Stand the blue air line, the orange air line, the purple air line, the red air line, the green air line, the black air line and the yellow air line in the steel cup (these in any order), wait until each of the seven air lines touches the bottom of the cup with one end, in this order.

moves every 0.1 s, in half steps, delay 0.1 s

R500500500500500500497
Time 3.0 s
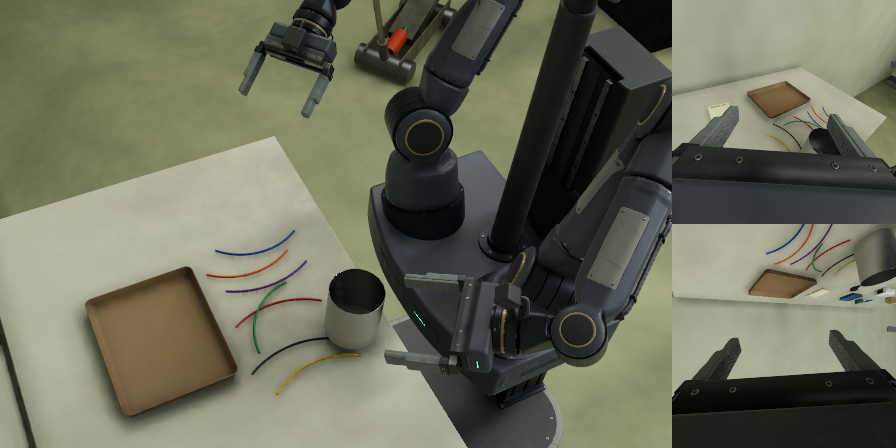C550 R483733507460547421588494453110e582686554 L529731402407527527526494596110e619679446

R503500494501496504500
R507498487504488510500
R510498479507480516500
R515498472508474520500
R516498468509472521500
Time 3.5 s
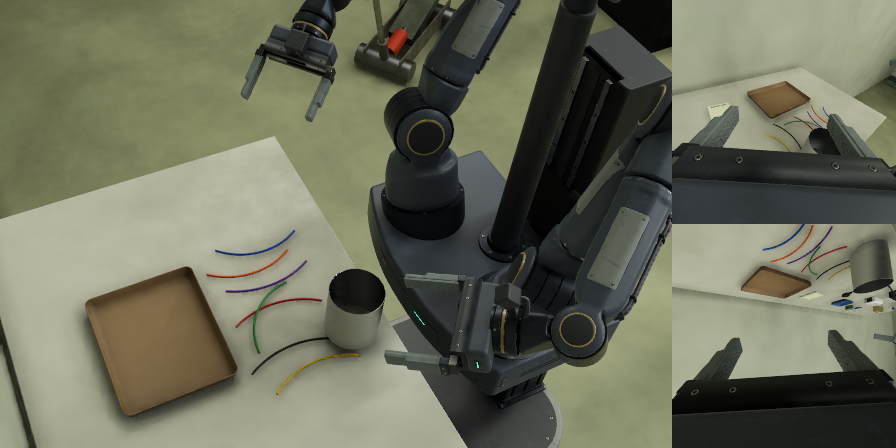C550 R484733504465546419592504462107e581687555 L529731402407527527526494596110e619679446

R516498468508470523500
R516498468509470524500
R518498469509470524500
R519498468509470521500
R518498469509470521500
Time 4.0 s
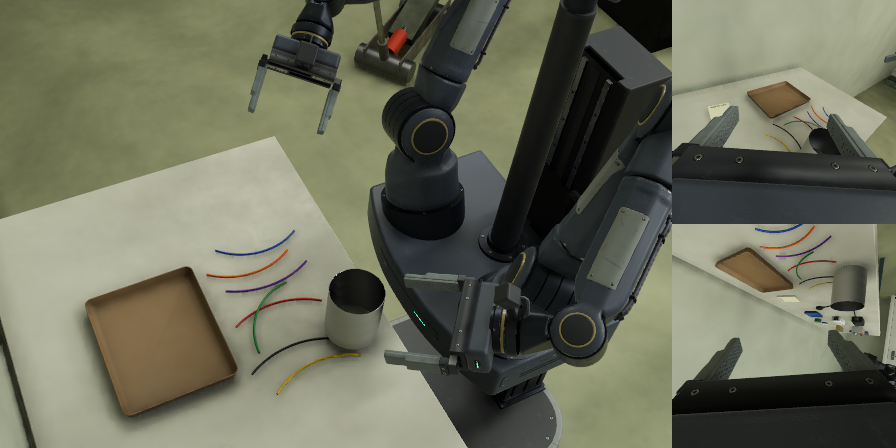C550 R489733496477547415596526489107e577687560 L529731402407527527526494596110e619679446

R518500469508470523500
R518500469509470524500
R518500469509470524500
R516500471508470523500
R516500471509472521500
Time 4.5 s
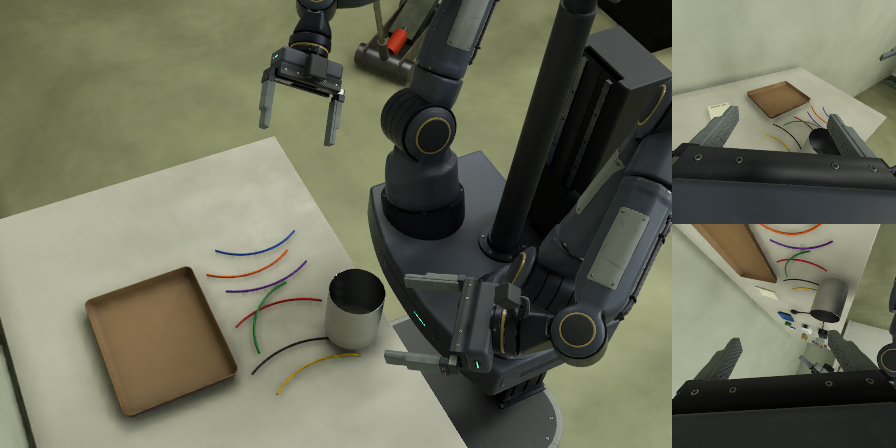C550 R493733488489551414588544515107e572687564 L529731402407527527526494596110e619679446

R516498471511472523500
R516498471508470523500
R516500471508470523500
R516502471508470523500
R518500472509470524500
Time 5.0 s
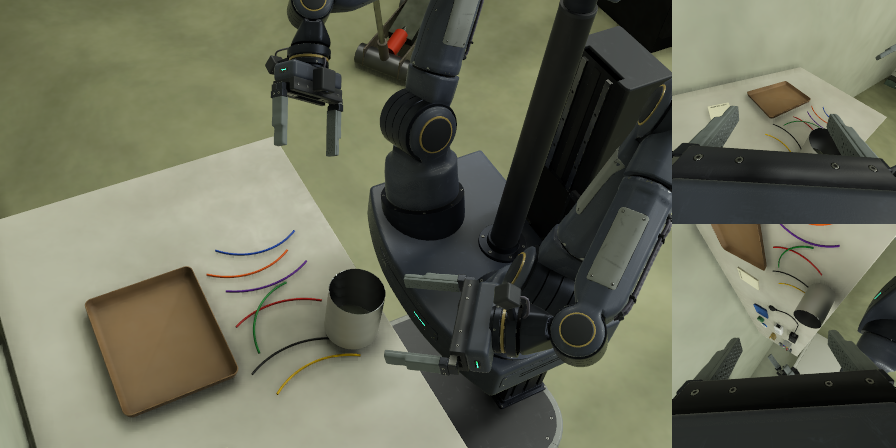C550 R498733480501557418570559541107e565686565 L529731402407527527526494596110e619679446

R518502472511472523500
R515502472509472521500
R515504472508470523500
R515504475508470523500
R515504475509470524500
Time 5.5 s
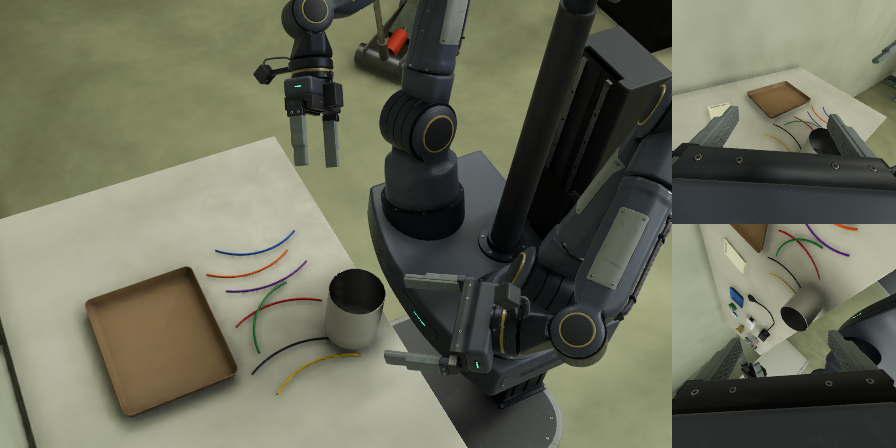C550 R502734472511565425538567564107e557684564 L529731402407527527526494596110e619679446

R515506475511472523500
R515508475508472523500
R513508476508470523500
R513508476508470523500
R513510476509472521500
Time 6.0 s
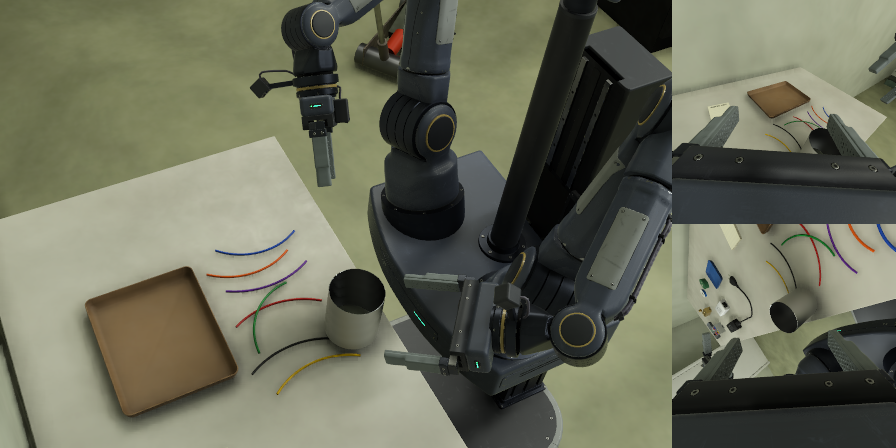C550 R506736466515574435504566575107e550682562 L529731402407527527526494596110e619679446

R513510476511472523500
R513512476509470524500
R511512476508470523500
R511512476508470523500
R512510478508472523500
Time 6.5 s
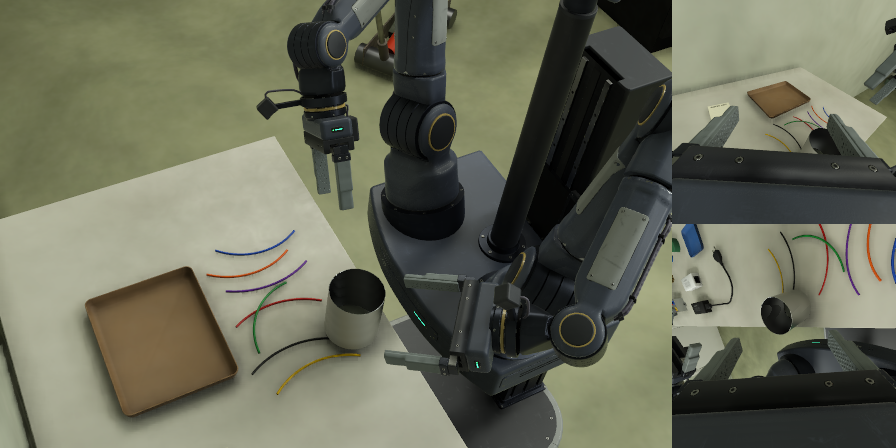C550 R509739460515582444473558577107e542680558 L529731402407527527526494596110e619679446

R512510478509472524500
R511510476509470524500
R511510476511470523500
R512510478509472521500
R511510476508470523500
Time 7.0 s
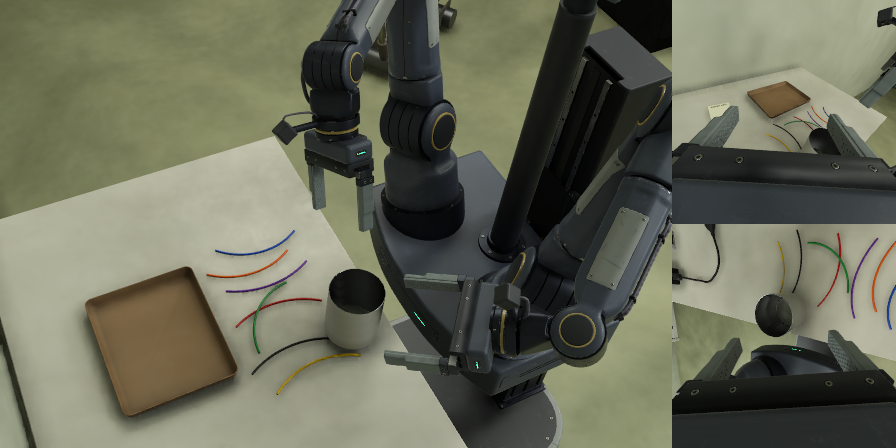C550 R512742453510589455442542570107e535679552 L529731402407527527526494596110e619679446

R509510478508470523500
R509510478509470524500
R511512476509472524500
R512518472509470524500
R514532468508470523500
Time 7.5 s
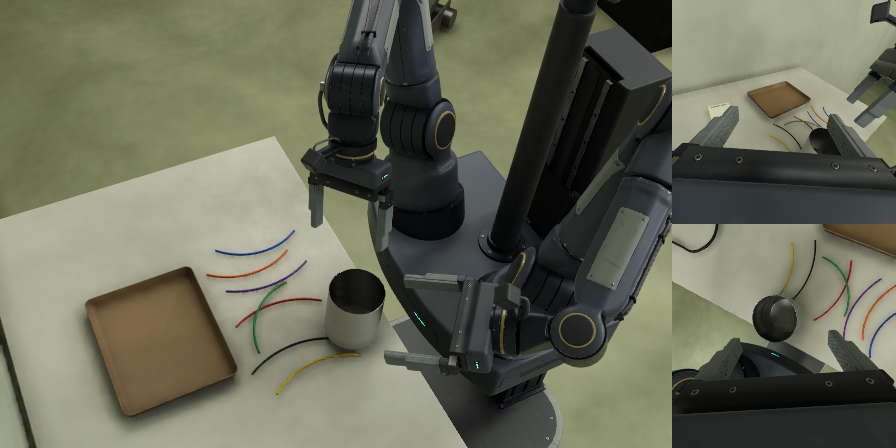C550 R514745446500594465416519551107e529678544 L529731402407527527526494596110e619679446

R517546462509470521500
R517554462508476520500
R515552466505482514500
R512536478503488509500
R505516490
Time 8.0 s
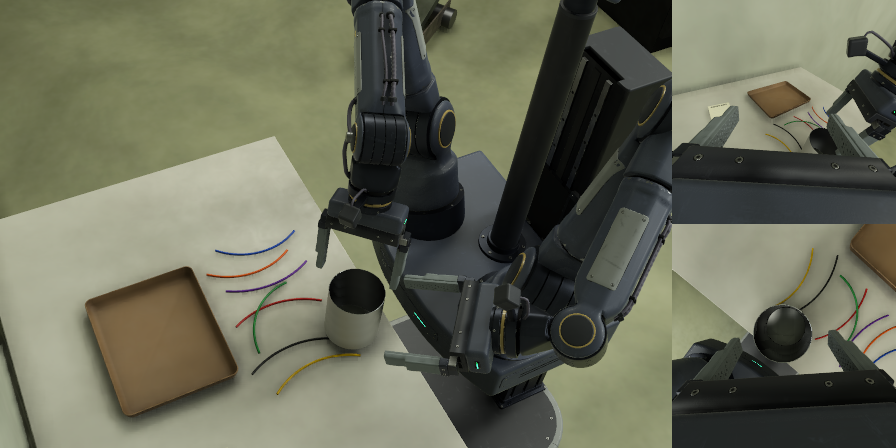C550 R518756437492595471406502533107e522678530 L529731402407527527526494596110e619679446

hold
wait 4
R501498501
hold
hold
R500502503
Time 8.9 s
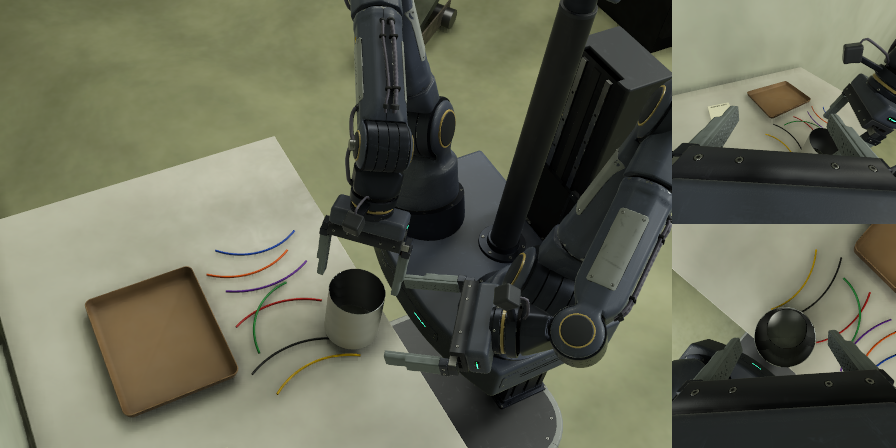C550 R519758436491595471405500531107e521678528 L529731402407527527526494596110e619679446

R501516501
R500534500
R500552497
R499560496
R502552496
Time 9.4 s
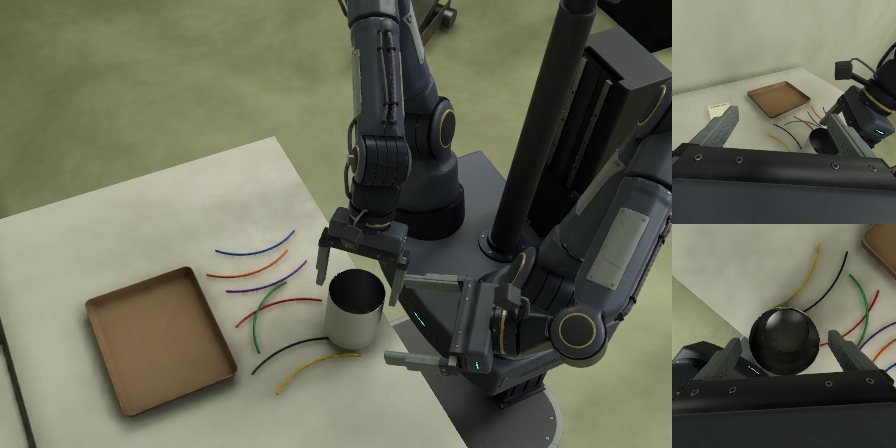C550 R518767436491595471405500531107e520678525 L529731402407527527526494596110e619679446

R501534499
R501514501
hold
hold
R501500501500500500460
R501500501500500500460
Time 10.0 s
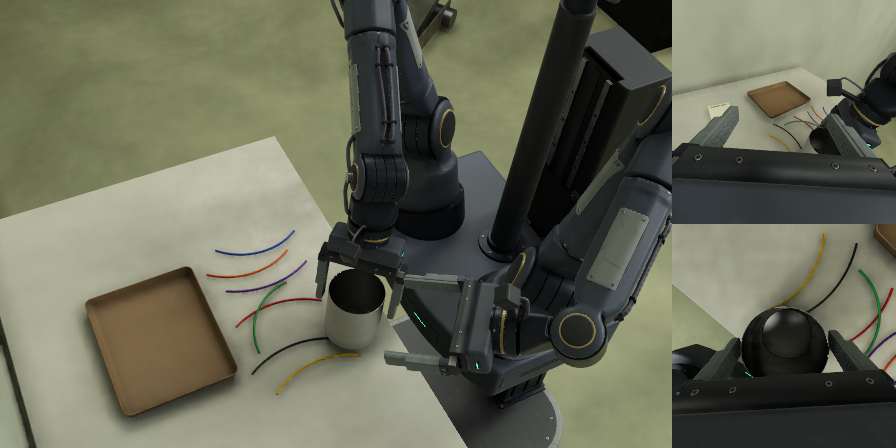C550 R518773435491595471405500531107e519679521 L529731402407527527526494596110e619679446

R501498501500500500460
R501498501500500500460
R501498501500500500460
R501500501500500500490
R501500501500500500490
R501500501500500500490
hold
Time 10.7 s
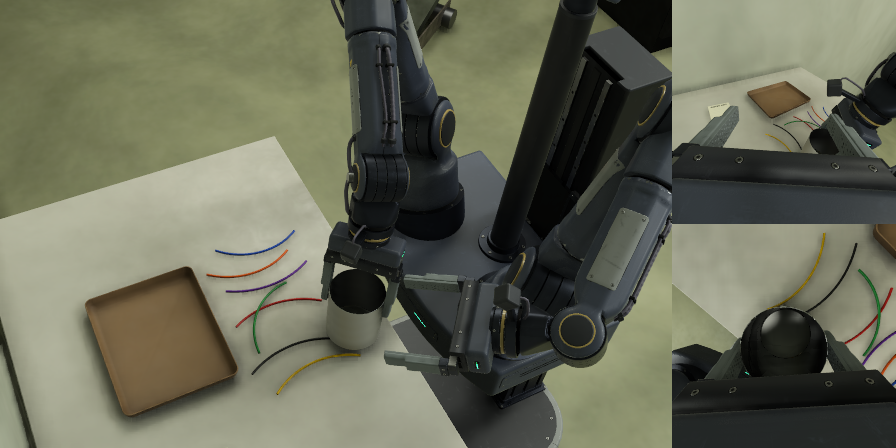C550 R519773435490595471405500531090e519679520 L529731402407527527526494596110e619679446

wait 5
R497482503
R490464507
R468458522
R447464540
R423478556
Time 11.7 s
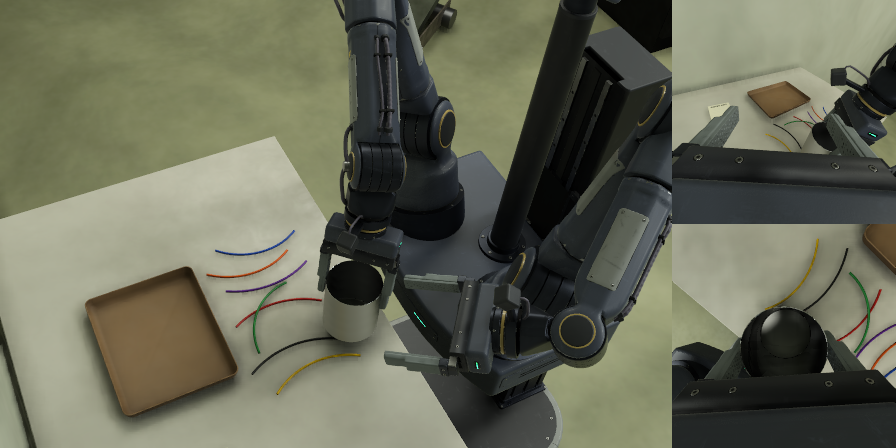C550 R516768437491595471405500531090e519679525 L529731402407527527526494596110e619679446

R411490563
R408500565
R408500565
R408498565
R408498565
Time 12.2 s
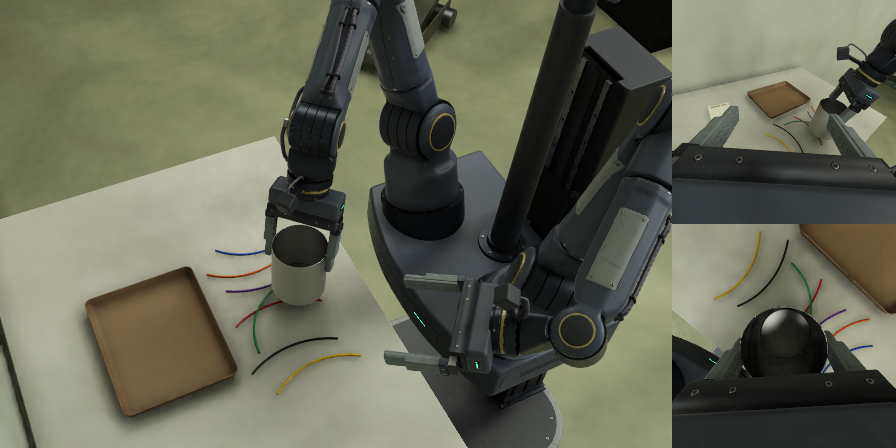C550 R493765453491595471405501531090e521679538 L529731402407527527526494596110e619679446

R408500565
R408500565
R408498565
R408498565
R409500564
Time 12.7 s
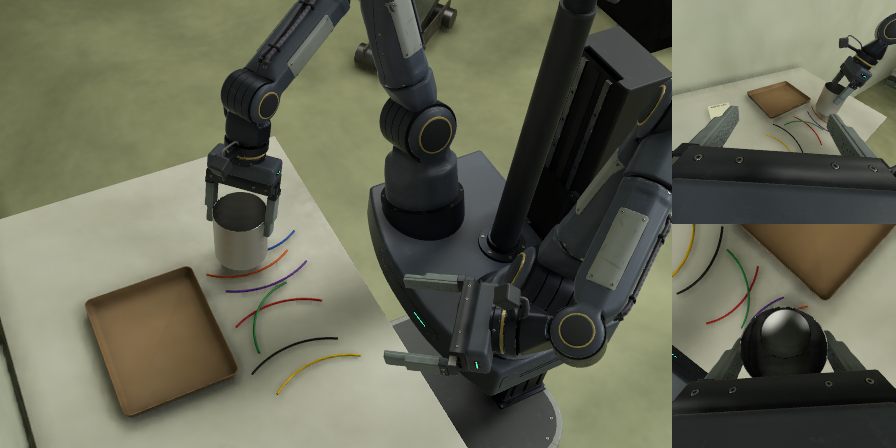C550 R468765470491595471405500531090e520681543 L529731402407527527526494596110e619679446

R409500564
R421508556
R439518544
R464528526
R484530512
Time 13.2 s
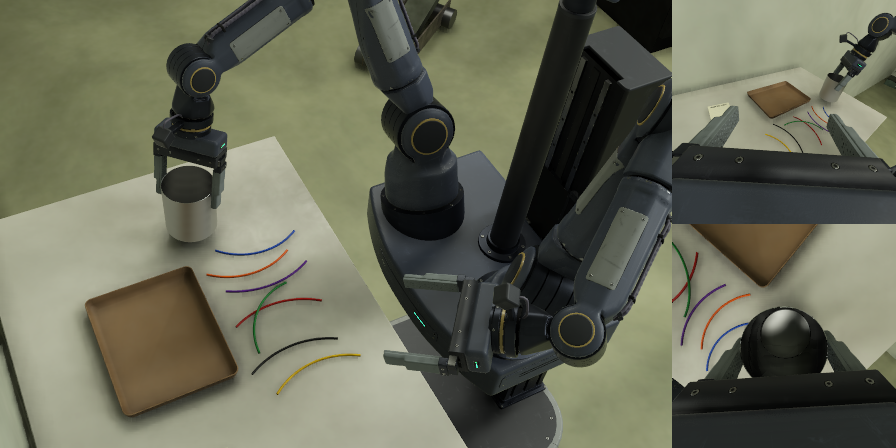C550 R446768485491595471405501531090e512684543 L529731402407527527526494596110e619679446

R496524504
R501514501
R503506500
hold
hold
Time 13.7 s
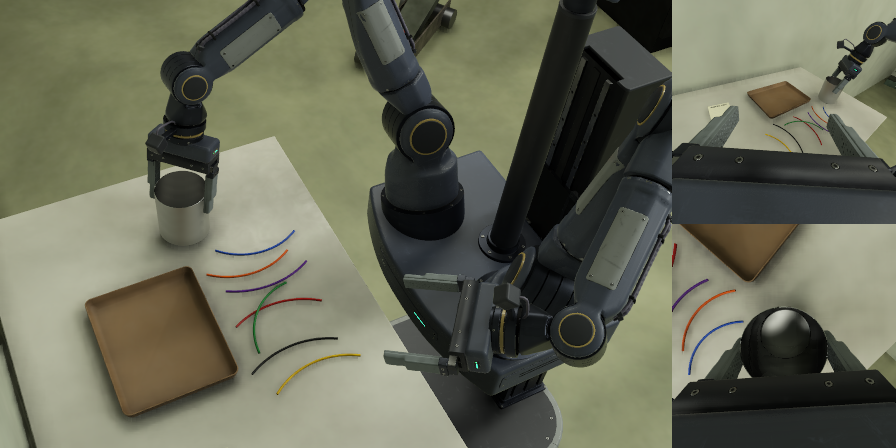C550 R444773486490595471405500531090e509685543 L529731402407527527526494596110e619679446

R504504502499500501514
hold
hold
R501504501
hold
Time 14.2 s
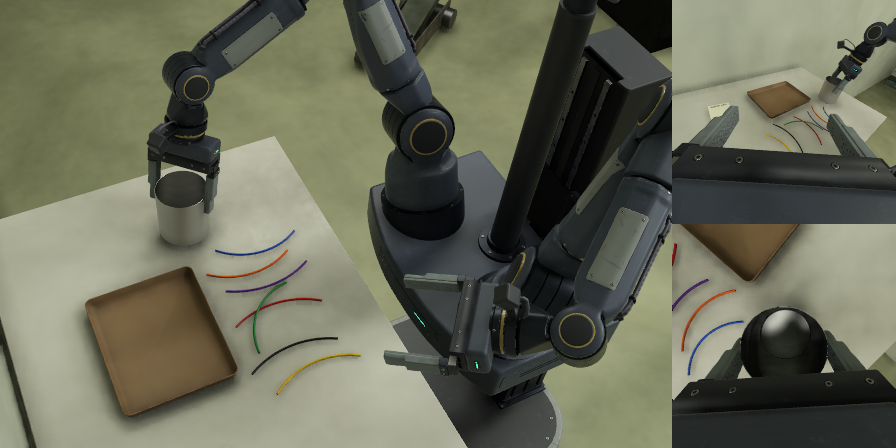C550 R444773486490595471405499531097e509685543 L529731402407527527526494596110e619679446

hold
R503496500 L503498500
hold
R503480503
R503448506
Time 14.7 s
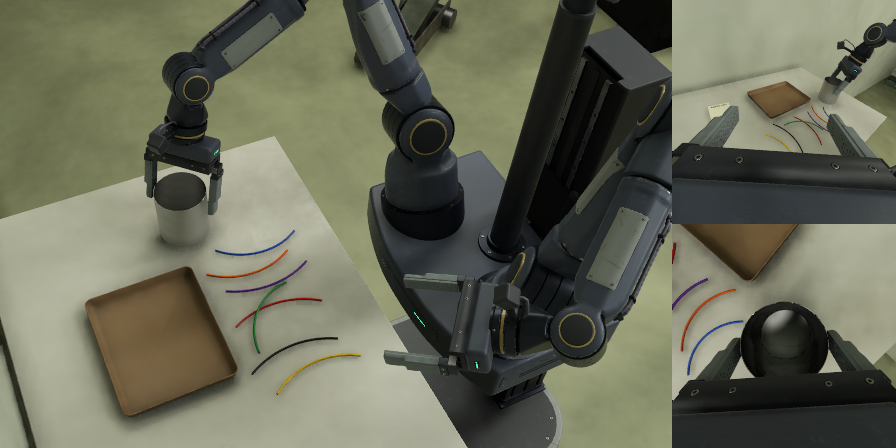C550 R444773486490595471405500531104e509685543 L529731402407527527526494596110e619679446

R504432507
R505442506
R504462504
R501482501
hold
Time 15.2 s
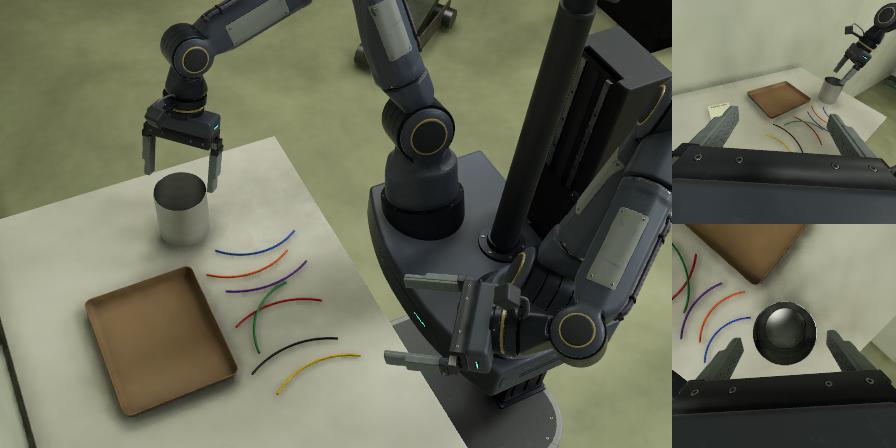C550 R444760488490595470405499531104e514683544 L529731402407527527526494596110e619679446

R503498500
R503498500
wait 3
R503500500
hold
hold
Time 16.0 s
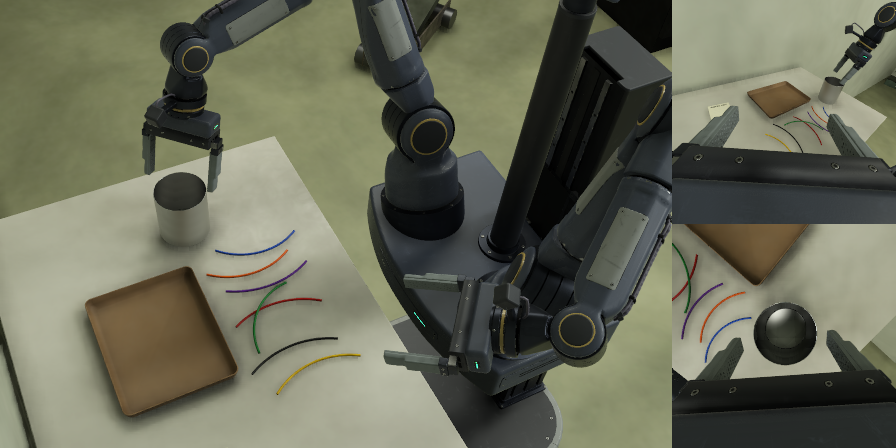C550 R444760487490595471405500531104e514683544 L529731402407527527526494596110e619679446

hold
R509476486500494500460
R519460468499490499460
R534468440496486501460
R546494418493484501460
R551514408493482501460
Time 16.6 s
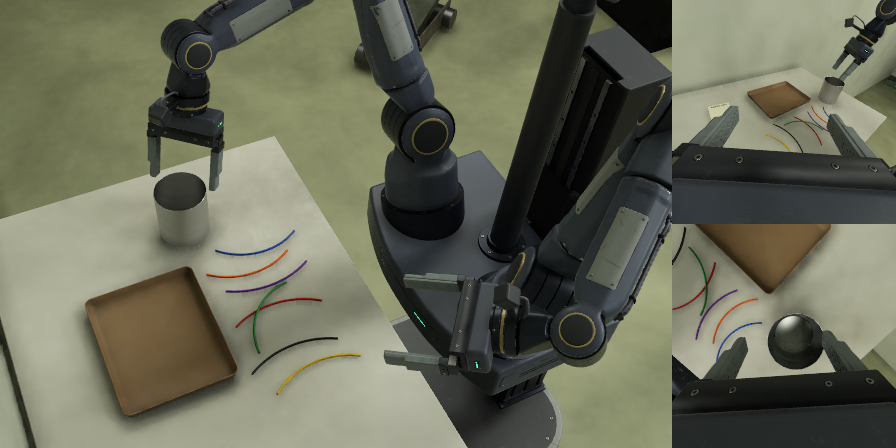C550 R447755483492595469404500526093e515683543 L529731402407527527526494596110e619679446

R552526407493482501460
R553530408494480503462
R553530411496476501500
R549528418500470500500
R549530424503464500500
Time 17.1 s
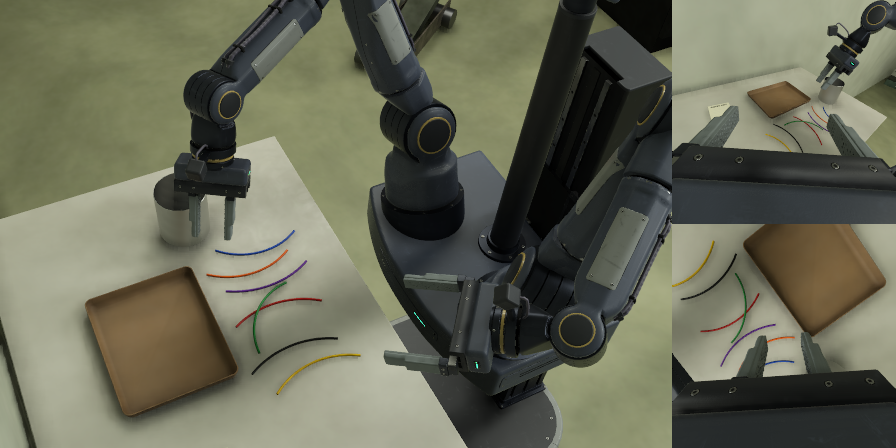C550 R462761456497593463400500507034e510684537 L529731402407527527526494596110e619679446

R546532426504464502500
R546538426504466502500
R547550425503468500500
R544558428503474500500
R536552442503484500500
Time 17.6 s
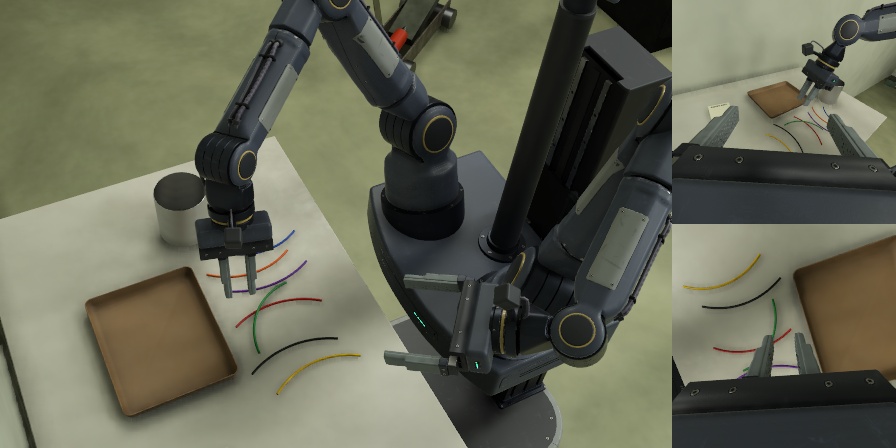C550 R473770438507594467403500478026e499689522 L529731402407527527526494596110e619679446

R527540458501492501500
R515522481
hold
hold
hold
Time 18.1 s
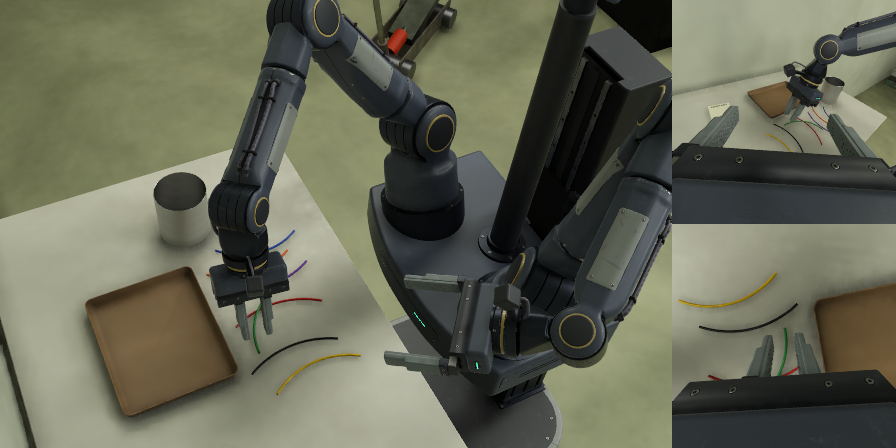C550 R480781426510595470406500467026e495693512 L529731402407527527526494596110e619679446

hold
hold
R500496503
hold
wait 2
R501522501500502500500
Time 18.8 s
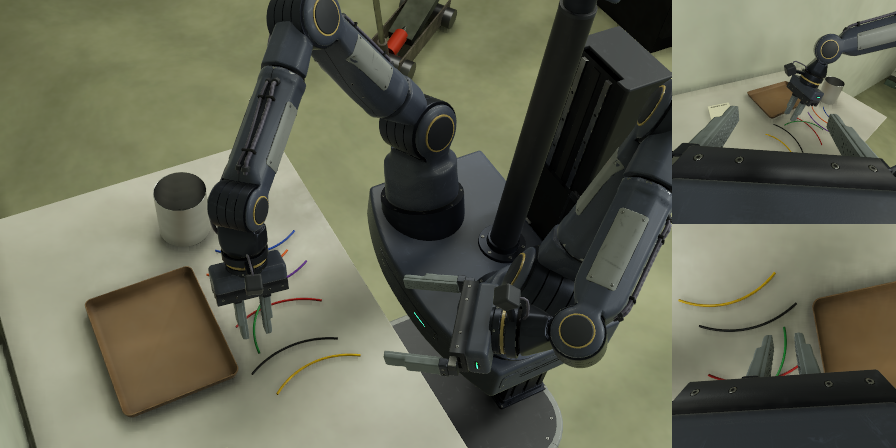C550 R480781426510595469405500467026e495693512 L529731402407527527526494596110e619679446

R503544500500504500500
R501544501
R501528501
R503512503
hold
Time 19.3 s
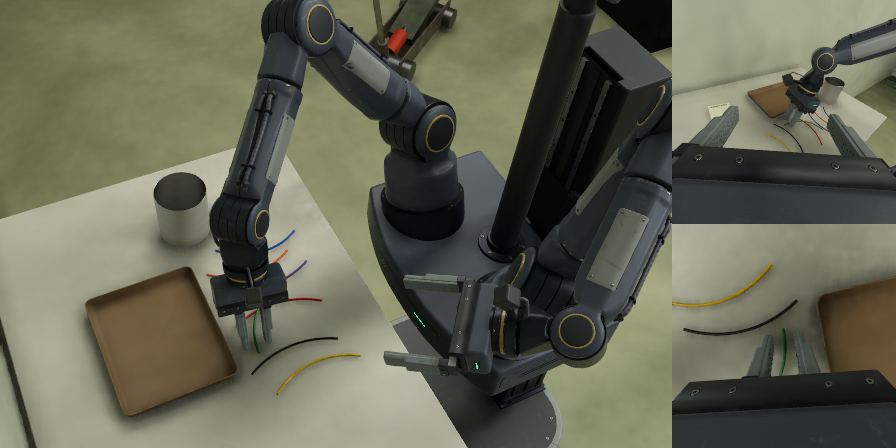C550 R480789426510595469405500469026e493695510 L529731402407527527526494596110e619679446

hold
hold
R500498500500502500474
hold
R501500501500500500500
hold
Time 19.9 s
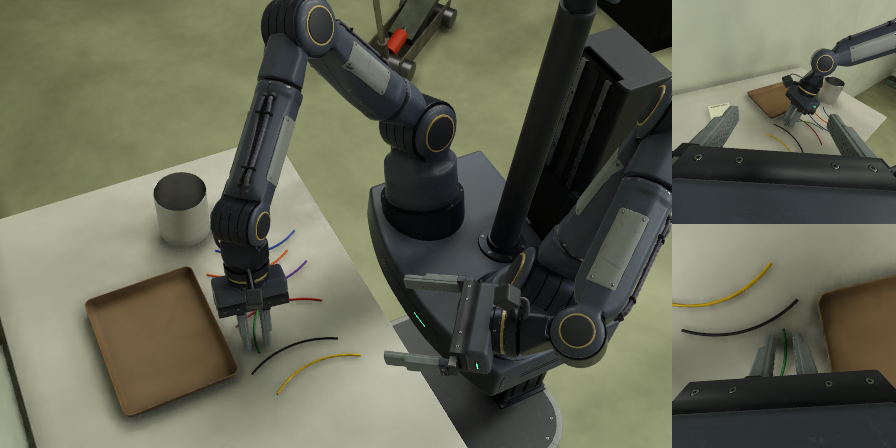C550 R480789426510595469405500470022e493695510 L529731402407527527526494596110e619679446

hold
hold
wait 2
R496470504497508500500
R488440508494518500500
R480410516493528501500
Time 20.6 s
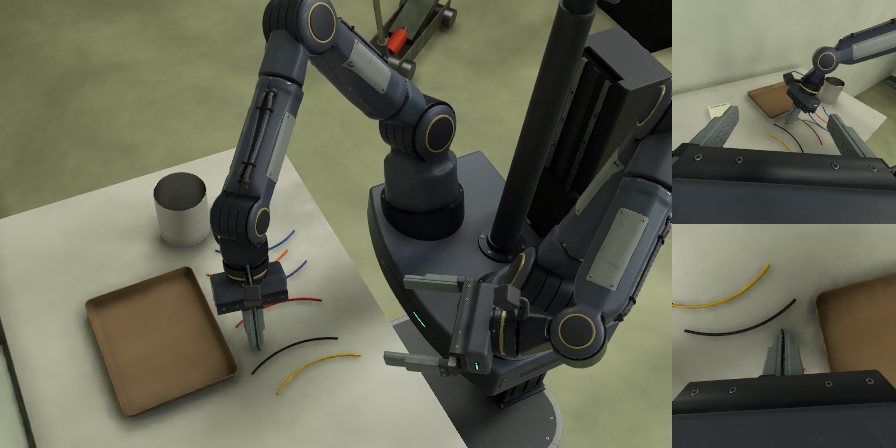C550 R479788426509595469404500471002e494695511 L529731402407527527526494596110e619679446

R474404522493532501500
R475420521493528501500
R480446516496520501500
R478454518496518501500
R470446526494524500500
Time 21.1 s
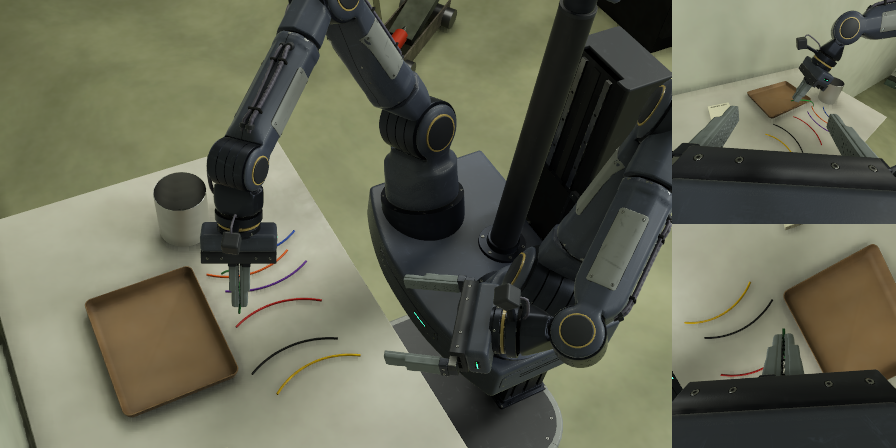C550 R473766431499592462400498497002e503687520 L529731402407527527526494596110e619679446

R457436536493532501500
R446430542491536503500
R442428546490538501500
R442428549490540501500
R441426551490540501500
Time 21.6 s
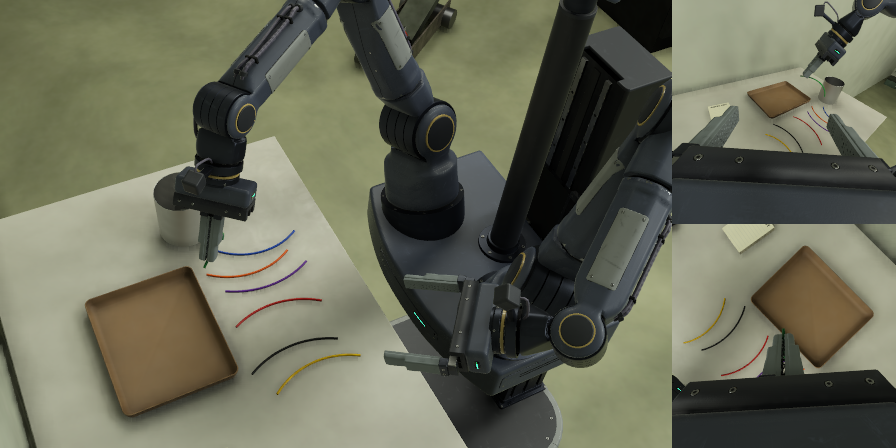C550 R461751440488590457403498524002e510683529 L529731402407527527526494596110e619679446

R441426554491538503500
R439434563491532503500
R439440575490526504500
R442454585489516505500
R447468592490508507500
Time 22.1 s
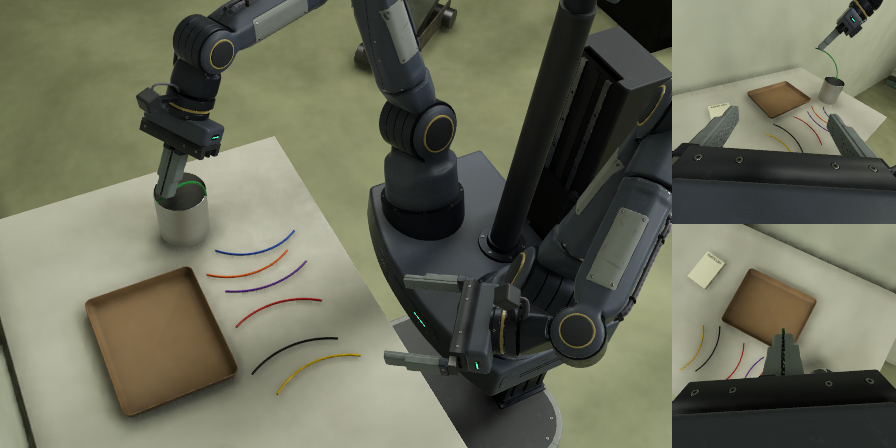C550 R443732457471585455416500554002e516681537 L529731402407527527526494596110e619679446

R462504591488502508500
R481538584486500511500
R504570565484500512500
R520588544486500511500
R526588530486500508500
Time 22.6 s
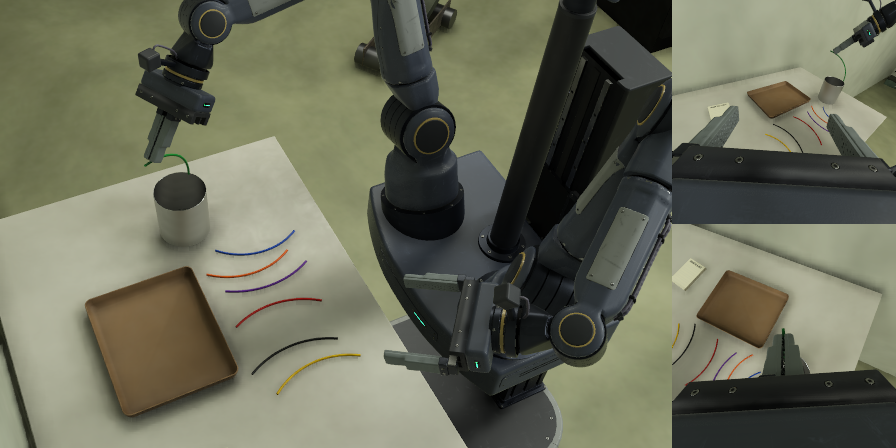C550 R437740478463575446417500556002e525680547 L529731402407527527526494596110e619679446

R523576525487500507500
R518558522491500505500
R511536514496500504500
R507518507
hold
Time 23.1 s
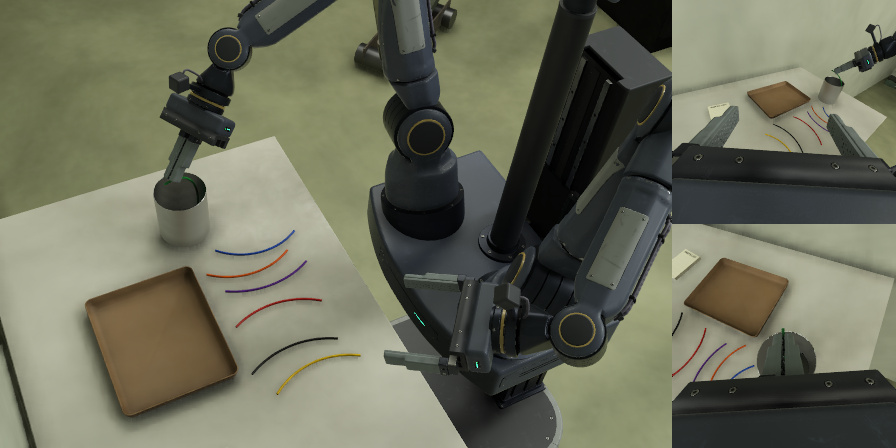C550 R442756484460568439417500556002e528680550 L529731402407527527526494596110e619679446

hold
hold
hold
R501498499
R503498497
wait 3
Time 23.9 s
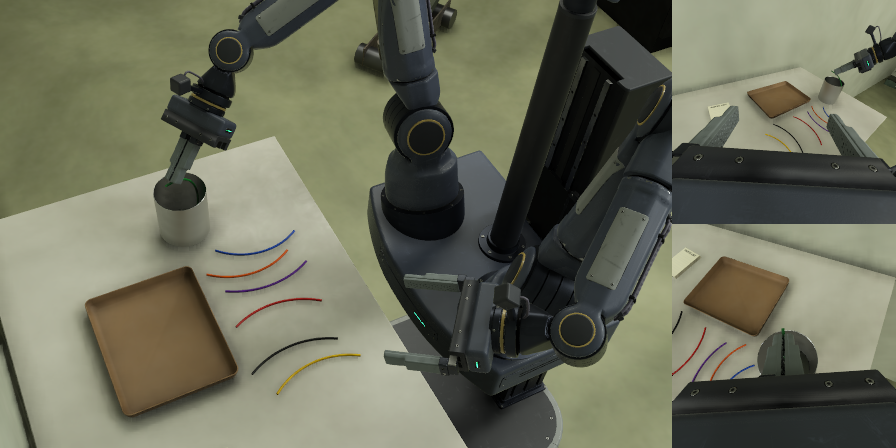C550 R442756483460569439417500556002e528680550 L529731402407527527526494596110e619679446

R501500499499500501524
hold
R501502501
R501500501
hold
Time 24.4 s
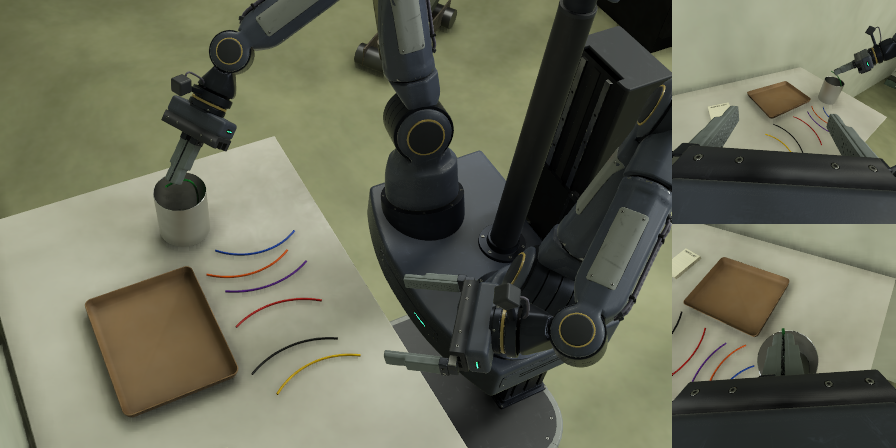C550 R442757483459568439417500556010e528680550 L529731402407527527526494596110e619679446

hold
hold
hold
hold
hold
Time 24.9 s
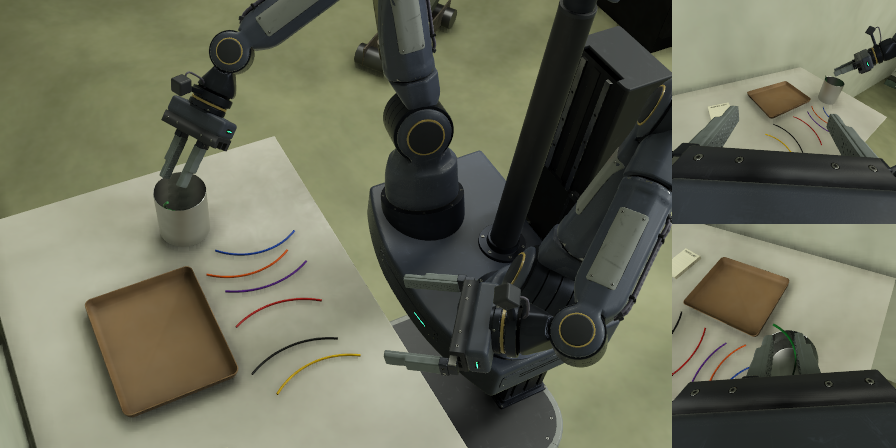C550 R442756483459568439417500556026e528680550 L529731402407527527526494596110e619679446

hold
hold
hold
R504478499502508496500
R507458496503518492500
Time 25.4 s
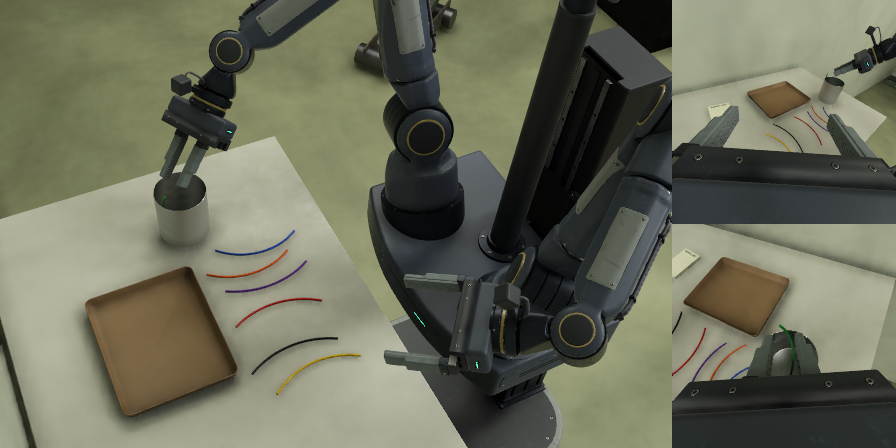C550 R442756483459568439417500556026e528680550 L529731402407527527526494596110e619679446

R513458493506526489500
R519472491506532486500
R522488488507536485500
R524500488507536485500
R523506489505536485500
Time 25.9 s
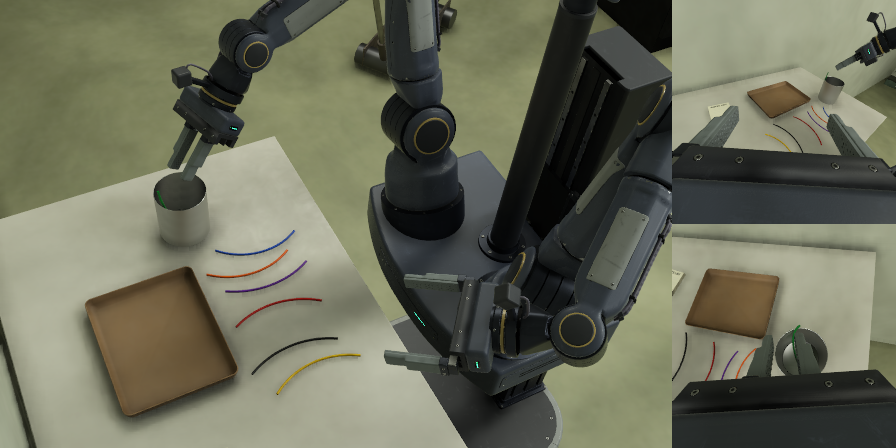C550 R446749481454576455435505576026e533679551 L529731402407527527526494596110e619679446

R524508488505536485500
R524508488506536486500
R524508488506536486500
R526508487505536485500
R526508487506536483500
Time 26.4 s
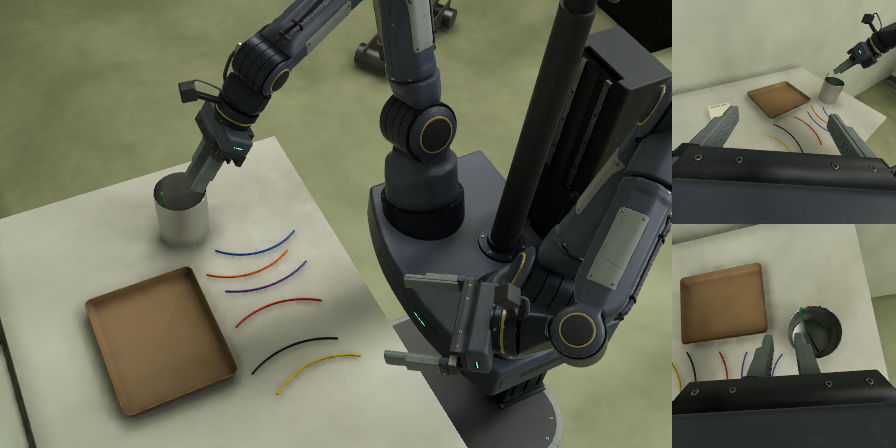C550 R452751477453585475464508593026e530679549 L529731402407527527526494596110e619679446

R527516488507536485500
R526526489506534486500
R523546492505534485500
R520564492505534485500
R519588493506534486500
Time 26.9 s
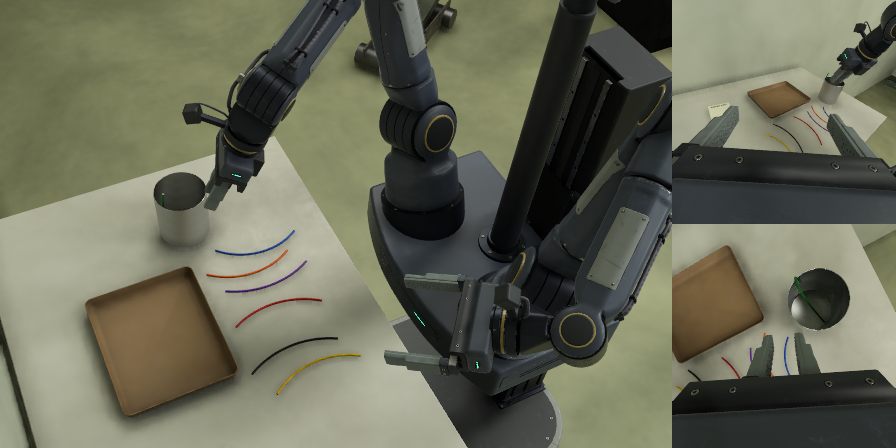C550 R458757475459591492493506600026e522679542 L529731402407527527526494596110e619679446

R516598496506530486500
R513586499503524489500
R508566500503518492500
R506534500502510496500
R503512500
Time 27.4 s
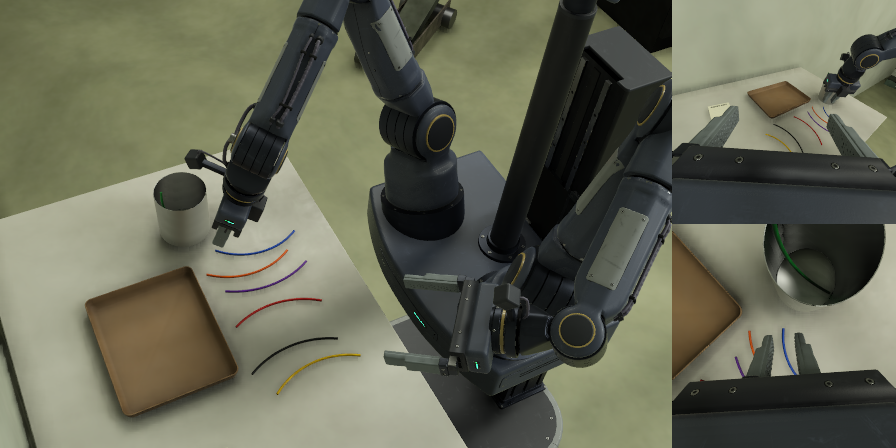C550 R462781474470595506519500598026e511683529 L529731402407527527526494596110e619679446

hold
hold
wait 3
R500498503
hold
hold
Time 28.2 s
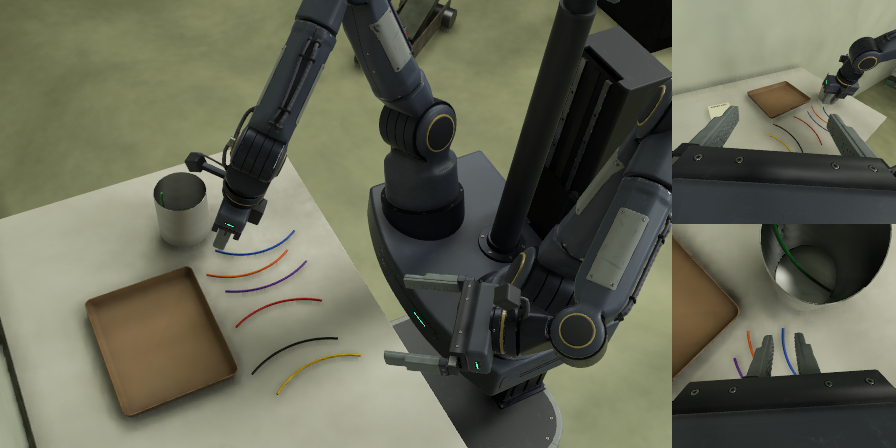C550 R462781474470595506519500598026e510683529 L529731402407527527526494596110e619679446

hold
R504522496
R507544493
R507544496
R503528500
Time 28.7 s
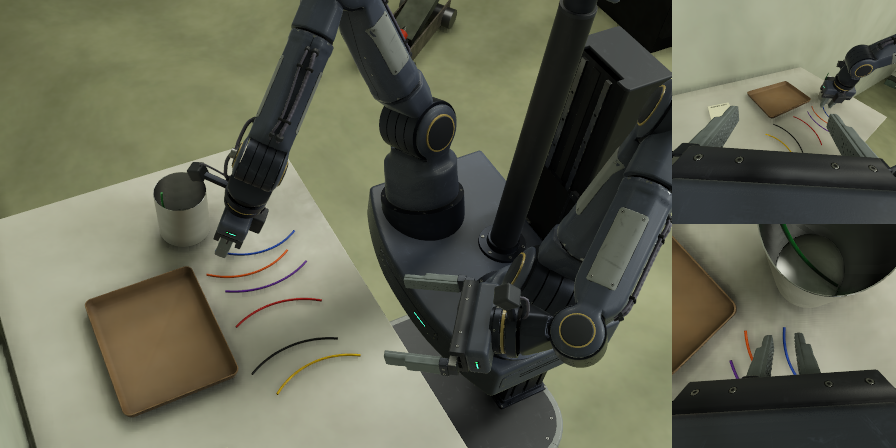C550 R462787473470595506519500598026e508684526 L529731402407527527526494596110e619679446

hold
hold
R503498500
hold
R501500501500498500474
hold
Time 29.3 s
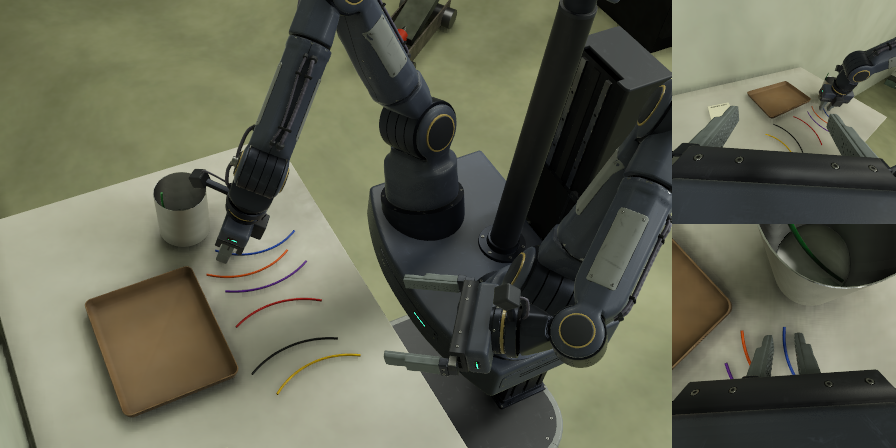C550 R463790473470595506519500598026e506685524 L529731402407527527526494596110e619679446

hold
hold
hold
hold
hold
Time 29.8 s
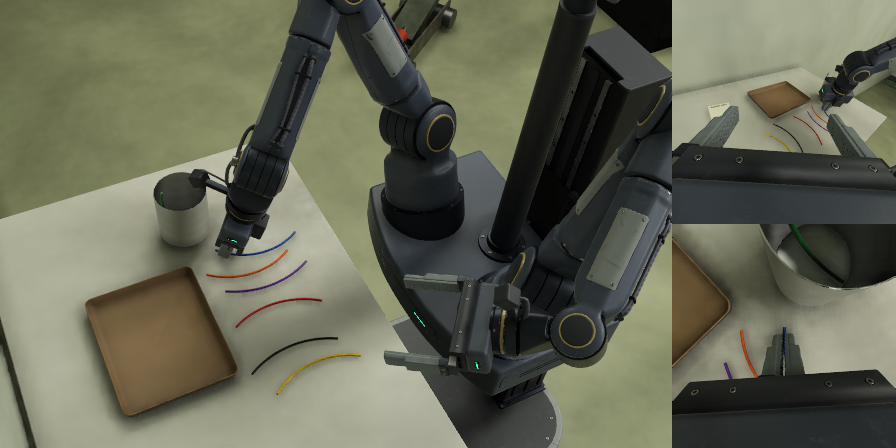C550 R462790473470595506519500598002e506685524 L529731402407527527526494596110e619679446

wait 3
R503470497500492503500
R504440496498484504500
R506414495497476506500
R507406493498472504500
R506424495498476504500
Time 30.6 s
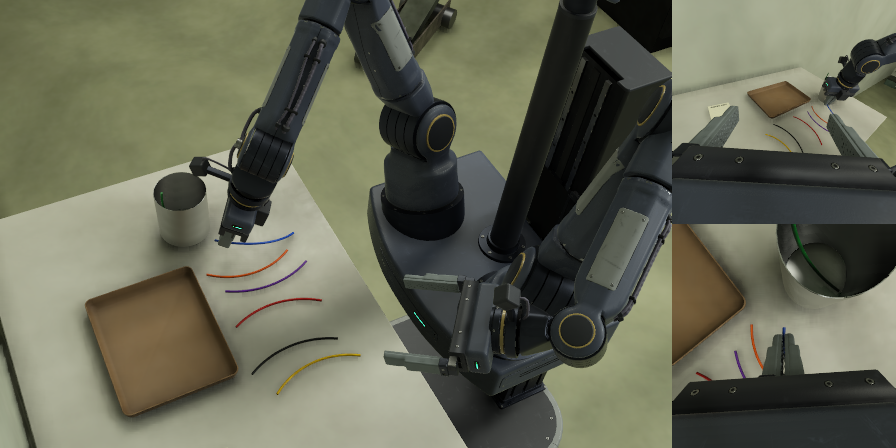C550 R463779472467594501508501600002e512682530 L529731402407527527526494596110e619679446

R502450496500484503500
R499460496500484503500
R499450493498478504500
R493444490497470506500
R488446487497466506500
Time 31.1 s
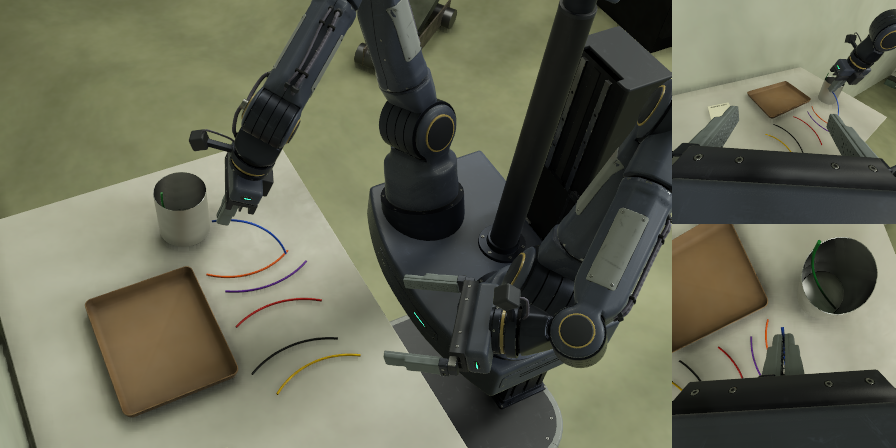C550 R463765470465593495490502600002e519680538 L529731402407527527526494596110e619679446

R485450484497462506500
R483454485496462507500
R483456485497462508500
R482454484497462508500
R485454484498462507500
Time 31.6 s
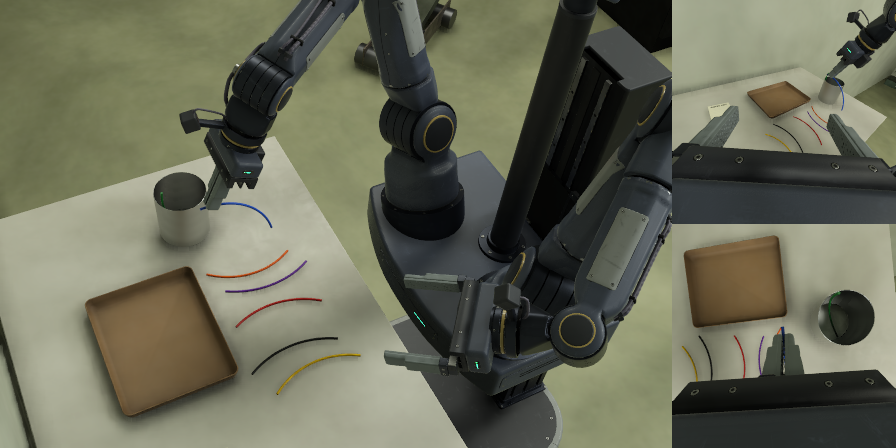C550 R459750466464591479456503590002e522680542 L529731402407527527526494596110e619679446

R485456484497462506500
R485458484497462506500
R481456488497462508500
R468452498495464510500
R452450513493468510500
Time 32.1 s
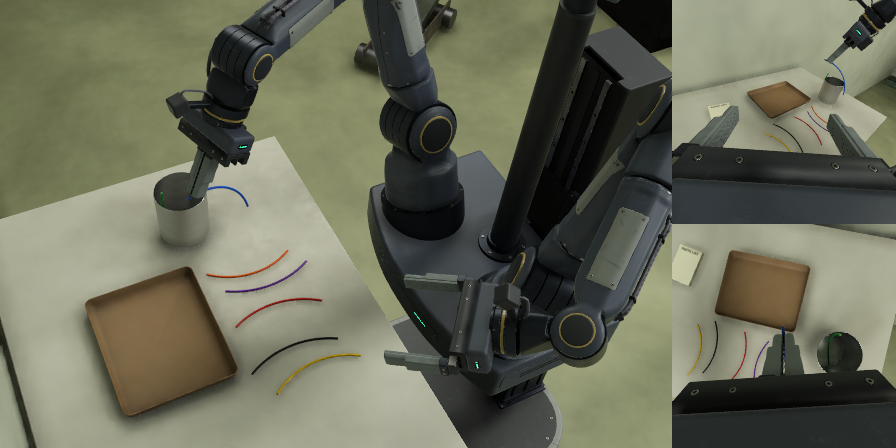C550 R454739462468588465428501569002e522680544 L529731402407527527526494596110e619679446

R433458534491478508500
R421470550491490508500
R438506556487496510500
R467544553484500512500
R503572544484500512500
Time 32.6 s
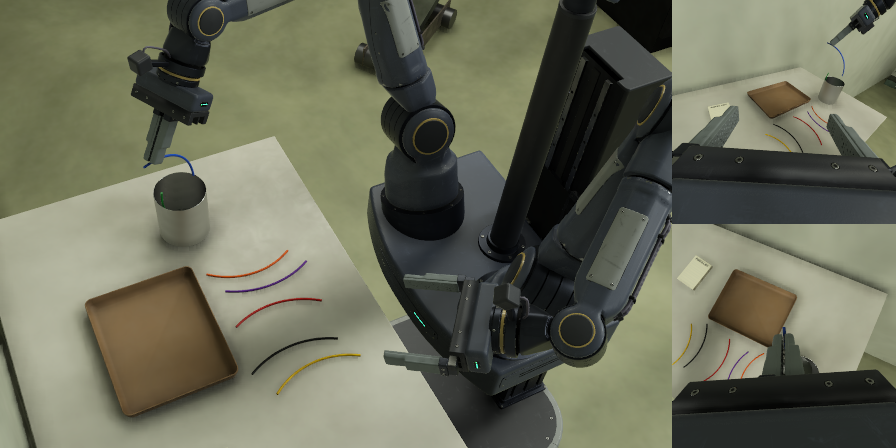C550 R438731471469582452417500555002e519681546 L529731402407527527526494596110e619679446

R529584528486500511500
R538584519487500510500
R535572517490500507500
R525554515491500505500
R515534510
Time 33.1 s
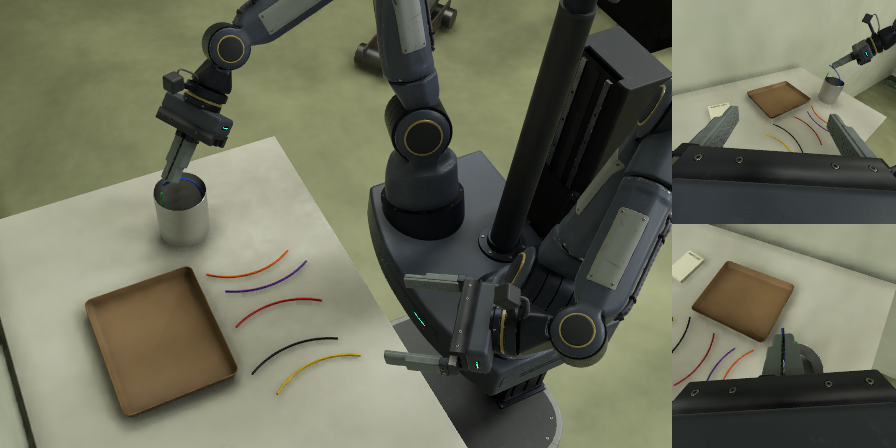C550 R443752478461572442417500555002e527680550 L529731402407527527526494596110e619679446

R508516503499500501500
R504504499
hold
hold
hold
hold
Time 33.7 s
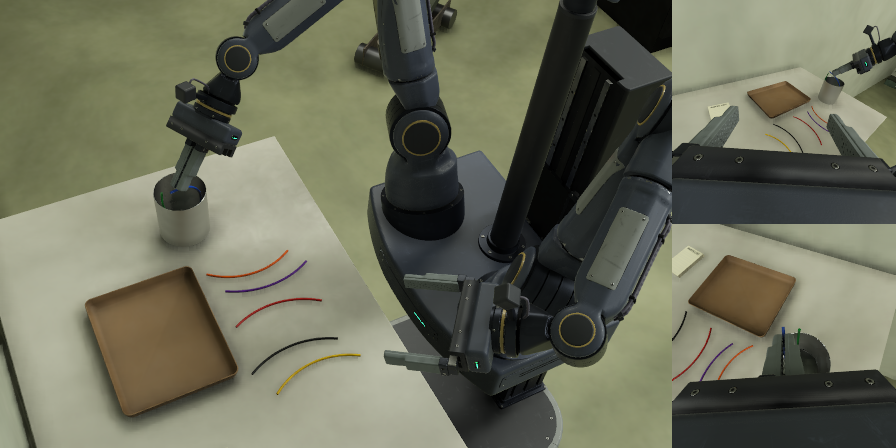C550 R445756479460570440417500556002e528680551 L529731402407527527526494596110e619679446

R501500501500500500524
hold
hold
R501500499
hold
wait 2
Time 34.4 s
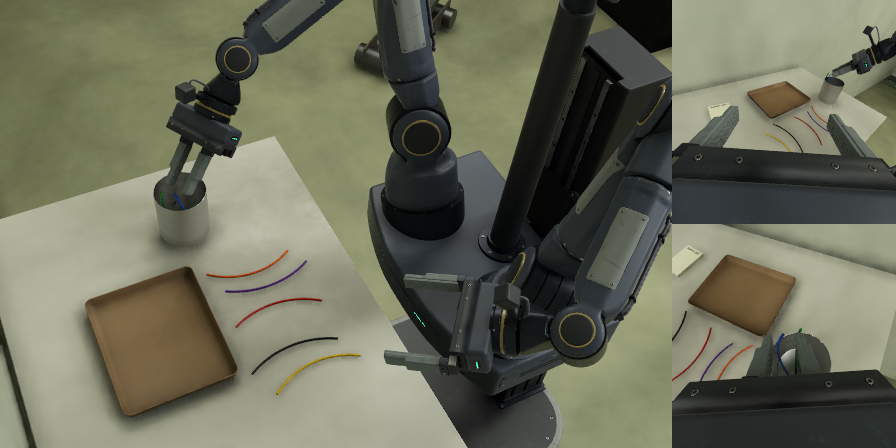C550 R445757479460570440417500556026e528680551 L529731402407527527526494596110e619679446

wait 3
R503478497500508497500
R506458495502516493500
R510456488506524489500
R513472482507530487500
R516488476506532486500
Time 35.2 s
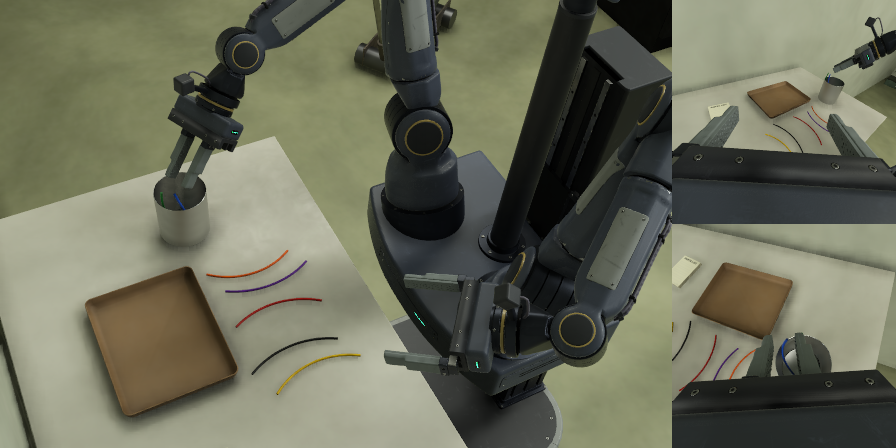C550 R446751478458573446423502564026e531680551 L529731402407527527526494596110e619679446

R516500476506532486500
R518506475506534486500
R519508474506534486500
R519508474506534486500
R519508476506532486500
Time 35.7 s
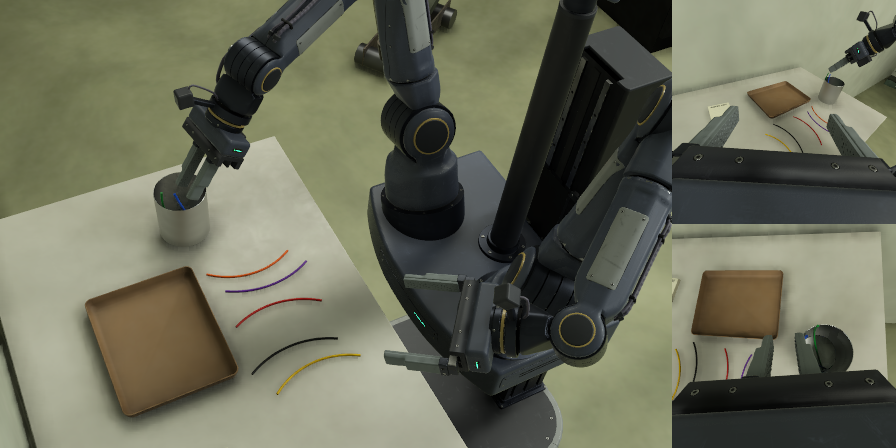C550 R450750471454581464445506584026e527680548 L529731402407527527526494596110e619679446

R519508476506532486500e461506476
R519510476506532486500
R518518478506534486500
R520530478506532486500
R519550482506532486500
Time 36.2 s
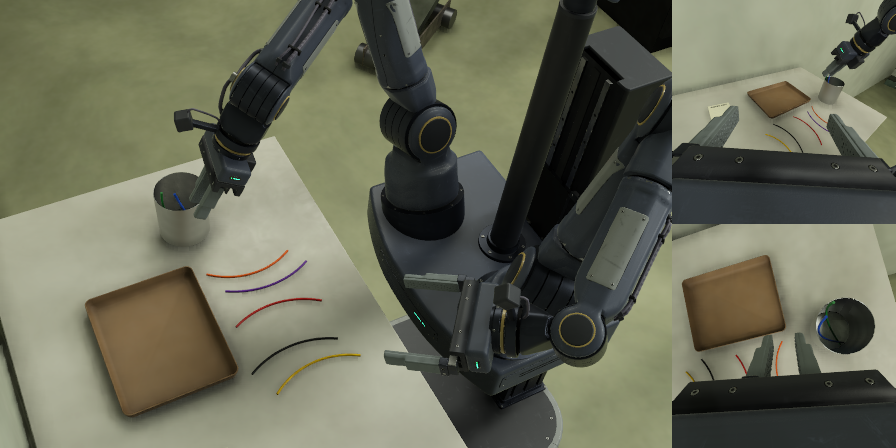C550 R455753465457589483474506596026e517681541 L529731402407527527526494596110e619679446

R516568485506532486500
R513586488506532486500
R510594493506528486500
R509580497505522490500
R507560499503516494500
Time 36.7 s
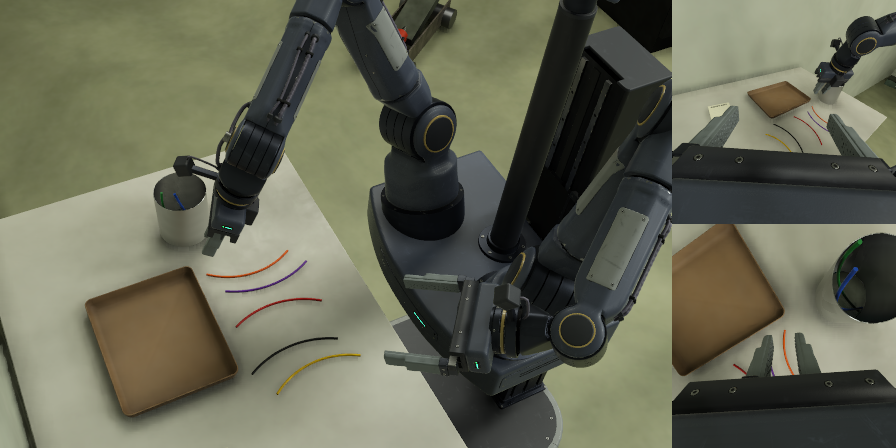C550 R458773461466594499502502600026e506685527 L529731402407527527526494596110e619679446

R506532500
hold
hold
hold
R506522497
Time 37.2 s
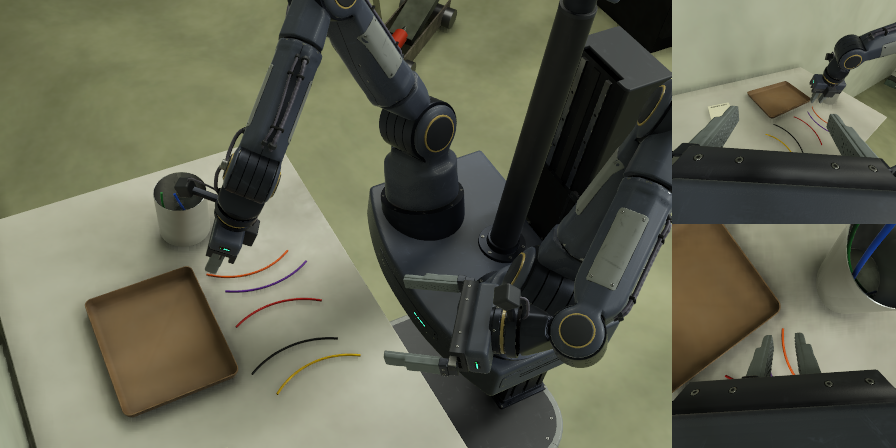C550 R459781461469595503510500600026e502687523 L529731402407527527526494596110e619679446

R507544493500502500500
R506544495
R503528500
R503514503
hold
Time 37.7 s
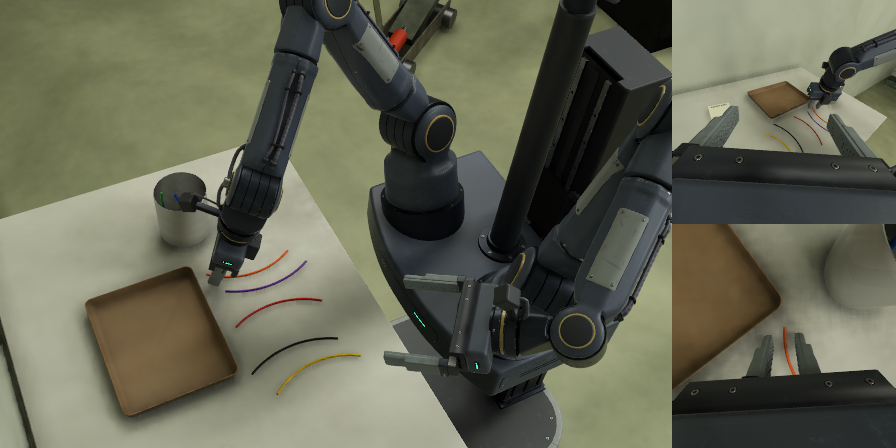C550 R460788460469595503510500599026e500689519 L529731402407527527526494596110e619679446

hold
R501498501499498499474
hold
R500498500500500500500
hold
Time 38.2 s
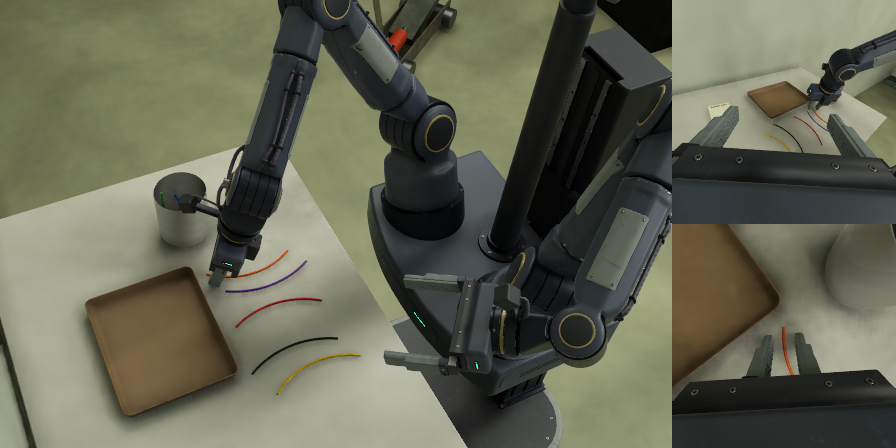C550 R460790460469595503510500600026e499689519 L529731402407527527526494596110e619679446

hold
hold
hold
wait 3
R500474500499492501500
R497444500498480504500
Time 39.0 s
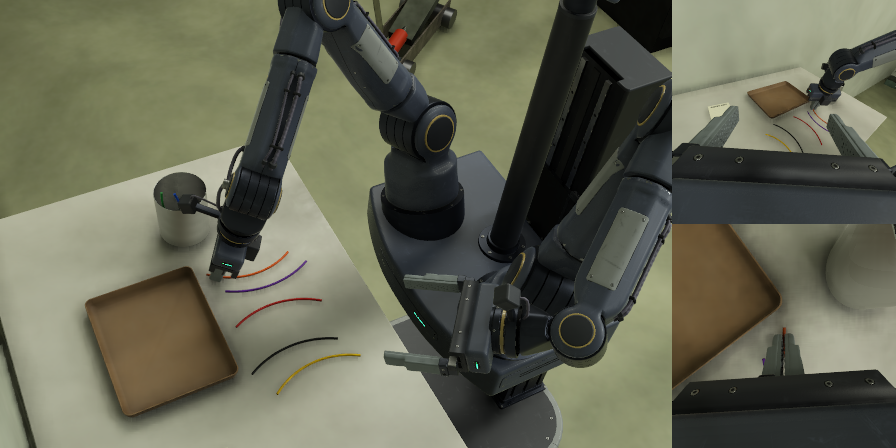C550 R460790460469595503510500600002e499689519 L529731402407527527526494596110e619679446

R496420498497470506500
R494412497497466506500e528484550
R493428496497472506500e520490539
R494450497498478504500
R494458497498480504500
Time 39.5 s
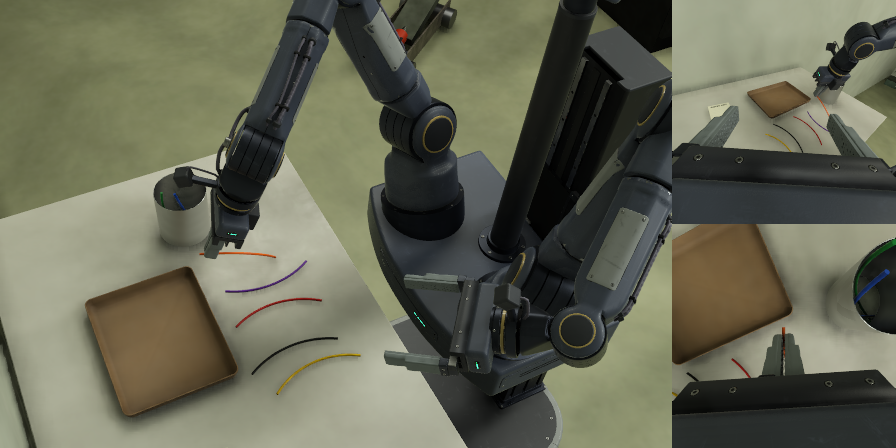C550 R458772459466594493486502599002e506685529 L529731402407527527526494596110e619679446

R493456498498478504500
R490450495497472506500
R489444494497464508500
R487440495497462508500
R487442495496462507500
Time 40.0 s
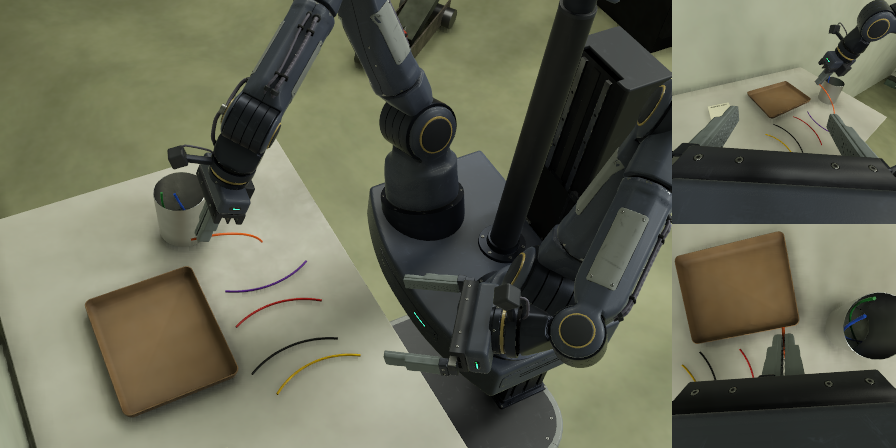C550 R456759458464592483462503592002e510683536 L529731402407527527526494596110e619679446

R486444494497464506500
R487444493497462506500
R489442494497462508500
R484440498495462510500
R473440509494464508500
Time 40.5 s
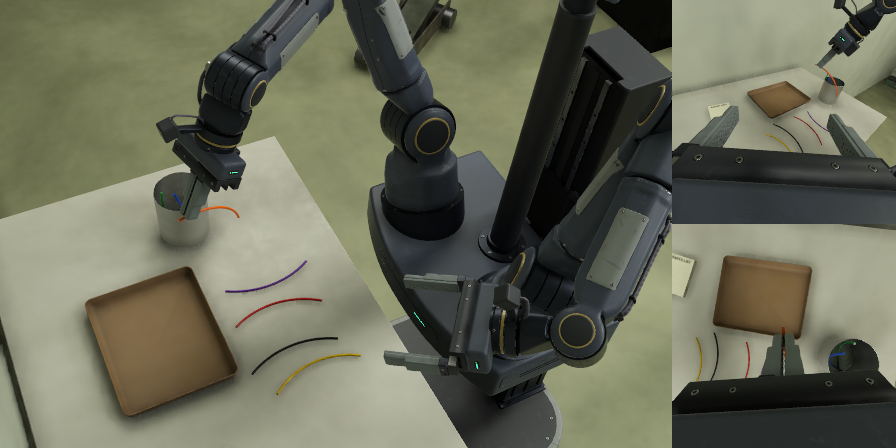C550 R453746456467589469435502576002e513683541 L529731402407527527526494596110e619679446

R458440526494466508500
R442448549493478510500
R435468565490490510500
R443502573487496510500
R461538572483500511500
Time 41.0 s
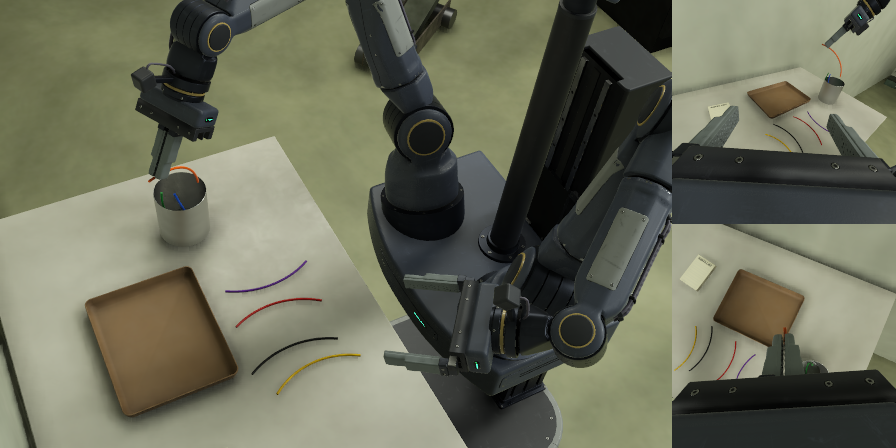C550 R440731465469584455417500556002e513684547 L529731402407527527526494596110e619679446

R486568563481500512500
R506586553484500512500
R513584540486500511500
R513574534487500510500
R509552524491500505500e502506517
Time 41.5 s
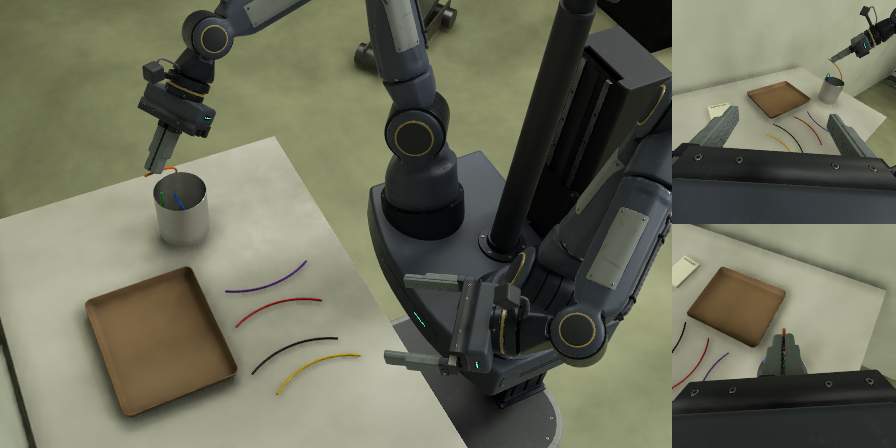C550 R436748480462572442417500555002e522683553 L529731402407527527526494596110e619679446

R507534516496500504500e498506516
R504516507
R504506502
hold
hold
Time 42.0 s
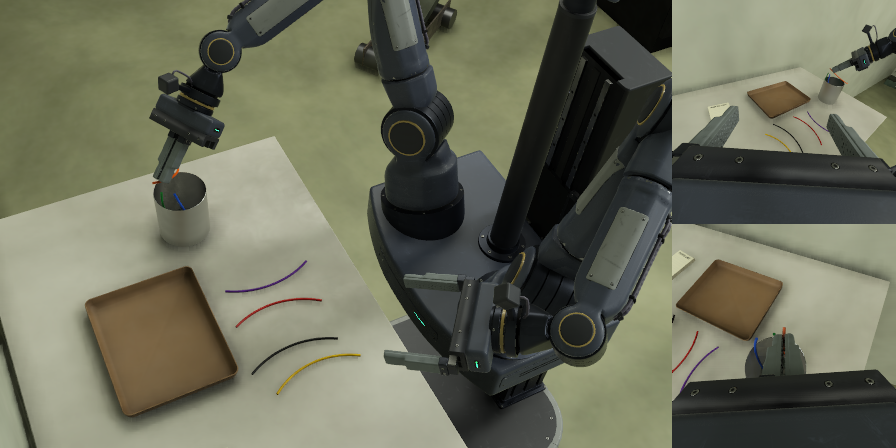C550 R437756484459568439417500555002e522684556 L529731402407527527526494596110e619679446

hold
R501470501501500499500
R501440501506500495500
R504414502510500493500
R504400499513500493500
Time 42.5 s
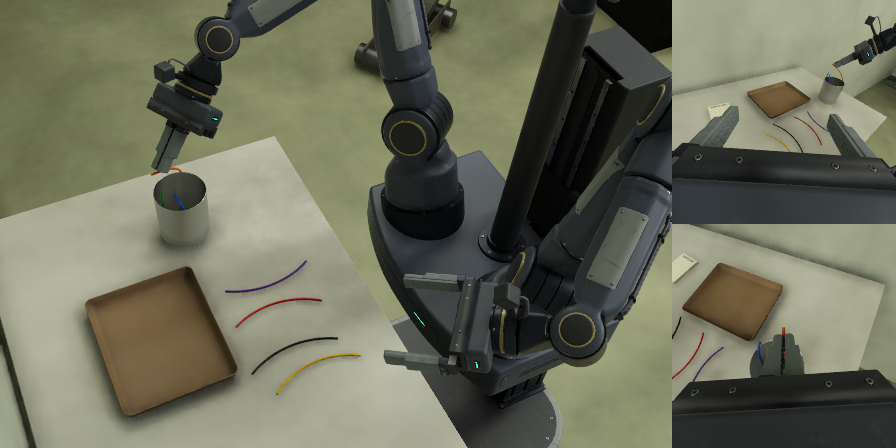C550 R437749484461571441417500555002e524683555 L529731402407527527526494596110e619679446

R499396487514500492500
R495408472514500489500
R490446454512500492500
R487478443509500495500
R489496447506500497500
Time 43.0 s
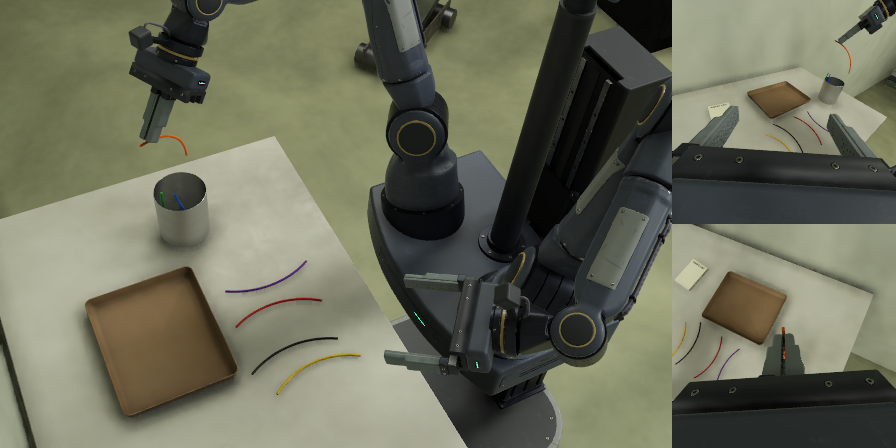C550 R436728477467580450417500555002e520683552 L529731402407527527526494596110e619679446

R493500460503500497500
R499500482
hold
R501498501
hold
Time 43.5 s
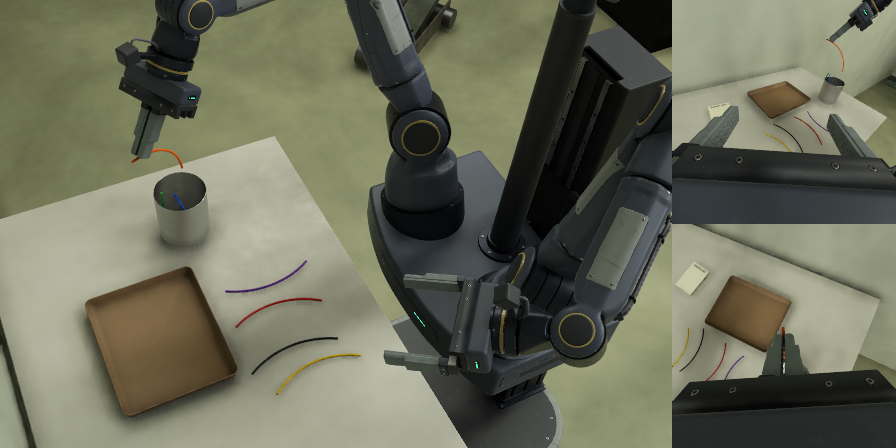C550 R434728470468582452417500556002e512685549 L529731402407527527526494596110e619679446

hold
hold
R503498500
hold
hold
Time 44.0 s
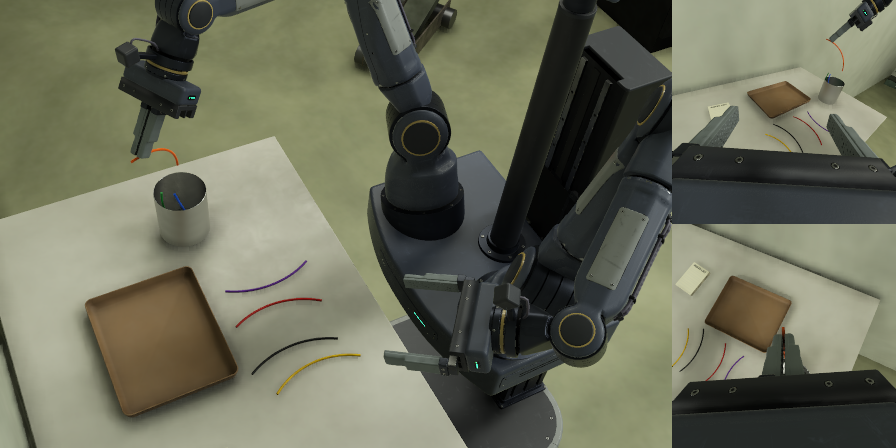C550 R434728470468582452417500556002e512685549 L529731402407527527526494596110e619679446

hold
hold
hold
hold
hold
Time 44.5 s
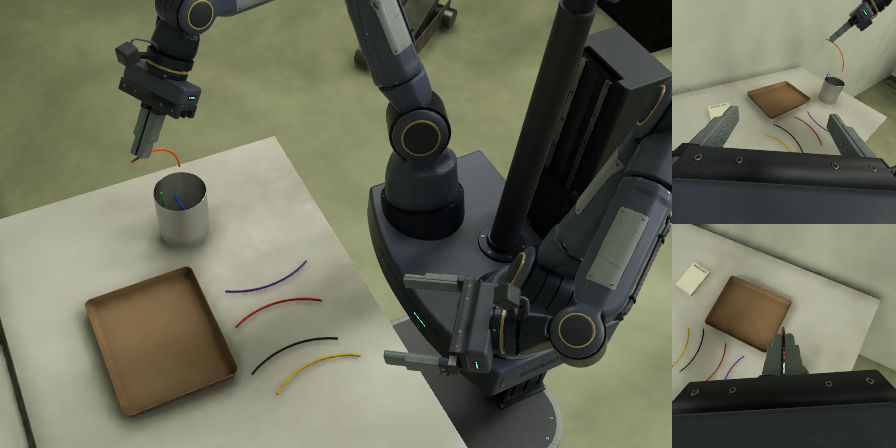C550 R434728470468582452417500556002e512685549 L529731402407527527526494596110e619679446

hold
hold
R507518507497500503500
R514538515494500505500
R516556523490500507500
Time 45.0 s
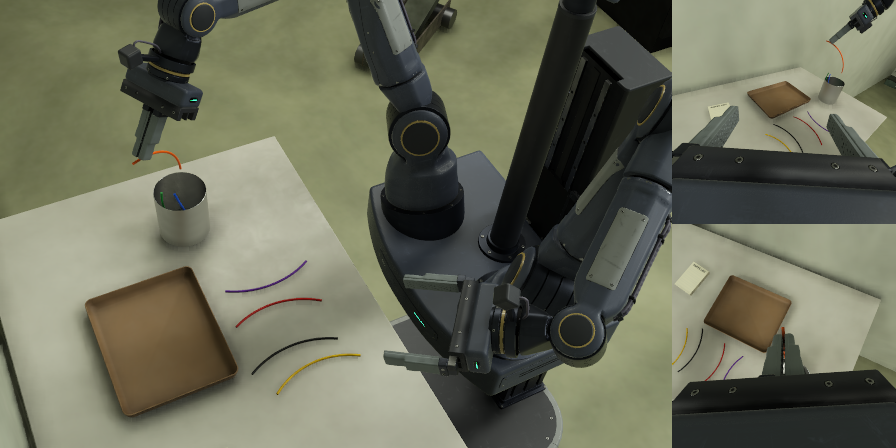C550 R434729471468581451417500555002e513685550 L529731402407527527526494596110e619679446

R516566529488500508500
R510574537487500510500
R505570537488500508500
R500562535490500507500
R502556531490500507500
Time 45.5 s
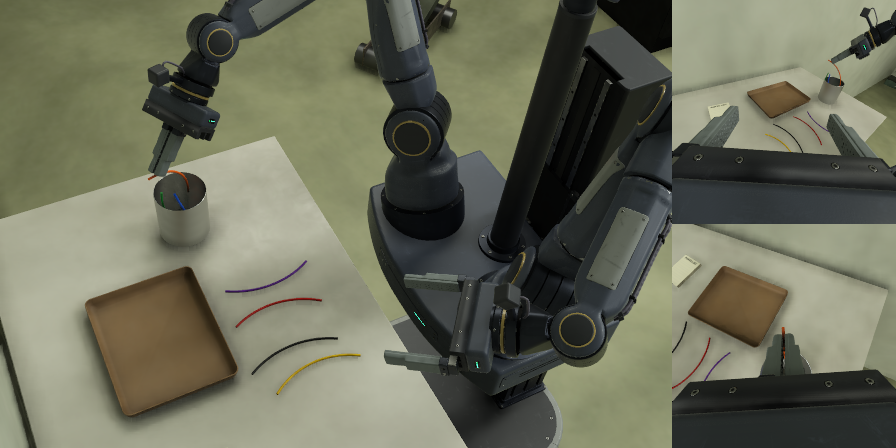C550 R437749479462572443417500555002e522683554 L529731402407527527526494596110e619679446

R502538523493500504500
R501524516494500503500
R501512507
hold
hold
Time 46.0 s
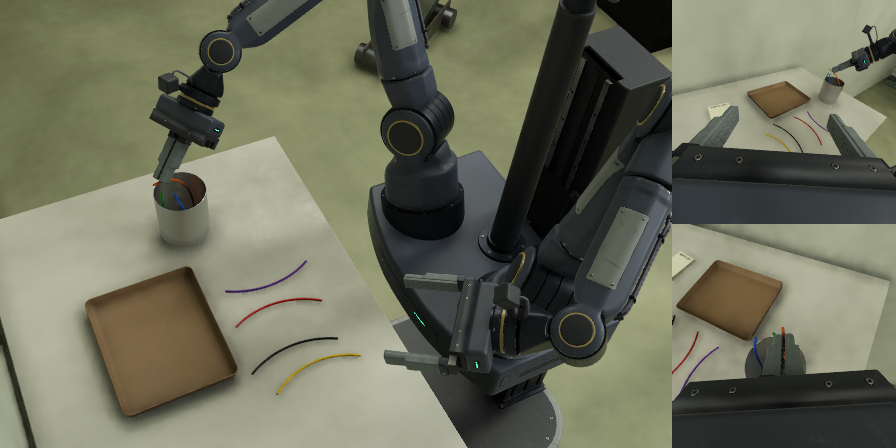C550 R437757484459568439417500556002e522684557 L529731402407527527526494596110e619679446

hold
hold
R501498501
R501498501500500500524
R501500499
R501500499
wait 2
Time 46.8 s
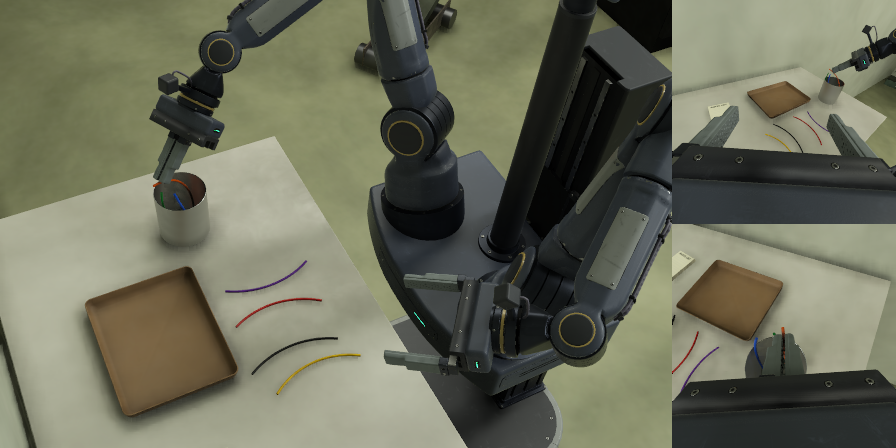C550 R437757484459568439417500556002e521684557 L529731402407527527526494596110e619679446

hold
hold
hold
hold
hold
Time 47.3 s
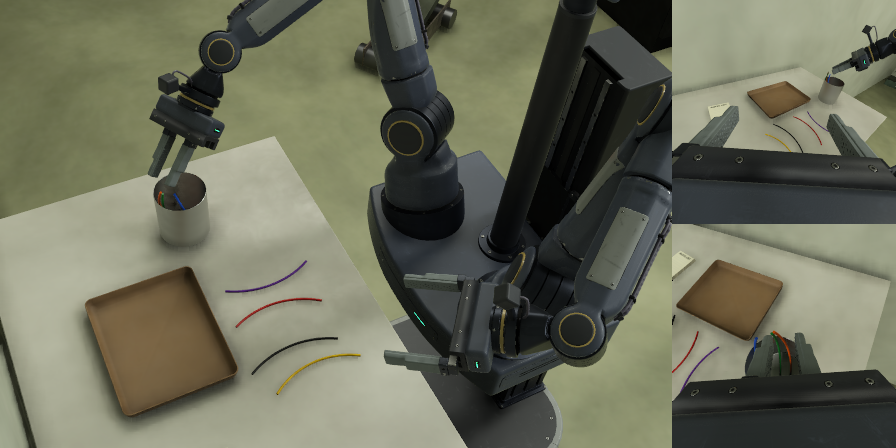C550 R437757484459568439417500556026e522684557 L529731402407527527526494596110e619679446

hold
hold
hold
hold
R503496497
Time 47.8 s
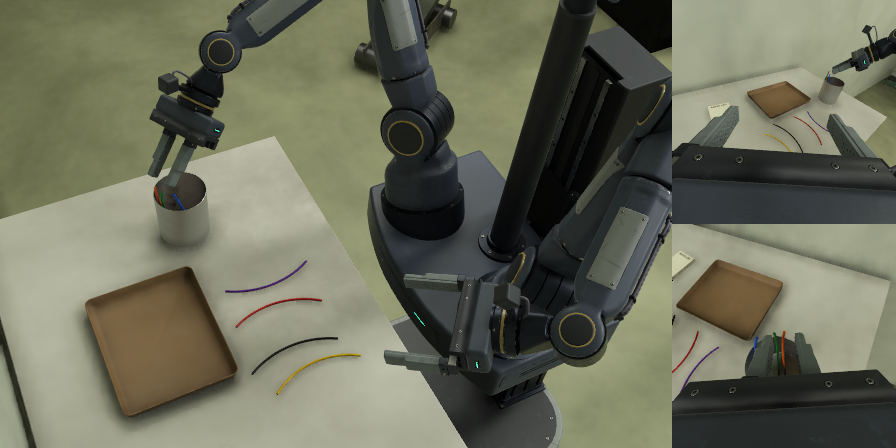C550 R437757484459568439417500556026e522684557 L529731402407527527526494596110e619679446

R510478488504500499500
R523460472509500495500
R541464447517500489500
R556484428523500484500
R560502418527500482500
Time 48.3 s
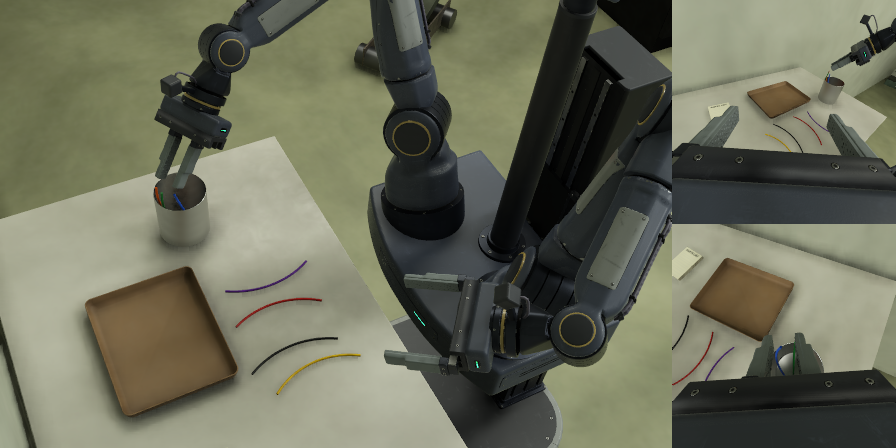C550 R442751478463574444417500555026e524682554 L529731402407527527526494596110e619679446

R565514417529502481500e441512470
R563518415525502482500
R565518414522502485500
R563518415517500489500
R563516413512500492500
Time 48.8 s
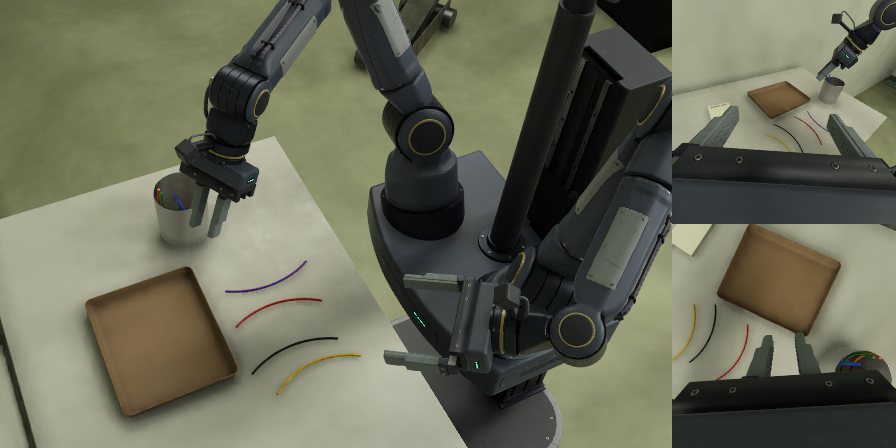C550 R460754453476590465417500556026e510685544 L529731402407527526526494596110e619679446

R562516411506500495500
R562516411504500496500
R560518413503500497500
R563524413503500497500
R559538420e480520420
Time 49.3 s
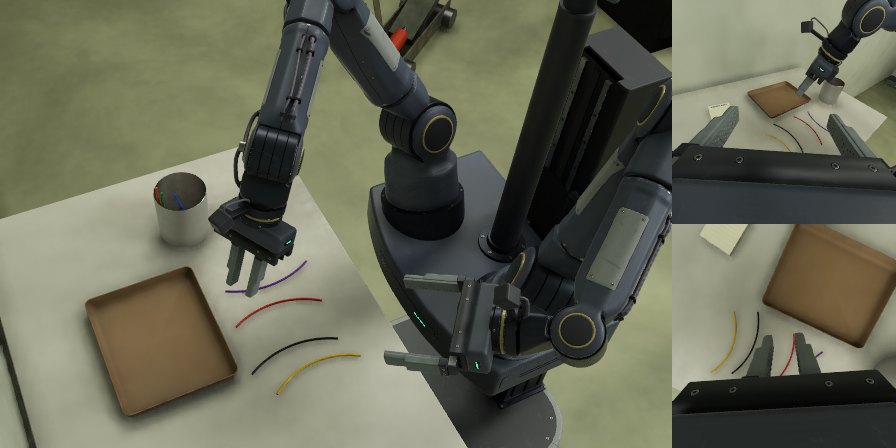C550 R476760430480593470417500556026e501688525 L529731402407527526526494596110e619679446

R554550424501500499500
R547566431501500499500
R541572439
R532566456500500500500
R523550470
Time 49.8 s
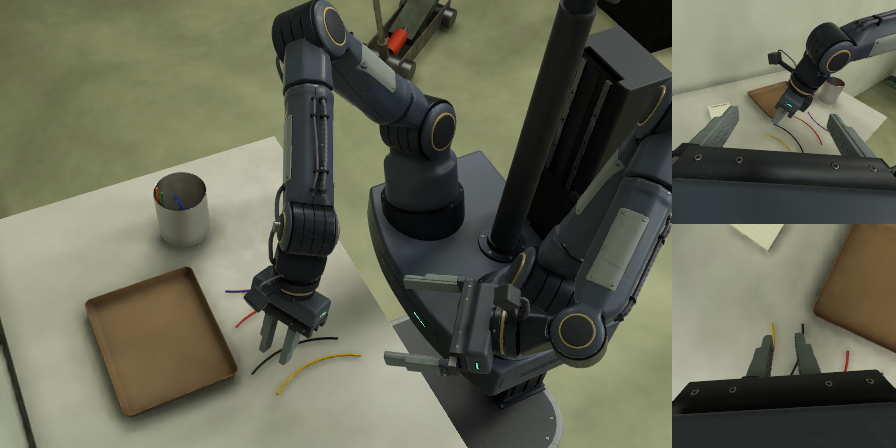C550 R489776411481594472417500556026e498694503 L529731402407527527526494596110e619679446

R512526486
hold
hold
hold
hold
hold
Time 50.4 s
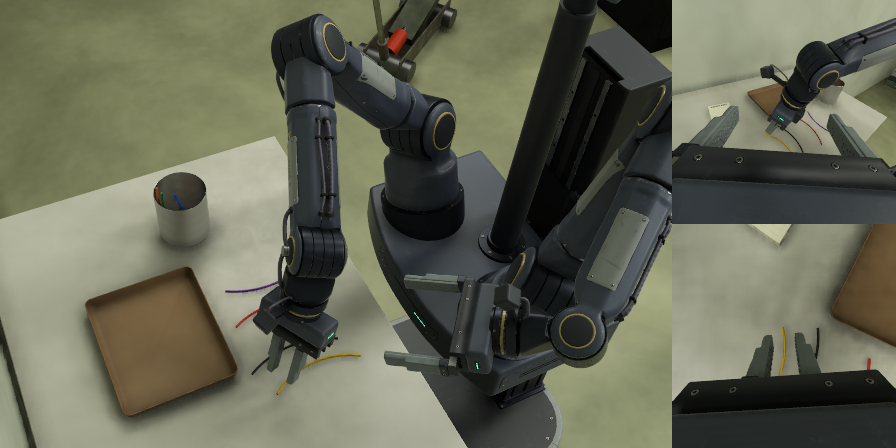C550 R491781408481594472417500556026e498697497 L529731402407527527526494596110e619679446

R501522501
R501544501
R503544503
R503528503
hold
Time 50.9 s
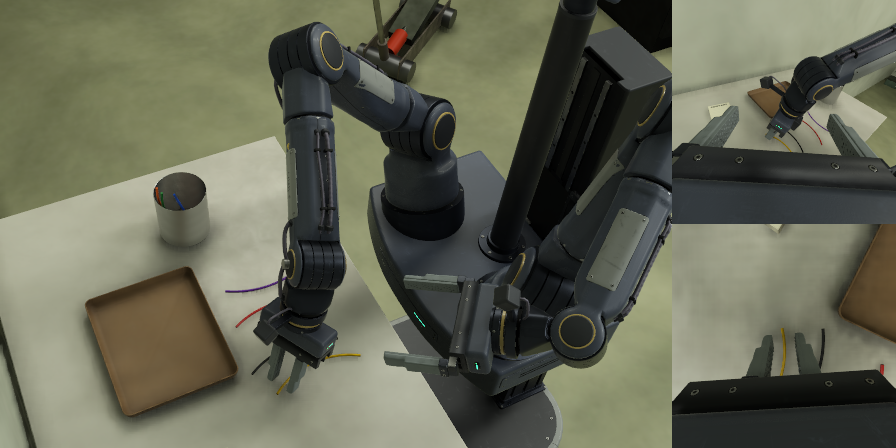C550 R491788408481594472417500556026e497698494 L529731402407527527526494596110e619679446

R501502501
hold
hold
R500498503500500500474
hold
R501498501
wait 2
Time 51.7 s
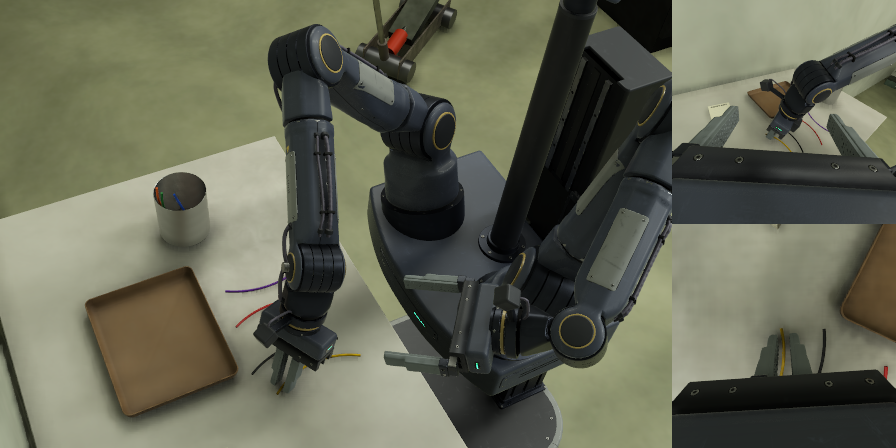C550 R491790408481594472417500556006e497699494 L529731402407527527526494596110e619679446

hold
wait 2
R494472508499500501500e495494518
R487444515496500501500
R478420526494500503500
R472414532496500504500
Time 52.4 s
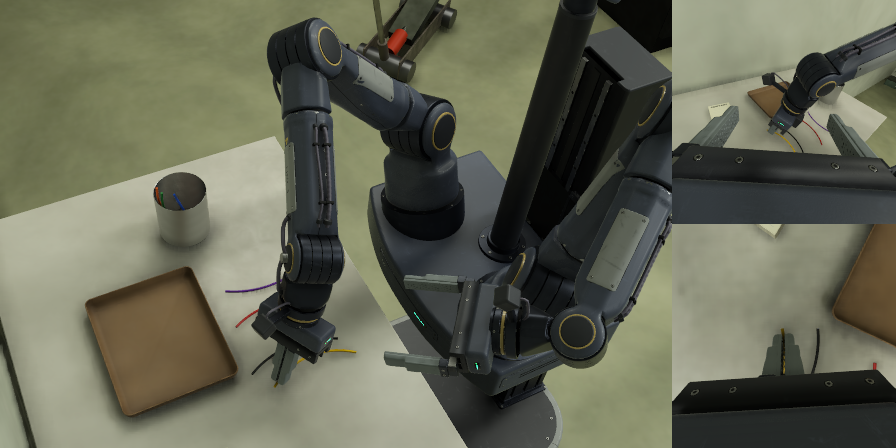C550 R489784409480594471417500556002e496697498 L529731402407527527526494596110e619679446

R477428528496500504500
R478452523
R474458528497500503500
R465450536494500503500
R453440552494500503500
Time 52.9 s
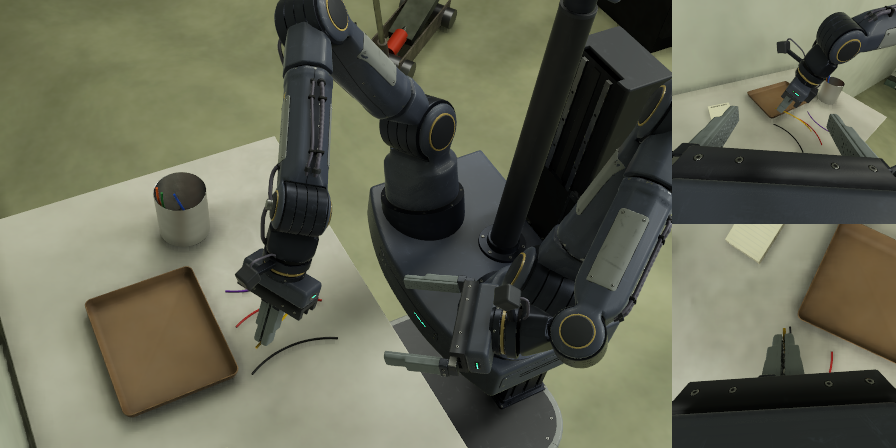C550 R482767416478592468417500556002e498691510 L529731402407527527526494596110e619679446

R443440565496500504500
R436440569494500505500
R436440569493498504500e514492573
R434438570493498504500e517496567
R433438572494500505500e521494560
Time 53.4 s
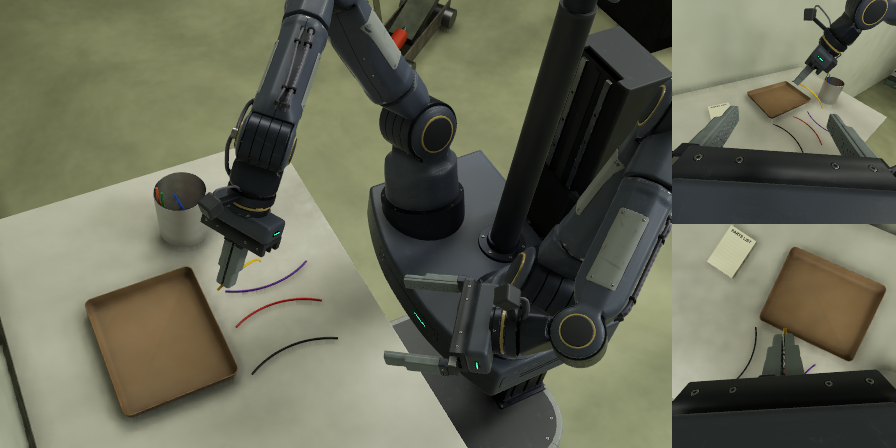C550 R467752432475589462417500556002e502687529 L529731402407527527526494596110e619679446

R434440570494500505500
R433442572494500505500
R433448575491500505500
R431452579491500505500
R430460583491500505500
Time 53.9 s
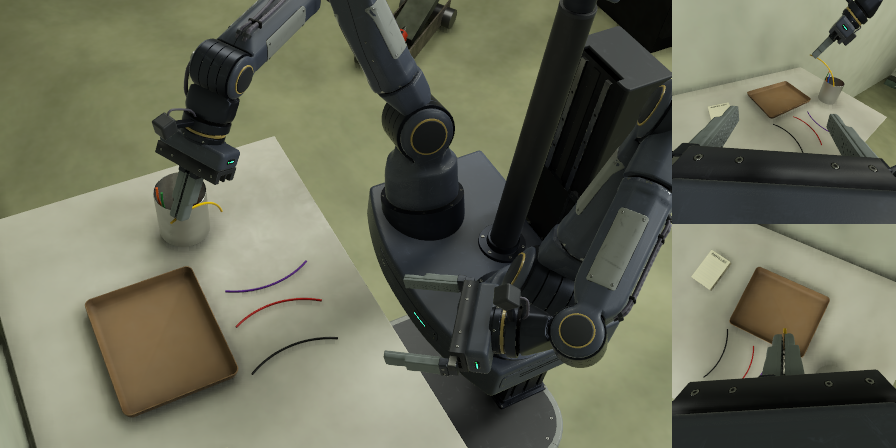C550 R449737451471585456417500555002e508686542 L529731402407527527526494596110e619679446

R433468577493500507500
R444476566493502507500
R459482550494502505500
R479490528
R494496508
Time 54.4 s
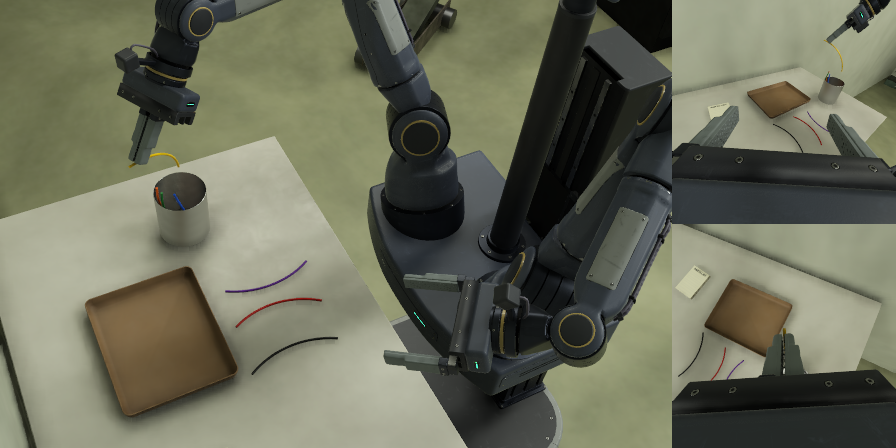C550 R433729468467581451417500556002e511686550 L529731402407527527526494596110e619679446

R500498500500500500500
hold
hold
hold
hold
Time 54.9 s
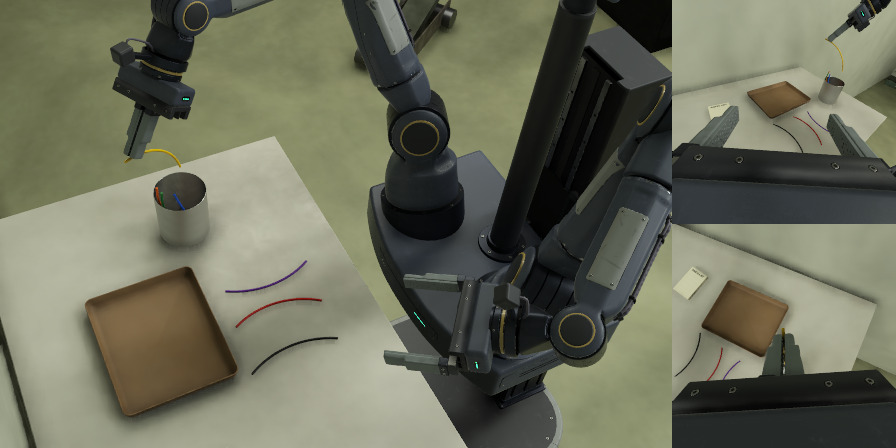C550 R431728470467580450417500556002e511686550 L529731402407527527526494596110e619679446

hold
hold
hold
hold
hold
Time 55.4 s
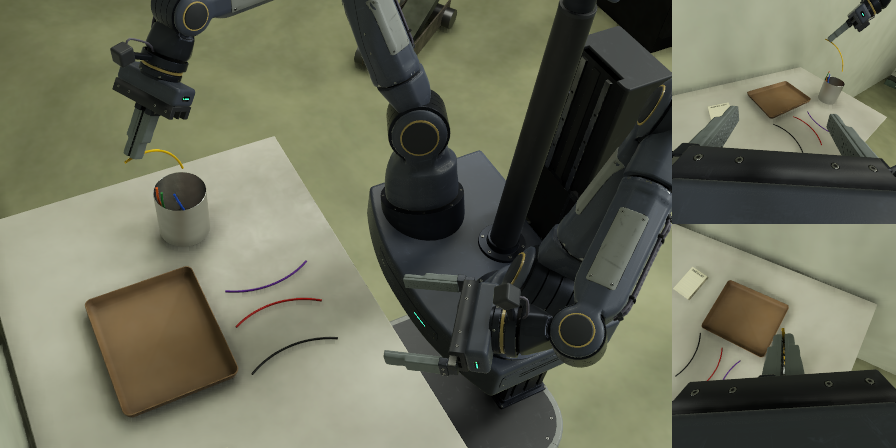C550 R431728470467580450417500556002e511686550 L529731402407527527526494596110e619679446

hold
hold
hold
hold
hold
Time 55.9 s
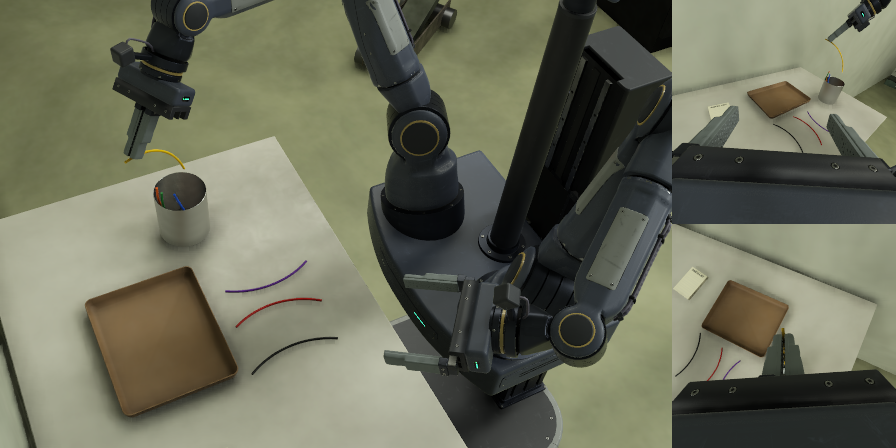C550 R431728470467580450417500556002e511686550 L529731402407527527526494596110e619679446

hold
hold
R511516506496500501500
R521536510491500505500
R531552515487500510500
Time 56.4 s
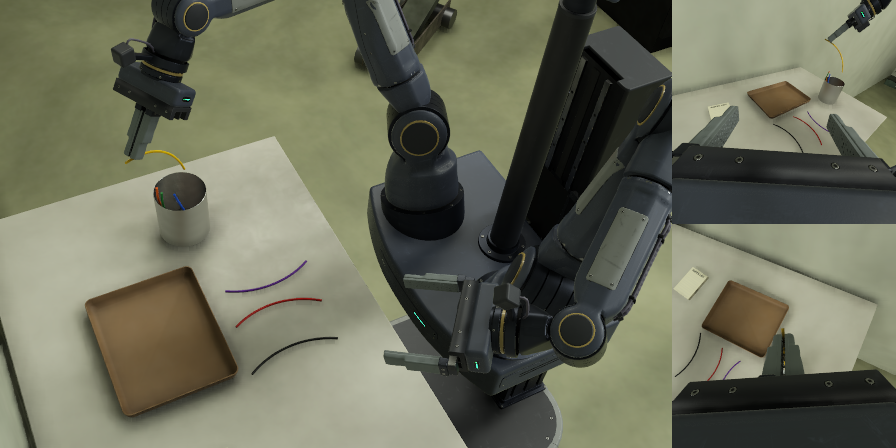C550 R432730470466580449417500556002e512686550 L529731402407527527526494596110e619679446

R538560517483500511500
R541568517481498512500
R539568518481500512500
R535562517486500511500
R529554516487500510500e517502515
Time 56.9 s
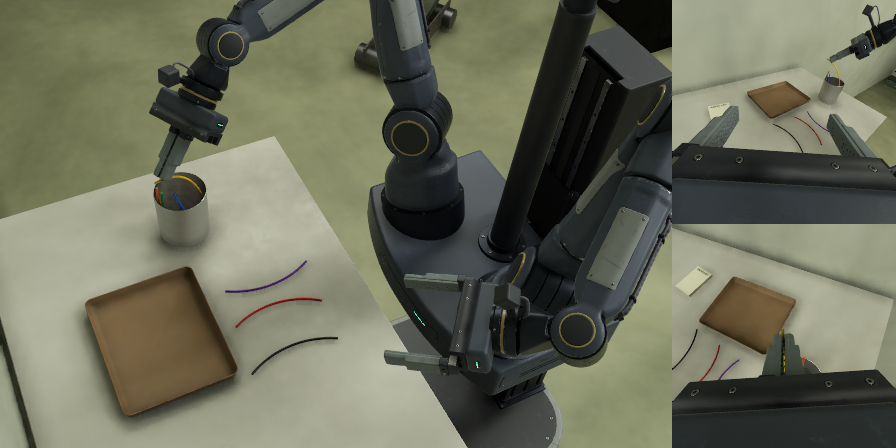C550 R440744474460569439417500555002e525682554 L529731402407527527526494596110e619679446

R522538512490500507500
R515526510493500504500
R508510503
hold
hold
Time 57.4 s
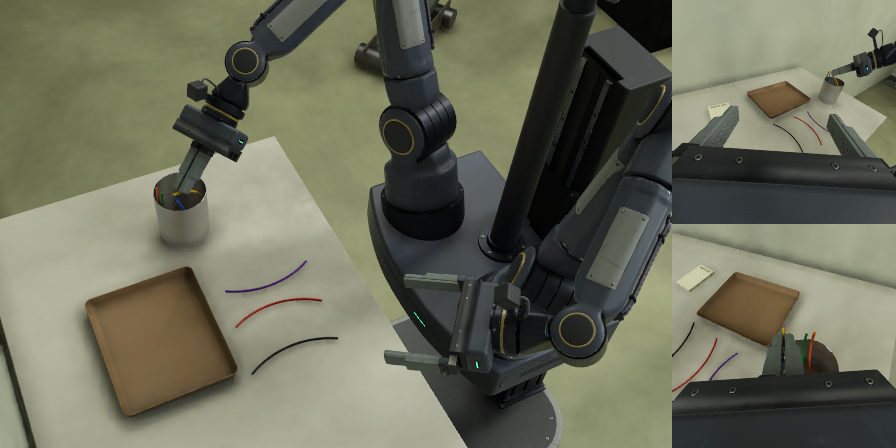C550 R446756477456560433417500556002e527683557 L529731402407527527526494596110e619679446

hold
R501500501500500500524
hold
hold
R501500499
hold
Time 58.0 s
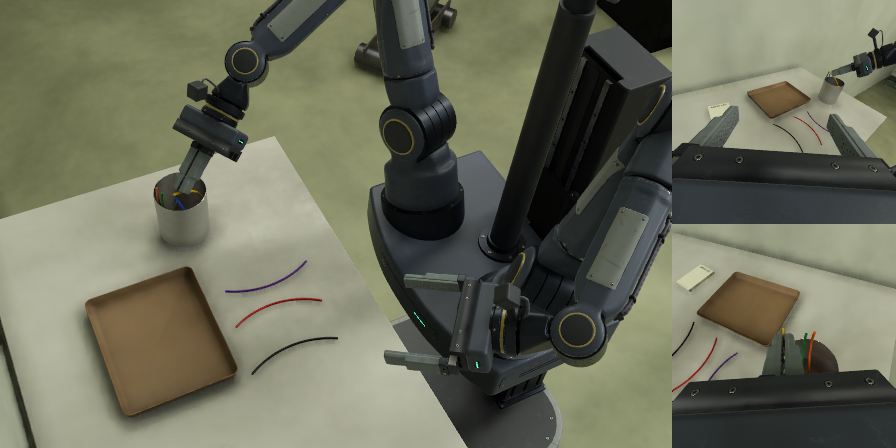C550 R446756477456560433417500556009e527683557 L529731402407527527526494596110e619679446

hold
hold
hold
hold
hold
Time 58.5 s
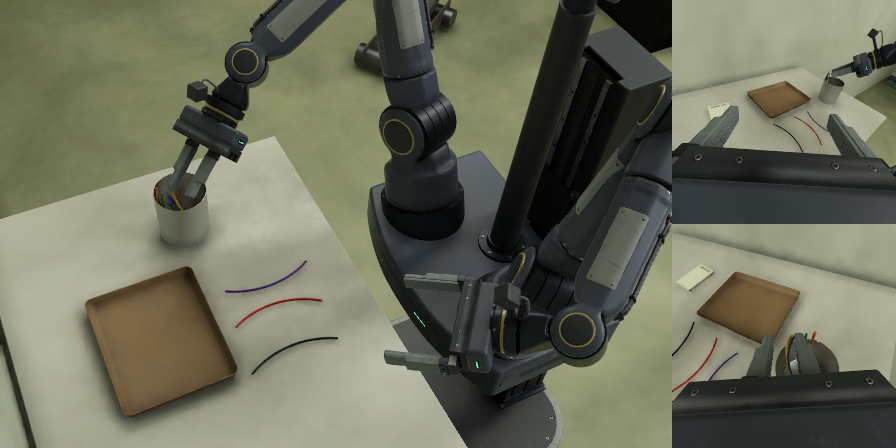C550 R446756477456560433417500555026e527683558 L529731402407527527526494596110e619679446

R510478488504502496500
R519462474512504492500
R529476458516506488500
R534506451517508486500
R534524446516508485500
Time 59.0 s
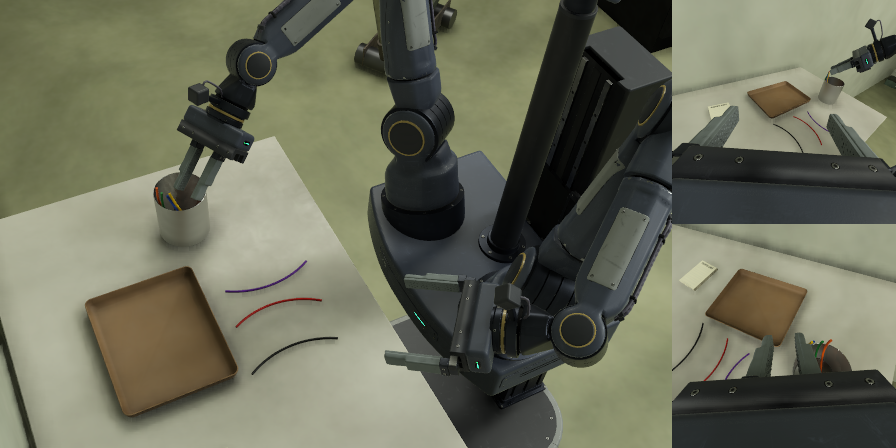C550 R450752471458568440419501558026e530681553 L529731402407527527526494596110e619679446

R541536436519508482500
R547546428523510481500
R552554424526510481500
R552558424525510482500
R552566424523510481500
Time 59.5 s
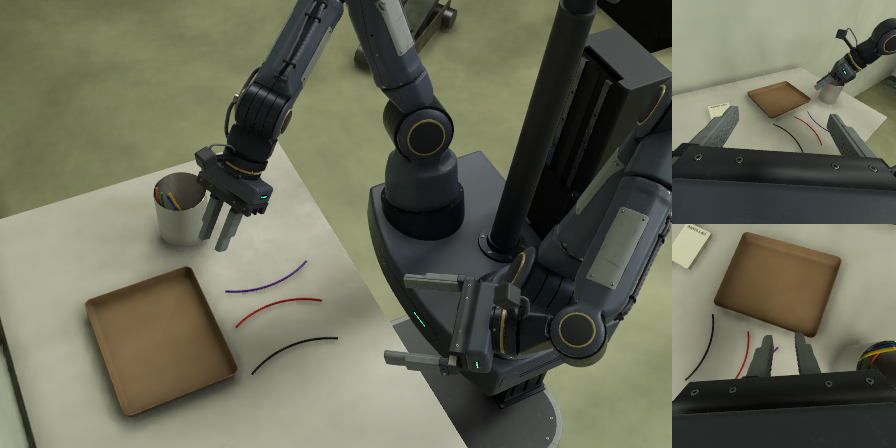C550 R462764453467585459424501564026e513684546 L529731402407527526526494596110e619679446

R549572432523510481500
R540568446520508484500
R529554461516506488500
R518532481509504492500
hold
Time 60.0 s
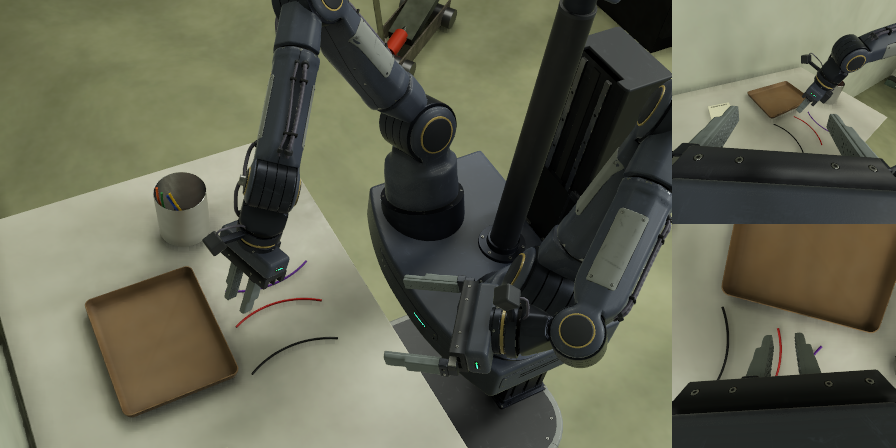C550 R472780438477595478429499570026e497691523 L529731402407527526526494596110e619679446

hold
R501498501
hold
R506518500500498500500
R508540500500494500500
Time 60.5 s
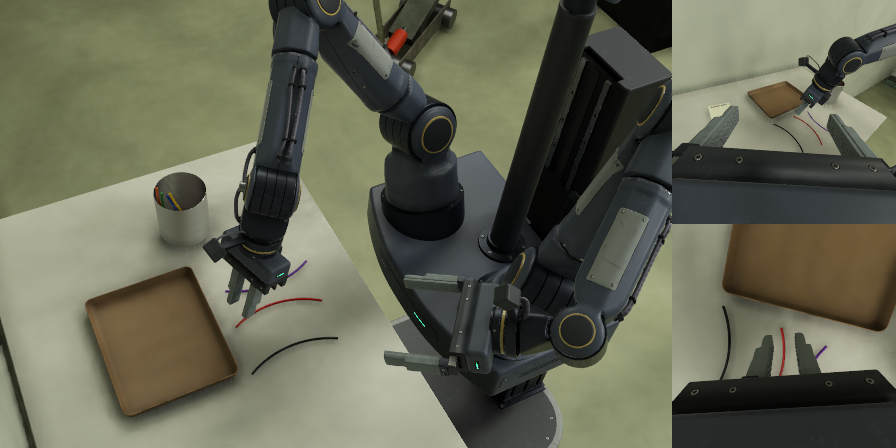C550 R472781438478595478429500570026e496692521 L529731402407527527526494596110e619679446

R507544502
R503530500
R503514500
hold
hold
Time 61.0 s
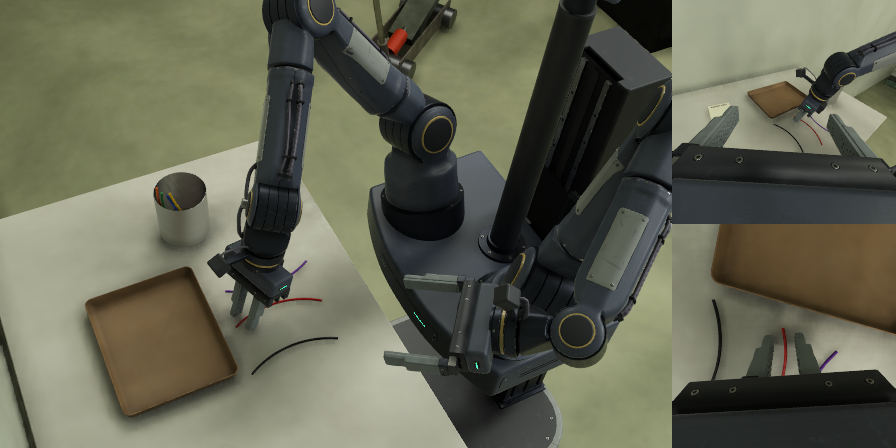C550 R473790437479595477427500568026e493694518 L529731402407527527526494596110e619679446

hold
R501500501500500500474
hold
hold
R501498501
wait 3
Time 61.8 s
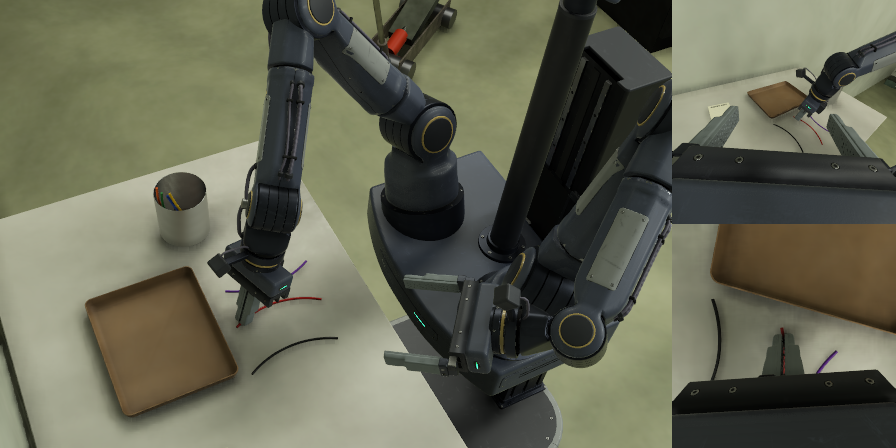C550 R473790438479595477427500568002e493694518 L529731402407527527526494596110e619679446

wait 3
R497472503497498503500
R493442507496496504500
R488420511496496504500
R485416514496496504500
R486434511497496503500
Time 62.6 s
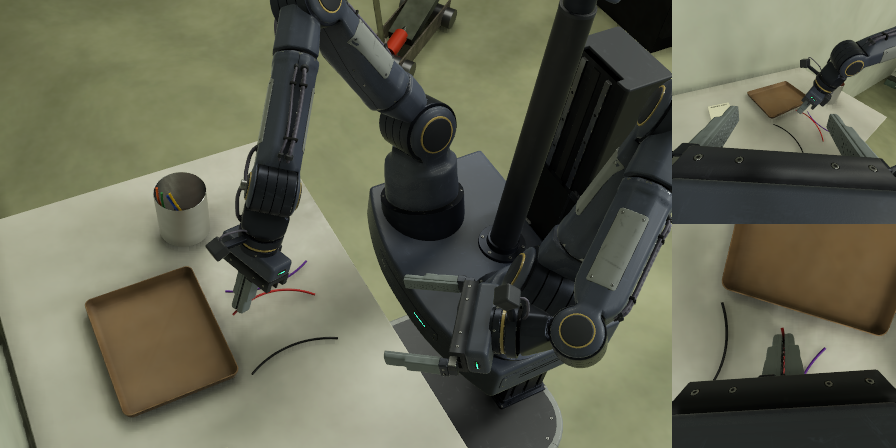C550 R472780439477594475426500567002e497691523 L529731402407527527526494596110e619679446

R488454511497496503500
R483448514494496503500
R471430522493494504500
R459414533493492507500e521490549
R452414537491492508500
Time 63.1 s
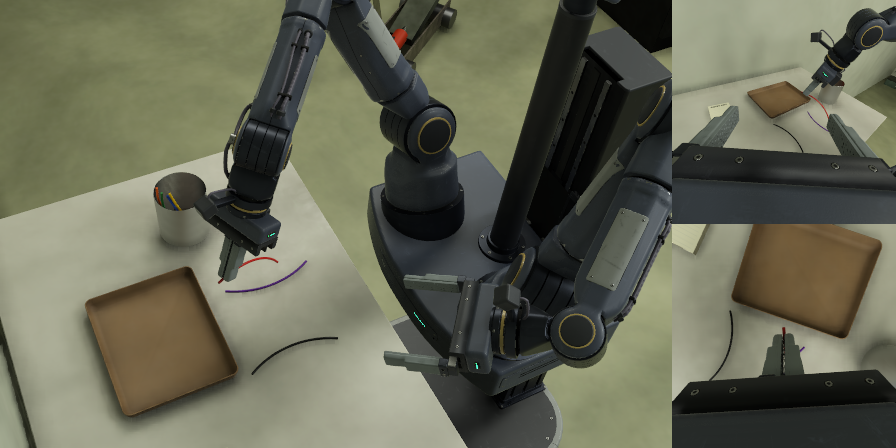C550 R466763442476592469423501564002e502687532 L529731402407527527526494596110e619679446

R446410542491492508500
R445414544490490507500
R438420548490492507500
R432430553490494507500
R428442557490496510500
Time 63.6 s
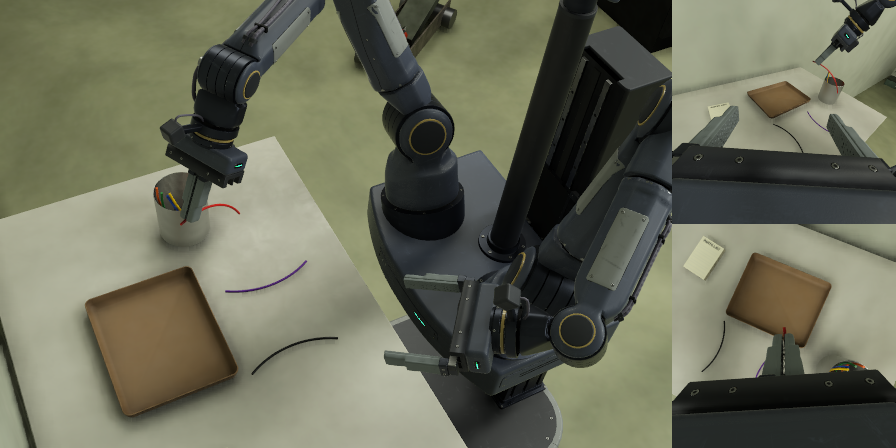C550 R452741453473587460418501557002e508686544 L529731402407527527526494596110e619679446

R428454560490498510500
R436466552493500507500
R451478541494500505500
R474490522
hold
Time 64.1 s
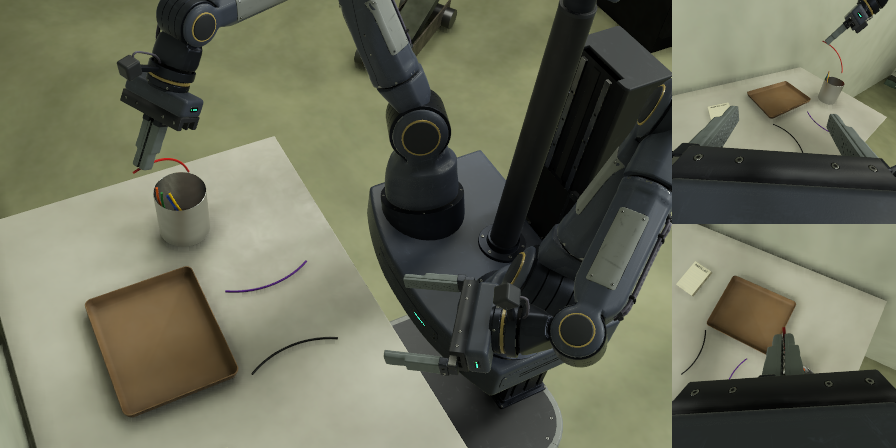C550 R434730467468582452417500555002e509687549 L529731402407527527526494596110e619679446

hold
hold
hold
hold
hold
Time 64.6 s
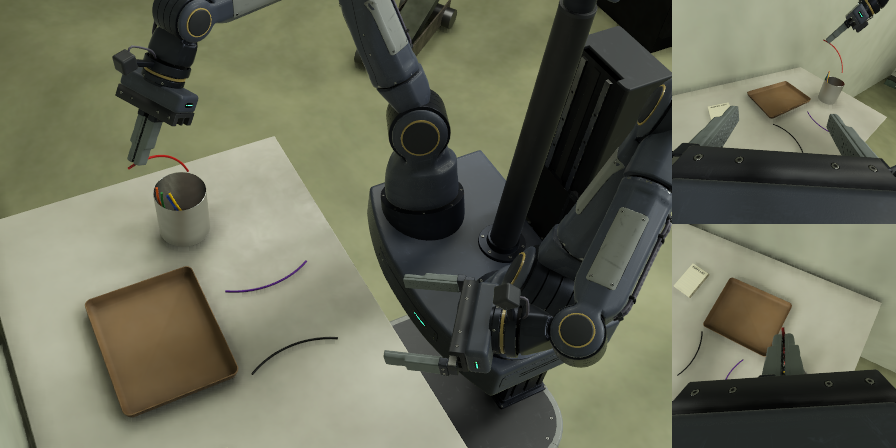C550 R433729468468582452417500555002e509687549 L529731402407527527526494596110e619679446

hold
hold
hold
R503514511494500503500
R502534523490500507500
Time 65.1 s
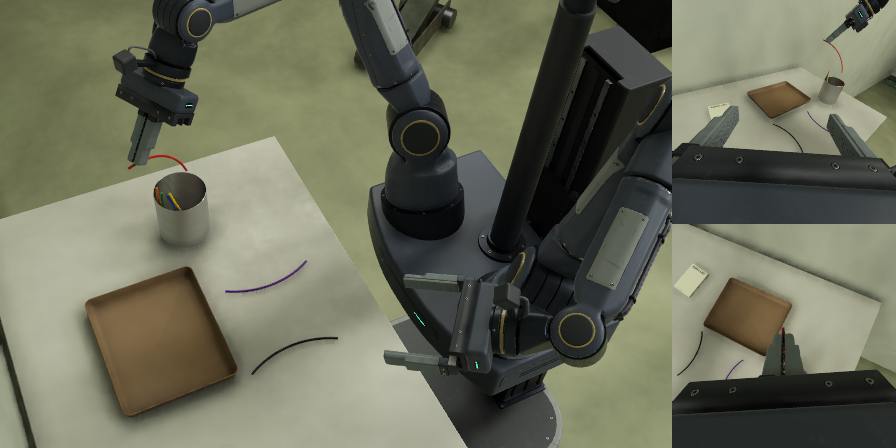C550 R433729468468582452417500555002e509687549 L529731402407527527526494596110e619679446

R505552534484500509500
R507560540481500512500
R506566544481500512500e536500532
R506566544481500512500e523506533
R505560540483500511500
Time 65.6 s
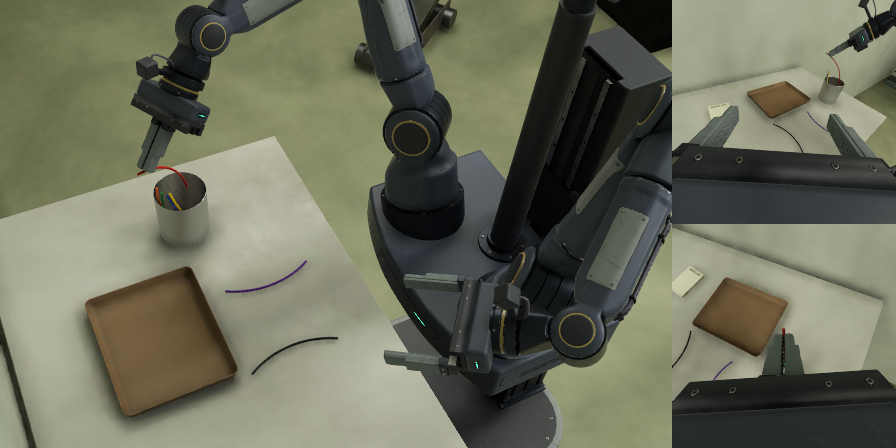C550 R434743476461571441417500555002e518685556 L529731402407527527526494596110e619679446

R505550534486500511500
R505538526490500507500
R502524517493500504500
R501510507
hold
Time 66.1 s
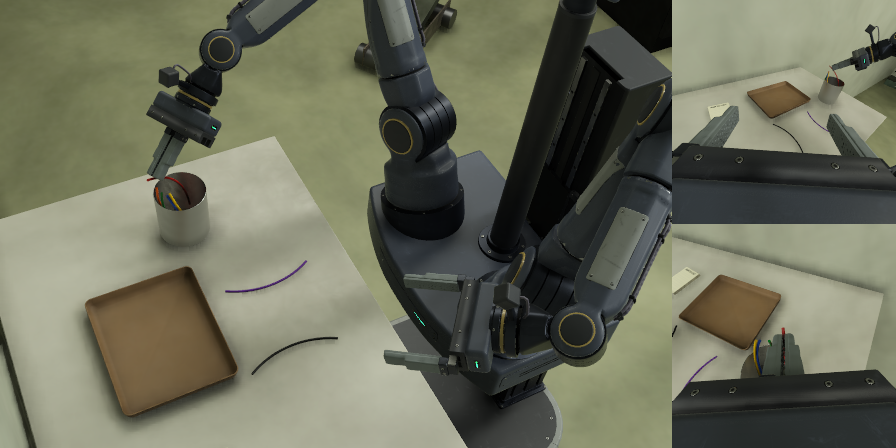C550 R434755484456560434417500556002e519689565 L529731402407527527526494596110e619679446

hold
hold
R501500501499500501524
hold
hold
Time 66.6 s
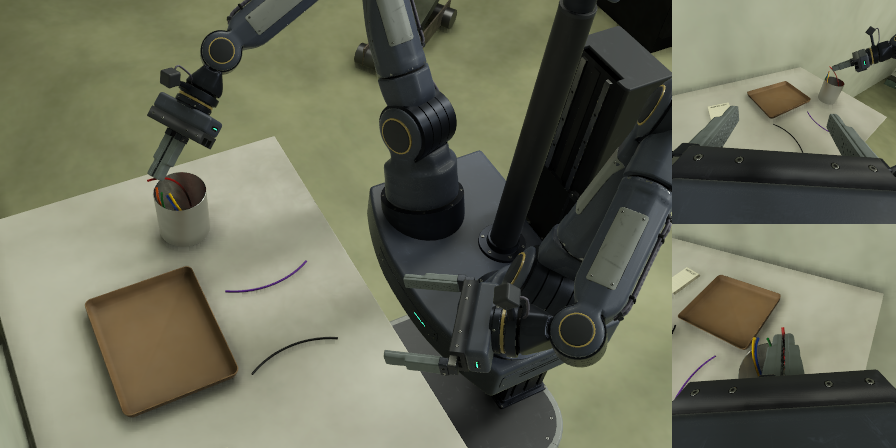C550 R435756484456559433417500556002e519690565 L529731402407527527526494596110e619679446

R501498499
hold
hold
hold
hold
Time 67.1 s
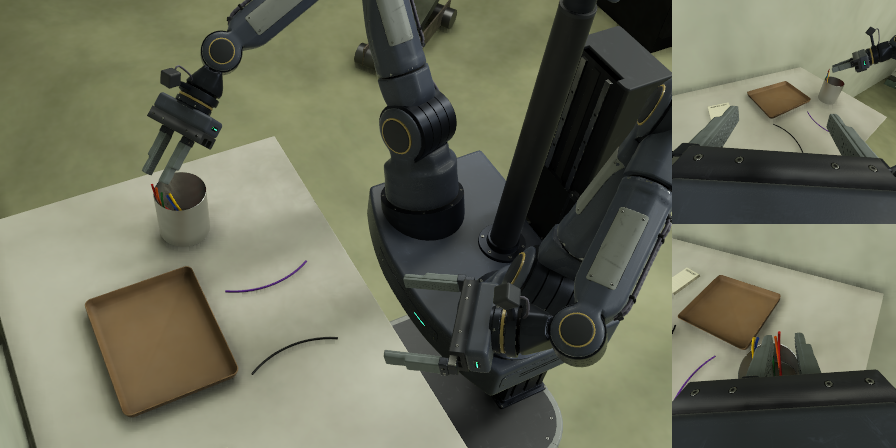C550 R435756484455559433417500556026e519690566 L529731402407527527526494596110e619679446

hold
hold
hold
hold
R509476495504508496500
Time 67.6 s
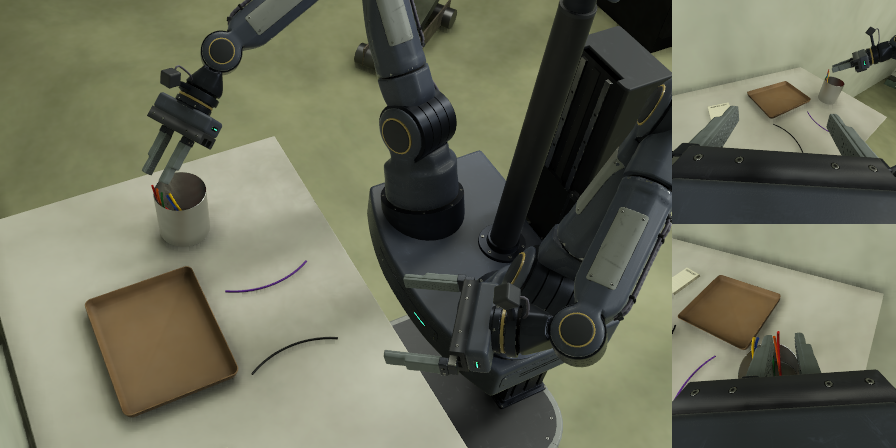C550 R435756484455559433417500556026e519690566 L529731402407527527526494596110e619679446

R516458485507516490500
R529458470509522486500
R539476463510526482500
R545492457512530481500
R548504455509530480500
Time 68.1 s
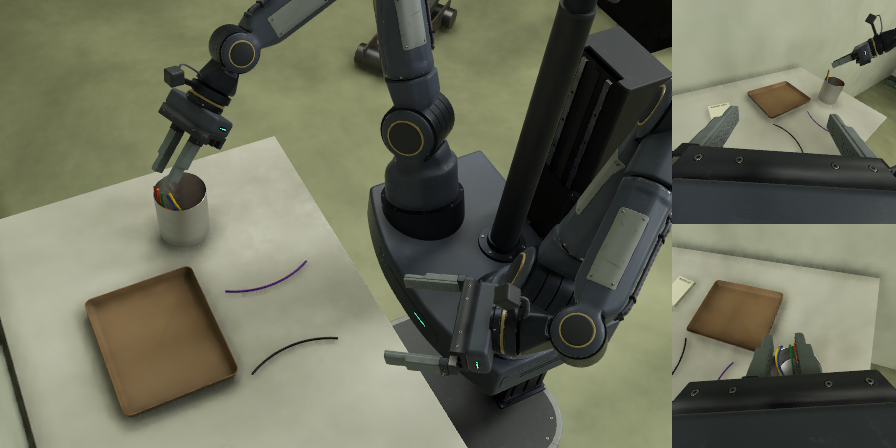C550 R441749478452569446428504569026e527682555 L529731402407527527526494596110e619679446

R547508453509530480500
R549510453512532481500e472500479
R549510450512532481500
R549508450510532482500
R549516453510532482500
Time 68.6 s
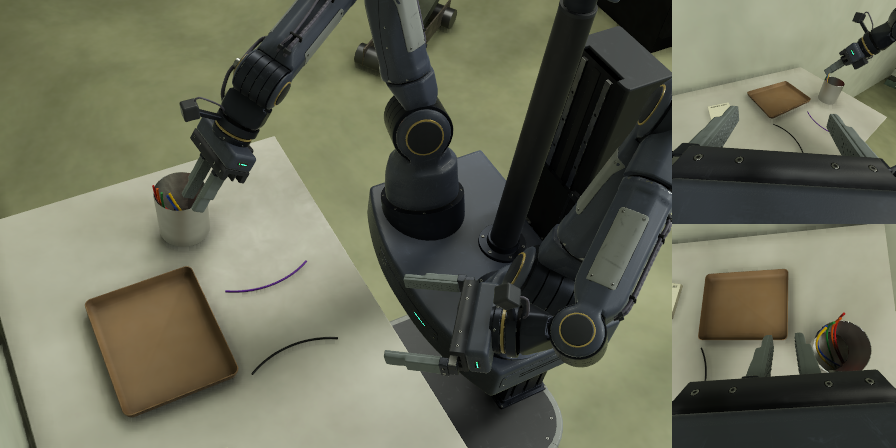C550 R454751466453582467451507587026e523681549 L529731402407527527526494596110e619679446

R549528456510532482500
R545548460509530480500
R539566466510530479500
R530584477510528482500
R526598484509526483500
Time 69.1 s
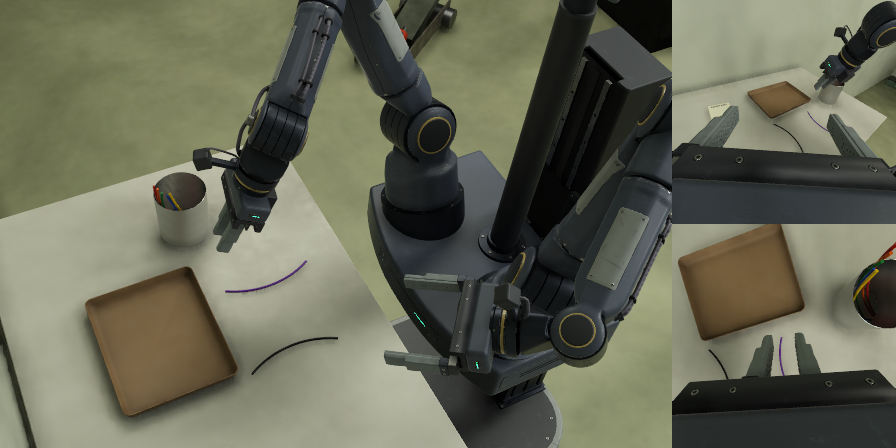C550 R464761456461591486476505597026e508685536 L529731402407527526526494596110e619679446

R519586491507520487500
R513568493505514490500e461526462
R509538497503508494500
hold
R501498501
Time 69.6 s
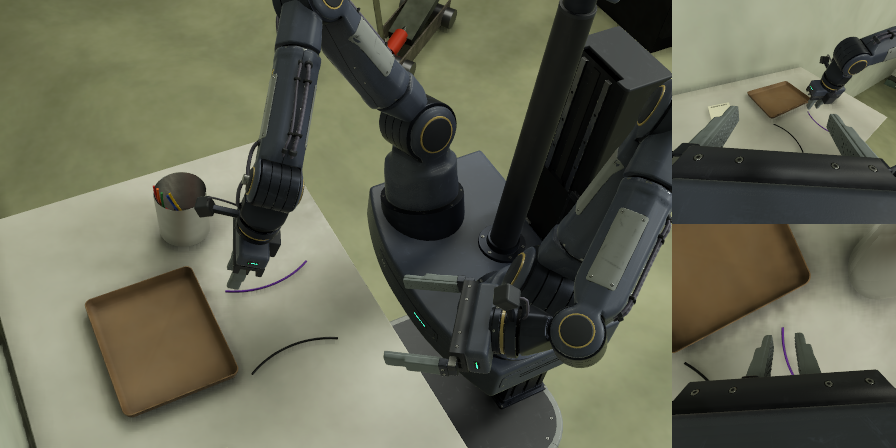C550 R468781453469595498493499600026e497691524 L529731402407527527526494596110e619679446

R501498501
R501502501
R504520499
R506542495
R504542496
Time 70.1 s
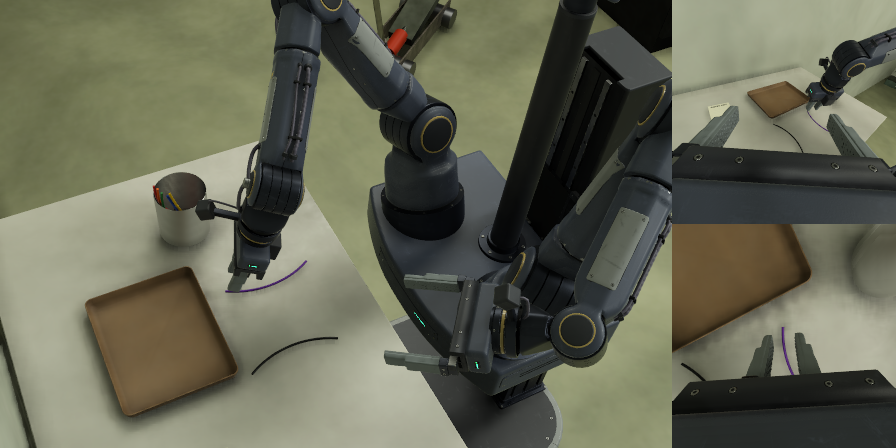C550 R468783453469595498493500600026e496691523 L529731402407527527526494596110e619679446

R503530500
R501514501
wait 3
R501498501500500500474
hold
hold
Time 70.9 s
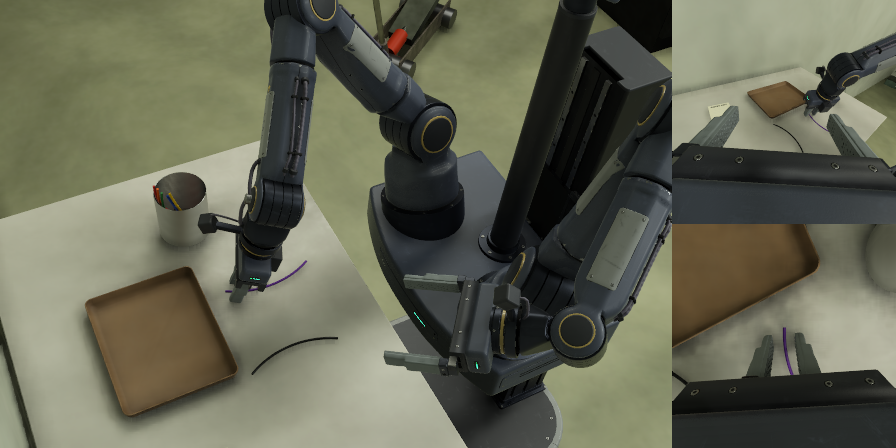C550 R469790452469595498493500600026e494693520 L529731402407527527526494596110e619679446

hold
hold
hold
hold
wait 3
R499470501497492503500
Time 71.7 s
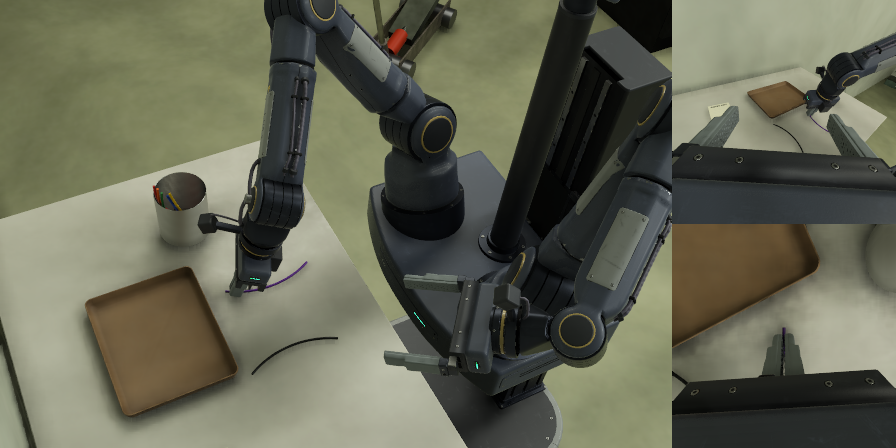C550 R469790452469595498493500600002e494693520 L529731402407527527526494596110e619679446

R493442501496482504500
R491422503497476506500
R489422503497474506500
R489438500498480504500
R490456501498484504500
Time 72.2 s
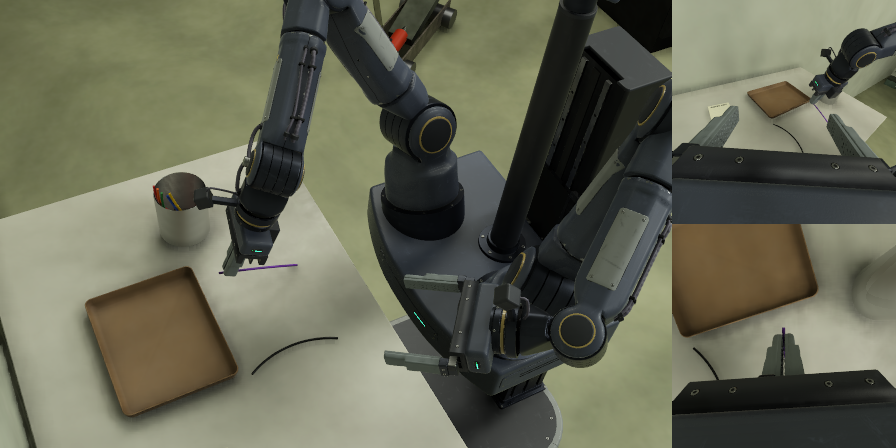C550 R466774452467594490475502597002e500689528 L529731402407527527526494596110e619679446

R487450501497478506500e512496530
R480434502496470507500
R470430503496466507500
R469432502496462507500
R467434503496462507500
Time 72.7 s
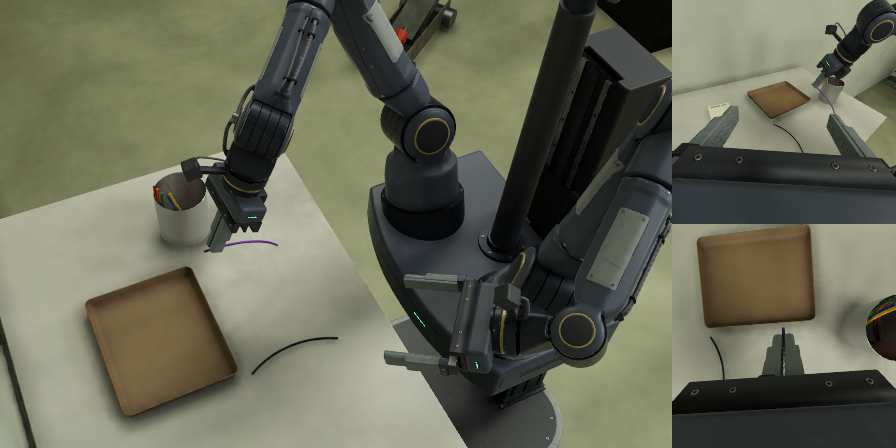C550 R461759452466592479452503588002e504687536 L529731402407527527526494596110e619679446

R467436503495462510500
R466436505495462510500
R463436507495462510500
R451436521494466508500
R437438535493470510500
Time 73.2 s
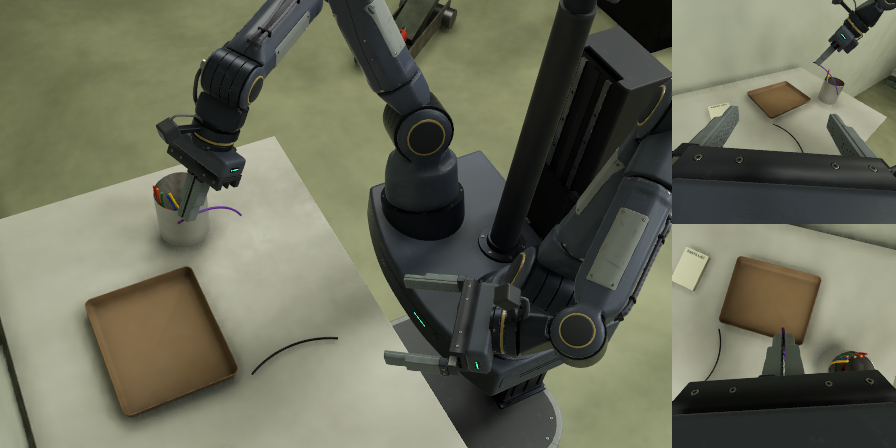C550 R451742454469588463425501566002e506687544 L529731402407527527526494596110e619679446

R425446549491480508500e488516531
R421458559491490508500e486518529
R431472555493496507500
R449482542494498505500
R474490522
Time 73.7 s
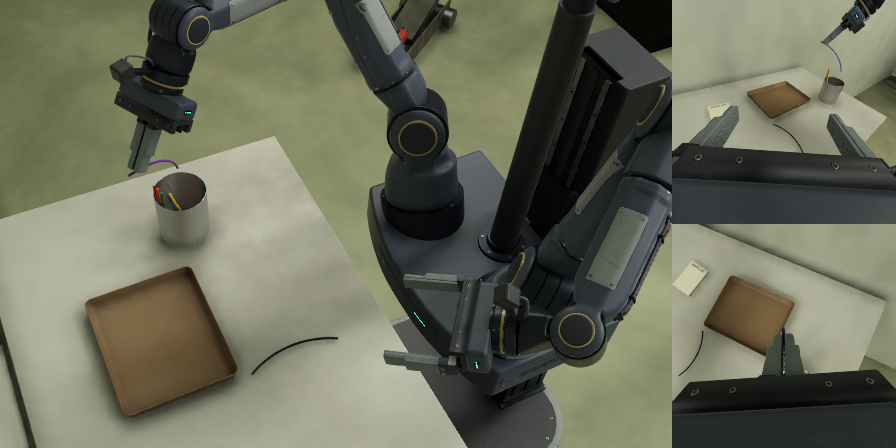C550 R432731466469583453417500555002e503691551 L529731402407527527526494596110e619679446

hold
hold
hold
hold
hold
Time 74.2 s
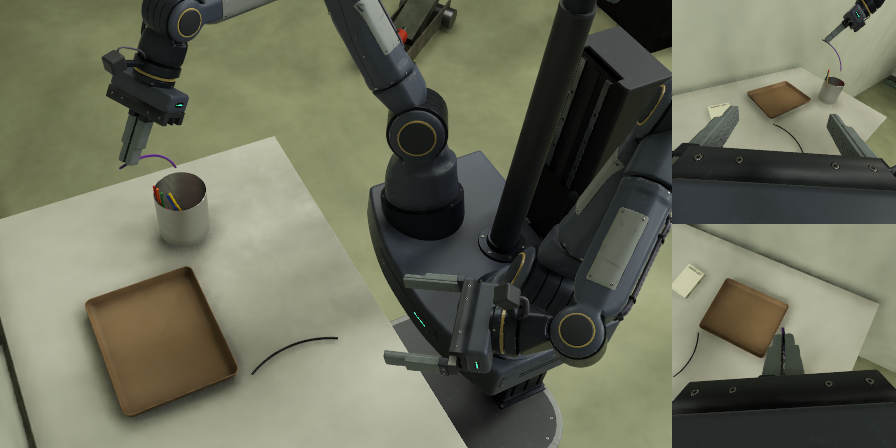C550 R430730468468582452417500555002e503692551 L529731402407527527526494596110e619679446

hold
hold
hold
hold
hold
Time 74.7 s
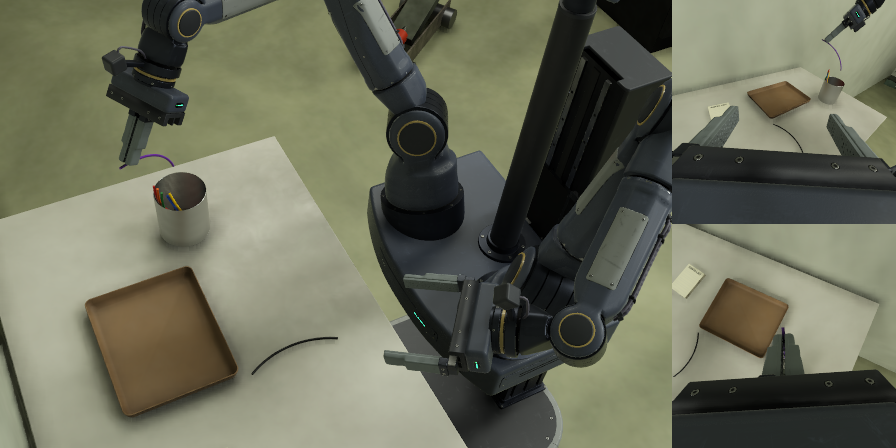C550 R430730468468582452417500555002e503692551 L529731402407527527526494596110e619679446

hold
hold
hold
hold
hold
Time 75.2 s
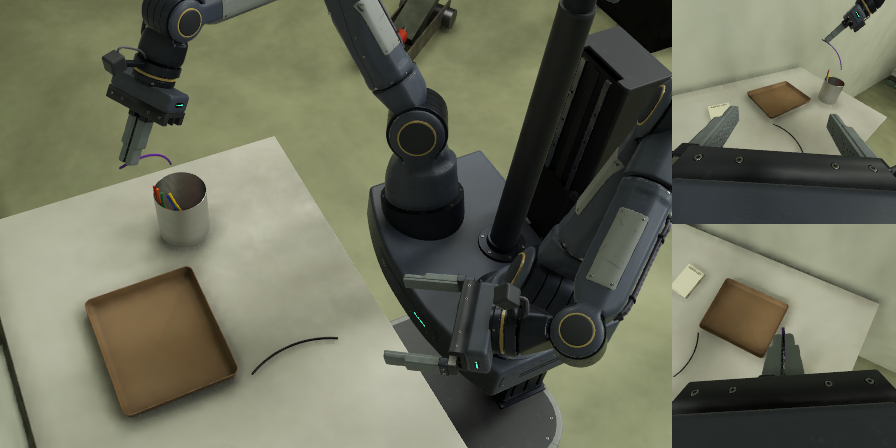C550 R430730468468582452417500555002e503692551 L529731402407527527526494596110e619679446

hold
hold
hold
hold
hold
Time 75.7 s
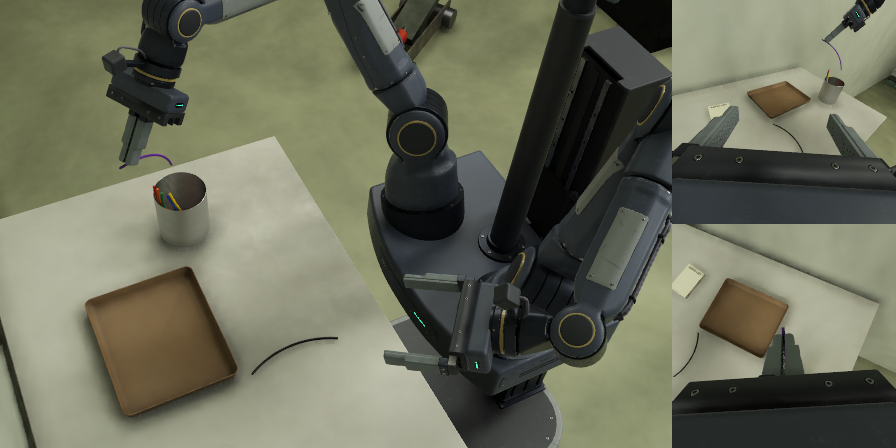C550 R430730468468582452417500555002e503692551 L529731402407527527526494596110e619679446

hold
hold
hold
hold
hold
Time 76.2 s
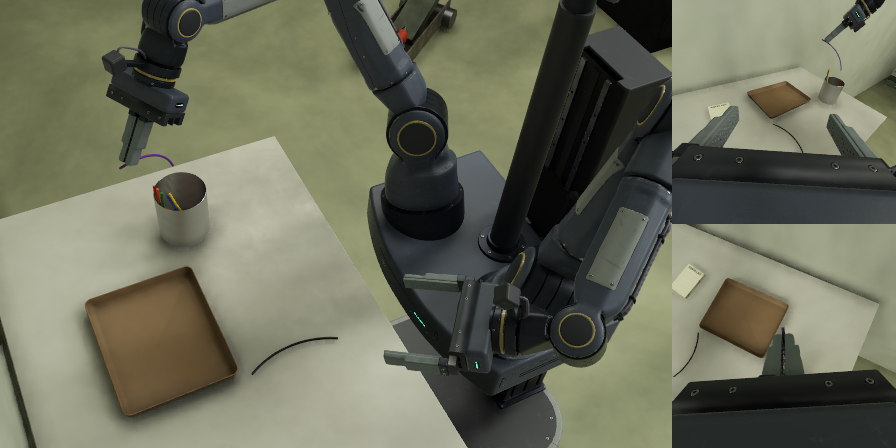C550 R430730468468582452417500555002e503692551 L529731402407527527526494596110e619679446

hold
hold
hold
hold
hold
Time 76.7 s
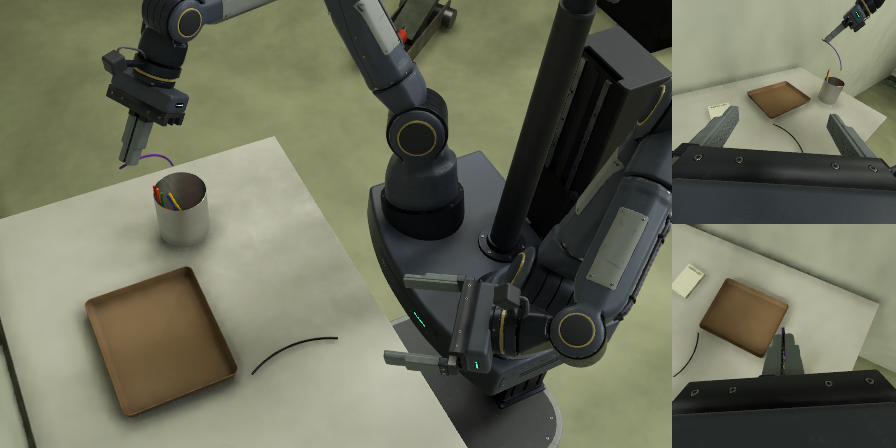C550 R430730468468582452417500555002e503692551 L529731402407527527526494596110e619679446

hold
R513514505494500503500
R524534508490500507500
R534550512486500511500
R538558514481500512500
R542564515480500514500
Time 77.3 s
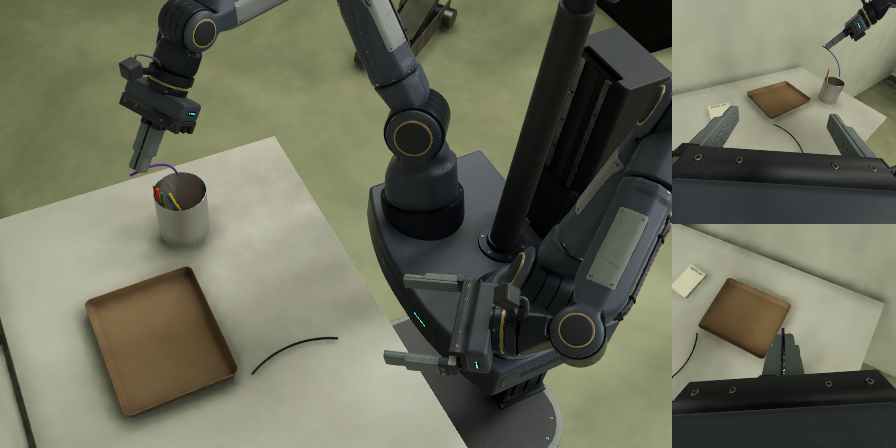C550 R434736469465577447417500555002e510689556 L529731402407527527526494596110e619679446

R541564514481500512500
R538560514483500511500
R532548511484500509500
R524536508490500507500
R515524505493500504500
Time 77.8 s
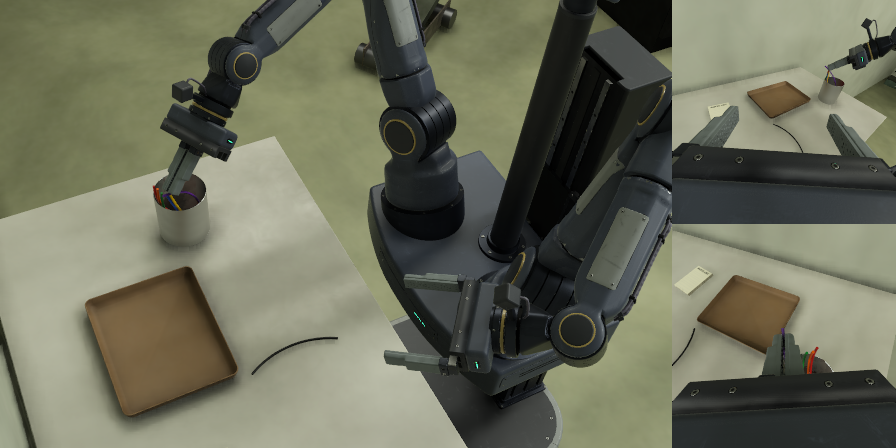C550 R443753473457563436417500556002e521687562 L529731402407527527526494596110e619679446

R508510503
R504502502
hold
hold
hold
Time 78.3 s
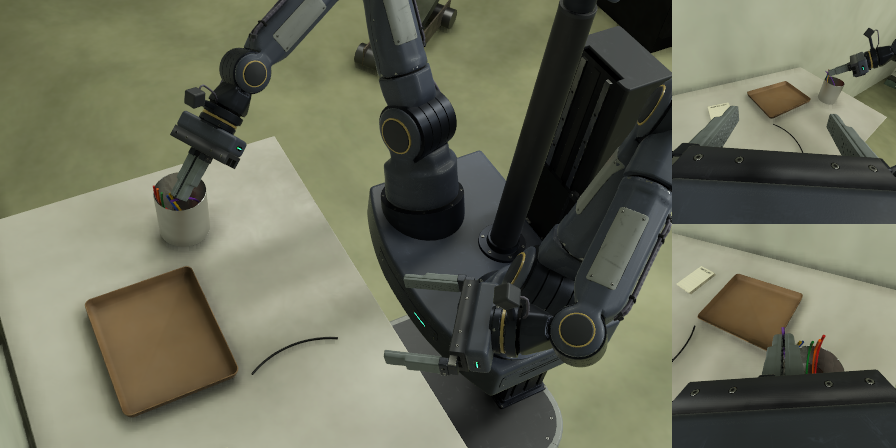C550 R445756474456560434417500556002e521689565 L529731402407527527526494596110e619679446

R500498500500500500524
R500500500
hold
hold
hold
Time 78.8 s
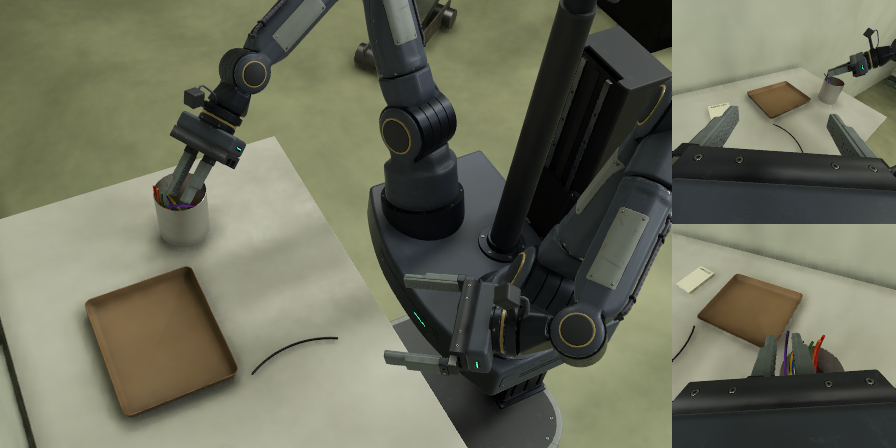C550 R445756474456560434417500556026e520689565 L529731402407527527526494596110e619679446

hold
hold
hold
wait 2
R510478488506500497500
R518460475512502492500e525472462
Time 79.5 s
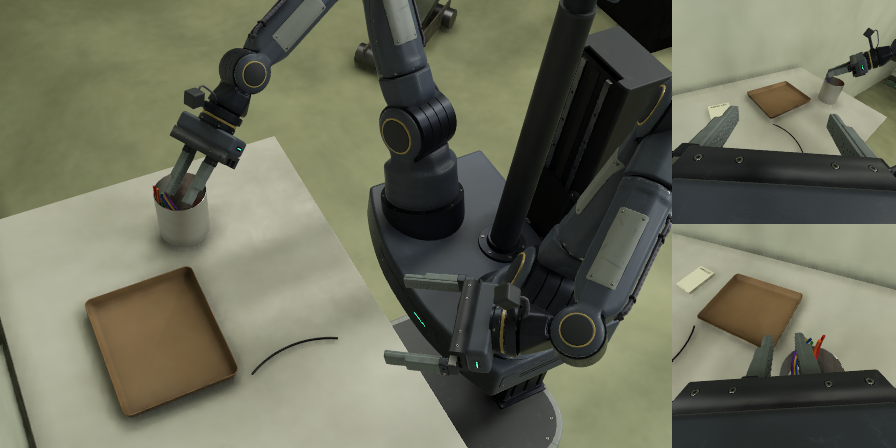C550 R445756474456560434417500556026e520689565 L529731402407527527526494596110e619679446

R528470460517502489500e511476459
R531494454519502488500e482492470
R533506450520502486500e464502474
R537520446525504482500
R543528438526504481500
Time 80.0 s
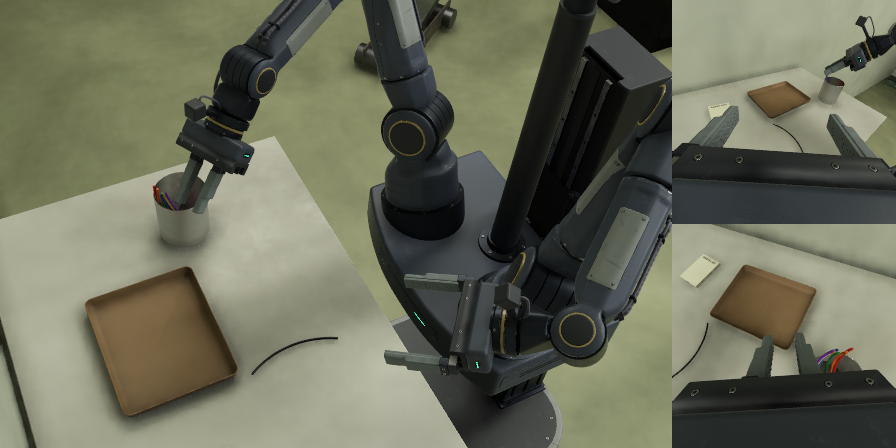C550 R452752464462573444418500557026e519685556 L529731402407527527526494596110e619679446

R547534428527504480500
R552536421527504480500
R555538418525504482500
R555538415520506486500
R555540412513508490500
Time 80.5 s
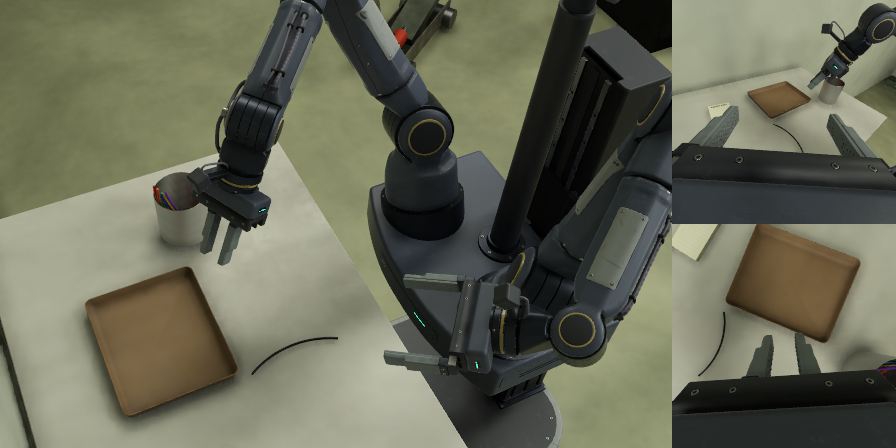C550 R464761445474590465420500560026e500690538 L529731402407527526526494596110e619679446

R552542415506508495500e464526407
R549552421504508496500
R546560423503506497500
R537554437
R528544454499502499500
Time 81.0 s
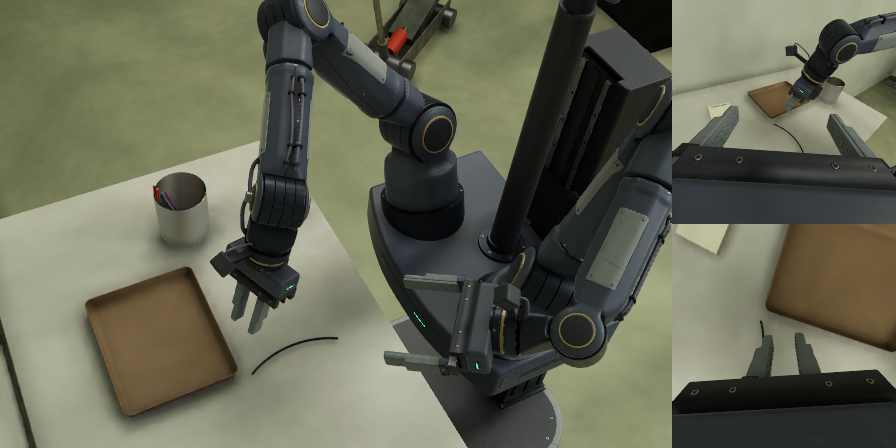C550 R477775423478594475425500566026e491697513 L529731402407527526526494596110e619679446

R516526476
R507510493500500500500
hold
hold
hold
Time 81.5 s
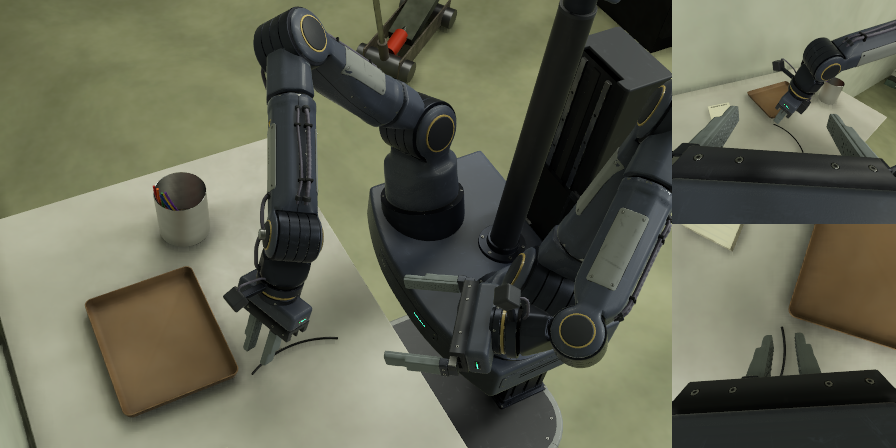C550 R481781416478594475425500566026e491700505 L529731402407527527526494596110e619679446

hold
R501522501
R501544501
R501544501
R501526501
R501512501
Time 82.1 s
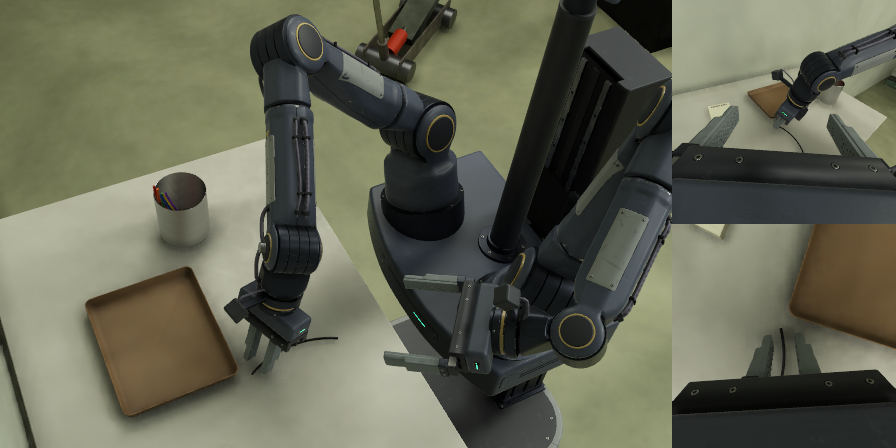C550 R480788416478594475425500566026e489702503 L529731402407527527526494596110e619679446

hold
hold
hold
R501498501500500500474
hold
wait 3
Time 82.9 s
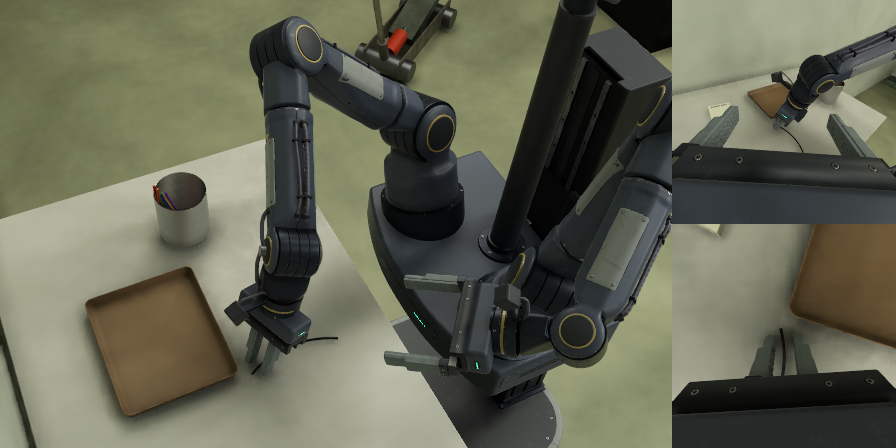C550 R481790416478594475425500566015e489702502 L529731402407527527526494596110e619679446

hold
hold
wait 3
R496472507499498501500e498494518
R490442512497498503500e503484535
R482422519494496503500
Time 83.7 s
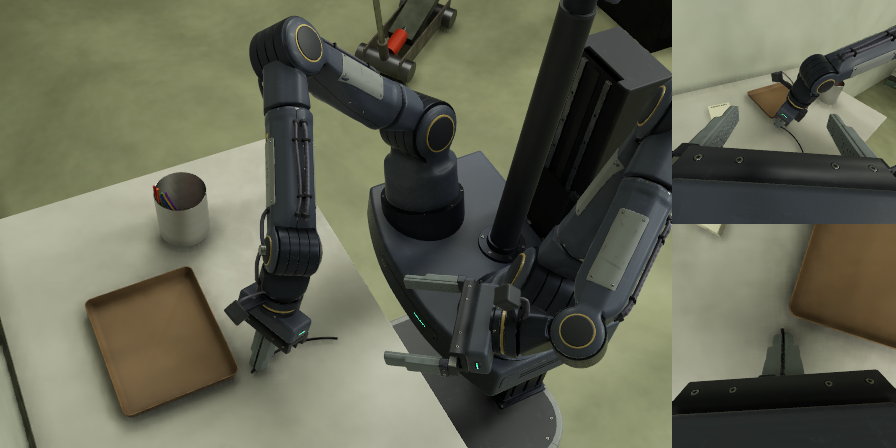C550 R480788416478594475425500566002e489702503 L529731402407527527526494596110e619679446

R482424522494496503500
R482436519496498504500
R485456517497498503500
R475450526497496503500
R464434540494496505500
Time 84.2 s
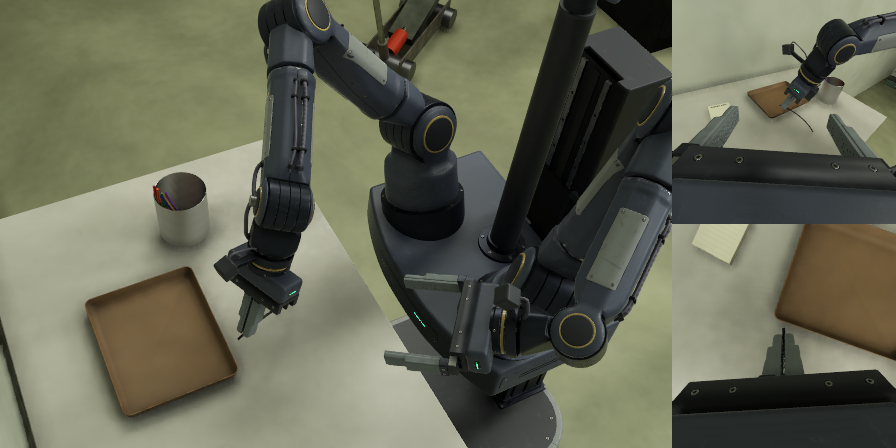C550 R476771421476593471423500564002e492696514 L529731402407527527526494596110e619679446

R453426552493496507500
R446430559494494505500
R439430563493494504500e514490573
R439430566491494505500e516494570
R439432566493494507500
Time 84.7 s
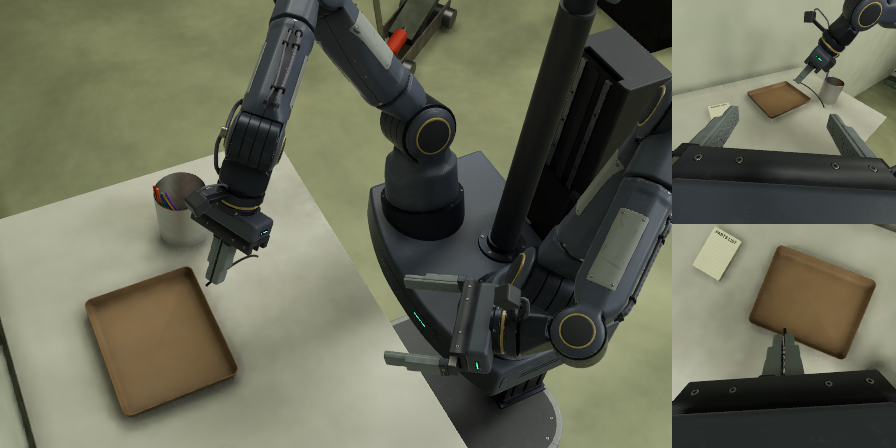C550 R464755433474590465420500560002e496691531 L529731402407527527526494596110e619679446

R439432566493494507500
R437438568491496505500
R436446572491496505500
R433454577491498508500
R433466580490500510500
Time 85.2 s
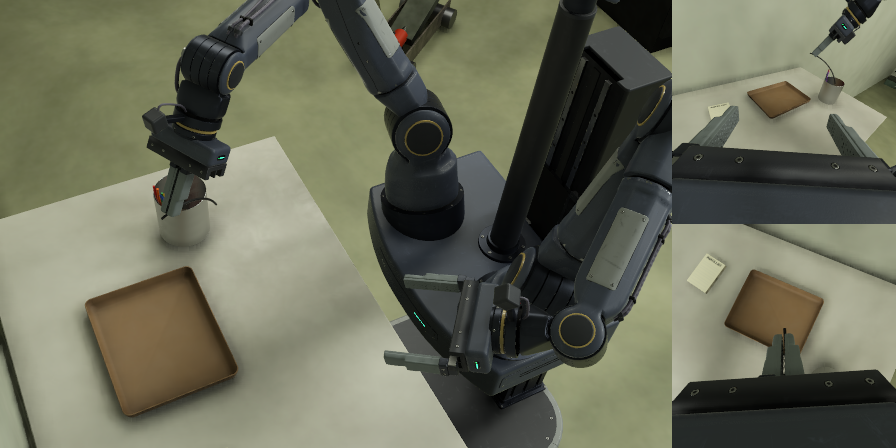C550 R445736452471585456417501556002e502690545 L529731402407527527526494596110e619679446

R443496582486500511500e525504553
R458528578480500514500e534504562
R475560573477500516500
R494580561474500516500
R501582551476500515500
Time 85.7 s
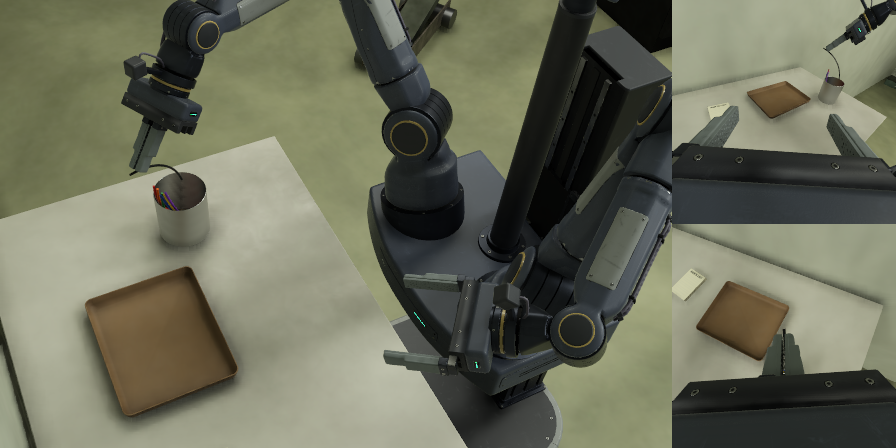C550 R432737471463575445417500555002e510691560 L529731402407527527526494596110e619679446

R502572545480500514500
R502548531486500511500
R502532523490502507500
R503514511
R503504503
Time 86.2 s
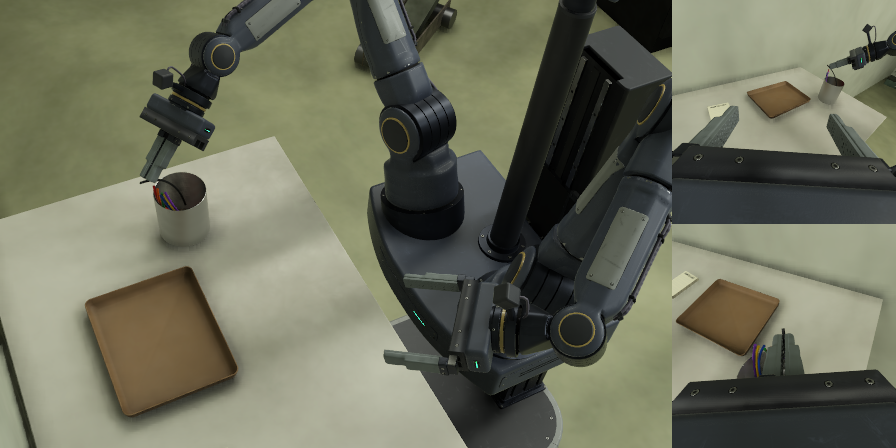C550 R432754482455559433417500555002e513697573 L529731402407527527526494596110e619679446

hold
hold
R500500500500500500524
hold
hold
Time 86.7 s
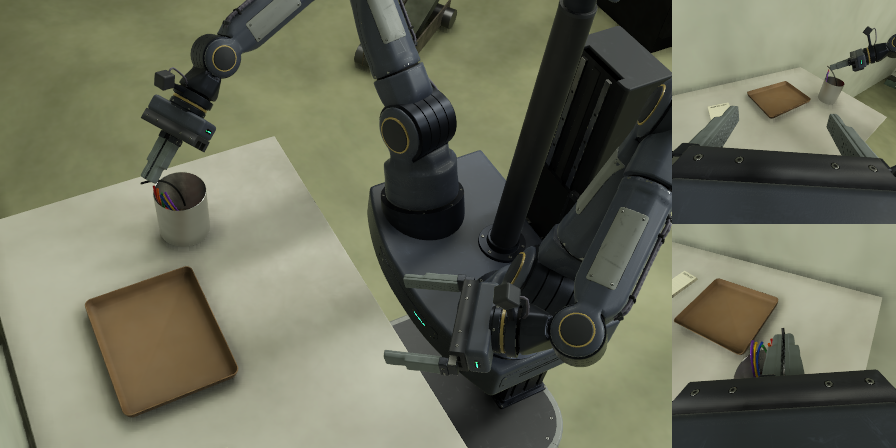C550 R432756483455558433417500556002e513698573 L529731402407527527526494596110e619679446

R503498500
hold
hold
hold
hold
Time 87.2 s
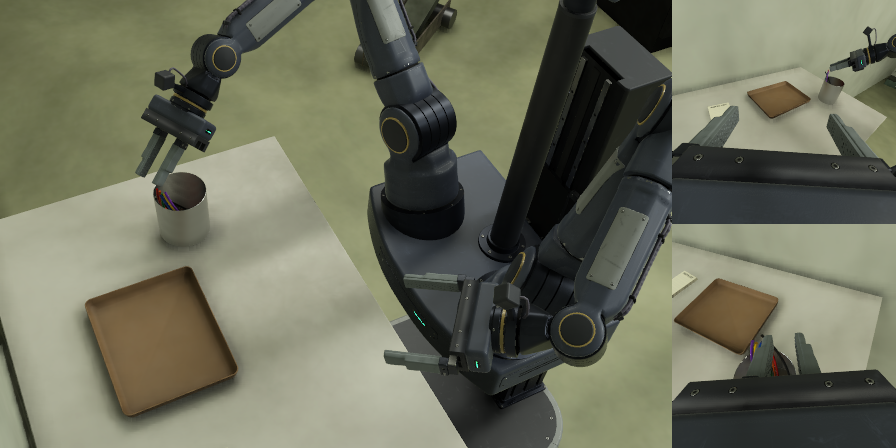C550 R432756483455558433417500556026e513698573 L529731402407527527526494596110e619679446

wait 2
R503484500507500496540
R504468502514498492540
R507458502520498486540
R510460505525500482540
R515476505527500482540
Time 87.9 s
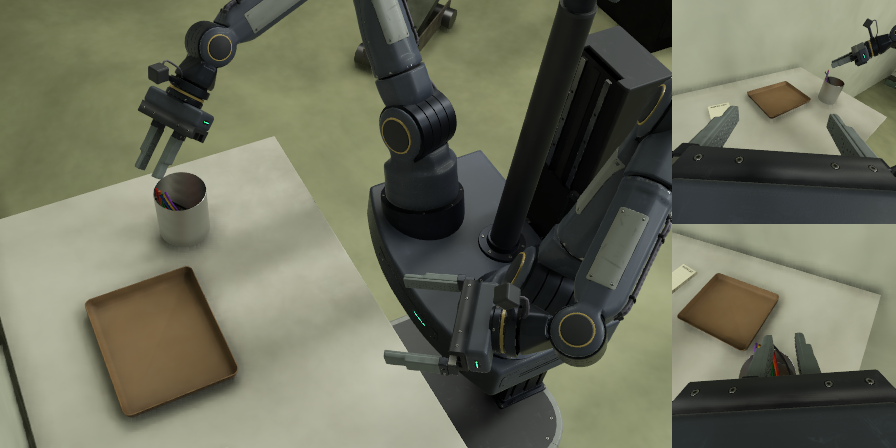C550 R432751484459567438417500555030e515693568 L529731402407527527526494596110e619679446

R524496505527500482540
R528510506527500482540
R529518508527502482534
R532520508527500482500
R532518508527500482500
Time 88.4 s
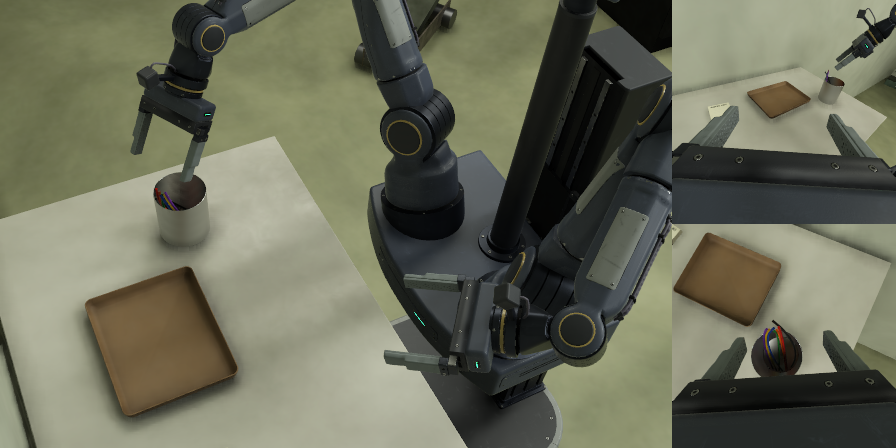C550 R438750485471586457417500556102e514689560 L529731402407527527526494596110e619679446

R527516508523500484500
R521512505519500488500
R511506503510500493500
hold
hold
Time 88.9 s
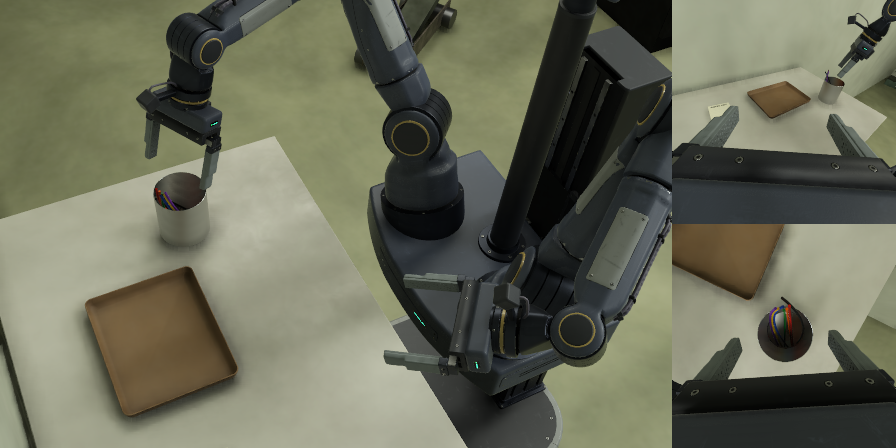C550 R444754487482595474417500555108e510690557 L529731402407527527526494596110e619679446

R503498500
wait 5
R503522497
R500548494
R497574494e470522506
R496582496e464526506
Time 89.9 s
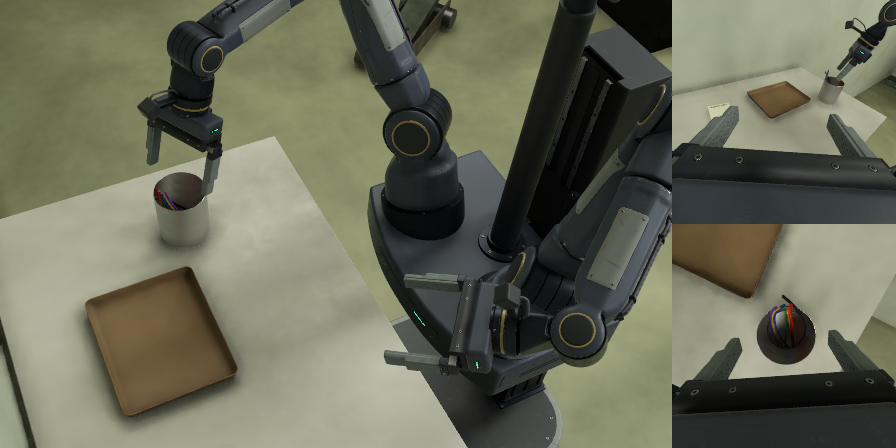C550 R444759486483595474417500555108e508691557 L529731402407527527526494596110e619679446

R499566496e473520503
R500540497
R503518500
R503504500
hold
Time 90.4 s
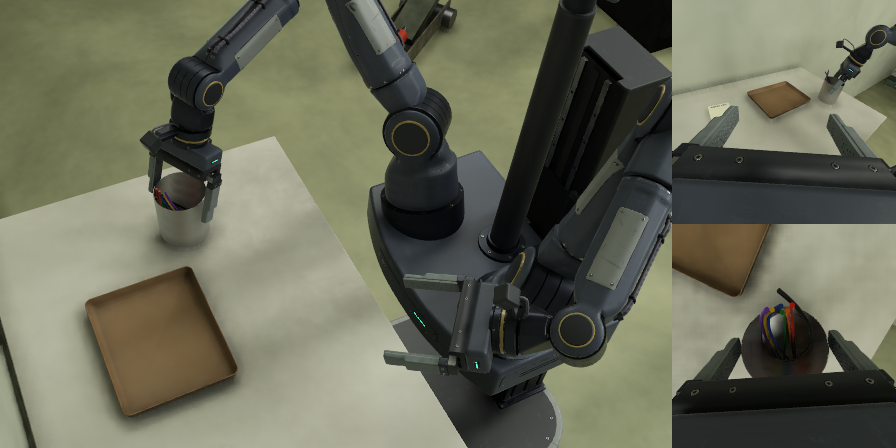C550 R443774485483595474417500555108e502695558 L529731402407527527526494596110e619679446

hold
R501498501500500500460
R501498501500500500460
R503498500500500500460
hold
R503498500500500500460
R501500501500500500460
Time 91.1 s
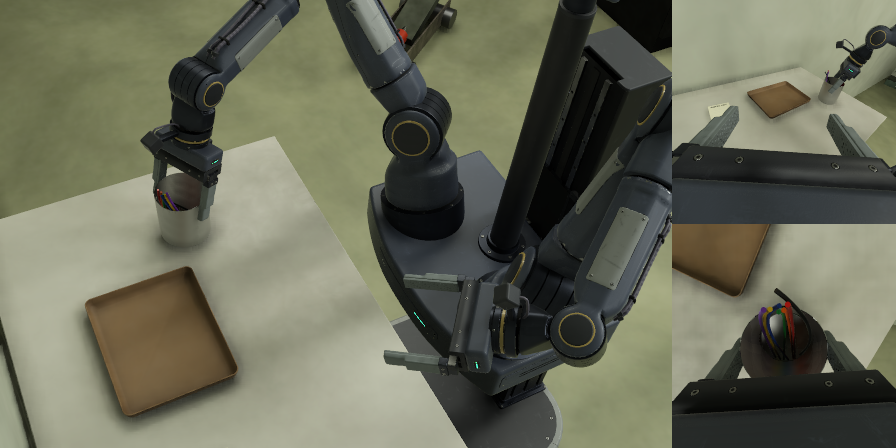C550 R443774485483595474417500555090e502695558 L529731402407527527526494596110e619679446

R500498500500500500490
R500500500500500500490
R503500500500500500490
R503500500
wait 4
R504482499
R511464495
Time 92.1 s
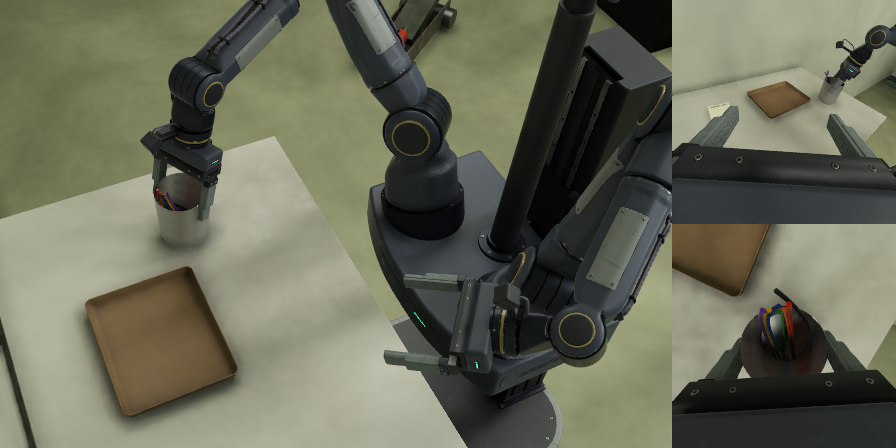C550 R443774485483595474417500556090e502695558 L529731402407527527526494596110e619679446

R532456478
R552462462
R572478448
R582490441
R589496437e509486480
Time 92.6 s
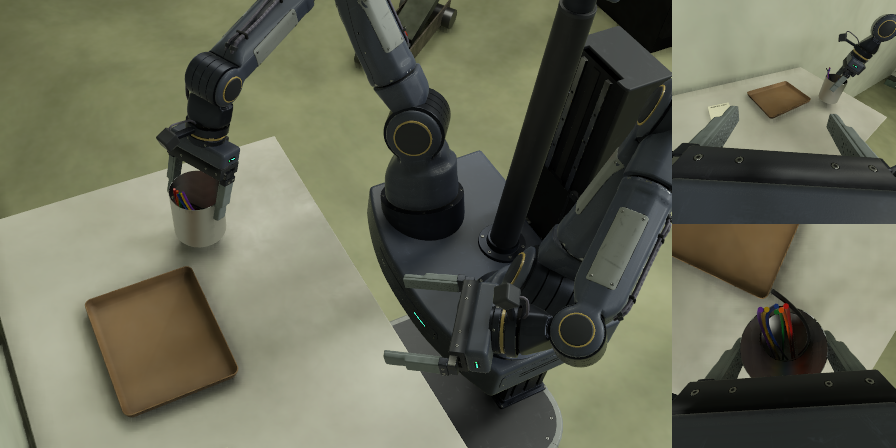C550 R453766478483595474417500556090e507690555 L529731402407527527526494596110e619679446

R589496437
R589498437
R589498437
R589498437
R589498437
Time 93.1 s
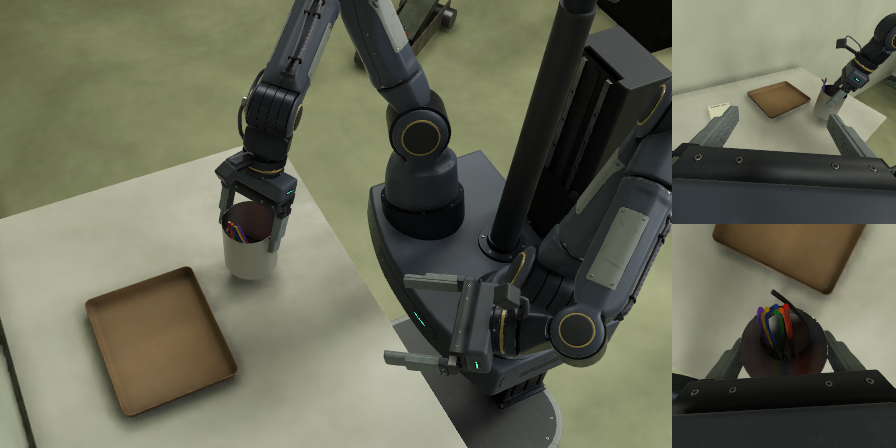C550 R474766463482595474417500556090e509687548 L529731402407527527526494596110e619679446

R589498437
R588498436e475504444
R591498436e475506436
R587500440e481504430
R576508447e486504430
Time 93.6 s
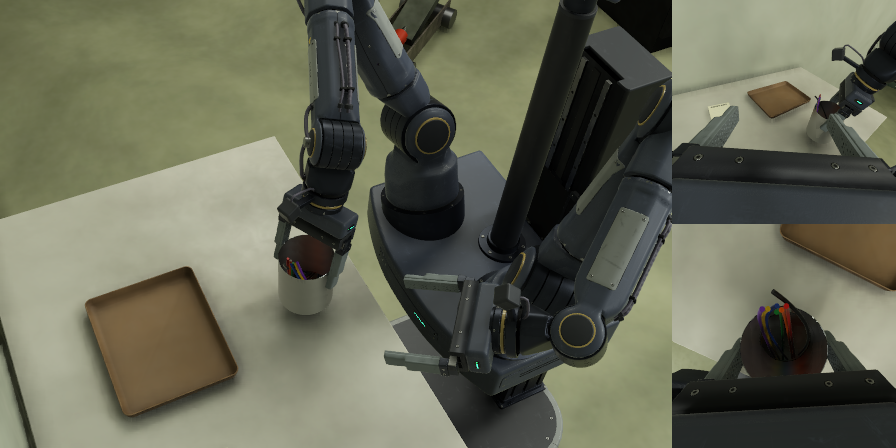C550 R500766444482595474417500556090e503687534 L529731402407527526526494596110e619679446

R561520456
R537528476
R517530492
R506524500
R501514501
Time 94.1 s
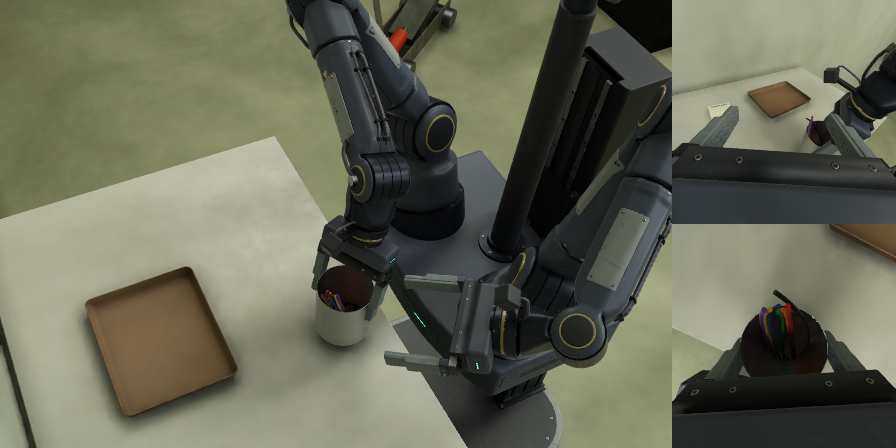C550 R513771435483595474417500556090e501688519 L529731402407527527526494596110e619679446

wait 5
R500500503
hold
hold
R500500503500500500514
hold
hold
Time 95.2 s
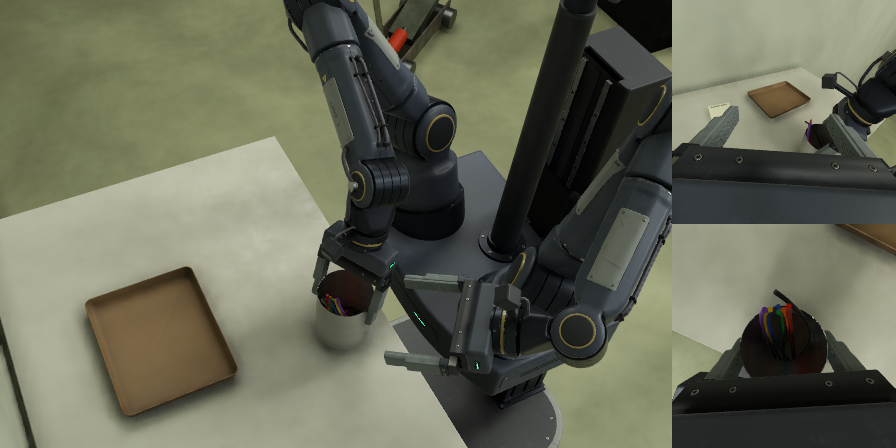C550 R514774435483595474417500555090e500688519 L529731402407527527526494596110e619679446

hold
hold
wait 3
R501488501
R503474503
R505448509
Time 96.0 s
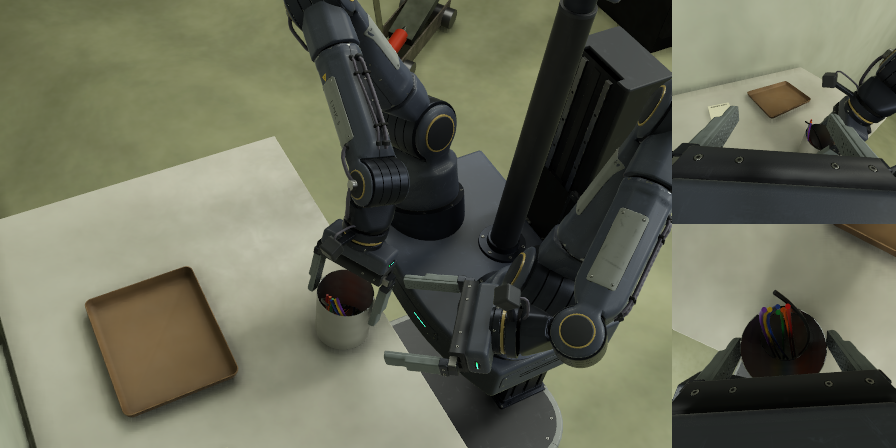C550 R513772435483595474417500555104e501688519 L529731402407527527526494596110e619679446

R508418517
R513404531e537480556
R521408554e549478575
R528424576
R532440589
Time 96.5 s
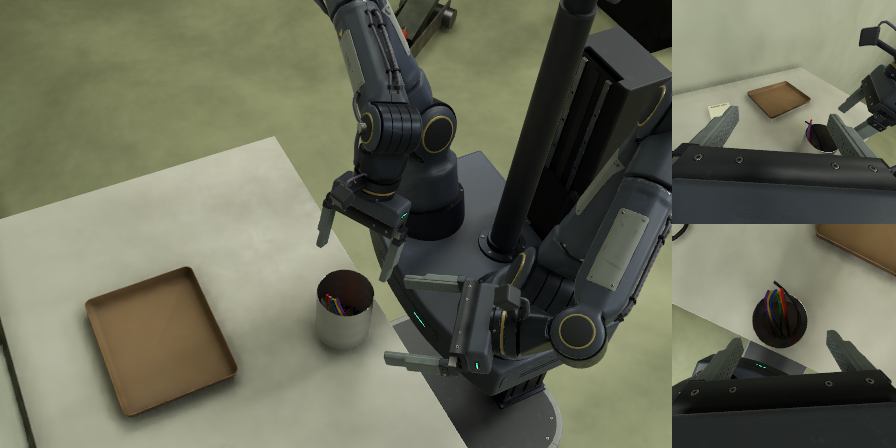C550 R517751444483595473417500555104e509683532 L529731402407527527526494596110e619679446

R532452586
R526464569
R517478544
hold
hold
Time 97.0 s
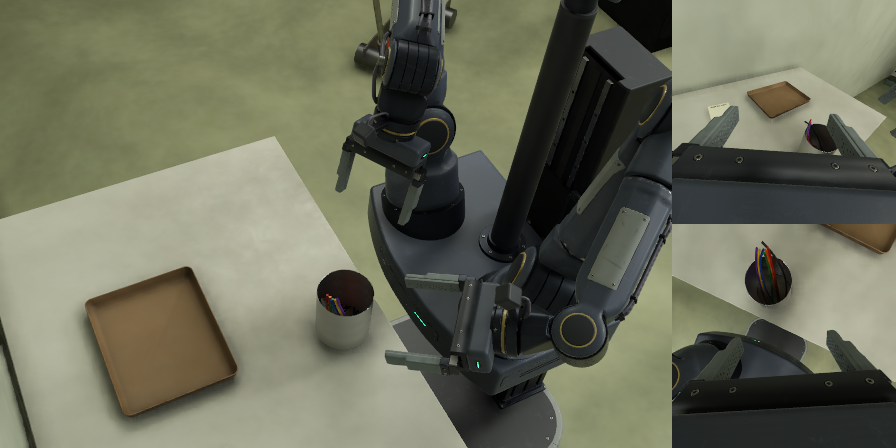C550 R523741461482595473417500555104e540679553 L529731402407527527526494596110e619679446

R499500501
hold
hold
hold
hold
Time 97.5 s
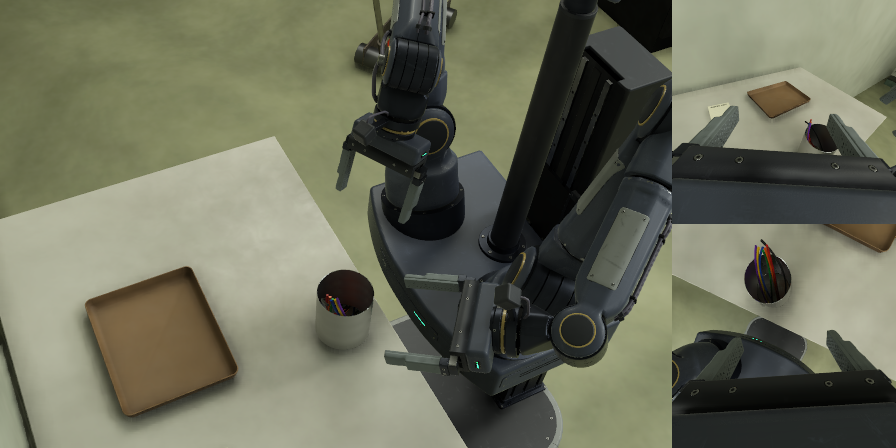C550 R523741461483595474417500555104e542679554 L529731402407527527526494596110e619679446

hold
hold
hold
hold
hold
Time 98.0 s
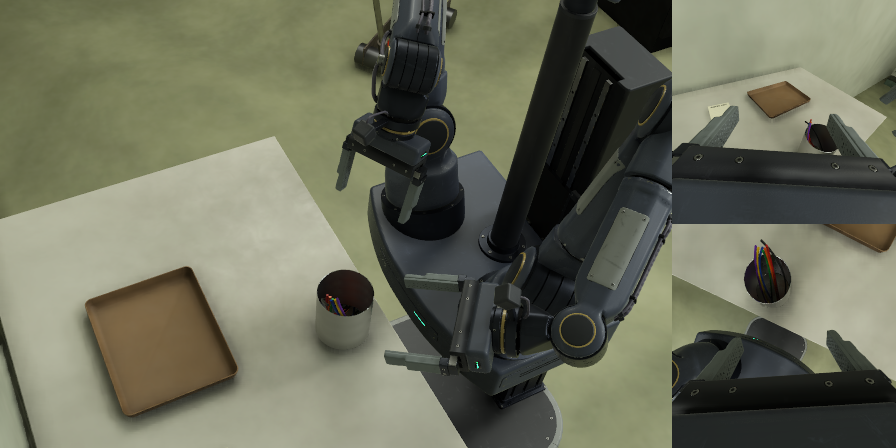C550 R523741461483595474417500555104e542679554 L529731402407527527526494596110e619679446

done
